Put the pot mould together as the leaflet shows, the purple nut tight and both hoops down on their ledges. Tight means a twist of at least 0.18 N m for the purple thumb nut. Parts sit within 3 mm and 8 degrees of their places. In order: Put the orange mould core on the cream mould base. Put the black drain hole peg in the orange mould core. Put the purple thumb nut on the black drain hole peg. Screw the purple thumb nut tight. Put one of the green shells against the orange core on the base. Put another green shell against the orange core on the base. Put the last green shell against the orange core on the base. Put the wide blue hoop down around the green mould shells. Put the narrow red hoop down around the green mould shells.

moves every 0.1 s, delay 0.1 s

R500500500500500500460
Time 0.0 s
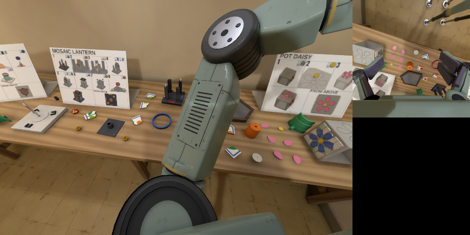C549 R599541277500600500401500483120e529523314

R500508501
R500520503
R499524515
R497517530
R495518540
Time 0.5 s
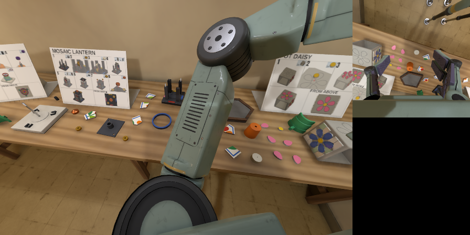C549 R599549281500600500401500483094e527526317

R494526543
R495533542
R495535541
R495536541
R495536541
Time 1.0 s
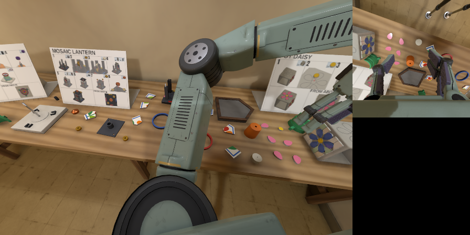C549 R596564303500600500401500483080e518537327

R495536542e478511509
R496535540e479507506
R495536540
R496540539
R497541531
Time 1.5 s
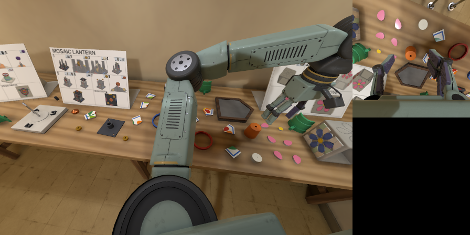C549 R594583324500600499401500483080e508546332

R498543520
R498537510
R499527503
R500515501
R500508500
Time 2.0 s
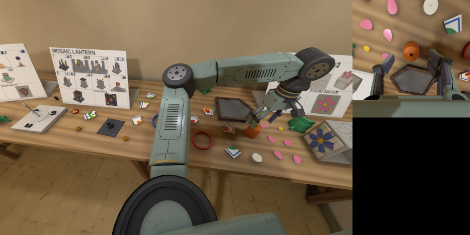C549 R593601332500600500401500483080e504556335

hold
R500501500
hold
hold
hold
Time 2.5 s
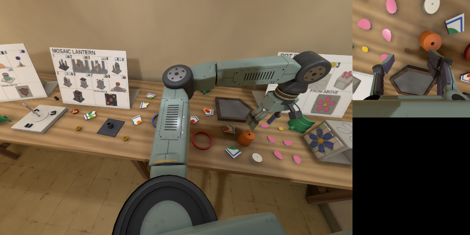C549 R593602332500600500401500483080e504557336

R500498500
R499490499
R497481497
R486481489
R476489482
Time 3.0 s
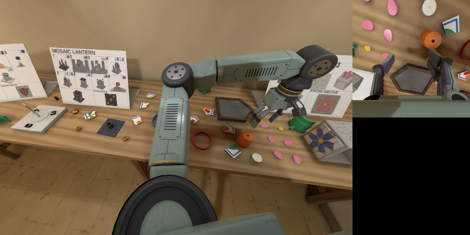C549 R592597331500600500401500483080e504555335

R475503481
R483515486
R491518493
R497513498
R500507500
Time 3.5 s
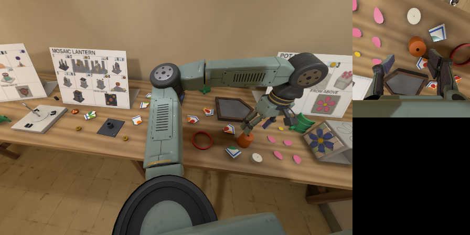C549 R583601324500600500401500483080e495556335

R500504500
hold
hold
hold
R494501495
R489501490
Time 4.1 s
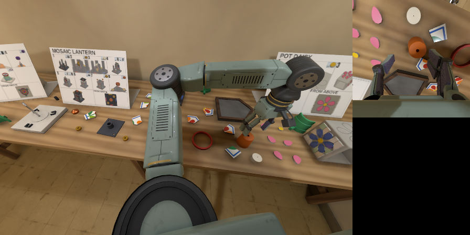C549 R583602324500600500401500483080e495557336

R490501491
R494500495
hold
hold
R500500500
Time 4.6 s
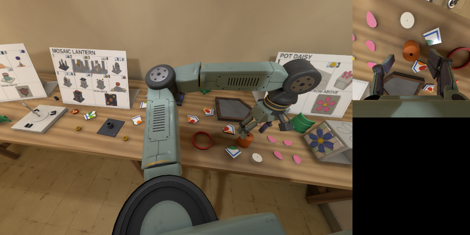C549 R579603321500600500401500483080e491557335

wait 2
R500508500500500500490
R500516500
R500520500
R500520500
R500520500
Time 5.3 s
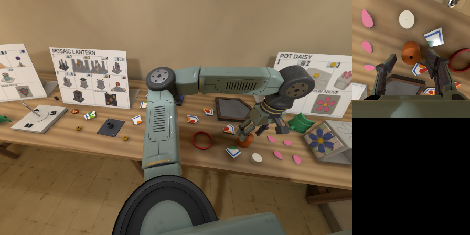C549 R579607321500600500401500483071e491560336

R500519500
R500512500
R499506500
R500502500
hold
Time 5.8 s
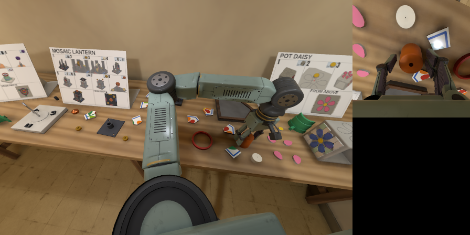C549 R579615321500600500401500483070e490563337

hold
R500500500500500500460
R500500500500500500460
R500500500500500500460
R500500500500500500460
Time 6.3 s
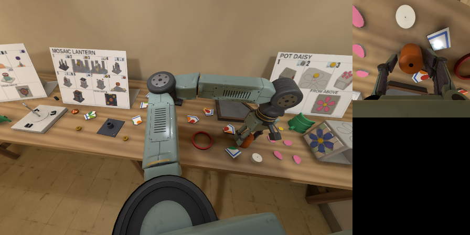C549 R579616321500600500401500483063e490563337

R500500500500500500460
R500500500500500500490
R500500500500500500490
R500500500500500500490
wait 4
R500487500
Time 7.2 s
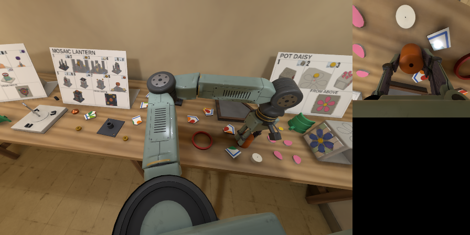C549 R579616321500600500401500483052e490563337

R500473500
R500458500
R499449500
R492445500e495461489
R482448501e485462487
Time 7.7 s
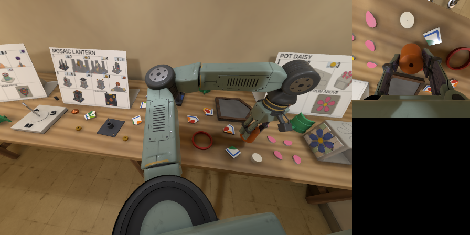C549 R579600321500600500401500483052e491556335

R467458501
R454472502
R445488503
R442496503e444500481
R442500502e442496474
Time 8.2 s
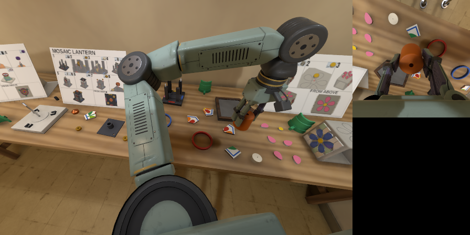C549 R561582321501600500401501483052e474546329

R441500501e444500471
R442500502e445498465
R442501503e448503463
R441500503e450503458
R441501503e453502452
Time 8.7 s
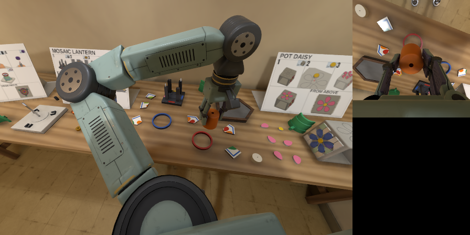C549 R534582322501600500401501483052e444546312

R441500503e457496445
R442500502e464500447
R445499502500500501500e470499448
R449500502e477496449
R457499502e484492455
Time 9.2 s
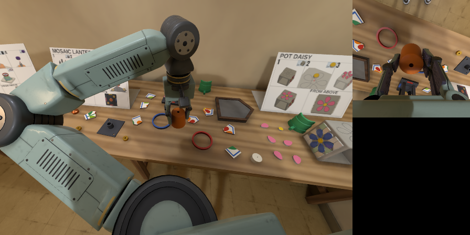C549 R501582324501600500401501483052e423547286

R471499501e491497471
R483499502e496499486
R493500501
R497500501
hold
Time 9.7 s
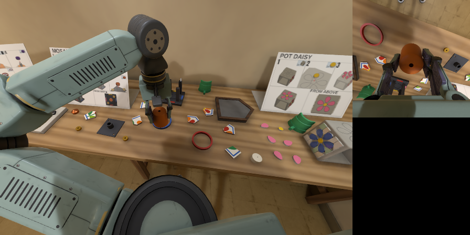C549 R487582324500600500401500483052e418546272

hold
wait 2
B500501500
B500503500
B501505499
B501507499
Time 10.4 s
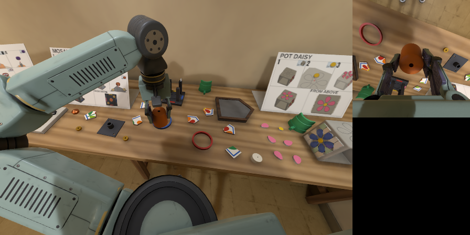C549 R486582324500600500401500483052e417546272

B501508499
B501509499
B502511498
B502513498
B502515498
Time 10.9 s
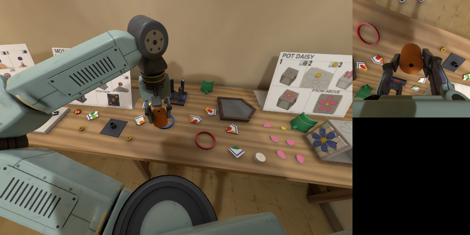C549 R486582324500600500401500483052e417546272

B502516498
B503517498
B503519497
B503520497
B503522497
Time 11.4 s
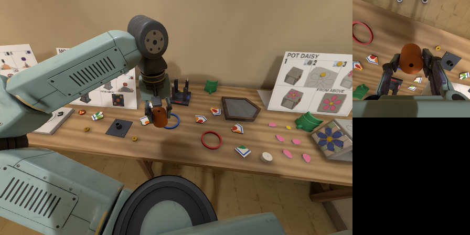C549 R486582324500600500401500483052e417546272

B504523497
B504525497
B504527496
B504527496
B504529496
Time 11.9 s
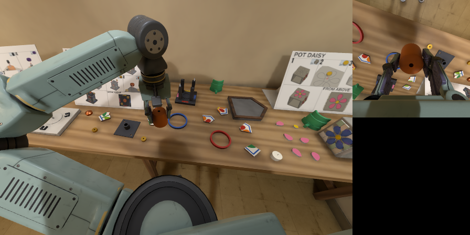C549 R486582324500600500401500483052e416546272

B504530496
B505531496
B505533495
B505534495
B505535495
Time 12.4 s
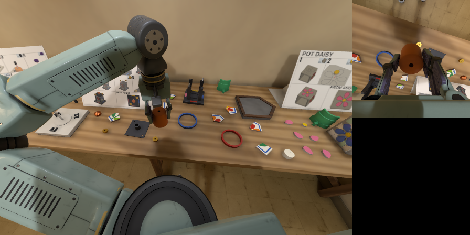C549 R486582324500600500401500483052e417546272

B506536495
B506537495
B506539495
B506539495
B506540495
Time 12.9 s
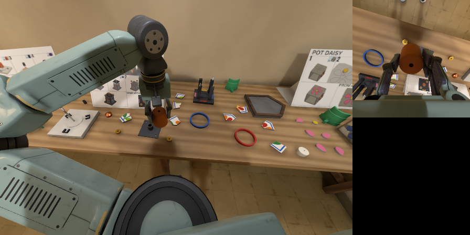C549 R486582324500600500401500483052e417546272

B506541494
B506543494
B506543494
B507543494
B507544494
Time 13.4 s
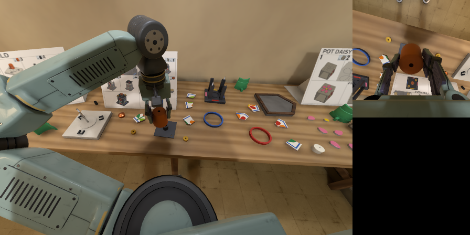C549 R486582324500600500401500483052e415546272

B507546494
B507547494
B507546493
B507546493
B507546494
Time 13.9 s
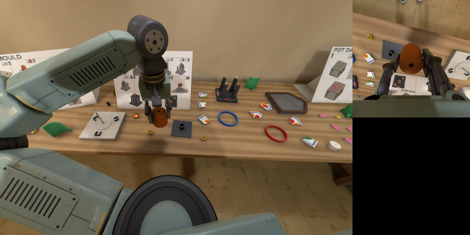C549 R486582324500600500401500483052e417546272

B507548494
B507548493
B507548493
B508548493
B508549493
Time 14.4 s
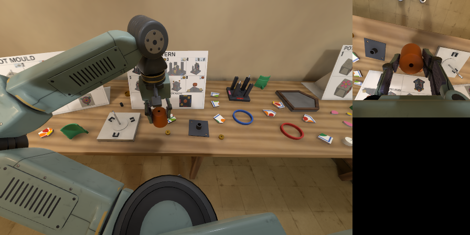C549 R486582324500600500401500483052e417546272

B508549493
B507550494
B507549494
B507549493
B508549493
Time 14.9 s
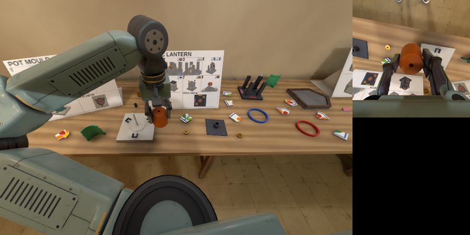C549 R486582324500600500401500483052e418546272

B508550493
B507549493
B507548493
B507547494
B507548494
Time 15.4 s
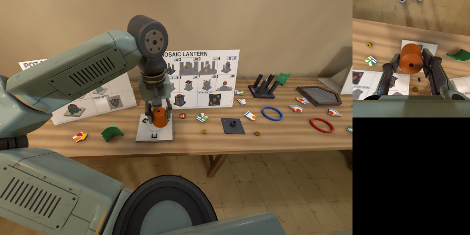C549 R486582324500600500401500483052e417546272

B507547494
B508547493
B507546493
B507547493
B507546494
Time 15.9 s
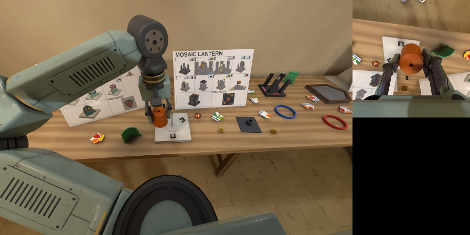C549 R486582324500600500401500483052e417546272

B507544494
B507543494
B506543494
B506543494
B506543494
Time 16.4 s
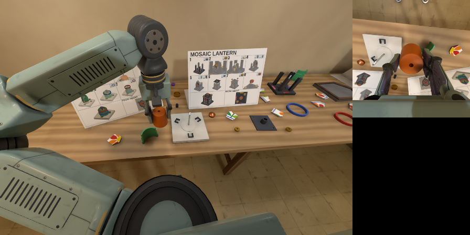C549 R486582324500600500401500483052e415546272

B506541495
B506540495
B506538495
B506538494
B506537495
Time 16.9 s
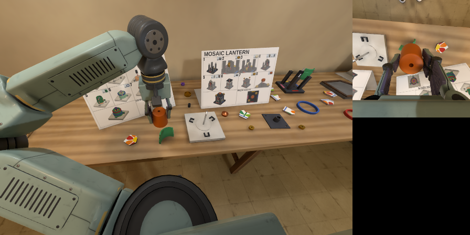C549 R486582324500600500401500483052e417546272

B506536495
B505535495
B505533495
B505533496
B504531496
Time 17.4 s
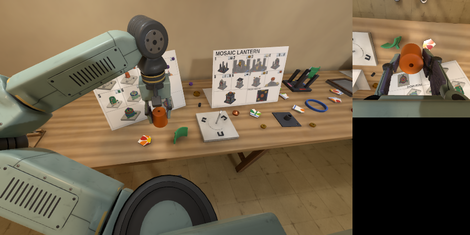C549 R486582324500600500401500483052e416546272

B504529496
B504527496
B504527496
B504526496
B504524497
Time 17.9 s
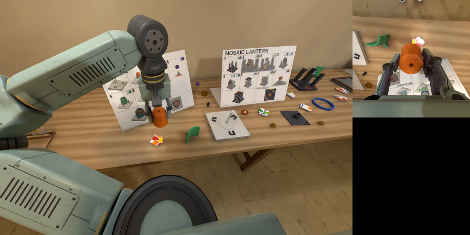C549 R486582324500600500401500483052e417546272

B503522497
B503521497
B503520497
B503518498
B502516498
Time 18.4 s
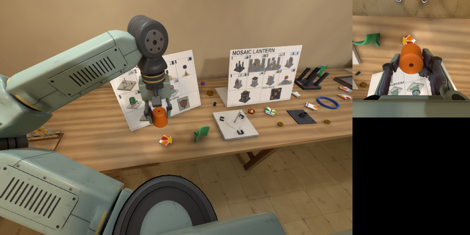C549 R486582324500600500401500483052e417546272

B502515498
B502514498
B502512498
B502510499
B501508499
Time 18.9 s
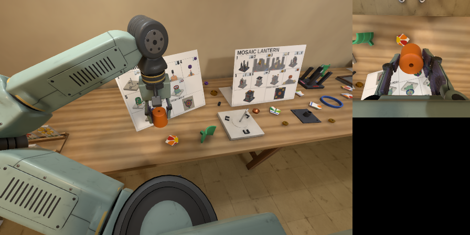C549 R486582324500600500401500483052e418546272

B501507499
B501506499
B501504500
B500502500
hold
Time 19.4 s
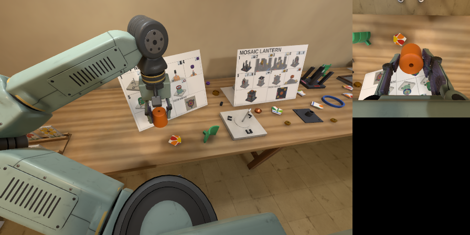C549 R486582324500600500401500483052e417546272

hold
hold
R512500503
R526500506
R540499509
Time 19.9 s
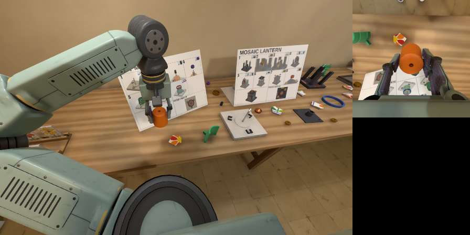C549 R488582325500600500401500483052e418545273

R547499511
R553499511
R555500511e533492547
R556500511e537496548
R555500513e539502548
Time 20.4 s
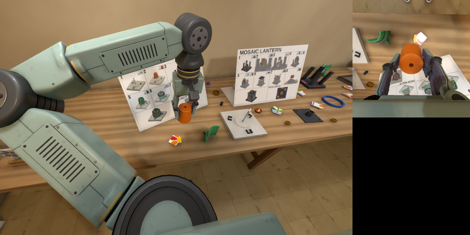C549 R512582330499600500402499483052e432537294

R555500513e543503545
R556501512e546501540
R555500512e547504536
R556499512e550508535
R557500513e553505530
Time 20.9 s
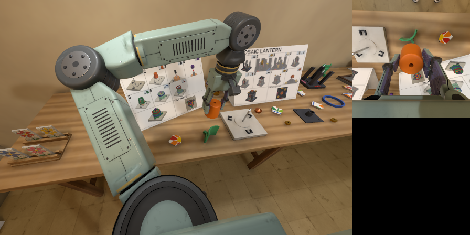C549 R541582337499600499401499483052e455537316

R556500513
R557499513
R557499512
R555500512
R548501511
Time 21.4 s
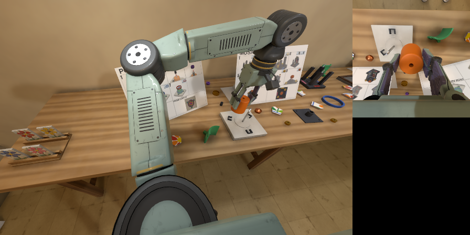C549 R571582343499600499401499483052e484538328

R535505509
R522508506
R509507503501500499500
R502505501
hold
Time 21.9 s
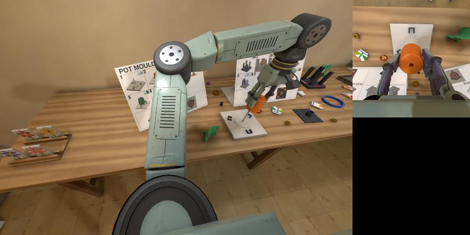C549 R587585347499600500401499483052e500540330

hold
hold
R498500502
R497501504
R498502504
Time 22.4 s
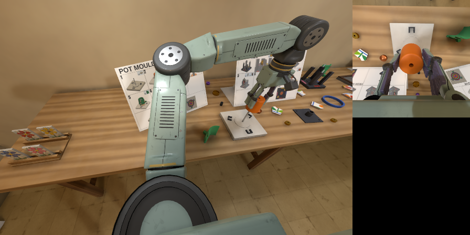C549 R587586347500600500401500483052e499540330

R499501502
hold
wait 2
R500500501499500500500
hold
R500503501
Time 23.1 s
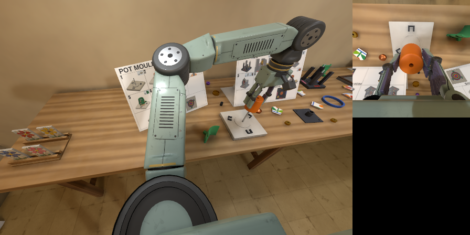C549 R586586348500600500401500483052e499541331

R500504500
R500504500
R500502500
R500501500
hold
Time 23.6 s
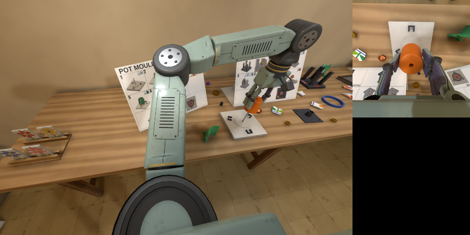C549 R586588348500600499401500483052e499542331

hold
R500500500
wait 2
R500512500500500499500
R501524500
R500533500
R501533499501500500500
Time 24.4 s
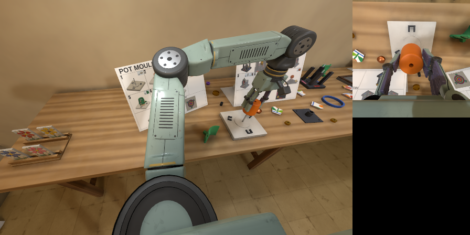C549 R586593348501600499402501483052e498544332

R500533499
R500529499
R500521500
R500513500
R500507500
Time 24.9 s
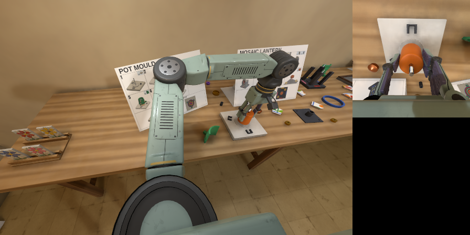C549 R587608348500600500401501483052e497551334

R500504500
hold
hold
hold
R500502500500500500514
hold
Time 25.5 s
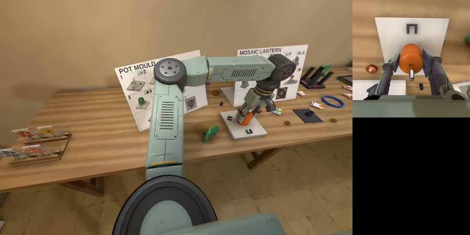C549 R587610348500600500402500483052e497552335

hold
hold
hold
hold
R500495500
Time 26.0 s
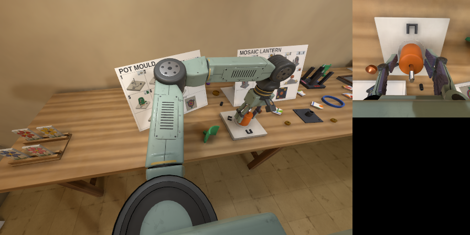C549 R587611348500600500402500483066e497552335

R500486500
R500475500
R500467500
R500464500
R500465500
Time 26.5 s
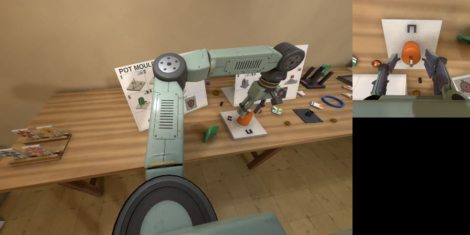C549 R587600348501600500402501483066e497548333

R500472500
R500481500
R500489500
hold
R500499500
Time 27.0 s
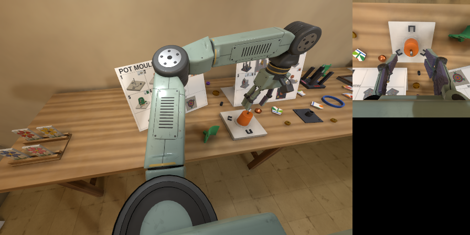C549 R587589348500600500402501483066e499542331

hold
hold
R496500510500492500474
R490500520500484500500
R485500531500475500500
R482500536500469500500
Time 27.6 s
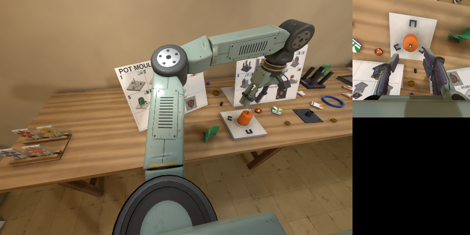C549 R584589353500600500405500468056e498542331

R481500540500466500500
R481500541500465500500
R481500542500464500500
R481502541500465500500
R483516535501471500500
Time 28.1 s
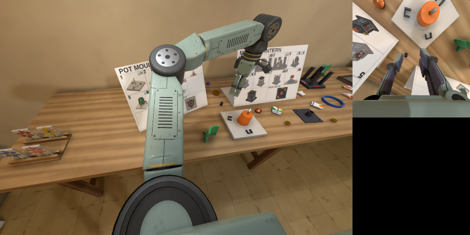C549 R574589375500600499443500418040e496542331

R487531527501477500500
R493542515501487500500e496515506
R498544505e494515505
R501534500
R501523500500500500500
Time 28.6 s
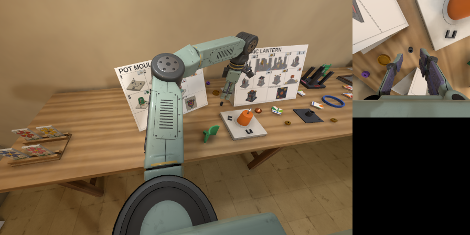C549 R569606384500600500468500405040e495548333

R500512500
R500507499
hold
R500500500
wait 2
R500509501500500500492
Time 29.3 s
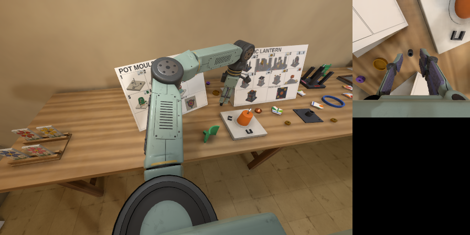C549 R569611384500600500468500405040e494551334

R499517502
R499522502
R500520501
R500514500
R500507500
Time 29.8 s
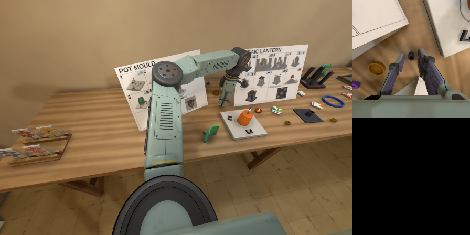C549 R569619385500600500468500405032e494555335

hold
hold
R500500500500500500468
hold
hold
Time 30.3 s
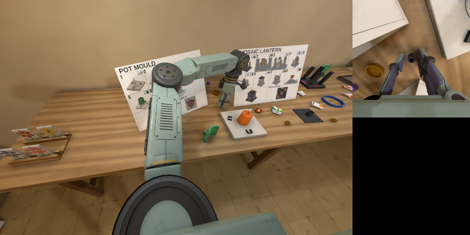C549 R569620385500600500468500405031e494556335

hold
hold
hold
hold
hold
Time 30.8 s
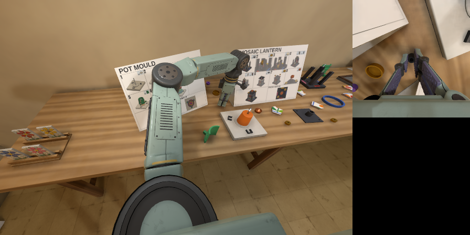C549 R569620385500600500468500405013e494556335

hold
hold
R500490500
R500479500
R499471500
R499469500
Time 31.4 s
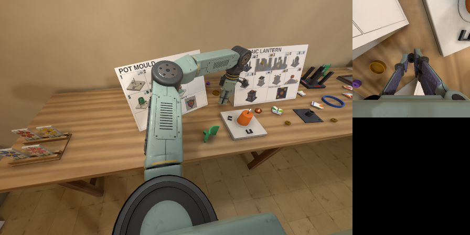C549 R569615385500600500468500405013e494554335

R500476501
R501484501
R501494500
R500497499
hold
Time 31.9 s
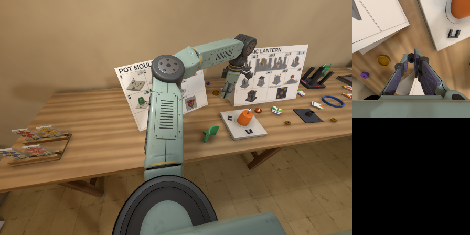C549 R569606385500600500468500405013e495549334

R500499500
hold
hold
hold
R500488500
R501475498
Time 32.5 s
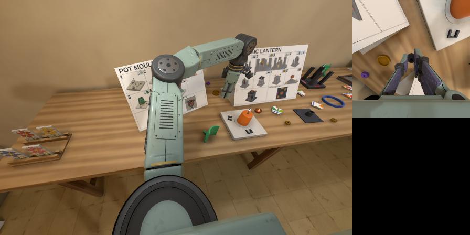C549 R569605385500600500468500405013e495549334

R504461492
R508458483
R514466470
R519480458e500488495
R522492452e500498499
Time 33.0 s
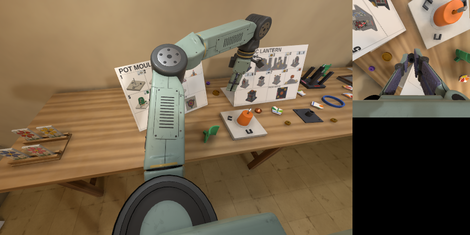C549 R571590380500600500468500405013e496541330

R523497452
R522500453
R520501456e506501501
R514505469e505512506
R508508482e504513506
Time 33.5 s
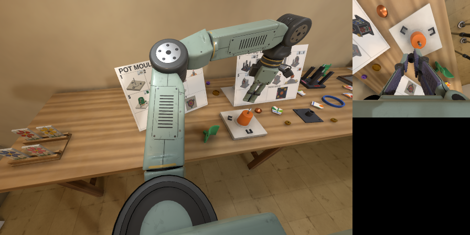C549 R584586354500600501468500405013e498539330

R504508492e501508503
R502505497
hold
hold
R499501501
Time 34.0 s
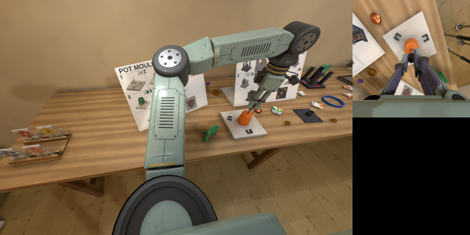C549 R586589348500600500468500405013e499543331

hold
hold
hold
R500502499499500499500
R500504499499500498500
R500507500
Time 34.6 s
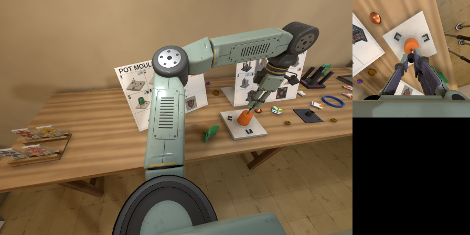C549 R586590349501600499468500405013e498543331

R500507500
R500507500
R500505500
R500502500
R500501500
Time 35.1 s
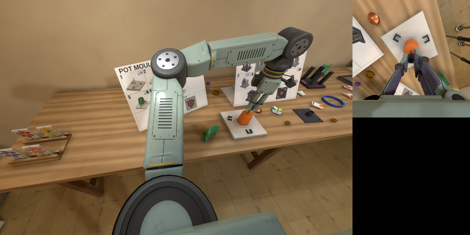C549 R586593348502600499468500405013e497545332

hold
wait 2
R500508500
R501516500
R500518500
R500513500
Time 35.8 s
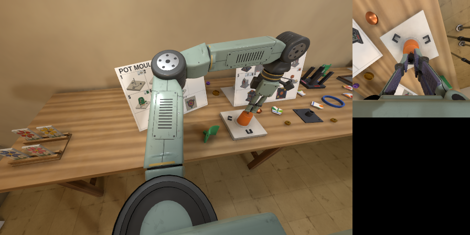C549 R586596349502600499468499405013e497546333

R500507500
R500504500
R500502500
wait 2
R500502500500500500515
hold
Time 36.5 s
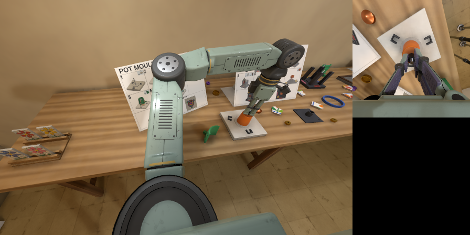C549 R586600349502600499468500405013e497548333

hold
hold
hold
R500500500
R500494500
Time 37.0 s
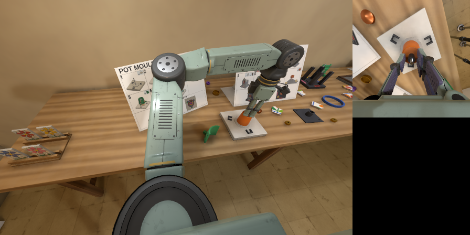C549 R586600348502600499468500405028e496548333

R500482500
R493473499
R481471497
R466479495
R454489494
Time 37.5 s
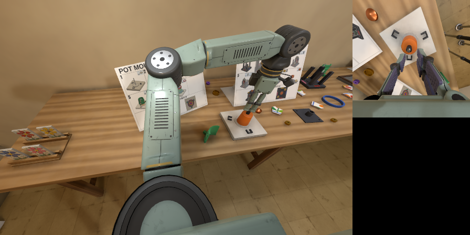C549 R583591348502600499468500405028e494544332

R447498493
R445501493500500501500
R444501493
R445500492
R443500492499500501500
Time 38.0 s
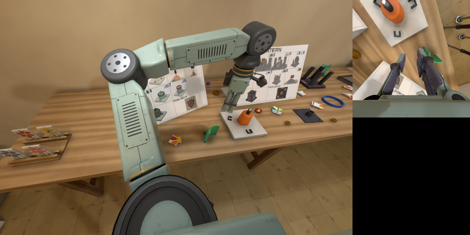C549 R553588344502600500468501405028e468543325

R444500493
R443500493
R445499492
R445499492
R444500493500500502500
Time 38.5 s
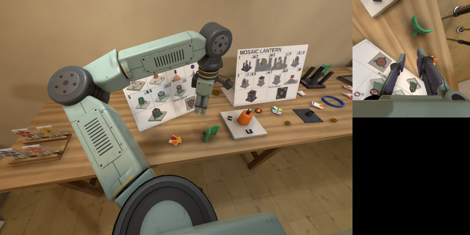C549 R524588340502600500468501405028e443547312

R446501494500500502522e465505462
R449501494e469495456
R456500495e476490458
R468500496e484494470
R481501498
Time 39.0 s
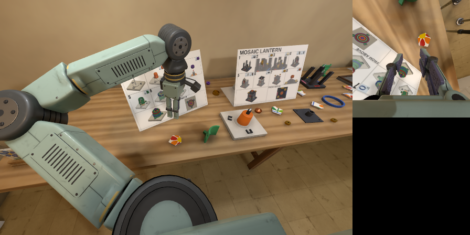C549 R499588337501600501468501405045e425548291

R490501499
R495500500
hold
hold
R500500500
hold
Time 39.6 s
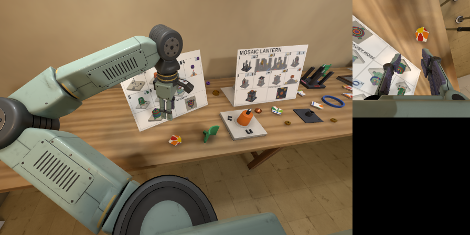C549 R495588336500600500468500405050e422548286

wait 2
B500497500
B501494500
B501490500
B502487500
B502484500
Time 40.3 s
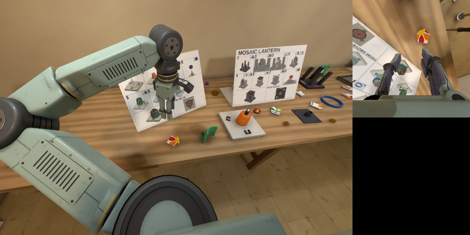C549 R495588336500600500468500405050e422548286

B503481500
B503478499
B503475499
B503473500
B504470500
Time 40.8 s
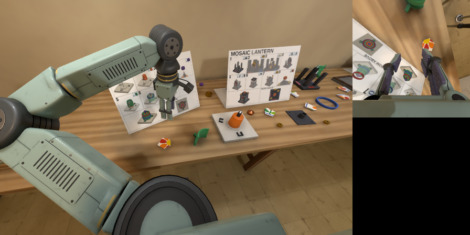C549 R495588336500600500468500405050e421548286

B505467500
B505464500
B505463500
B505461499
B506459499
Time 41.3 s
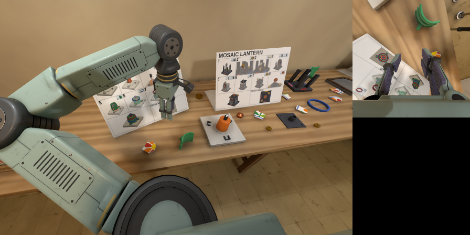C549 R495588336500600500468500405050e420548286

B506458499
B506456500
B506455500
B506455500
B506453499
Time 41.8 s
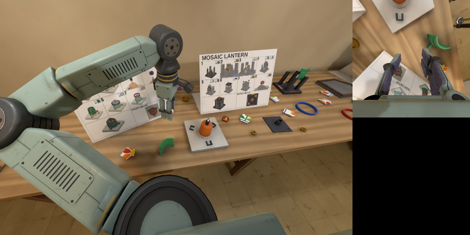C549 R495588336500600500468500405050e420548286

B506453499
B506452499
B506453500
B507454500
B507453500
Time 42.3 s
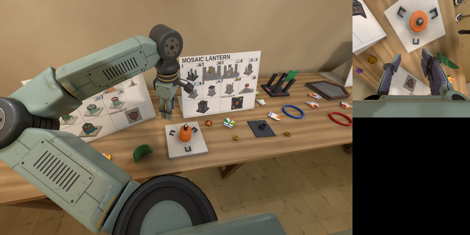C549 R495588336500600500468500405050e422548286

B506454499
B506454499
B506456500
B506457500
B505460500
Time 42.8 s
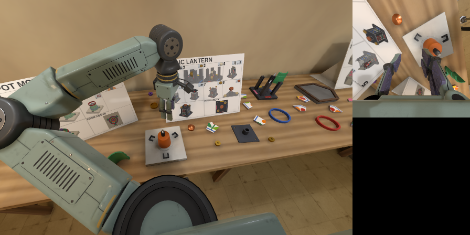C549 R495588336500600500468500405050e420548286

B505461499
B505463499
B505465499
B504467500
B504470500
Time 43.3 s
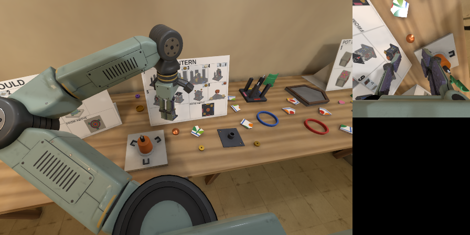C549 R495588336500600500468500405050e421548286

B504472500
B504476500
B503478500
B502481500
B502484500
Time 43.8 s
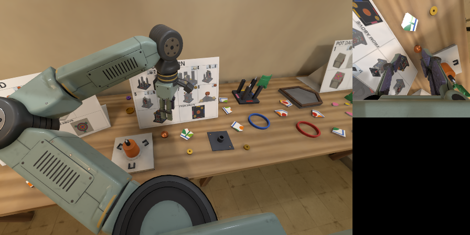C549 R495588336500600500468500405050e422548286

B502487500
B501491500
B501494500
hold
hold
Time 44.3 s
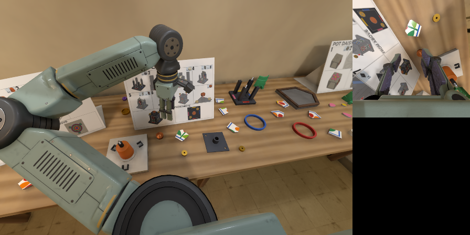C549 R495588336500600500468500405050e422548286

hold
hold
hold
R490498500500492500500
R479494499500483500500
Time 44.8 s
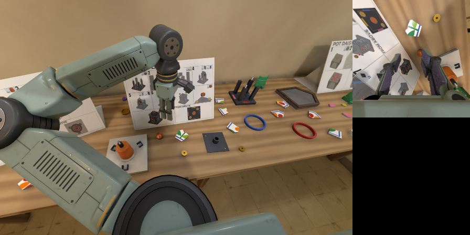C549 R495588336500600500469500405050e422548286

R467491499500474500500
R461489499500469500500
R456488500500465500500
R455488502500464500500
R455488505500464500500
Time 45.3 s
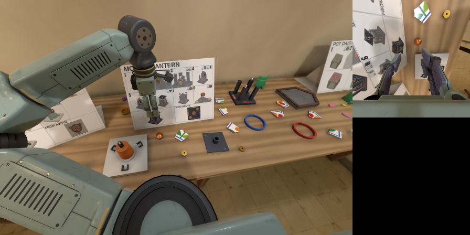C549 R476583336500600500520500402050e418545272

R456487508500464501500
R457487512500464501500
R458488515500464500500
R459489518500464500500
R460489520500464501500
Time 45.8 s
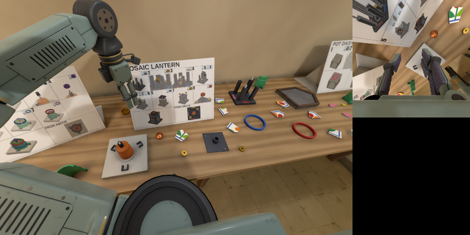C549 R453577341501600500576499435050e418539261

R459489521500464501500
R460489521500465501500e505494510
R460490521500464501500e503501515
R461491522500463501500e504500518
R467495524500464501500
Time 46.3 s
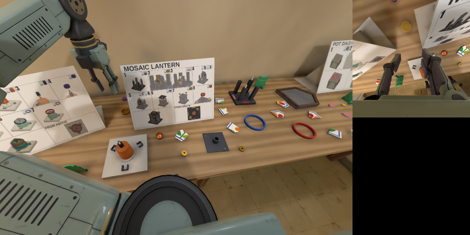C549 R432571352501600499600499496050e421535265

R473498528501464501500
R482506532501465501500
R488512535500465501500
R495517538500464501500
R500521541500463501500
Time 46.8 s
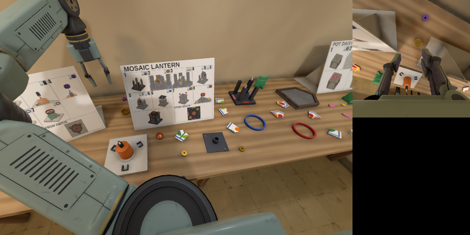C549 R420573368501600499581500558050e425535279

R502523541501465501500
R503524542501465501500
R504524542501465501500
R504528541500465501500
R503538532500473501500
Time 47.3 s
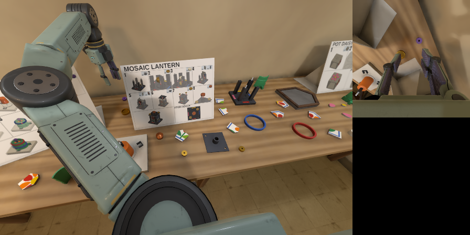C549 R420585389501600500529500596050e434541300

R503548522501483501500
R502551512501492501500
R501547505
R501536501
R501526500
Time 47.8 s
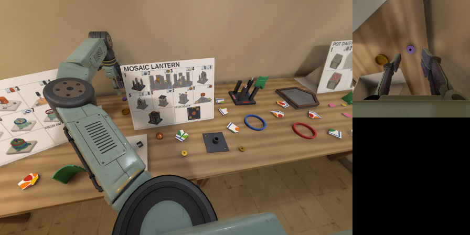C549 R421608397500600500507500600050e437552308

R502514501
R501506500
R501502500
R500501500
hold
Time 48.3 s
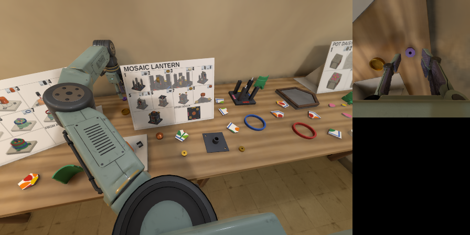C549 R421613397500600500507500600050e435555307

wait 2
R500505499500496500500
R499512498500492500493
R498518498500492499500
R498519499500495499500
R500514500500497500500
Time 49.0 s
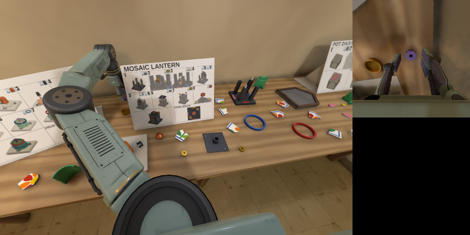C549 R421618396500600500498500600050e434557307

R500507500
R500502500
hold
R500500500500500500460
R500500500500500500460
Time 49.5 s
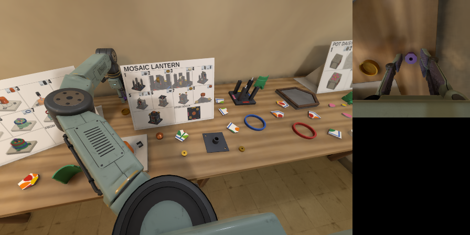C549 R421621396500600500496500600042e433558307

R500500500500500500460
hold
hold
hold
hold
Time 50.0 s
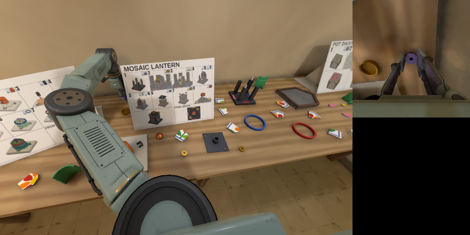C549 R421621396500600500496500600026e433558307

hold
R500490500
R500480500
R501478500
R501484500
R500491500
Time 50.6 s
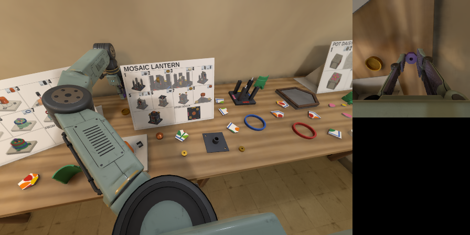C549 R421615396500600500496500600026e434556307

R499495500
hold
R500499500
hold
hold
hold
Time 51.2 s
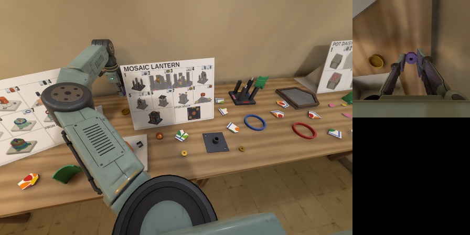C549 R421612396500600500496500600026e434555307

R500488500
R500474500
R500458501
R500452500
R501450494500497500500
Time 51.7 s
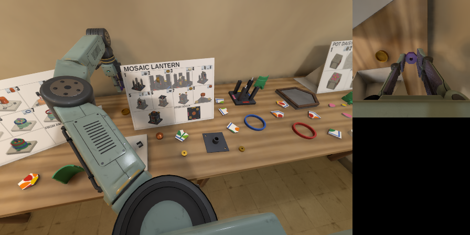C549 R420600396500600500496500600026e437551308

R501451485500493500500
R501459471499491500500
R501468459499489500500
R504480451499489499500e474480449
R509488447499489499500e470493446
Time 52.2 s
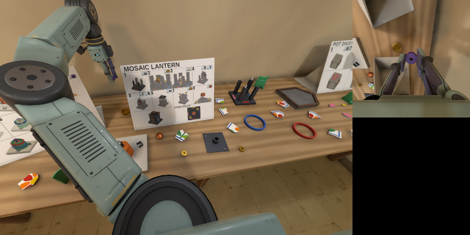C549 R421579383499600500482499598026e435538298

R514495447499489499500e472501448
R517501447499489499500e476501448
R519505446499490499500e478507450
R519508447499490499500e483508452
R520510447499490499500e487507452
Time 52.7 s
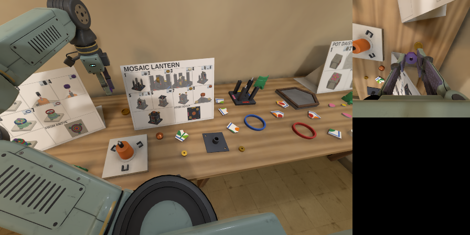C549 R429578355499600501464499593026e421536270

R521510447499490498500e487513456
R521509448499490498500e489515457
R520510449499490499500e495509456
R520510450499490499500e500504456
R521510451499490499500
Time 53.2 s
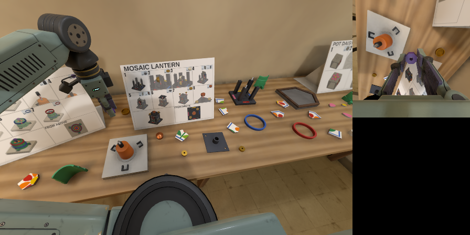C549 R440582328499600501448499585026e416540245

R520510451499490499500
R518510456499491499500e511496456
R513511468500494499500e510497467
R509511481499496499500
R504509492
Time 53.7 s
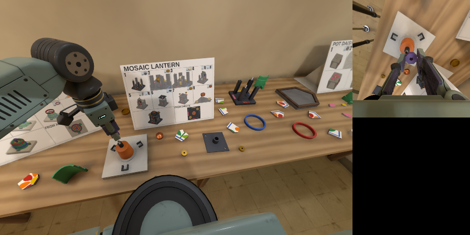C549 R448588307499600500436499577026e420540224

R501506498
hold
R501501500
hold
hold
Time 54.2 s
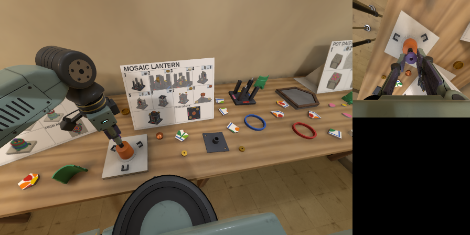C549 R449590306500600499435500576026e420540222

hold
R500501499501500500500
R501503498
R501503497
hold
hold
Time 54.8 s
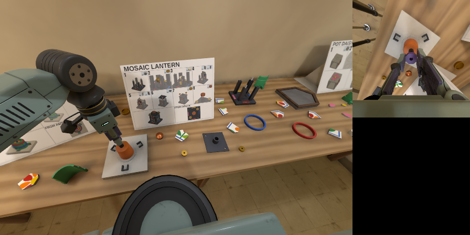C549 R450591305500600500435499576026e420541221

R500500500
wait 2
R500501500
R500502500499500500500
R500505500
R500507500
R500507500
R499504500
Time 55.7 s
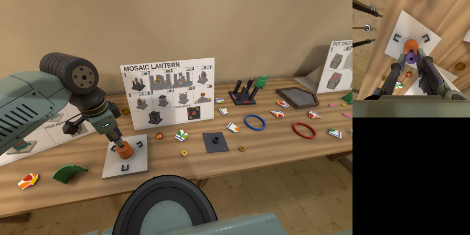C549 R450593305500600499435500576026e420541221

R500502500
R500501500
hold
hold
R500501500500522500500
R500501500500544500500
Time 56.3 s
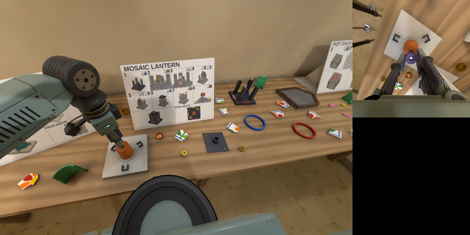C549 R449594305499600500437500578026e420542221

R500501500500554500500
R500501500499555500500e492517507
R500501500499555500500e498504503
R500501500499554500500e498504502
R500501500499555500500e499501501
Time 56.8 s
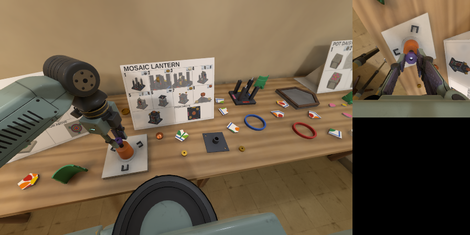C549 R450594305499600500527501596026e416550224

R500501501499554500500e501496499
R500501501499554500500e500498500
R500501501499555500500e500499501
R500501501499556500500e498503502
R500501501499554500500e499501501
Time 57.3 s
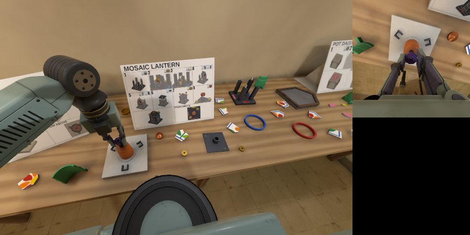C549 R450594305499600500595501530026e416550224

R500501501499554500500e501496499
R500501501499555500500e500498500
R500501500500553499500e499503499
R500501500500554499500e500502501
R500501500499555500500e500500501
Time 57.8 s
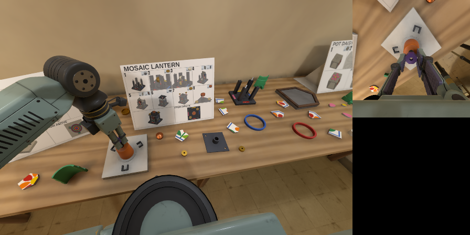C549 R450594305499600500578500438026e416551224

R500501500499554500500e500499500
R500501500499554500500e500499500
R500501500499555500500e499502502
R500501500499554499500e500500501
R500501500499555499500e502496501
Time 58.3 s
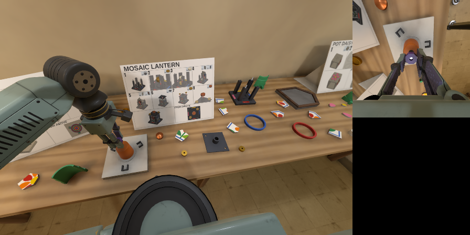C549 R449594305499600500502500400026e415551224

R500501500499555500500e500499501
R500501500499555500500e500499501
R500501500499555500500e499502502
R500501500499555500500e499501502
R500501500499555500500e494513506
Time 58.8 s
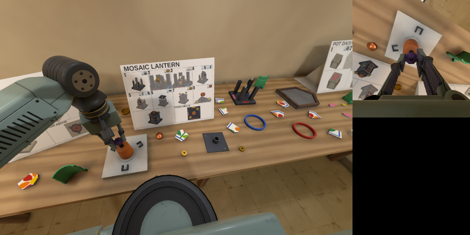C549 R449594305500600500412500452026e416551224

R500501500499550500500
R500501500499533500500
R500501500500513500500
hold
hold
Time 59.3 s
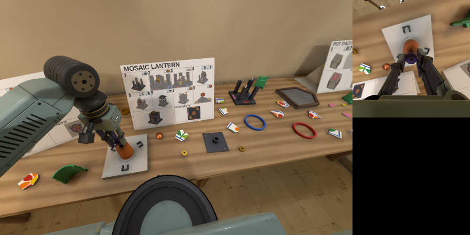C549 R449594305500600500400500508026e413558227

R500501500500500500515
R500501500500500500509
hold
hold
R500500499500496500500
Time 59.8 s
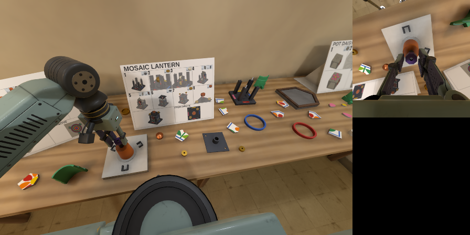C549 R450594305500600500400500509035e413558227

R500500499500478500500e506484493
R500500500500458501500
R500499500500447501500
R500500500501446500500e514470488
R500500500501445500500
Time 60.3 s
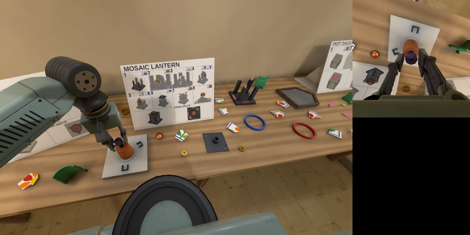C549 R450594305499600499412499452035e416549224

R500500500501445500500e509483493
R500500500501445500500e502498498
R499500500501445500500e501500498
R500500500500446500500e501499500
R500500500500446500500e499502501
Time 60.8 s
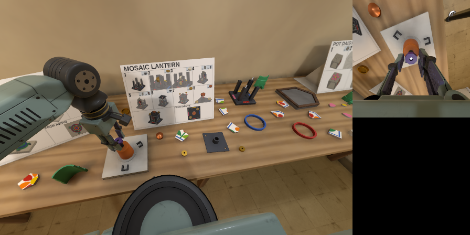C549 R449594305499600500492500400035e420542220

R500500500500445500500e498503501
R500500500501447500500e500501501
R500500500501446501500e500500500
R500500500500445501500e500499500
R500500500500446500500e500500500
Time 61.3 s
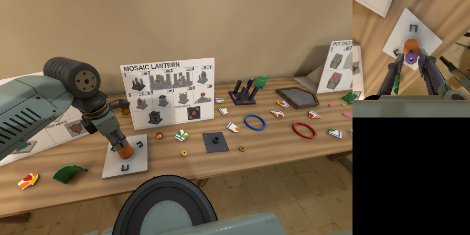C549 R449594305499600500579501438035e420542221

R500500500500446500500e499501499
R500500500501445500500e500501499
R500500500501446500500e500501500
R500500500500445500500e500500500
R500500500500446500500e500499501
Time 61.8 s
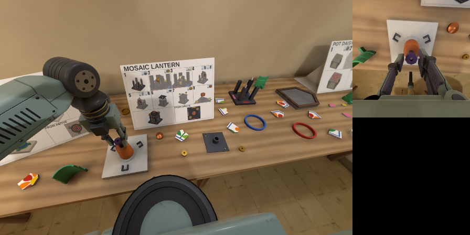C549 R449594305500600500595500531035e420542221

R500500500500446501500e500499501
R500500500500446501500e500500500
R500500500500446500500e501499501
R500500500501445500500e500501500
R500500500501446500500e500500500
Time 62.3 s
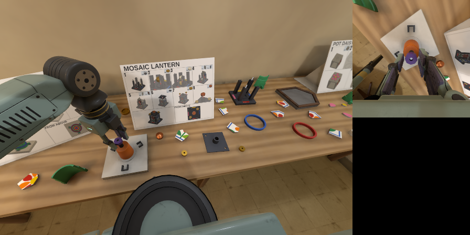C549 R449594305500600499527501596035e420542221

R500500500500446500500e500499500
R500500500500446500500e500500500
R500500500500449501500e501498500
R500500500500468501500
R500500500500487500500e500499500
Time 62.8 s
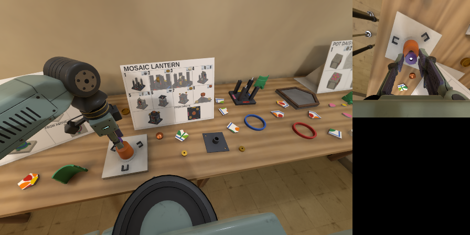C549 R449594305499600499439500579035e420541221

hold
R500500500500500500465
R500500500500500500500
hold
hold
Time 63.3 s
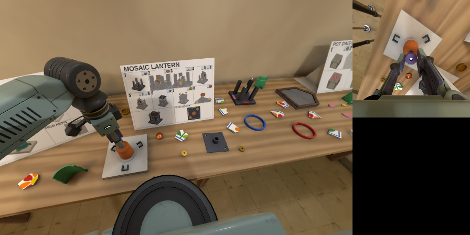C549 R449594305499600499435500576027e420541221

hold
hold
R500500500500504500500
R500500500500522500500
R500500500500543500500
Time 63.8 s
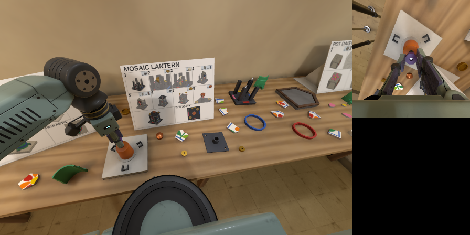C549 R449594305499600499439500579026e420541221

R500500500500554500500
R500500500499556500500e491519508
R500500500499556499500e498505502
R500500500499555499500e499502501
R500500500499556500500e500499501
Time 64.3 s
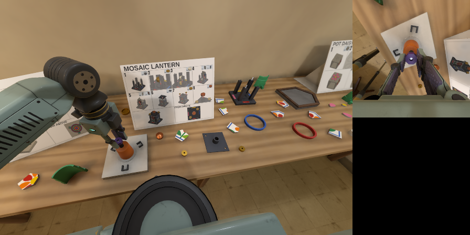C549 R449594305499600500530500596026e416550223

R500500500499555500500e499501503
R500500500499556500500e499501502
R500500500499555500500e501496500
R500500500499555500500e500498501
R500500500499555500500e500499502
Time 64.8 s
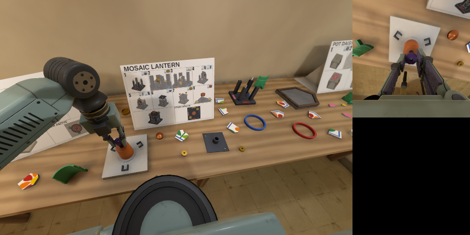C549 R450594305500600500593500536026e416551224

R500500500499557500500e500500502
R500500500499556500500e500499501
R500500500499555500500e500499501
R500500500499556500500e500498500
R500500500499556500500e500498501
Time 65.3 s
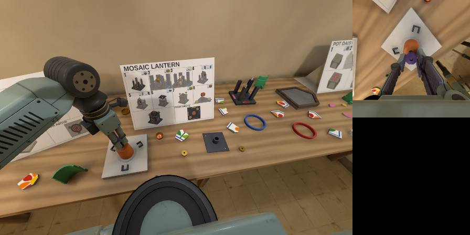C549 R450594305500600500575500434026e416551224

R500500500500555500500e501498501
R500500500499556500500e500498500
R500500500499555500500e498503501
R500500500499555500500e499501500
R500500500499555500500e501497499
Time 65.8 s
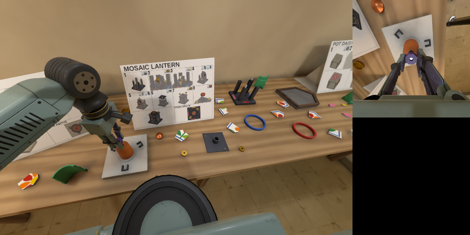C549 R450594305499600500485500401026e415551224

R500500500499556500500e500499501
R499500500499556500500e500499501
R500500500499555500500e501496500
R500500500499556500500e500500502
R500500500499555500500
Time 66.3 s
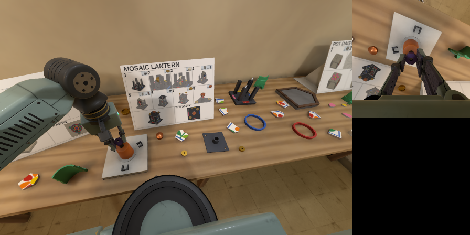C549 R450594305499600500413500451026e416551223

R500500500499552500500e491523512
R500500500499533500500
R500500500499513500500
hold
R500500500500500500500
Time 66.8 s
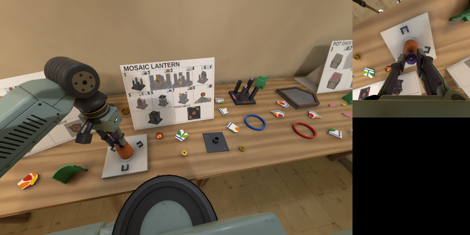C549 R450594305500600500402500518026e413558227

R500500500500500500514
R500500500500500500509
hold
hold
R500500500500496500500
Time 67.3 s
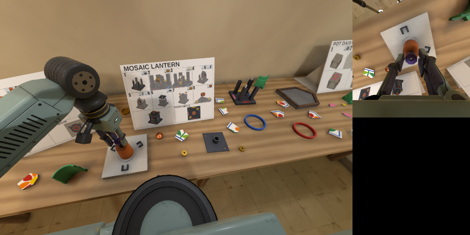C549 R450594305499600500402500519035e413558227

R500500500500478500500
R500500500500458500500e509475490
R500500500500448501500
R500499500500445501500
R500500500501445500500e515470488
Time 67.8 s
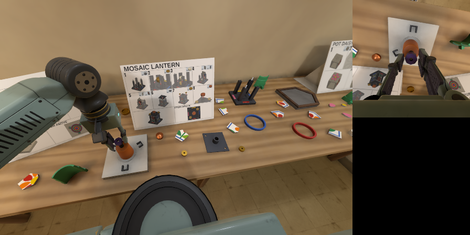C549 R449595305499600499408498461035e416550224

R500500500501445500500e509483492
R500500500501445500500e502498498
R500500500501447500500e501500499
R500500500501445500500e500500499
R500499499500445500500e499502501
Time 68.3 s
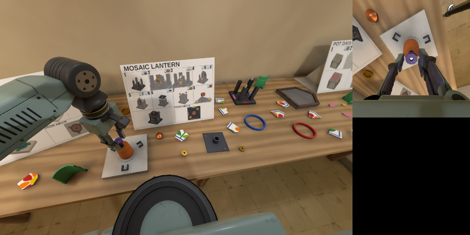C549 R450594305499600500481499402035e420542221

R500500500500445500500e501498501
R500500500500446500500e501499500
R500500500501446501500e499502500
R500500500501446501500e500500499
R500500500500445500500e500500500
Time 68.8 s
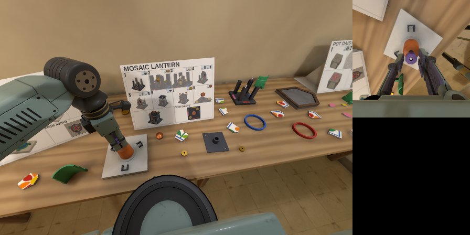C549 R450594305499600500572501431035e420542221

R500500500500446500500e498503501
R500500500501446500500e501499500
R500500500501445500500e501499499
R500500500500446500500e499502501
R500500500500447500500e501499501
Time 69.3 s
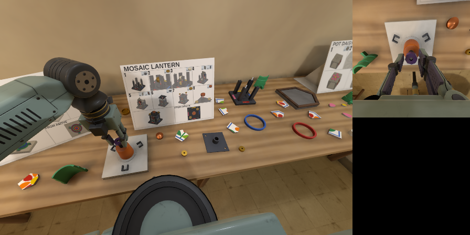C549 R449594305500600500598500522035e420542221

R500500500500446501500e500499500
R500500500500445501500e498502501
R500500500501447500500e501499500
R500500500501446500500e501499499
R500500500500446500500e499502501
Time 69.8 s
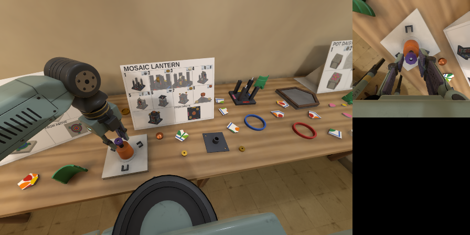C549 R449594305499600500537501593035e420542221

R500500500500446500500e501498501
R500500500500445500500e500499500
R500500500500449501500e503493498
R500501500500467500500
R500500500500487500500
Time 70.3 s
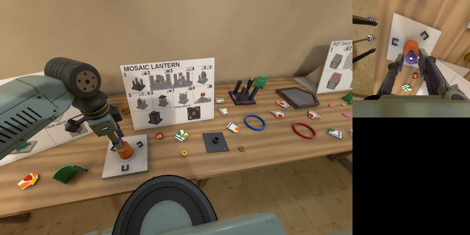C549 R449594305499600499447500585035e420541221

hold
R500500500500500500465
R500500500500501500500
hold
hold
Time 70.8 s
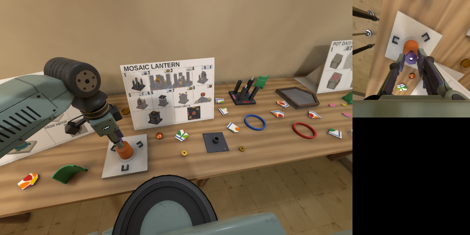C549 R450594305499600499443500582027e421539220

hold
hold
R500500500500503500500
R500500500500522500500
R500500500500542500500
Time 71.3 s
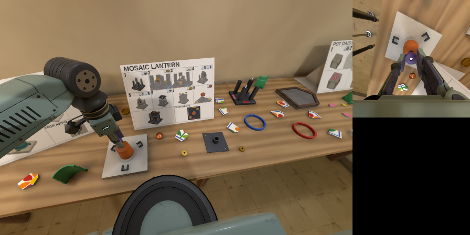C549 R449594305499600499447500585026e421540220

R500500500500553500500
R500500500500554500500
R500500500499555499500e493515506
R500500500499554500500e500499501
R500500500499553500500e500498500
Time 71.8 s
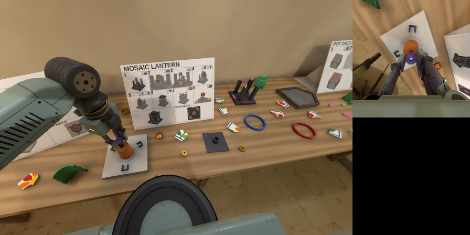C549 R450594305499600500538500593026e415551224

R500500500499554500500e499501501
R500500500499555500500e500499501
R500500500499554500500e501497501
R500500500499555500500e501497501
R500500500499554500500e501497501
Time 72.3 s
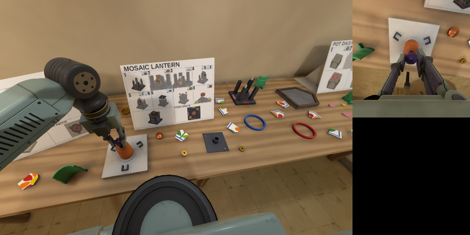C549 R450595305499600500595501530026e416551224

R500500500499554500500e499502503
R500500501499555500500e500498502
R500500501499555500500e499500502
R500500500500555500500e500501501
R500500500500554500500e502497500
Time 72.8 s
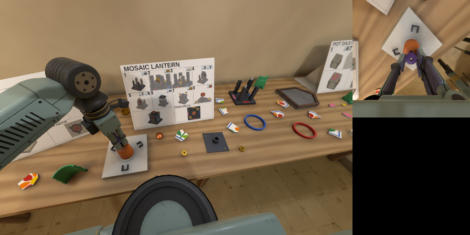C549 R450595305499600500572500430026e415551224

R500500500499555500500e500499500
R500500500499554500500e499501501
R500500500499554500500e500499501
R500500500499554500500e499502502
R500500501499555500500e500499503
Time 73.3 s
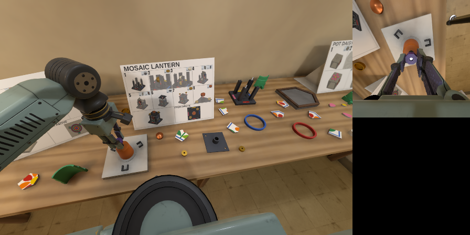C549 R450595305499600500482500402026e416551224

R500500501499555500500e501496501
R500500501499554500500e500498502
R500500501499554500500e500498501
R500500500499555500500e498505505
R500500500499554500500
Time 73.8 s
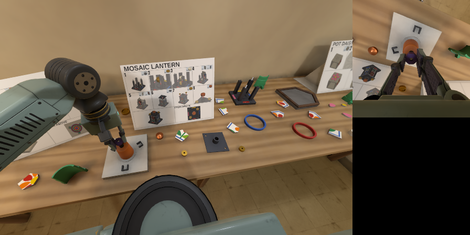C549 R450595305499600500408499460026e415552224

R500500500499551500500e491524512
R500500500499533500500
R500500500500513500500
hold
hold
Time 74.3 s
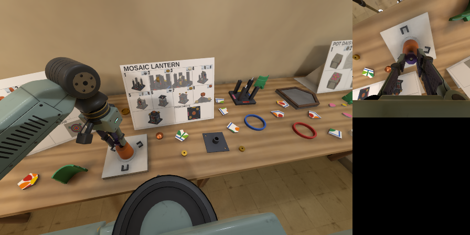C549 R449595305499600500402499518026e413559227

R500500500500500500514
R500500500500500500509
hold
hold
R500500500500496500500
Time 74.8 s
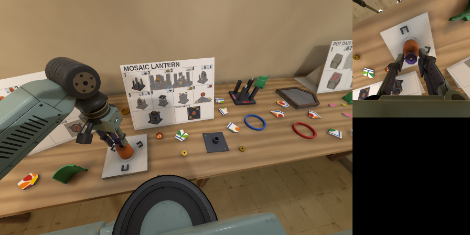C549 R449595305499600500402499518035e413559227

R500500500500478500500
R500500500500459500500e508477490
R500500500500448500500
R500500500501446500500
R500500500501445500500e515469488
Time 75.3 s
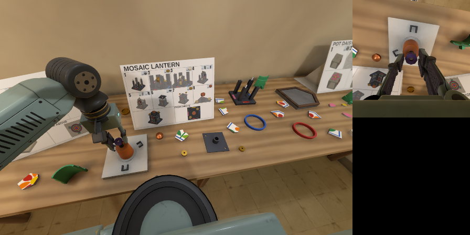C549 R450595305499600499408499460035e415551224

R500500500501446500500e511478491
R500499500500445500500e507486496
R500500500500445500500e501497500
R500500500500445500500e499502501
R500500500501446501500e500500499
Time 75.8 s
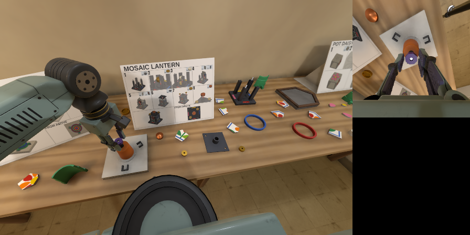C549 R450595305500600499483499401035e420542221

R500500500501447501500e500501499
R500500500501445500500e499503501
R500500500500445500500e501498500
R500500500500446500500e501498501
R500500500500445500500e499502501
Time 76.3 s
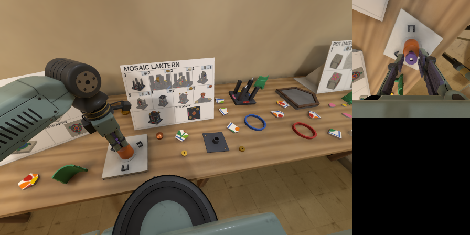C549 R450595305499600500564500423035e420542221

R500500500501446500500e500501499
R500500500501445501500e500500500
R500500500500445501500e499501501
R500500500500446500500e501498500
R499500500500446500500e500500500
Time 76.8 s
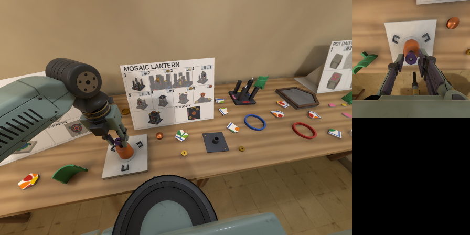C549 R450595305499600499598501522035e420542221

R500499500501446500500e499503501
R500500500501446500500e501500500
R500500500500445500500e500499500
R500500500500446500500e499502502
R500500500500445501500e500499500
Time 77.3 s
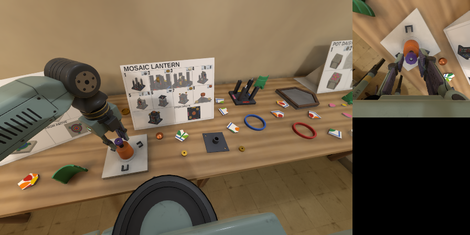C549 R449595305500600499536501593035e420542221

R500501500500446501500e500499500
R500500500500445500500e502496499
R500500500501450500500e501499499
R500500500500468500500
R501500500500488500500
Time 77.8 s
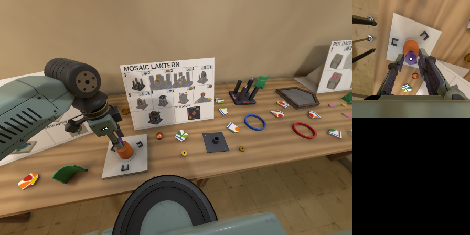C549 R449595305499600500447500585035e420541221

R500500500500498500500
R500500500500500500465
hold
hold
hold
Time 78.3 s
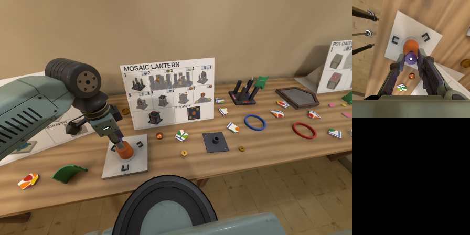C549 R450595305499600499443500582027e420541221

hold
hold
R500499500500504500500
R500499500500522500500e492516504
R500500500500542500500
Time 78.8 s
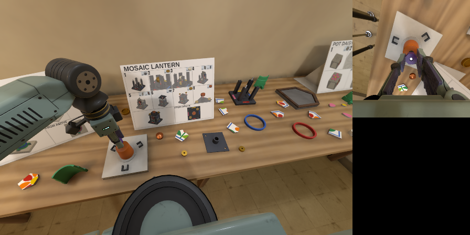C549 R450595305499600499447500585026e420541221

R500500500500553500500
R500500500500554499500e493516506
R500500500500554499500e497508503
R500500500500554500500e500501501
R500499500499556500500e501496500
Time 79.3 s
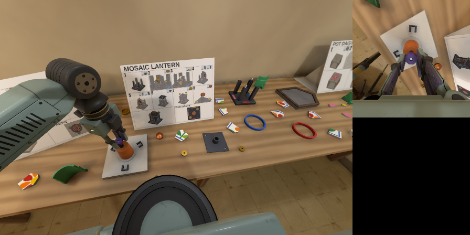C549 R449595305499600500537500593026e415551224

R500499500499554500500e500499501
R500499500499554500500e500500501
R500499500499554500500e500499500
R500499500499555500500e499501503
R500499500499556500500e500499502
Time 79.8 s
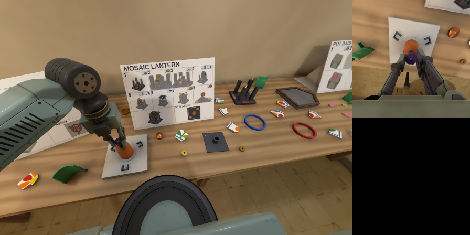C549 R450595305499600500598501520026e416551223

R501499500499554500500e502494500
R501499500499554500500e500498502
R500499500499554500500e500498502
R500500500499554500500e499501502
R500500500499554500500e500500502
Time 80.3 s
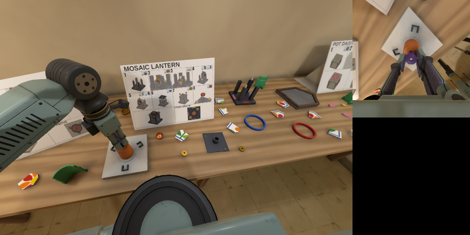C549 R450595305499600500572500430026e415552224

R500500500499556500500e500499501
R500500500499555500500e500499500
R500500500499554500500e500499501
R500500500499556500500e501497501
R500500500499555500500e500500503
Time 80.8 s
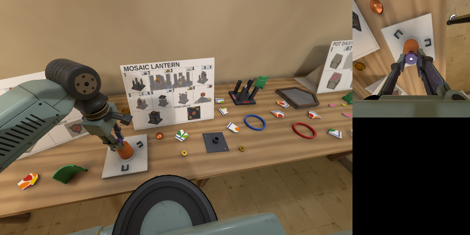C549 R450595305499600500491500400026e415552224

R500499500499554500500e500499501
R500499501498555500500e498501504
R500499501499556500500e499500503
R500499501499555500500e500498502
R500499501499555500500e499500503
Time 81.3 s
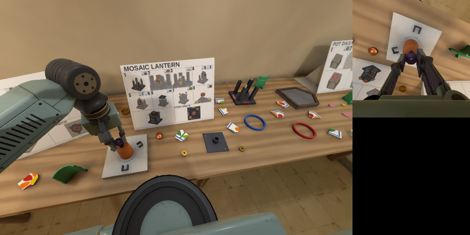C549 R450595305500600500412500453026e415553224

R500499500499551500500
R500499500500532500500
R500499500500513500500
hold
hold
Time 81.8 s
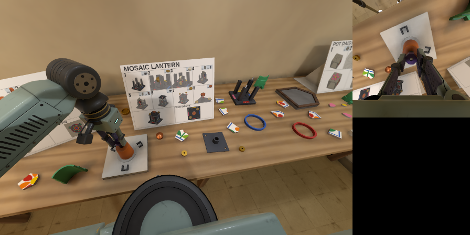C549 R450595305499600499402500519026e414556226

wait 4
R500498500
hold
hold
R500498500500500500514
R500498500500500500509
hold
hold
hold
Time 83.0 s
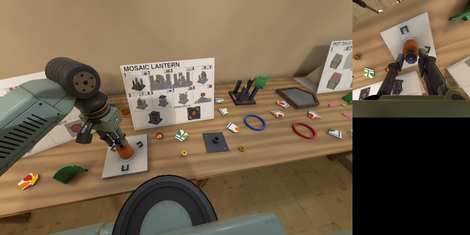C549 R449595305499600499402500519035e413556226

hold
R500501500500489500500
R500501500500468500500e508480491
R500500500500452501500
R500499500501447501500
R500499500501446500500
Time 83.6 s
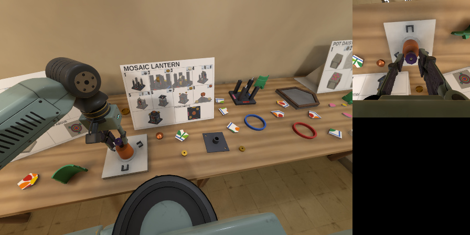C549 R450595305499600499402499479035e416549224

R500500499501445500500e508484493
R500500500501446500500e504492497
R500500500501446500500e501499499
R500500500500446500500e499502500
R500500500500445500500e500500500
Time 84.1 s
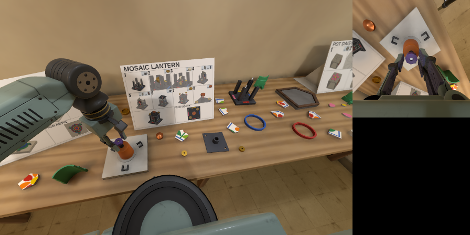C549 R450595305499600500462499407035e420542221

R500500500500445500500e501498500
R500500500501445500500e499503500
R500500500501446500500e500501500
R500500500500445500500e501499500
R500500500500446501500e499501501
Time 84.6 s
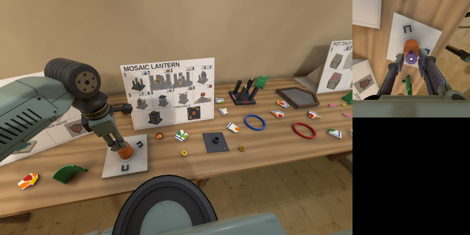C549 R450595305500600500556500417035e420542221

R500500500500446501500e500499500
R500500500501446500500e501498499
R500500500501445500500e499503500
R500500500500446500500e499502501
R500500500500446500500e501498501
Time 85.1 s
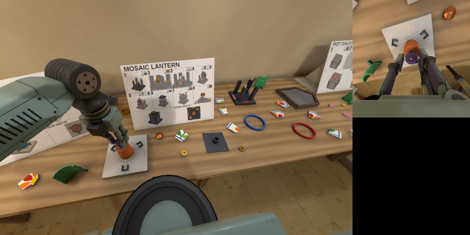C549 R450595305499600500600501501035e420542221

R500500500500445501500e500499501
R500500500500446501500e497505502
R500500500501447500500e500501500
R500500500501445500500e501499499
R500500500500457500500e502496499
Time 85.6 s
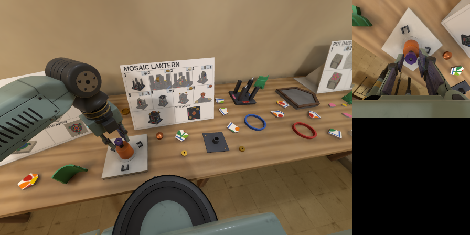C549 R450595305499600499563501578035e420542221

R500500500500478500500
hold
hold
R500500500500501500465
hold
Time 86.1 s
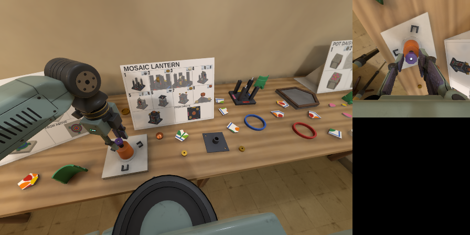C549 R449595305499600500519501598035e420541221

hold
hold
hold
hold
R500500500500511500500
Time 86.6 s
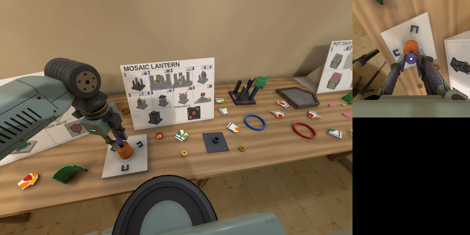C549 R449595305499600500519501598026e420541220

R500500500500530500500
R500500500500545500500
R500500500499550500500
R500500500499550500500e494512506
R500500500499550499500e498503502
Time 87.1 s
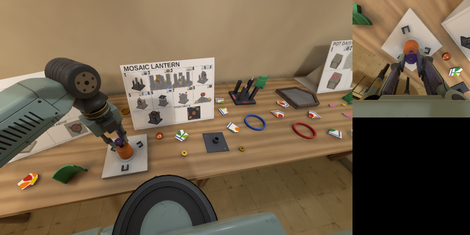C549 R449595305499600500561501579026e416550223

R500500500499550500500e499501501
R500500500499550500500e499502503
R500500500499550500500e498504502
R500500500499550500500e500498499
R500500500499550500500e499500499
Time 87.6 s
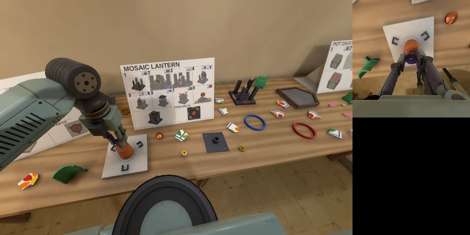C549 R450595305499600500600501501026e415552224

R500500500499551500500e501496499
R500500500499551500500e501497500
R500500500499551500500e500499500
R500500500499547499500e500500500
R500500500499540499500e500499500
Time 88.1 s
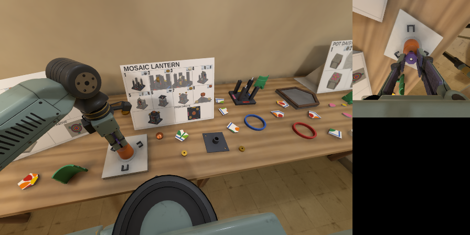C549 R450595305499600500555500416026e415551224

R500500500499536500500e499501503
R500500501500534500500e500499501
R500500501500527500500e501497500
R500500501500514500500
hold
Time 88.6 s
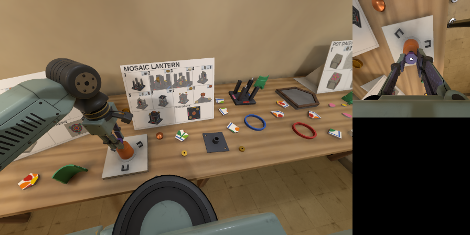C549 R450595305499600500494500400026e416551224

hold
R500500501500510500500
R500500500499520500500e500499501
R500500500499524500500e502494499
R500500500499523500500
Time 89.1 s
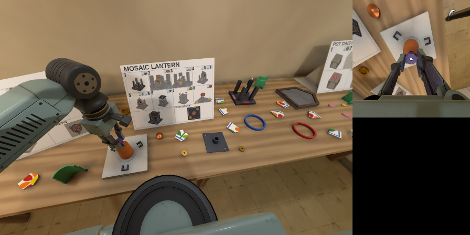C549 R450595305499600500477500403026e415552224

R500500500500515500500
hold
hold
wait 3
R500501500
hold
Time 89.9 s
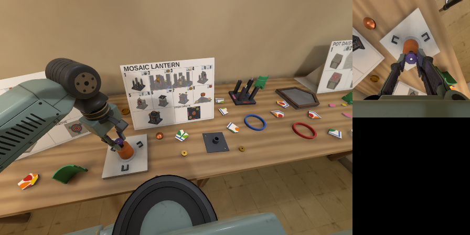C549 R450595305499600500457499410026e415552224

hold
R500501500500510500500e499503501
R500501500500520500500e501498500
R500501500499525500500e502494499
R500501500499524500500
R500501500500516500500
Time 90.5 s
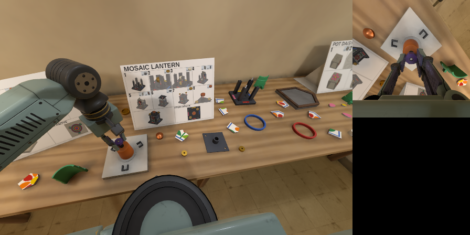C549 R450595305499600500440499420026e416551224

R499501500500508500500
hold
R500501500
R500501500500502500500
R500501500500511500500e501498499
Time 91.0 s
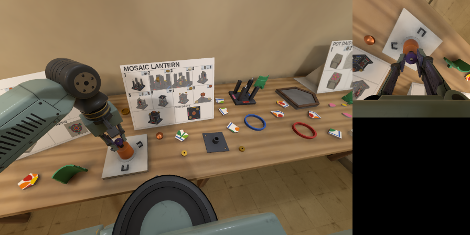C549 R450595305499600500428499430027e415553224

R500501500500521500500e503493497
R500501499499527500500e501497499
R499501499499526500500e500499500
R499500499500517500500
R499500500
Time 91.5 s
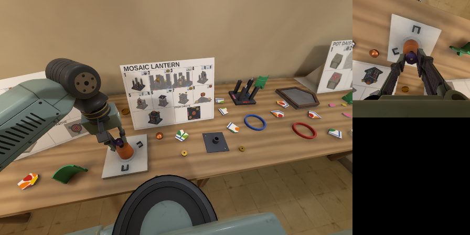C549 R450595305500600499408500460027e415552224

R499500500
hold
R499500500500502500500
R499500500500509500500e500501501
R499500500500517500500
R499500500500521500500
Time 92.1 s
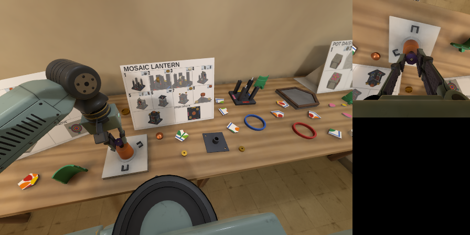C549 R450595305500600499405500468026e415552224

R499500501500521500500
R499500501500513500500
hold
hold
R499500501501502501515
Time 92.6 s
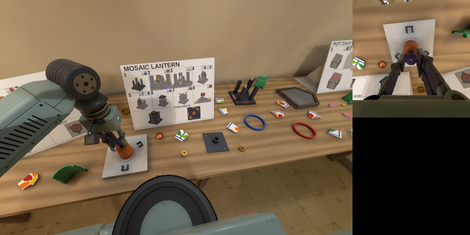C549 R449595305500600499400500493026e414556226

R499500501501502501512
R499499501500501500500
hold
R501498500500500500488
R501488500
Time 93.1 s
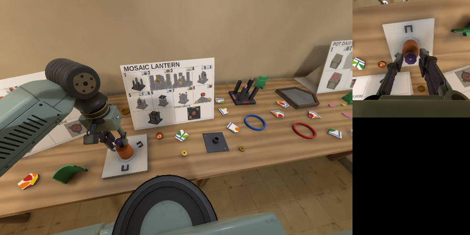C549 R449595305500600499400500494038e414556226

R505478503500498500500
R519481513500492500500
R535489523500486500500e504467533
R545498529500483500500e507463541
R549500530500482500500e506472550
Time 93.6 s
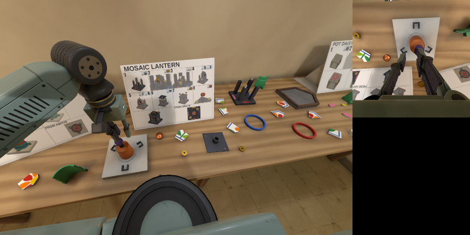C549 R454588309499600500401499487026e415547233

R548500530501482500500e505486557
R548500531501481499500e505496562
R548500531501481499500e508500564
R549500530501481499500e513500563
R548501529501482500500e518503562
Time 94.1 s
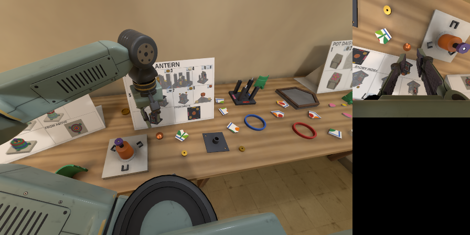C549 R479588324499600499410499456026e418539264

R548501531501482500500e522506562
R546501530501482499500e525505556
R542500527501484499500e527498544
R534500521501487499500e523501535
R524501515501491499500e515509527
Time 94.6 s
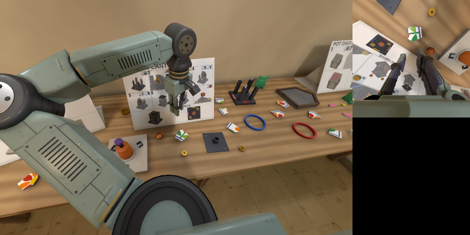C549 R505588341499600499431499428026e430539293

R512501508501495499500e507508515
R505501504500498500500e504503507
R502500502500499500500
hold
hold
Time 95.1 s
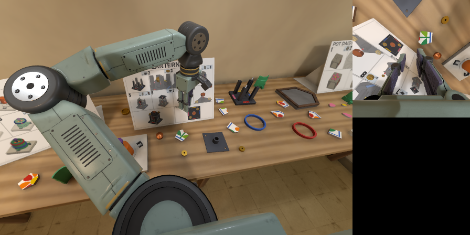C549 R512588345500600499438499422026e435541301

hold
hold
B500497500
B500493500
B500489500
B500486500
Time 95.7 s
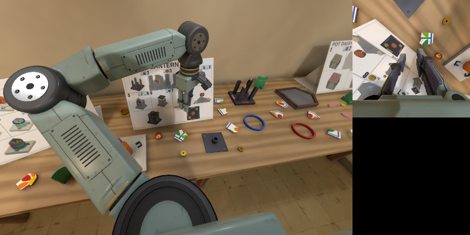C549 R512588346500600500438500422026e435541301

B500482500
B500479500
B500476500
B500472500
B499469500
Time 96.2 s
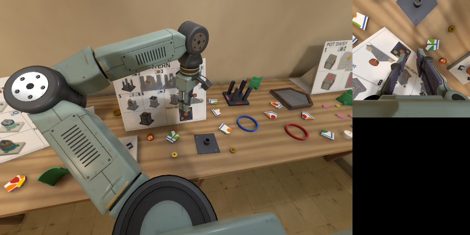C549 R512588345500600500438500422026e434541301

B499466500
B500465500
B500462500
B500460500
B500457500
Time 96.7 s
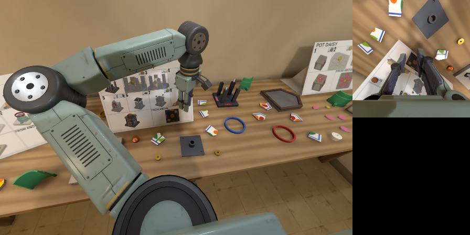C549 R512588345500600500438500422026e435541301

B500456500
B499456500
B499454500
B500453500
B500453499
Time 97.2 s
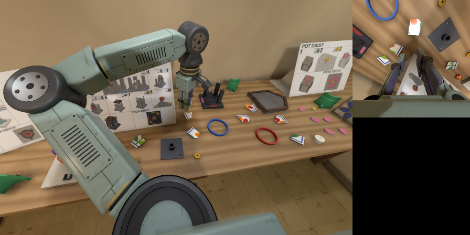C549 R512588346500600500438500422026e435541301

B500453499
B499454500
B499454500
B500454500
B500455500
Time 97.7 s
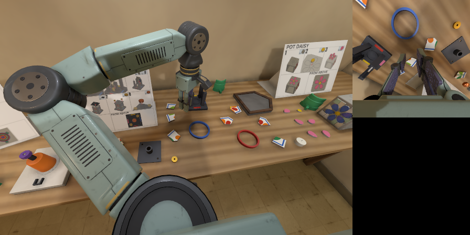C549 R512588346500600500438500422026e433541301

B500456500
B500459500
B500461500
B499463500
B499466500
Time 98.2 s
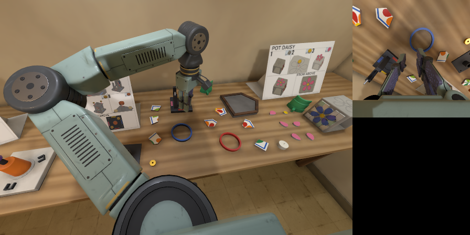C549 R512588345500600500438500422026e433541301

B500468500
B500470500
B500473500
R500500499 B500477500
B500480500
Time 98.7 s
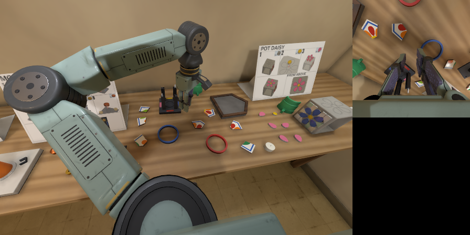C549 R512588345500600500438500422026e434541301

B500483500
B500487500
B500491500
B500495500
hold
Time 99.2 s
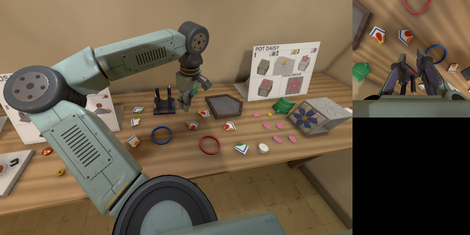C549 R512588345500600500438500422026e435541301

hold
R500500502
R502500512500496500500
R506500523500492500500
R509500537500488500500
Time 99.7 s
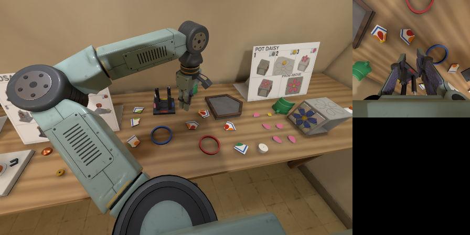C549 R513588347500600500439500421026e436541302

R511500546500485500500
R512500551501483500500
R512500552501482500500
R512500554501482500500
R512500554501482500500
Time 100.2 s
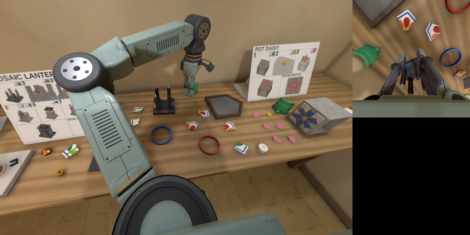C549 R519588373500600499465499406026e449540314

R512500554501482500500
R512500553502482500500
R513501553502482500500
R512502551502483501500
R510509546501485500500
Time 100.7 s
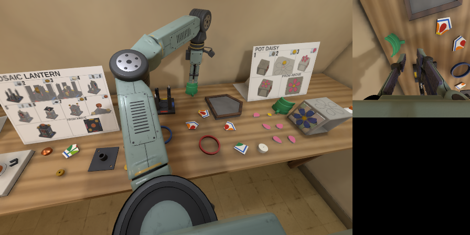C549 R525588400500600499497499400026e471543327

R508516537502488500500
R505519522502493500500
R502517509502497501500
R500512502
R500507500
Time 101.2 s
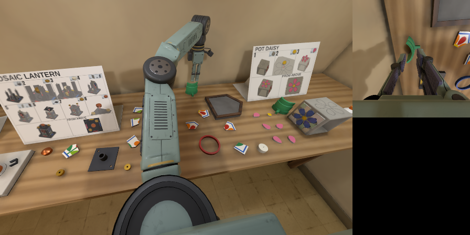C549 R528596413500600500512500401026e489550333

hold
R500501500
hold
hold
hold
R499508498500500500494
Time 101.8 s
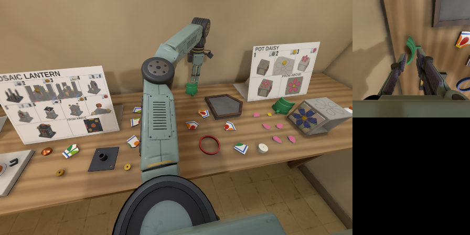C549 R528597413500600500512500401026e488551333

R498515497
R498520497
R499518498
R499513499
R500506500
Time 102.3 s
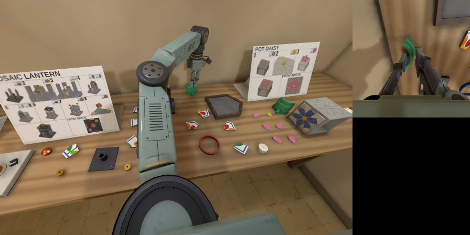C549 R527605412499600500512500401020e483553334

R500502500
hold
R500500500499500499480
hold
R500500500500500500500
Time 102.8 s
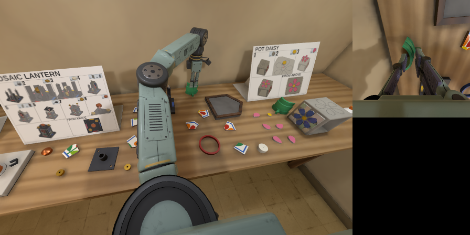C549 R527606412500600499512499401018e483554334

hold
hold
hold
hold
hold
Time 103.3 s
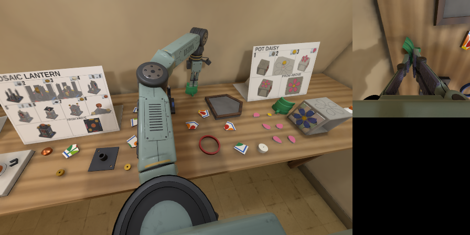C549 R527606412500600500512500401005e483554334

R500488501
R500475501
R501459500
R500450499
R499445496500498500500
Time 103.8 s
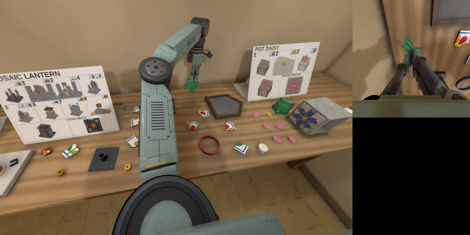C549 R527597412500600500512500401005e486551333

R498447489500494500500
R495458475500486500500
R491471461500479501500
R487486452500473500500
R485496447499470499500
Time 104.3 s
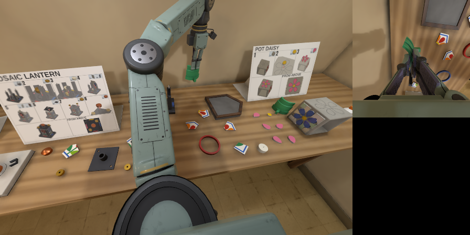C549 R525572400499600501534501406005e482538327

R484501444498469499500e446492474
R485501443498469499500e451502477
R486501445498469499500e457504477
R486501446498469500500e461505476
R485500445499469500500e464500472
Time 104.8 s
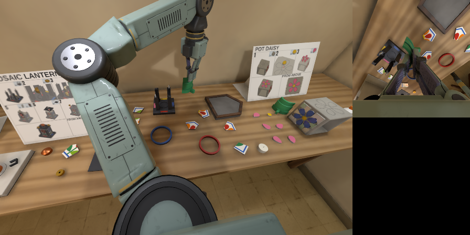C549 R517572372500600501578501438005e454534313

R485500444499469500500e466502472
R486500445498469499500e469503472
R487500446498469499500e472498467
R487501447499470500500e475500468
R488500451499473500500e478504473
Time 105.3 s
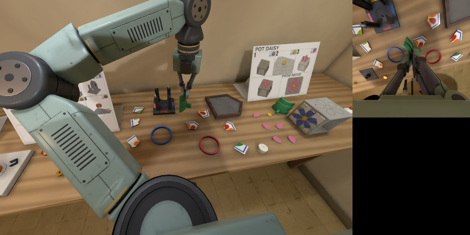C549 R510572343500600501599500488005e437534297

R490501463498479500500e483503478
R493501475498485499500
R497501485499491500500
R499500493500496500500
hold
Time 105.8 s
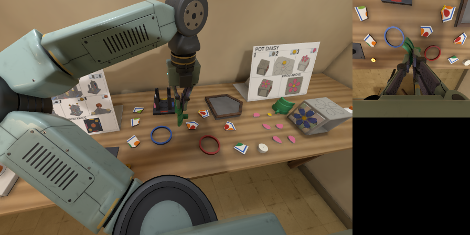C549 R506572329500600500599500517005e430533286

R500499499
hold
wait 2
B500501500
B500506500
B501514500
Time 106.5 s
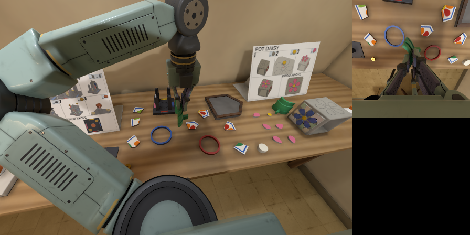C549 R506572328500600500598500518005e429533286

B502522500
B502529501
B502534501
B502538500
R499500500 B502540500
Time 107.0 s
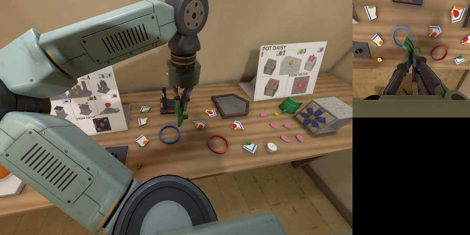C549 R506572328500600500598500517005e429533286

B502541500
B502540501
B503538501
B502535500
B502529500
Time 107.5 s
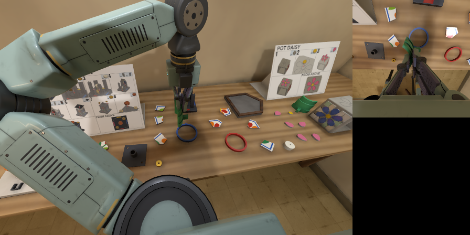C549 R506572328500600500598500518005e427533285

B501523500
B501516500
B501509500
hold
hold
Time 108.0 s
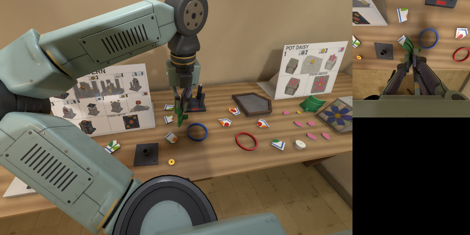C549 R506572328500600500598500518005e430533286

hold
hold
hold
R490494498500495500500
R478489495500489500500
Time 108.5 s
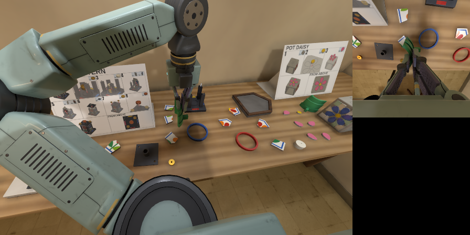C549 R506572328500600500598500518005e429533286

R463490492500482500500
R451495490500476500500
R445499489500472501500
R445500488500472501500
R445500488500472501500
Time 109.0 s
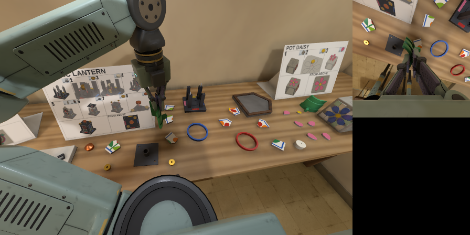C549 R483569324500600501584500554005e421534266

R443499488500471501500e491508453
R444499488500472501500
R444499488500472501500
R442499488500471501500
R442500488500471501500
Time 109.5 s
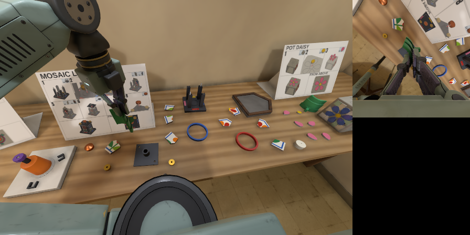C549 R457569318499600501551500586005e417538242

R443501489501472501500
R443501488501472501500
R443500488501472501500
R443500488500471501500e504501484
R443500489500471501500
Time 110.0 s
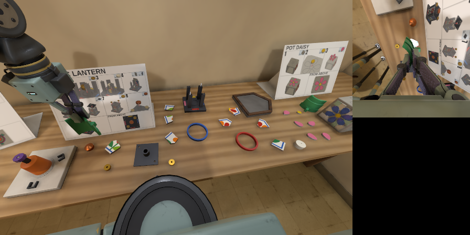C549 R424569310499600501496499600005e419539226

R443500490501472501500
R442500489501472501500e498505497
R442501489501472501500e497506501
R444501490501472501500e498501504
R444499490501472501500
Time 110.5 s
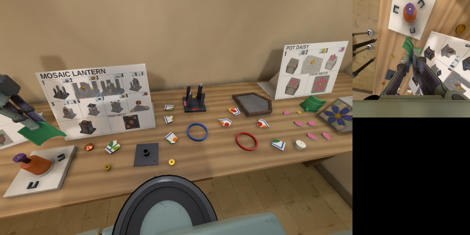C549 R394569304499600501447498585005e420541223

R445499490501472501500
R445500490500472501500
R446500490500473501500
R451500491501476502500
R462504494501482502500
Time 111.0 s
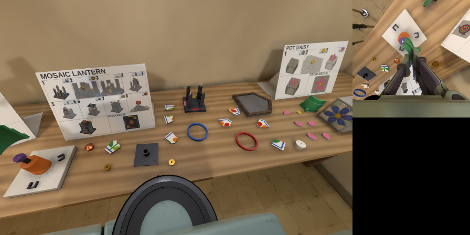C549 R365569298499600501413498549005e418540229

R477507498500488502500
R489507500
R497504502500498501500
R500502502
hold
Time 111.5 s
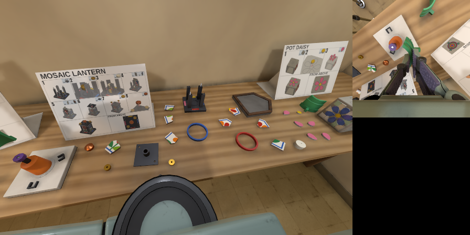C549 R357572296496600501406496535005e417541233

hold
R500500500
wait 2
R502510500
R503522499
R504535497
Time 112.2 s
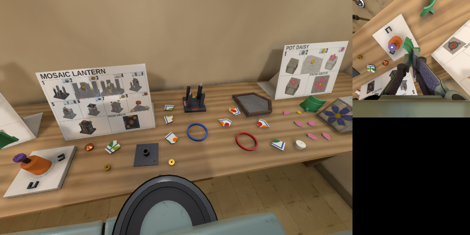C549 R357575296496600501406496535005e417542233

R504540496
R505541497
R504535498
R503526498
R502515499
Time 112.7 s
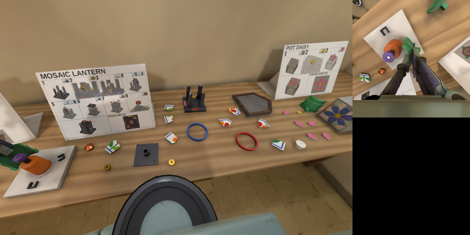C549 R359594295496600501406496535005e416551224

R501508499
R500504500
R500501500
hold
R500500500
R500500500
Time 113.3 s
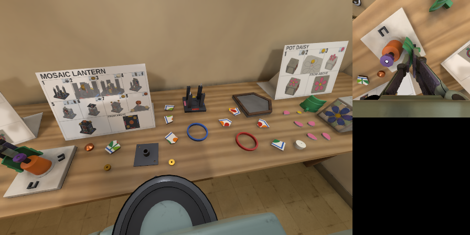C549 R360597295496600501406496535005e415553223

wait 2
R507500497500499500500e501503494
R513501495
R512502495500499500500
R506503498
R501507500
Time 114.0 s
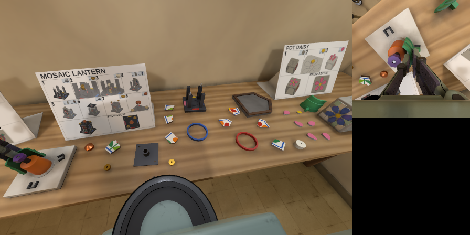C549 R364598293496600501406496534005e416553219

R500509500
R500507500
R500503500
R500502500
hold
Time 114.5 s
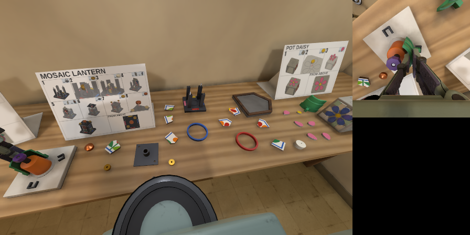C549 R364601293496600501406496534005e416555219

hold
hold
R500501500
R500503500
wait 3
R500503500500500499514
R500503500500500499506
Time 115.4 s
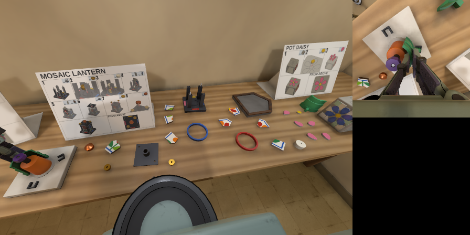C549 R364601293496600501406496534005e416555219

hold
R502503499500500500500
R502496499
R501484500
R506471501500503500516
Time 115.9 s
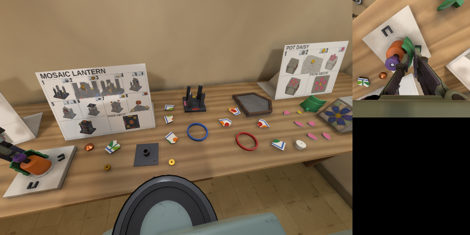C549 R364600293497600501406497534011e416555219

R514465503500508500500
R526473506499517500500
R542486511499526500500
R552497513499532500500
R555501514499534500500
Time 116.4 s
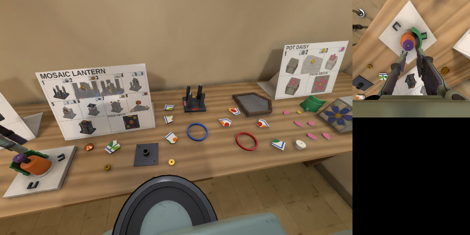C549 R377588297497600501419497559026e418549218

R555500513499535499500e500506495
R554499512499534499500e499504499
R555500513499534499500e503492500
R556500513499535499500e503488503
R554500513499534499500e498496508
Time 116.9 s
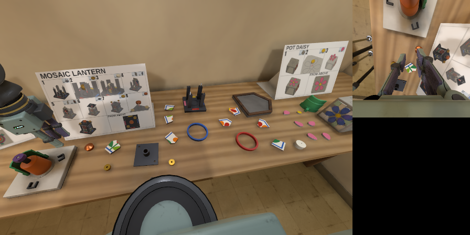C549 R403588303497600501463498593026e419548216

R555501513499535499500
R555501514499535498500
R555500515499535499500
R555499515499534499500
R555500514499534499500
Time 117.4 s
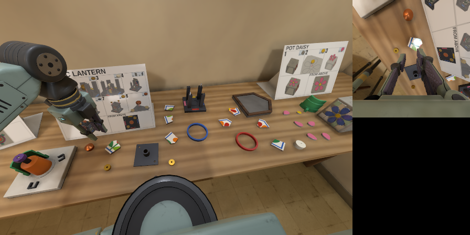C549 R434588311497600501530500595026e417548223

R555500514499534498500
R556500515500535498500
R555500514500535499500
R555500514500535499500e498502551
R554501514499533499500e500502553
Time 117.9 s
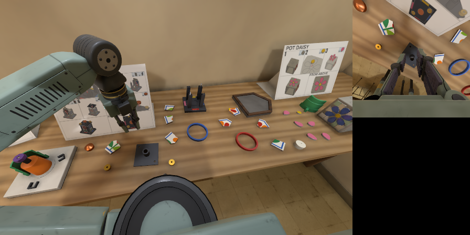C549 R463588318498600500580501559026e414547242

R550501513499531498500
R544500511500527499500
R531499507500519499500
R519500504500512499500
R509500502500506499500
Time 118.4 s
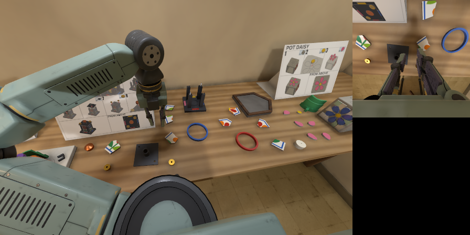C549 R484588323499600500599501517026e416546266

R504500501501503499500
hold
R501500501
hold
hold
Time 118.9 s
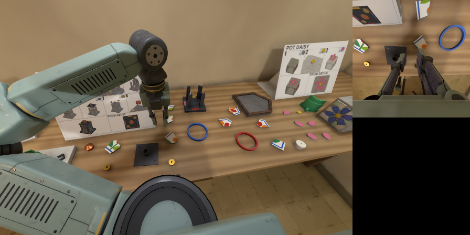C549 R486588324500600500599500513026e416546269

hold
B500499500
B500496500
B500491500
B500486500
B500482500
B500478500
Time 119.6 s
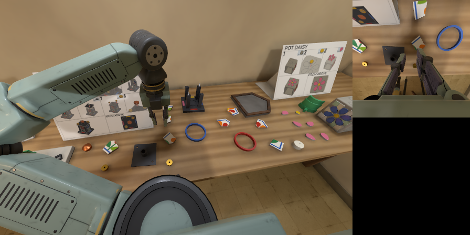C549 R486588324500600500599500513026e417546269

B500474500
B500471500
B500468500
B500464500
B500461500
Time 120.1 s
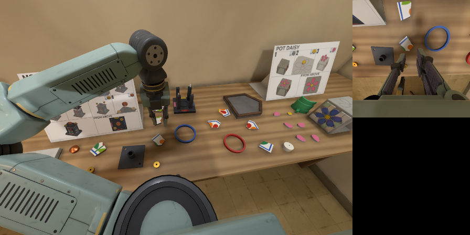C549 R486588324500600500599500513026e417546269

B500459500
B500457500
B499456500
B499455500
B500455500
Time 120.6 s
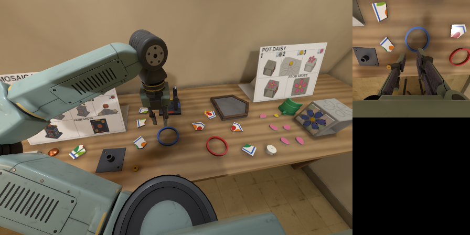C549 R486588324500600500599500513026e417546269

B500454500
B500456500
B500457500
B500457500
R500500500 B500459500
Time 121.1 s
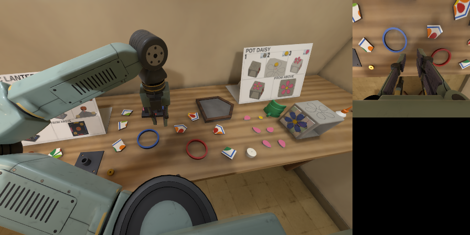C549 R486588324500600500599500513026e417546269

B500461500
B500464500
B500468500
B500472500
B500475500
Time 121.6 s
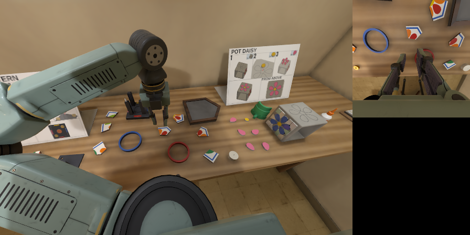C549 R486588324500600500599500513026e416546269

B500479500
B500483500
B500488500
B500492500
hold
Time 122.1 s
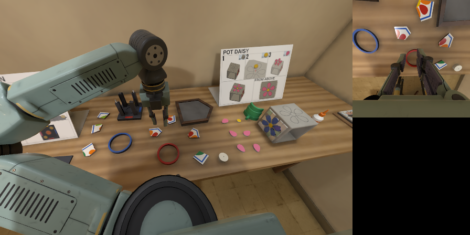C549 R486588324500600500599500513026e416546269

hold
hold
hold
hold
R512500504500508500500
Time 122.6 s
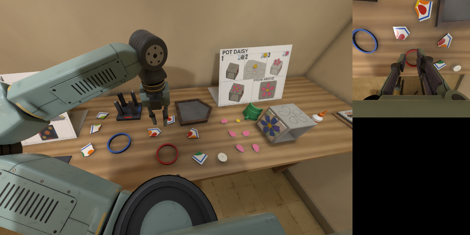C549 R486588324500600500599500513026e416546269

R524500508500516500500
R538500512500525500500
R545500515500530500500
R551500516500533500500
R553500517500535500500
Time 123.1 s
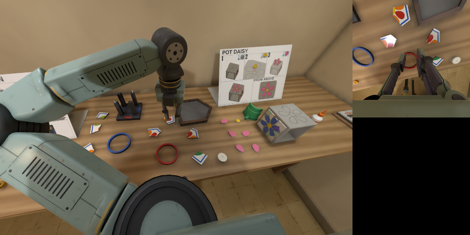C549 R497588327500600500599500487026e423546285

R554500517501535500500
R555500517501535499500
R554501517501535499500
R553501517500535499500e546509542
R554500517500536500500e550508539
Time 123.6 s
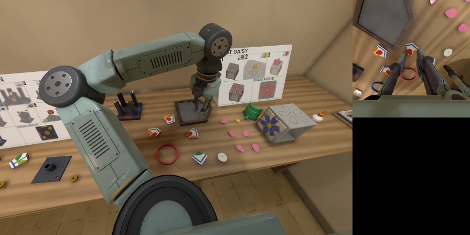C549 R528588337500600500568500427026e443546312

R552500517501535500500e549508533
R552500517501535499500
R553500518501535499500
R554500518501535499500
R554500517501535499500e552498513
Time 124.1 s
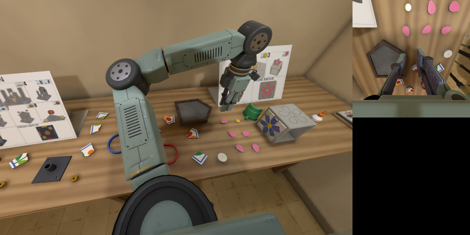C549 R556588346500600500510500400026e470550329

R553500517501534499500e551492507
R554499517501535499500e554495505
R554499518501535499500
R553501517501535500500
R547508516501531500500
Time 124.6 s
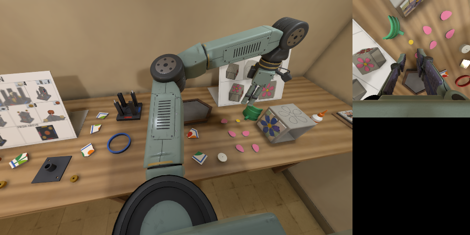C549 R584588355500600499449499414026e500549334

R540514513501526499500
R523519509501516499500
R508520505
R500514502
R499507501
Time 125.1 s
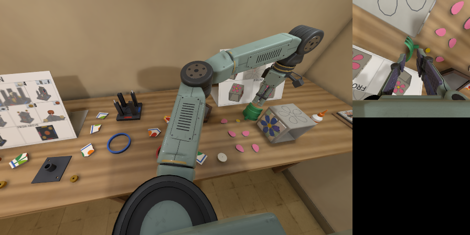C549 R601595360499600500421499439026e517554333

R499502501
hold
hold
hold
R500509500
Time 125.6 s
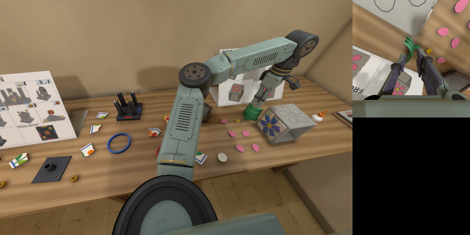C549 R601597360500600500421500439026e516555333

R500517500500499500494
R500522501
R499519501
R499513501
R500507501
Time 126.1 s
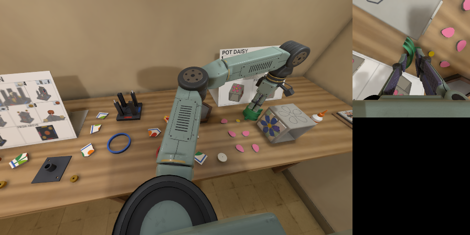C549 R600605360500600500422500438020e515558335

hold
hold
R500500500500500500480
hold
hold
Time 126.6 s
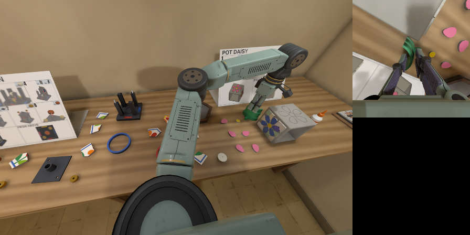C549 R601606361500600500422500438020e515559335

hold
hold
R500500500
hold
hold
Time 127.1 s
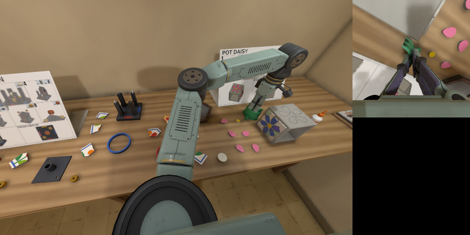C549 R601606361500600500422500438005e515559335

R500488500
R500474500
R500459500
R499451500
R495447498500499500500
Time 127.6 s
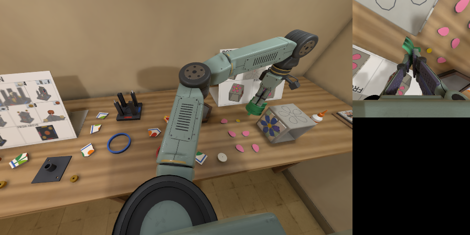C549 R600594361500600500422500438005e516554333

R487449495500498500500
R472458490500496500500
R459471486500494500500
R451484484499492500500
R447494482499491500500
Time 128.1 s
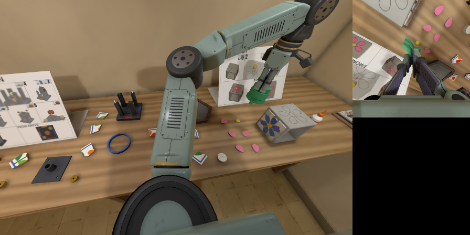C549 R590574357501600501425501434005e508543331

R446500482499491501500
R445501482499491501500
R446501483498491501500
R446501483498491501500e449505489
R446501482499491500500e449509487
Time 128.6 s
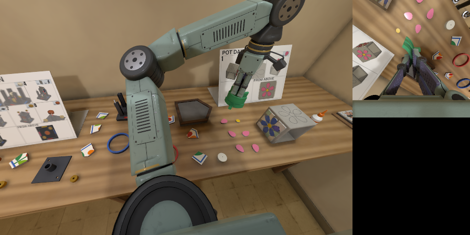C549 R560572347501600501438501422005e479542329

R446501482499491500500e447499478
R446501482499491501500e447490469
R446500482499491501500e449494467
R445500482499491500500e452503468
R445500482499491500500e453506465
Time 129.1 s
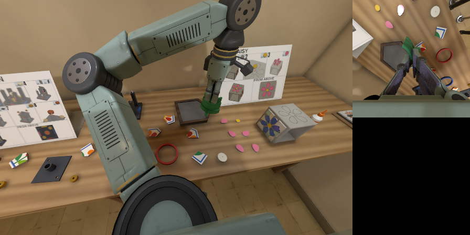C549 R532572337501600501451501413005e452541316

R448501483499492501500e457497457
R453501484499493501500e463496457
R464500488499494500500e473501468
R473500492499495500500
R485500495
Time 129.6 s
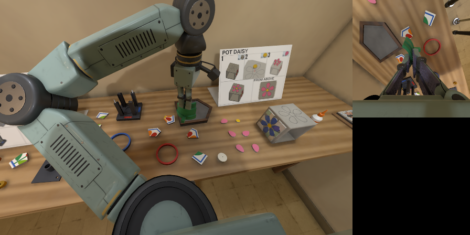C549 R509572330501600501463501407005e431542297

R493500498
hold
R499500500
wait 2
B500501500
B500503500
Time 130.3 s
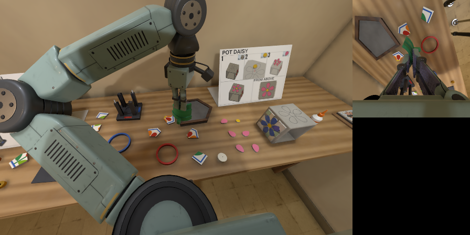C549 R506572329500600500464500407005e429543294

B499507500
B498511500
B497514500
B497517500
B497521500
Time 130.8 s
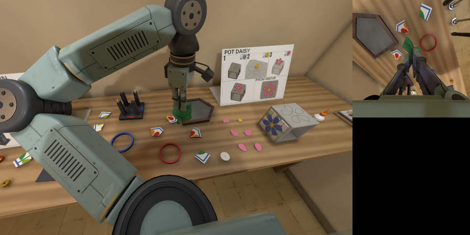C549 R506572329500600500464500407005e429543294

B497524500
B496527500
B495529500
B495532500
B495535500
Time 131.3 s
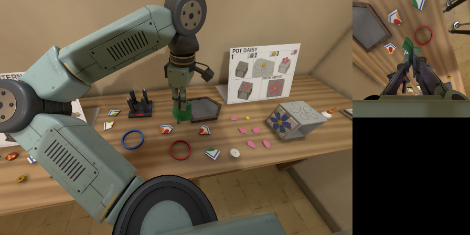C549 R506572329500600500464500407005e427543293

B494538500
B494540500
B493542500
B493542500
B493544500
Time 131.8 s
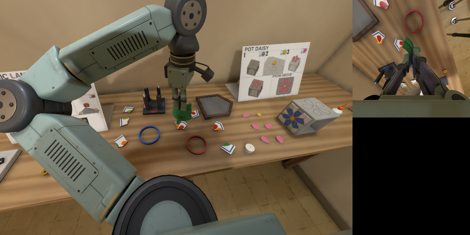C549 R506572329500600500464500407005e429543294

B493546500
R499500500 B493546501
B493547501
B493547500
B493547500
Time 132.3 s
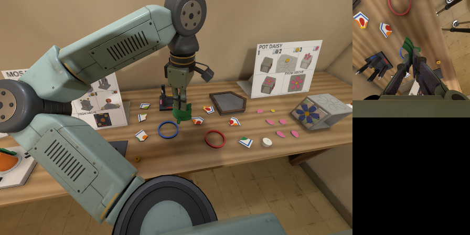C549 R506572329500600500464500407005e429543294

B492547500
B492546500
B493545500
B494544500
B494543500
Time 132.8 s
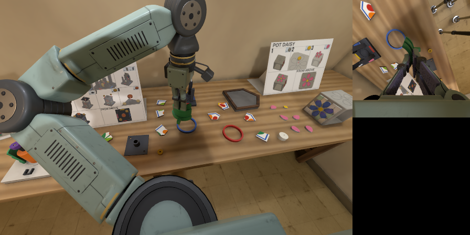C549 R506572329500600500464500407005e427543293

B494540500
B493539500
B494536500
B495535500
B495532500
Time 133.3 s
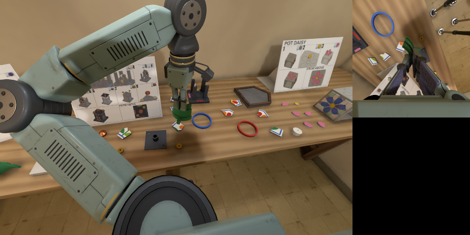C549 R506572329500600500464500407005e429543294

B495529500
B496526500
B497523500
B497520500
B497516500
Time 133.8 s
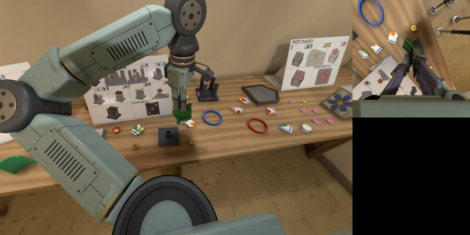C549 R506572329500600500464500407005e427543293

B498513500
B499510500
B499506500
hold
hold
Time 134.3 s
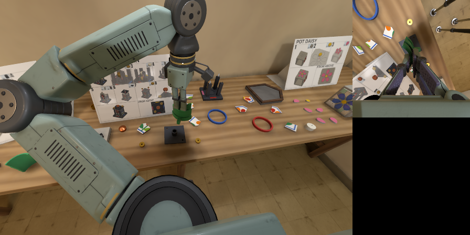C549 R506572329500600500464500407005e429543293

hold
hold
hold
hold
R490494497500498500500
R477490494500497500500e488493475
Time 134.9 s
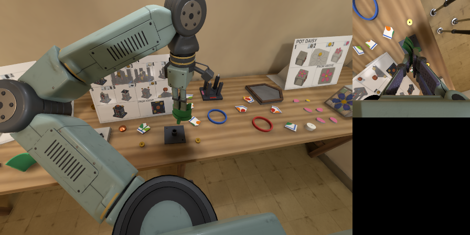C549 R506572329500600500464500407005e429543294

R463491491499495500500e481492459
R452495488499493500500e478494447
R445498486499492500500e478500442
R444499486499492501500e483499441
R445500485499492501500e488500444
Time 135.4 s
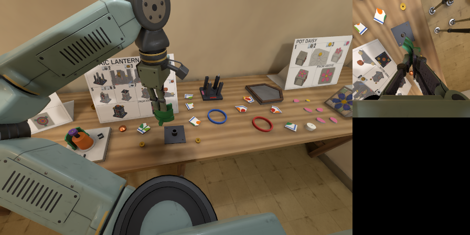C549 R486569324501600499473499404005e419541272

R446500486499492501500e493498445
R444500485499491501500e496498446
R444499485499491501500e501496449
R445499485499492501500e504497455
R445500486499492501500e508493459
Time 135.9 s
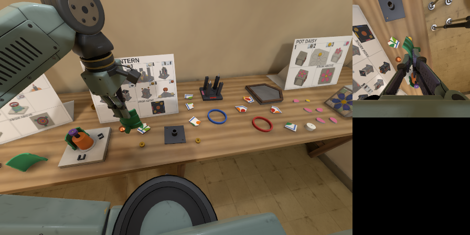C549 R456569316501600498489498401005e416541243

R443500486499491501500e509493463
R443499486499492501500e506499473
R444499487499492501500e502505481
R446500487499492501500e503501484
R446500487499492501500e504499487
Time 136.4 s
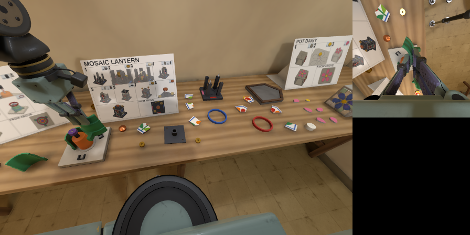C549 R427569308501600496503496400005e419541226

R451501488500493502500e503500491
R463504492500494502500e503498493
R476508495e503497495
R489507498500498501500
R496505500
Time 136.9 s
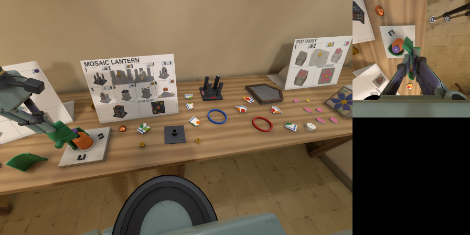C549 R406571302501600496514496401005e420540221

hold
hold
hold
hold
R500511501
R500523501
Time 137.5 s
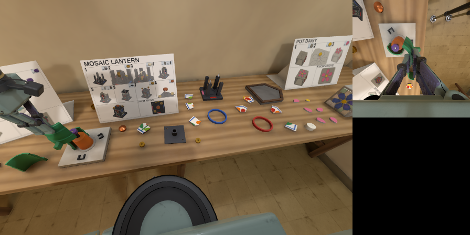C549 R405572302500600496515496401005e420541221

R500535501
R500540501
R500540501
R500535500
R500525500
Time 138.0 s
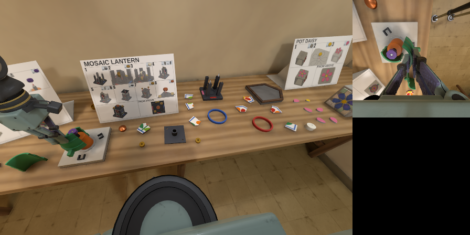C549 R404589303500600496515496401005e418549219

R500516500
R500508500
R499504500
hold
hold
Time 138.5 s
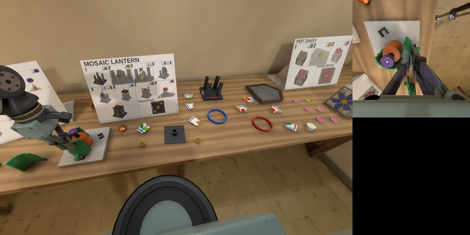C549 R404597303500600496515496401005e417553218

R500500500
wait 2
R498501507
R497501513500500499500
R498502512
R499504505
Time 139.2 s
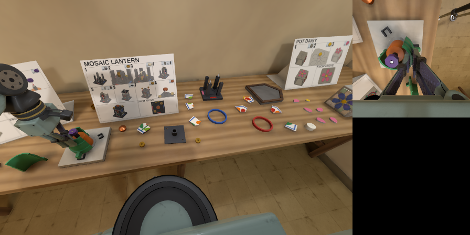C549 R404598306501600496515496401005e416553220

R500506501
R500508500
R500507500
R500505500
hold
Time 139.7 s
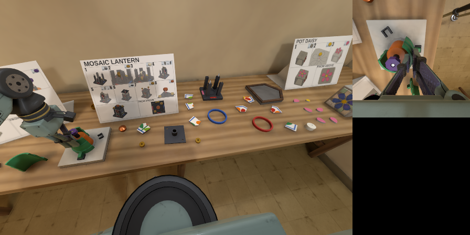C549 R403601307501600496515496401005e415555221

hold
hold
R500501500500500500514
R500501500500500500506
hold
hold
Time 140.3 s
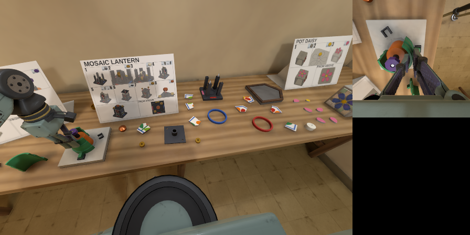C549 R403601307501600496515496401011e415555221

R500497501
R500488501
R500478501
R500473500
R499475500
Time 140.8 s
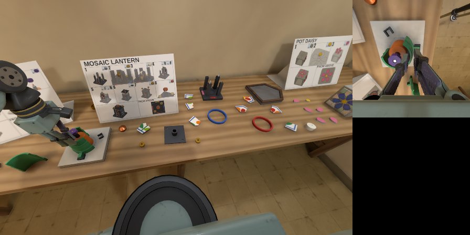C549 R403595307501600496515496401012e416553221

R500482500
R500489500
R500495499
hold
hold
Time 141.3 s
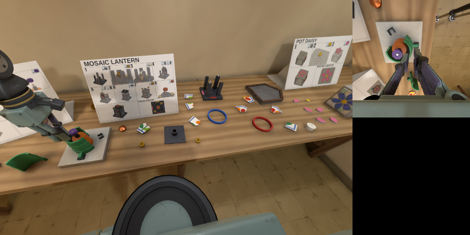C549 R403588307501600496515496401012e417549223

hold
R496500500500491500514
R492500499500482501500
R488500498500473501500
R485500497500468501500
R484500497500465502500e505488498
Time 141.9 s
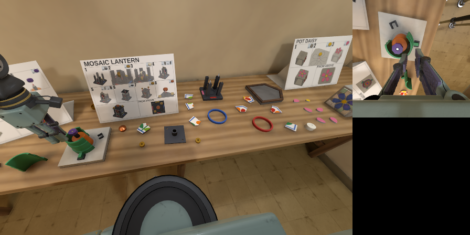C549 R400588306501600496538496407022e417547222

R483500497500464502500e506486498
R483500497500463502500e505489499
R483500497500463501500
R483500497500463501500e500501500
R482500497501462502500e497506501
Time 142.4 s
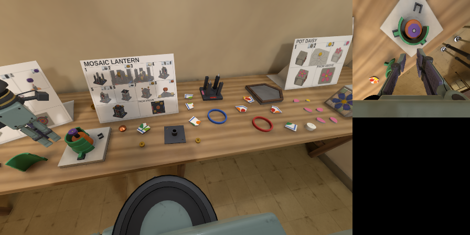C549 R392588305501600496583497444026e419542222

R483501497500463502500e498503501
R483500497500462502500
R483500497500462501500
R483500496500462501500e499501502
R483500496500462501500e496508503
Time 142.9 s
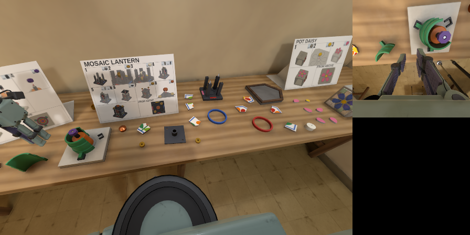C549 R383588303501600498599499516026e419542223

R483500497500463502500
R483500497500463502500
R482499497500462501500
R483500497501463501500
R483500497501463501500e498503503
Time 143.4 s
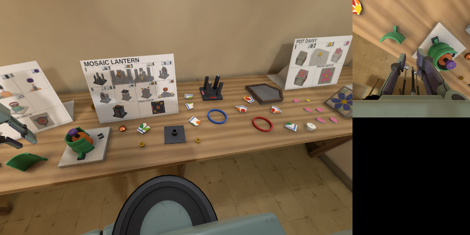C549 R374588301500600498571501570026e418542226

R483500496500462501500e496508504
R483500496500462501500e496506506
R483500497500463501500
R483499497500463501500
R483500497500462501500
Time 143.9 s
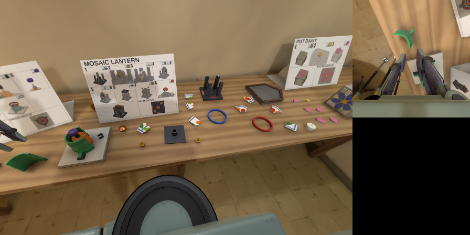C549 R365588299501600499505501600026e417544228

R483501496500463501500
R484506497501465500500
R486512497501469500500
R491519498500480500500
R497520499
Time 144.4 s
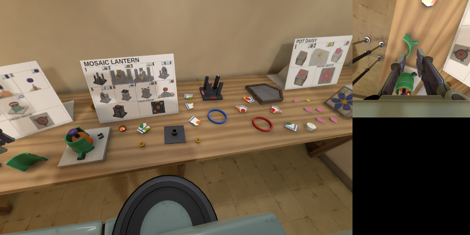C549 R356590298501600500444500583026e416544232

R500515500
R500507500
R500503500
hold
hold
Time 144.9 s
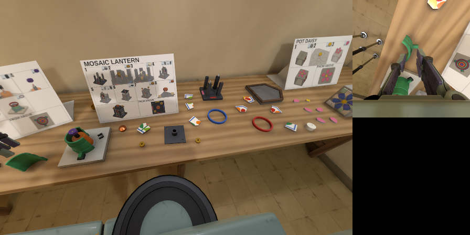C549 R355597298501600500439500579026e415546231

hold
R501508498
R502516496500499501494
R502520496
R501518498
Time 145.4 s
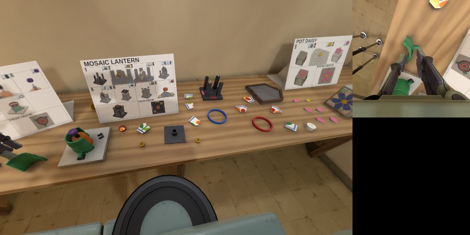C549 R356600297500600500438500579026e415547229

R500512500
R500507500
hold
hold
hold
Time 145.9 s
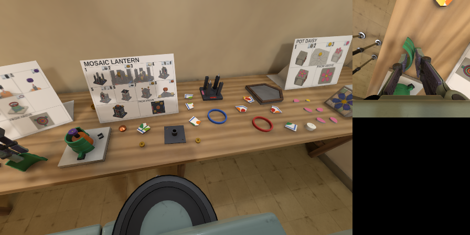C549 R356606296500600500438500579020e415549228

R500500500500500500480
hold
hold
hold
hold
hold
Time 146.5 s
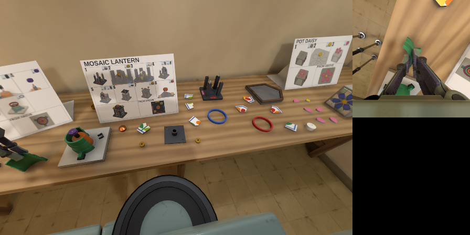C549 R356606296500600500438500579006e415549228

hold
hold
R500490500
R500480501
R500471501
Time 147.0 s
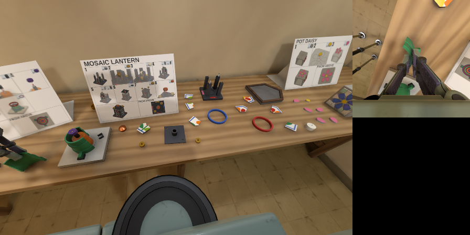C549 R356603296500600500438500578005e415549228

R500469501
R500476500
R500484500
R500492500
R500496500
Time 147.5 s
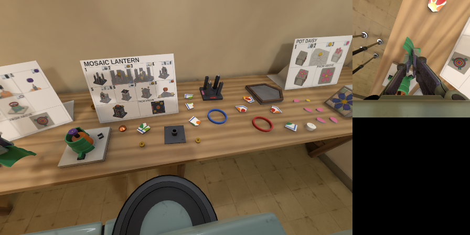C549 R356592296500600500438500579005e417543230

hold
hold
hold
R500487500
R501473501500501500500e500496507
R505459504500505500500e500496510
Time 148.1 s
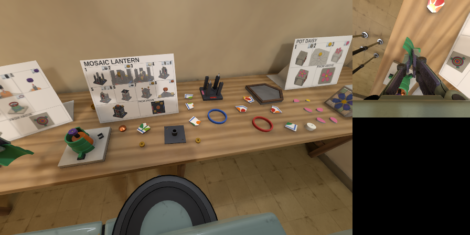C549 R356587296500600500438500579005e417542231

R511457506500510499500e499498511
R525466513500520499500e501497504
R539483519500530499500e501499496
R548494523500536499500
R550498524501538499500
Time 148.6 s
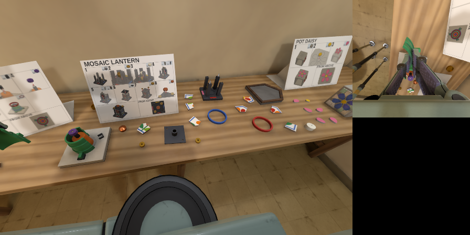C549 R368572303500600500468500595005e417541233

R549501524501538499500e501499497
R548501524501537498500e501498501
R548501524501537498500e499501506
R548501524501538499500e497504509
R548501524502538499500e495507512
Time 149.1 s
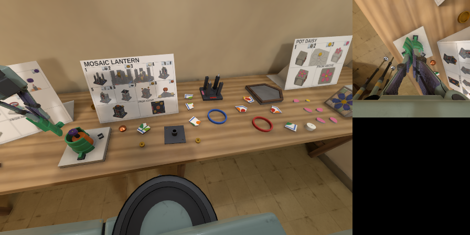C549 R393572315502600501534498594005e417540232

R547503523502537499500
R535518517501528499500
R524534512501518499500
R511547505500509499500
R503547501
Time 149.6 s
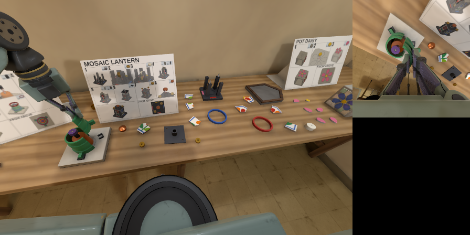C549 R412582324503600502575497566005e414546237

R500537499
R500526499
R500514500
R500507500
hold
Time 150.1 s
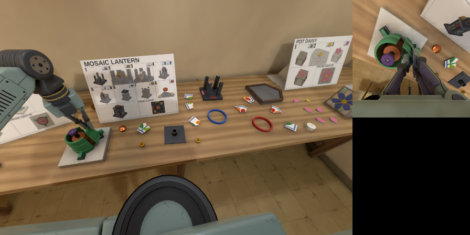C549 R412596324503600502576496565005e412555235

R500501500
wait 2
R494501495501500500500
R490503490
R491503491501500500500
R496504496
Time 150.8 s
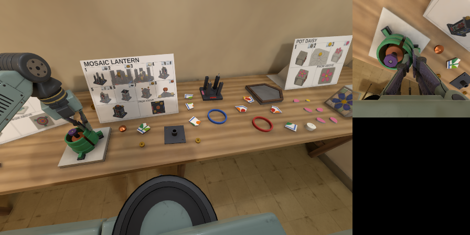C549 R410598322503600503576496565005e412556232

R499506500
R500509500
R500507500
R500504499
hold
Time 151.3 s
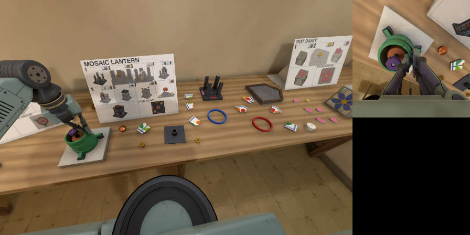C549 R409601321503600503576496565005e412558231

R500501500
hold
hold
R500502500500500500514
R500502500500500500506
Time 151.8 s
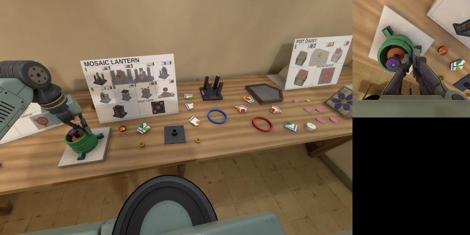C549 R409601321503600503576496565005e412558231

hold
hold
R498497499
R499488499
R499478498
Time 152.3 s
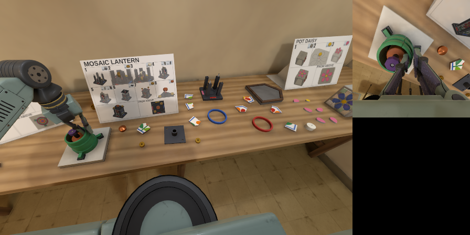C549 R409600322503600503576496565011e412558231

R499472498
R500476500e506478500
R500482501e507477499
R500489500
hold
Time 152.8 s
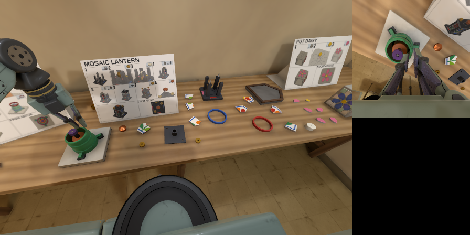C549 R409589321503600503576496565012e414549232

hold
R500500500
hold
R506500502
R518500505
R533500509500500501500
R544500511
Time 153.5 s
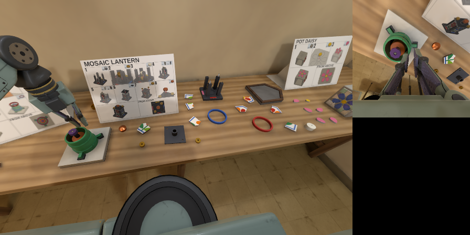C549 R412588322503600503576496565012e415548232

R551500513
R553500514
R556499515
R558499515
R556500514499500500500e499500535
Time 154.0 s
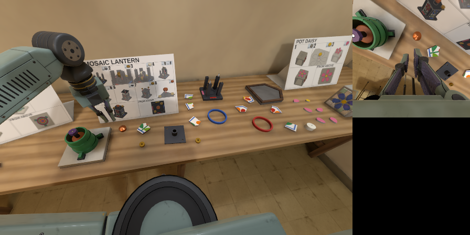C549 R438588329502600503576497565012e416542241

R555501514e499504539
R555501514e503499540
R555500514e504503544
R557500515e508501548
R555500515e514496547
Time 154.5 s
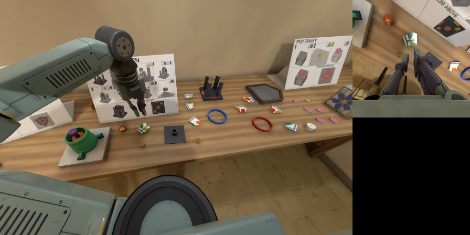C549 R467588336501600502576498565012e417541261

R555499515500500500540e518494547
R555499515500500500540e519503552
R555500515500500500540e522507554
R554500515500500500540e527500548
R554500514500500499540e531495543
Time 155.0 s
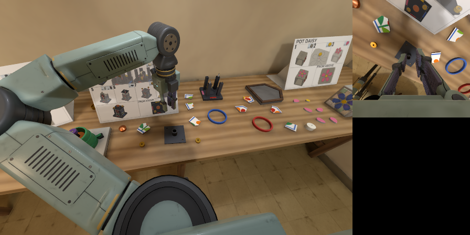C549 R493588344500600501576499565022e426541288

R554499514500500499540e533504545
R555499514500500500540e537506545
R555500514500500500540
R555500514500500500540
R554500514500500500540
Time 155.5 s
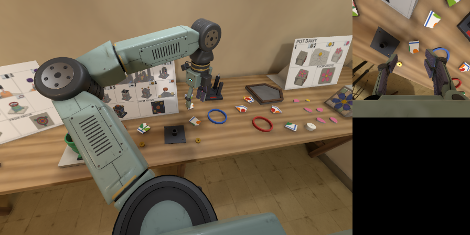C549 R525588352500600500576500566071e446540311

R555503514501500499540
R555508513501500499500
R546519511
R535535510e529518520
R521548507
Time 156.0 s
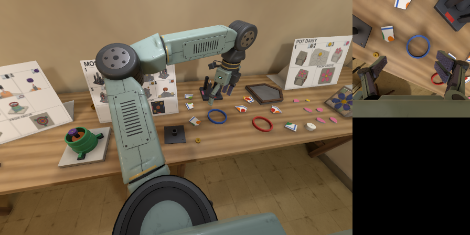C549 R552592359500600500575501566114e469539324

R509552504
R501546501
R498534500
R498521500
R499511500500500500500
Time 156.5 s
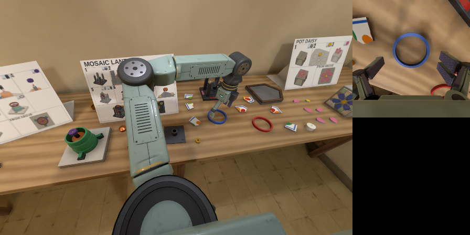C549 R558615360500600500575500566119e473550330

R500505501
hold
hold
hold
R499505500
R499511500
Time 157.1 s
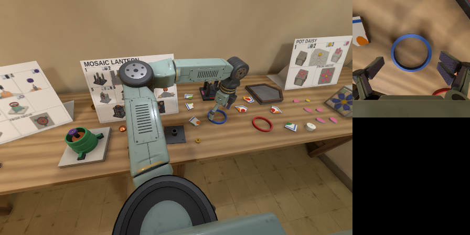C549 R558618361500600500575500566119e473552330

R500514500
R500513500
R500509500
R500505500
hold
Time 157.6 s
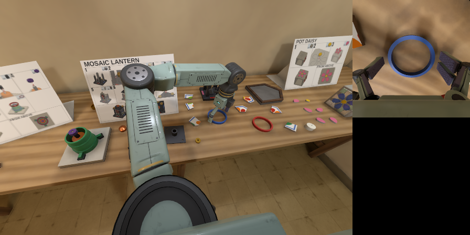C549 R558624361500600500575500566119e473554331

hold
R500500500500500500460
R500500500500500500460
R500500500500500500460
R500500500500500500460
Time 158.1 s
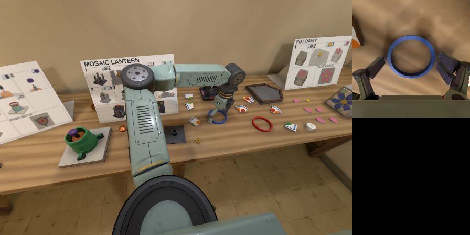C549 R558624361500600500575500566114e473554331

R500500500500500500460
R500500500500500500490
R500500500500500500490
R500500500500500500490
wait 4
R500490500
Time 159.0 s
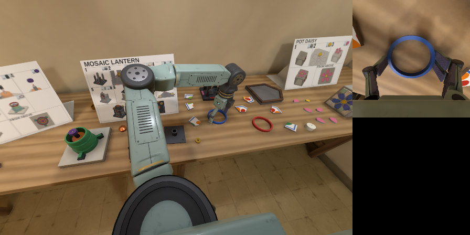C549 R558624361500600500575500566101e473554331

R500480500
R500478501
R500485500
R500492500
R500495501
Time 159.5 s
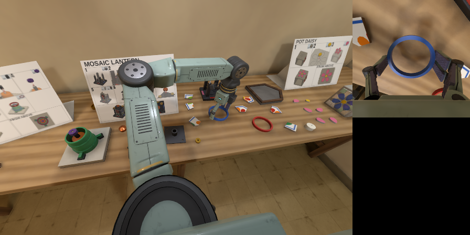C549 R558617361500600500576500566101e473551330

hold
R500499500
hold
hold
hold
R500487500
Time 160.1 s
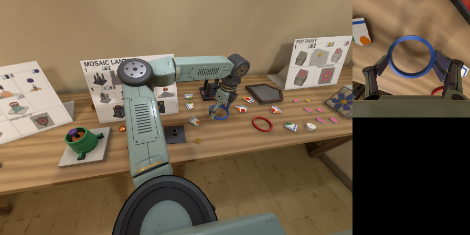C549 R558615361500600500575500566101e473550330

R500472500
R499458499
R496452499
R483452496e488482488
R469460492
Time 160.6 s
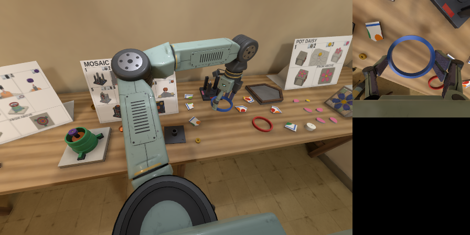C549 R556597360500600500576500566101e473543327

R455474488
R448488485
R445497484
R445500484
R445501484e456508470
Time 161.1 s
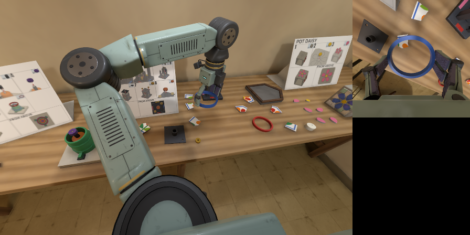C549 R532588353501600501575499566101e453538316

R445501485
R444501484
R445501483
R444501483
R444501484e467516459
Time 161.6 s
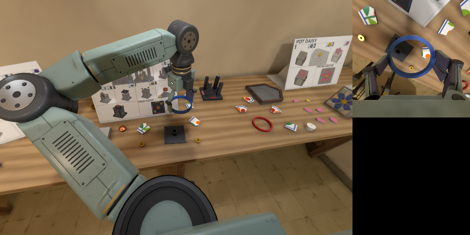C549 R503588345500600501576499566101e431543297

R444501484
R443501484e475508451
R443502483e480500446
R443502484e483504448
R444501484e488501450
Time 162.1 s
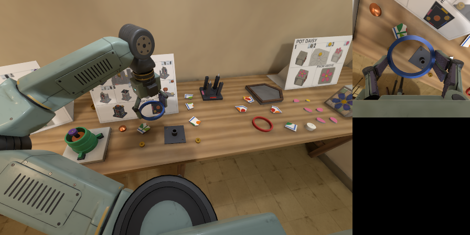C549 R474588336500600500576499566101e417548272

R445500484e493497451
R445499484e495500456
R445500485e497501458
R444501485e501496460
R445500484500500501500e502499465
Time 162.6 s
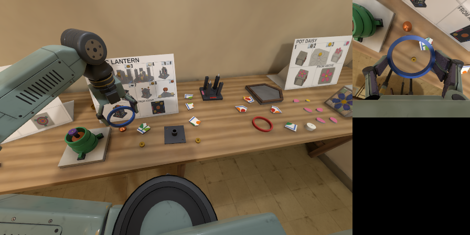C549 R445588328501600500576499566101e413549248

R445499484e501504470
R444500484e505495472
R446500485e505494478
R446501484e503501482
R450508486
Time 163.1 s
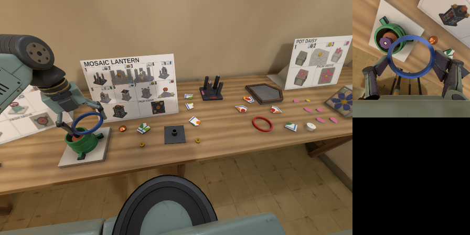C549 R416588320501600500576499565101e414548232

R457515488
R476520494
R492520498
R500515500
R501508500
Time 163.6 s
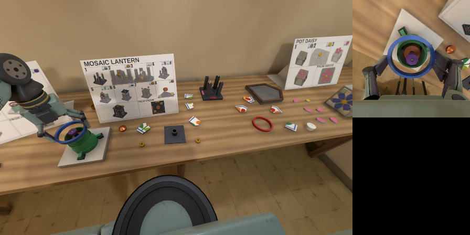C549 R402596315500600500576500565101e414553228

hold
hold
hold
R500503501
R501506501
R501511501
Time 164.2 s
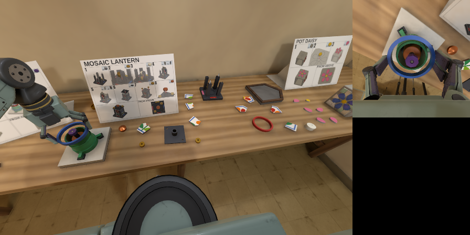C549 R402598315500600500576500565101e414554227

R500514501
R500513500
R500509500
R500505500
hold
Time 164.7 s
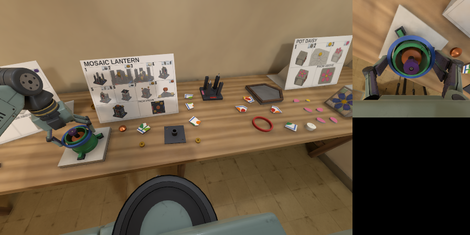C549 R402604316500600500576500565101e413557227

R500501500
hold
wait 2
R500501500500500499500
R501502500
R501504500
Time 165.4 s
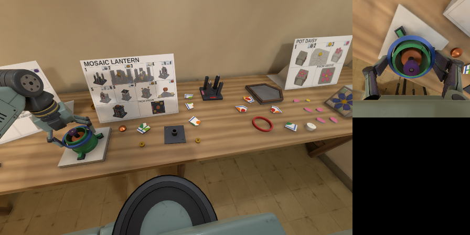C549 R402605316500600500576500565101e413558227

R500506500
R500511499
R500516499
R500518500
R500515501
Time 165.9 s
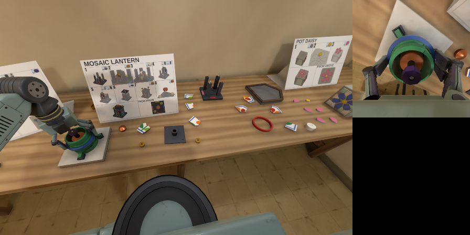C549 R402610315501600500576499566101e413560226

R500509501
R500505500
R500502500
hold
hold
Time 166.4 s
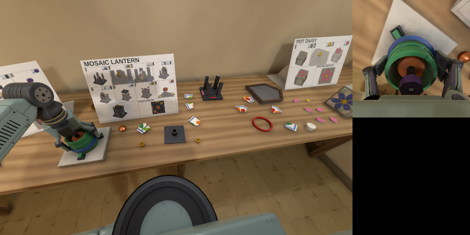C549 R402614316500600500576500565101e412562226

R500501500500500500514
R500501500500500500513
hold
hold
R500500500
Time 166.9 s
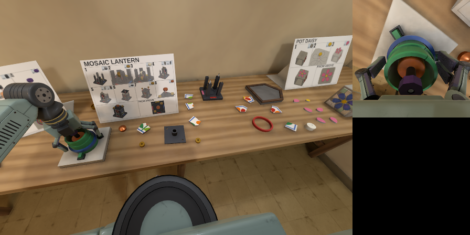C549 R402614316500600500576500565114e412562226

hold
R500495500
R500486499
R500475499
R500467500
R500463501
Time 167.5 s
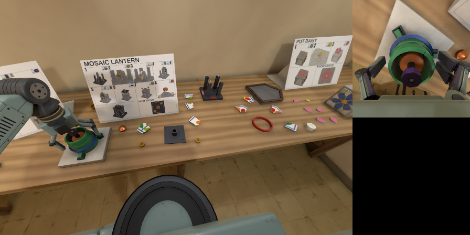C549 R402609315500600500576500565114e413559226

R500466500
R500471500
R500480500
R500489500
hold
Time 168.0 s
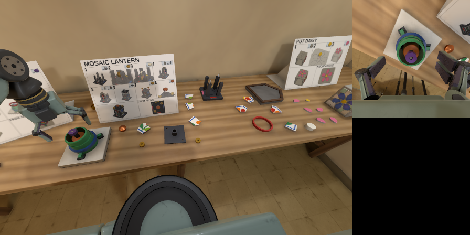C549 R402593316500600500576500565114e414551228

hold
hold
R510495501500500500506
R523490503
R538490505
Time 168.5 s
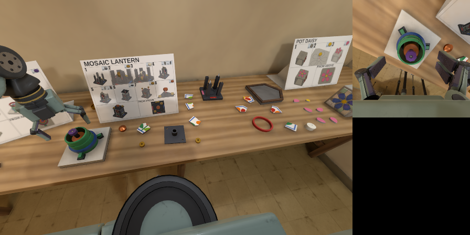C549 R402592316500600500576500566114e415550228

R548494507
R555498508
R558499509
R557499509
R556499509e500491520
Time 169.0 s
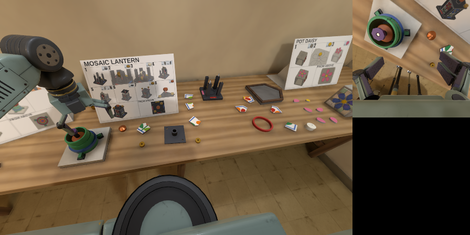C549 R428588319500600500576500565120e416545232

R558500509
R557501509
R558501509e498500535
R557500508e498503539
R557501509e503497542
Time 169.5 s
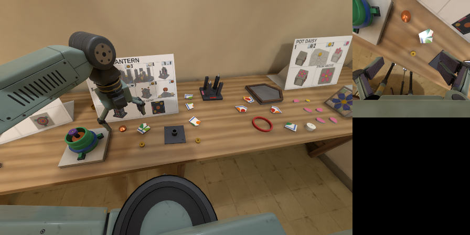C549 R457588324499600500576500566120e416540245

R557500509e505498547
R559500508e508500551
R558500508e511504555
R557500508e516501555
R558500509e521503558
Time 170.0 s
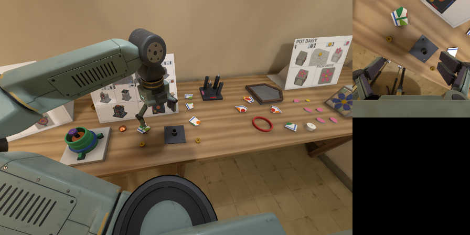C549 R487588328500600500576500566120e420539270

R558500509e527501557
R558500509e531507558
R558499509e536501552
R558499509e540497546
R556499509e542503545
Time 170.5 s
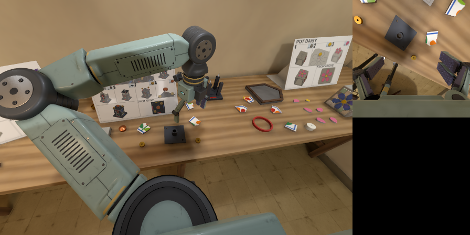C549 R518588333500600500576500565120e435540300

R555500508e544504541
R557500508e548497534
R557498509e550501532
R556498508e551509531
R556500508e553506525
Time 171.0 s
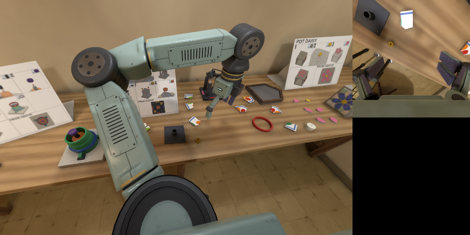C549 R547588337500600500576501566120e460540320

R557500508
R557500508
R557500509
R556500509
R556500508
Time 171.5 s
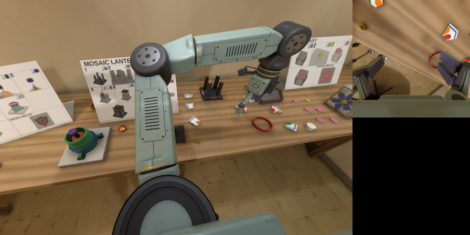C549 R577588341499600499576501566120e489540330

R556501508
R556504510
R554511510
R542527507
R528541505
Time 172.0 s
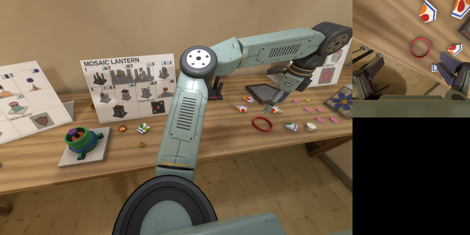C549 R606590345499600499576501565120e519543329

R514550504e508527507
R505551503
R500541502
R498528502
R499515501
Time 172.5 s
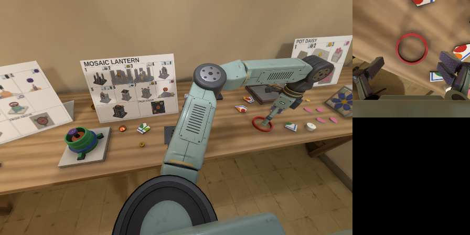C549 R614613347500600500576500566120e525555331

R499508501
R500503500
hold
hold
hold
R499506501
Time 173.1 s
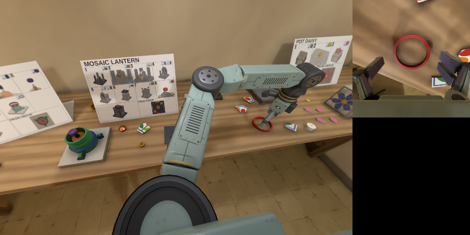C549 R614617347500600500576500565120e525557332

R499511502500500500491
R499514502
R500513501
R500509501
R500505501
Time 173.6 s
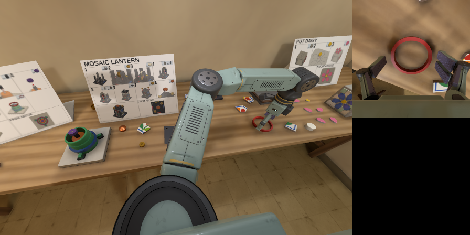C549 R614622347500600500576500565111e524559333

R500502500
hold
hold
R500500500500500500460
R500500500500500500460
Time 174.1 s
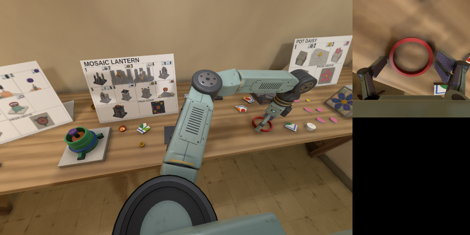C549 R614623348500600500576500565111e524560333

R500500500500500500460
R500500500500500500460
R500500500500500500460
R500500500500500500490
R500500500500500500490
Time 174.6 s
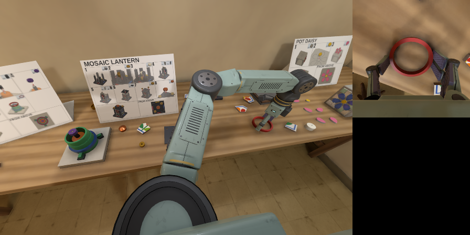C549 R614623348500600500576500565094e524560333

R500500500500500500490
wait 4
R500490500
R500480500
R500478500
R500484500
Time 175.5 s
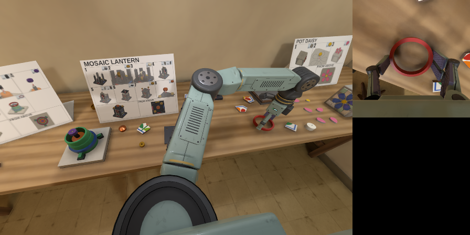C549 R614620348500600500576500565094e524558332

R501491500
R500495501
hold
hold
R500500500
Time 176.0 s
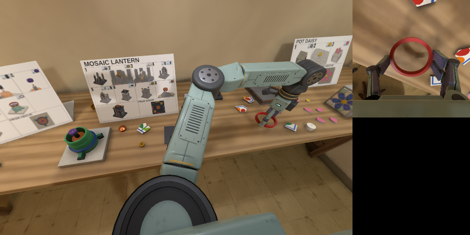C549 R614615348500600500576500565094e524556332

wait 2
R500487500
R500473500
R499457499
R494450499
R480453497
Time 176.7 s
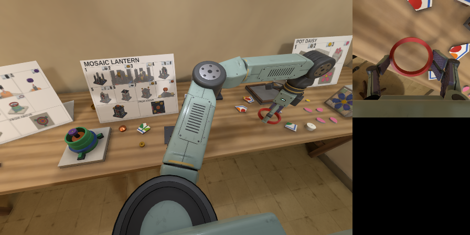C549 R613605348500600500576500565094e525551330

R465463495
R452478494
R445491493
R443498492e444498504
R444499492
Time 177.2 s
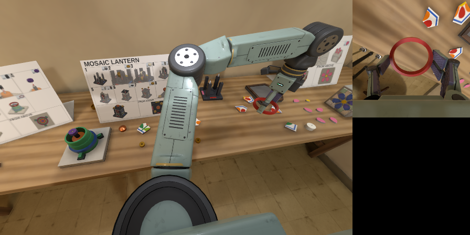C549 R595589345501600501576498565094e506541330

R444500492498500501500
R443501492
R442501492
R441501491
R441500490e445507482
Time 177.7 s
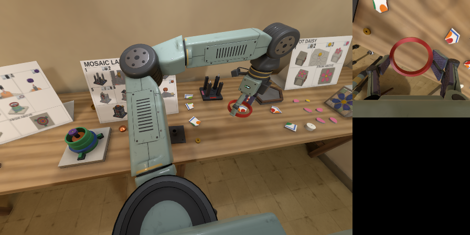C549 R568588341501600500576499565094e476541327

R442500491e448510480
R442501492
R442501492
R442500491
R441500491e453515466
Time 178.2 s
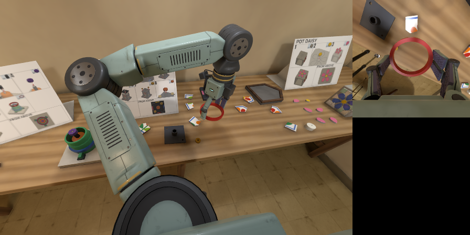C549 R535588336501600500576499565094e448545315

R441500492e456509459
R442500492e459501451
R443500491e463502449
R441501490e466500443
R442501491e472500444
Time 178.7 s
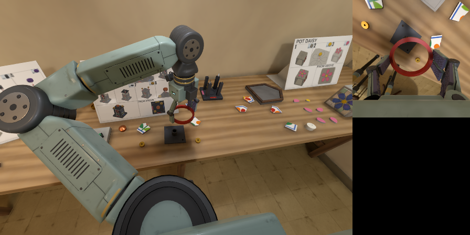C549 R505588331501600500576500565094e426548292

R442500491e477496440
R444499492e482499444
R444499492e488495444
R443499492e491501451
R443500492e494500452
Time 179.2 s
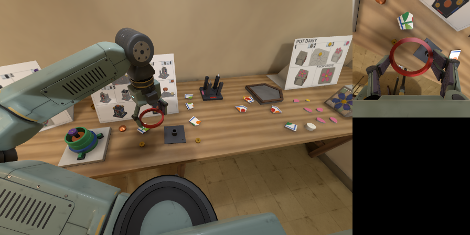C549 R475588327501600500576500565094e415548262

R442501492e498499455
R442500491e500500460
R444500491e503496463
R443501491e503498467
R444501491e501505476
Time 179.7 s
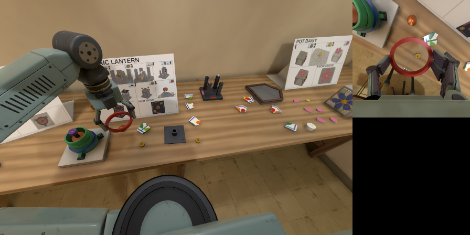C549 R445588322501600499576500565094e414548240

R444501492e500507481
R442500493e505494483
R444501493e505493487
R447505493e501502492
R454512495e498509495
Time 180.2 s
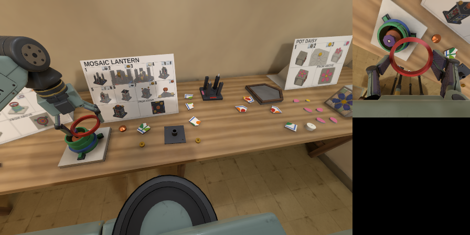C549 R418588318501600499576500565094e415548230

R471519497
R489521499
R499515501
R500508501
hold
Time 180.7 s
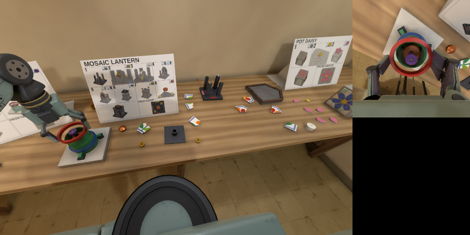C549 R402596316500600499576500565094e414552228

R501501501
hold
hold
hold
R501501500501500499500
R501503500
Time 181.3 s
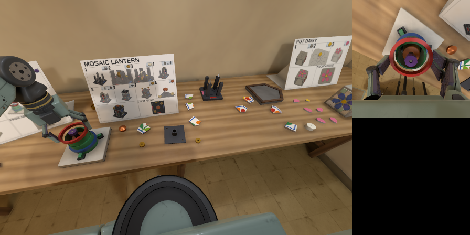C549 R402597316500600499576500565094e414553228

R500506500
R500509500
R500513500
R500515500
R500512500
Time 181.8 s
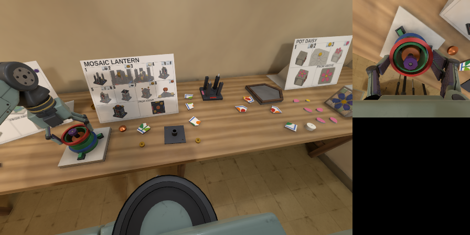C549 R402600316501600500576499565094e414555227

R500507500
R500503500
hold
hold
R500501500
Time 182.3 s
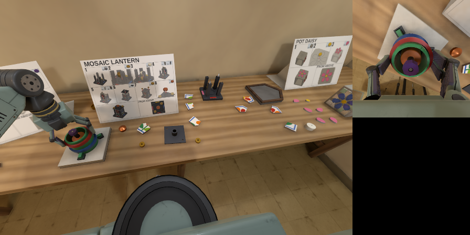C549 R402605316501600500576499565094e413557227

R500502500
hold
R500503500
hold
hold
R500503500500500500514
R500503500500500500512
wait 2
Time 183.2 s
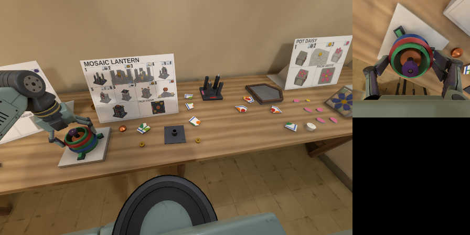C549 R402605316500600500576500565104e413557227

hold
hold
R500493500
R500482500
R500469500
R500459500
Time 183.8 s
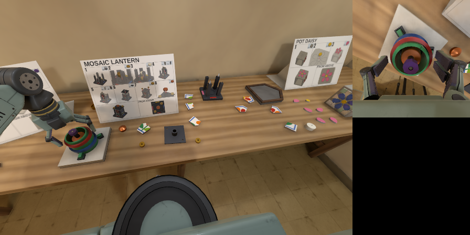C549 R402602316500600500576500565106e413555227

R500455500
R500454501
R501463501
R501473501
R500485500
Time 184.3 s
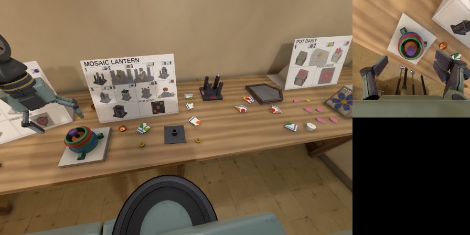C549 R402580316500600500576499565106e416545230

R500493500
R500497500
hold
R499499500
hold
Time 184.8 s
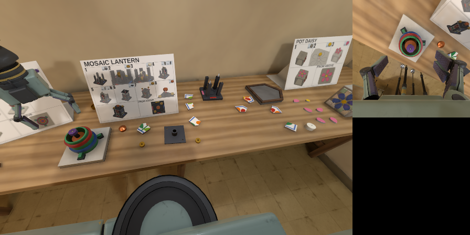C549 R402576316500600500576499565106e417543231

hold
hold
hold
hold
hold
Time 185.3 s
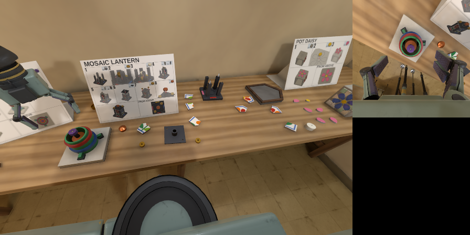C549 R402576316500600500576500565106e417542231

hold
hold
hold
hold
hold
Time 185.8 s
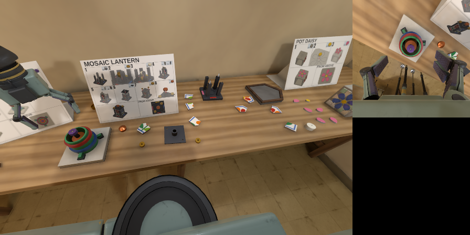C549 R402576316500600500576500565106e417542231

done
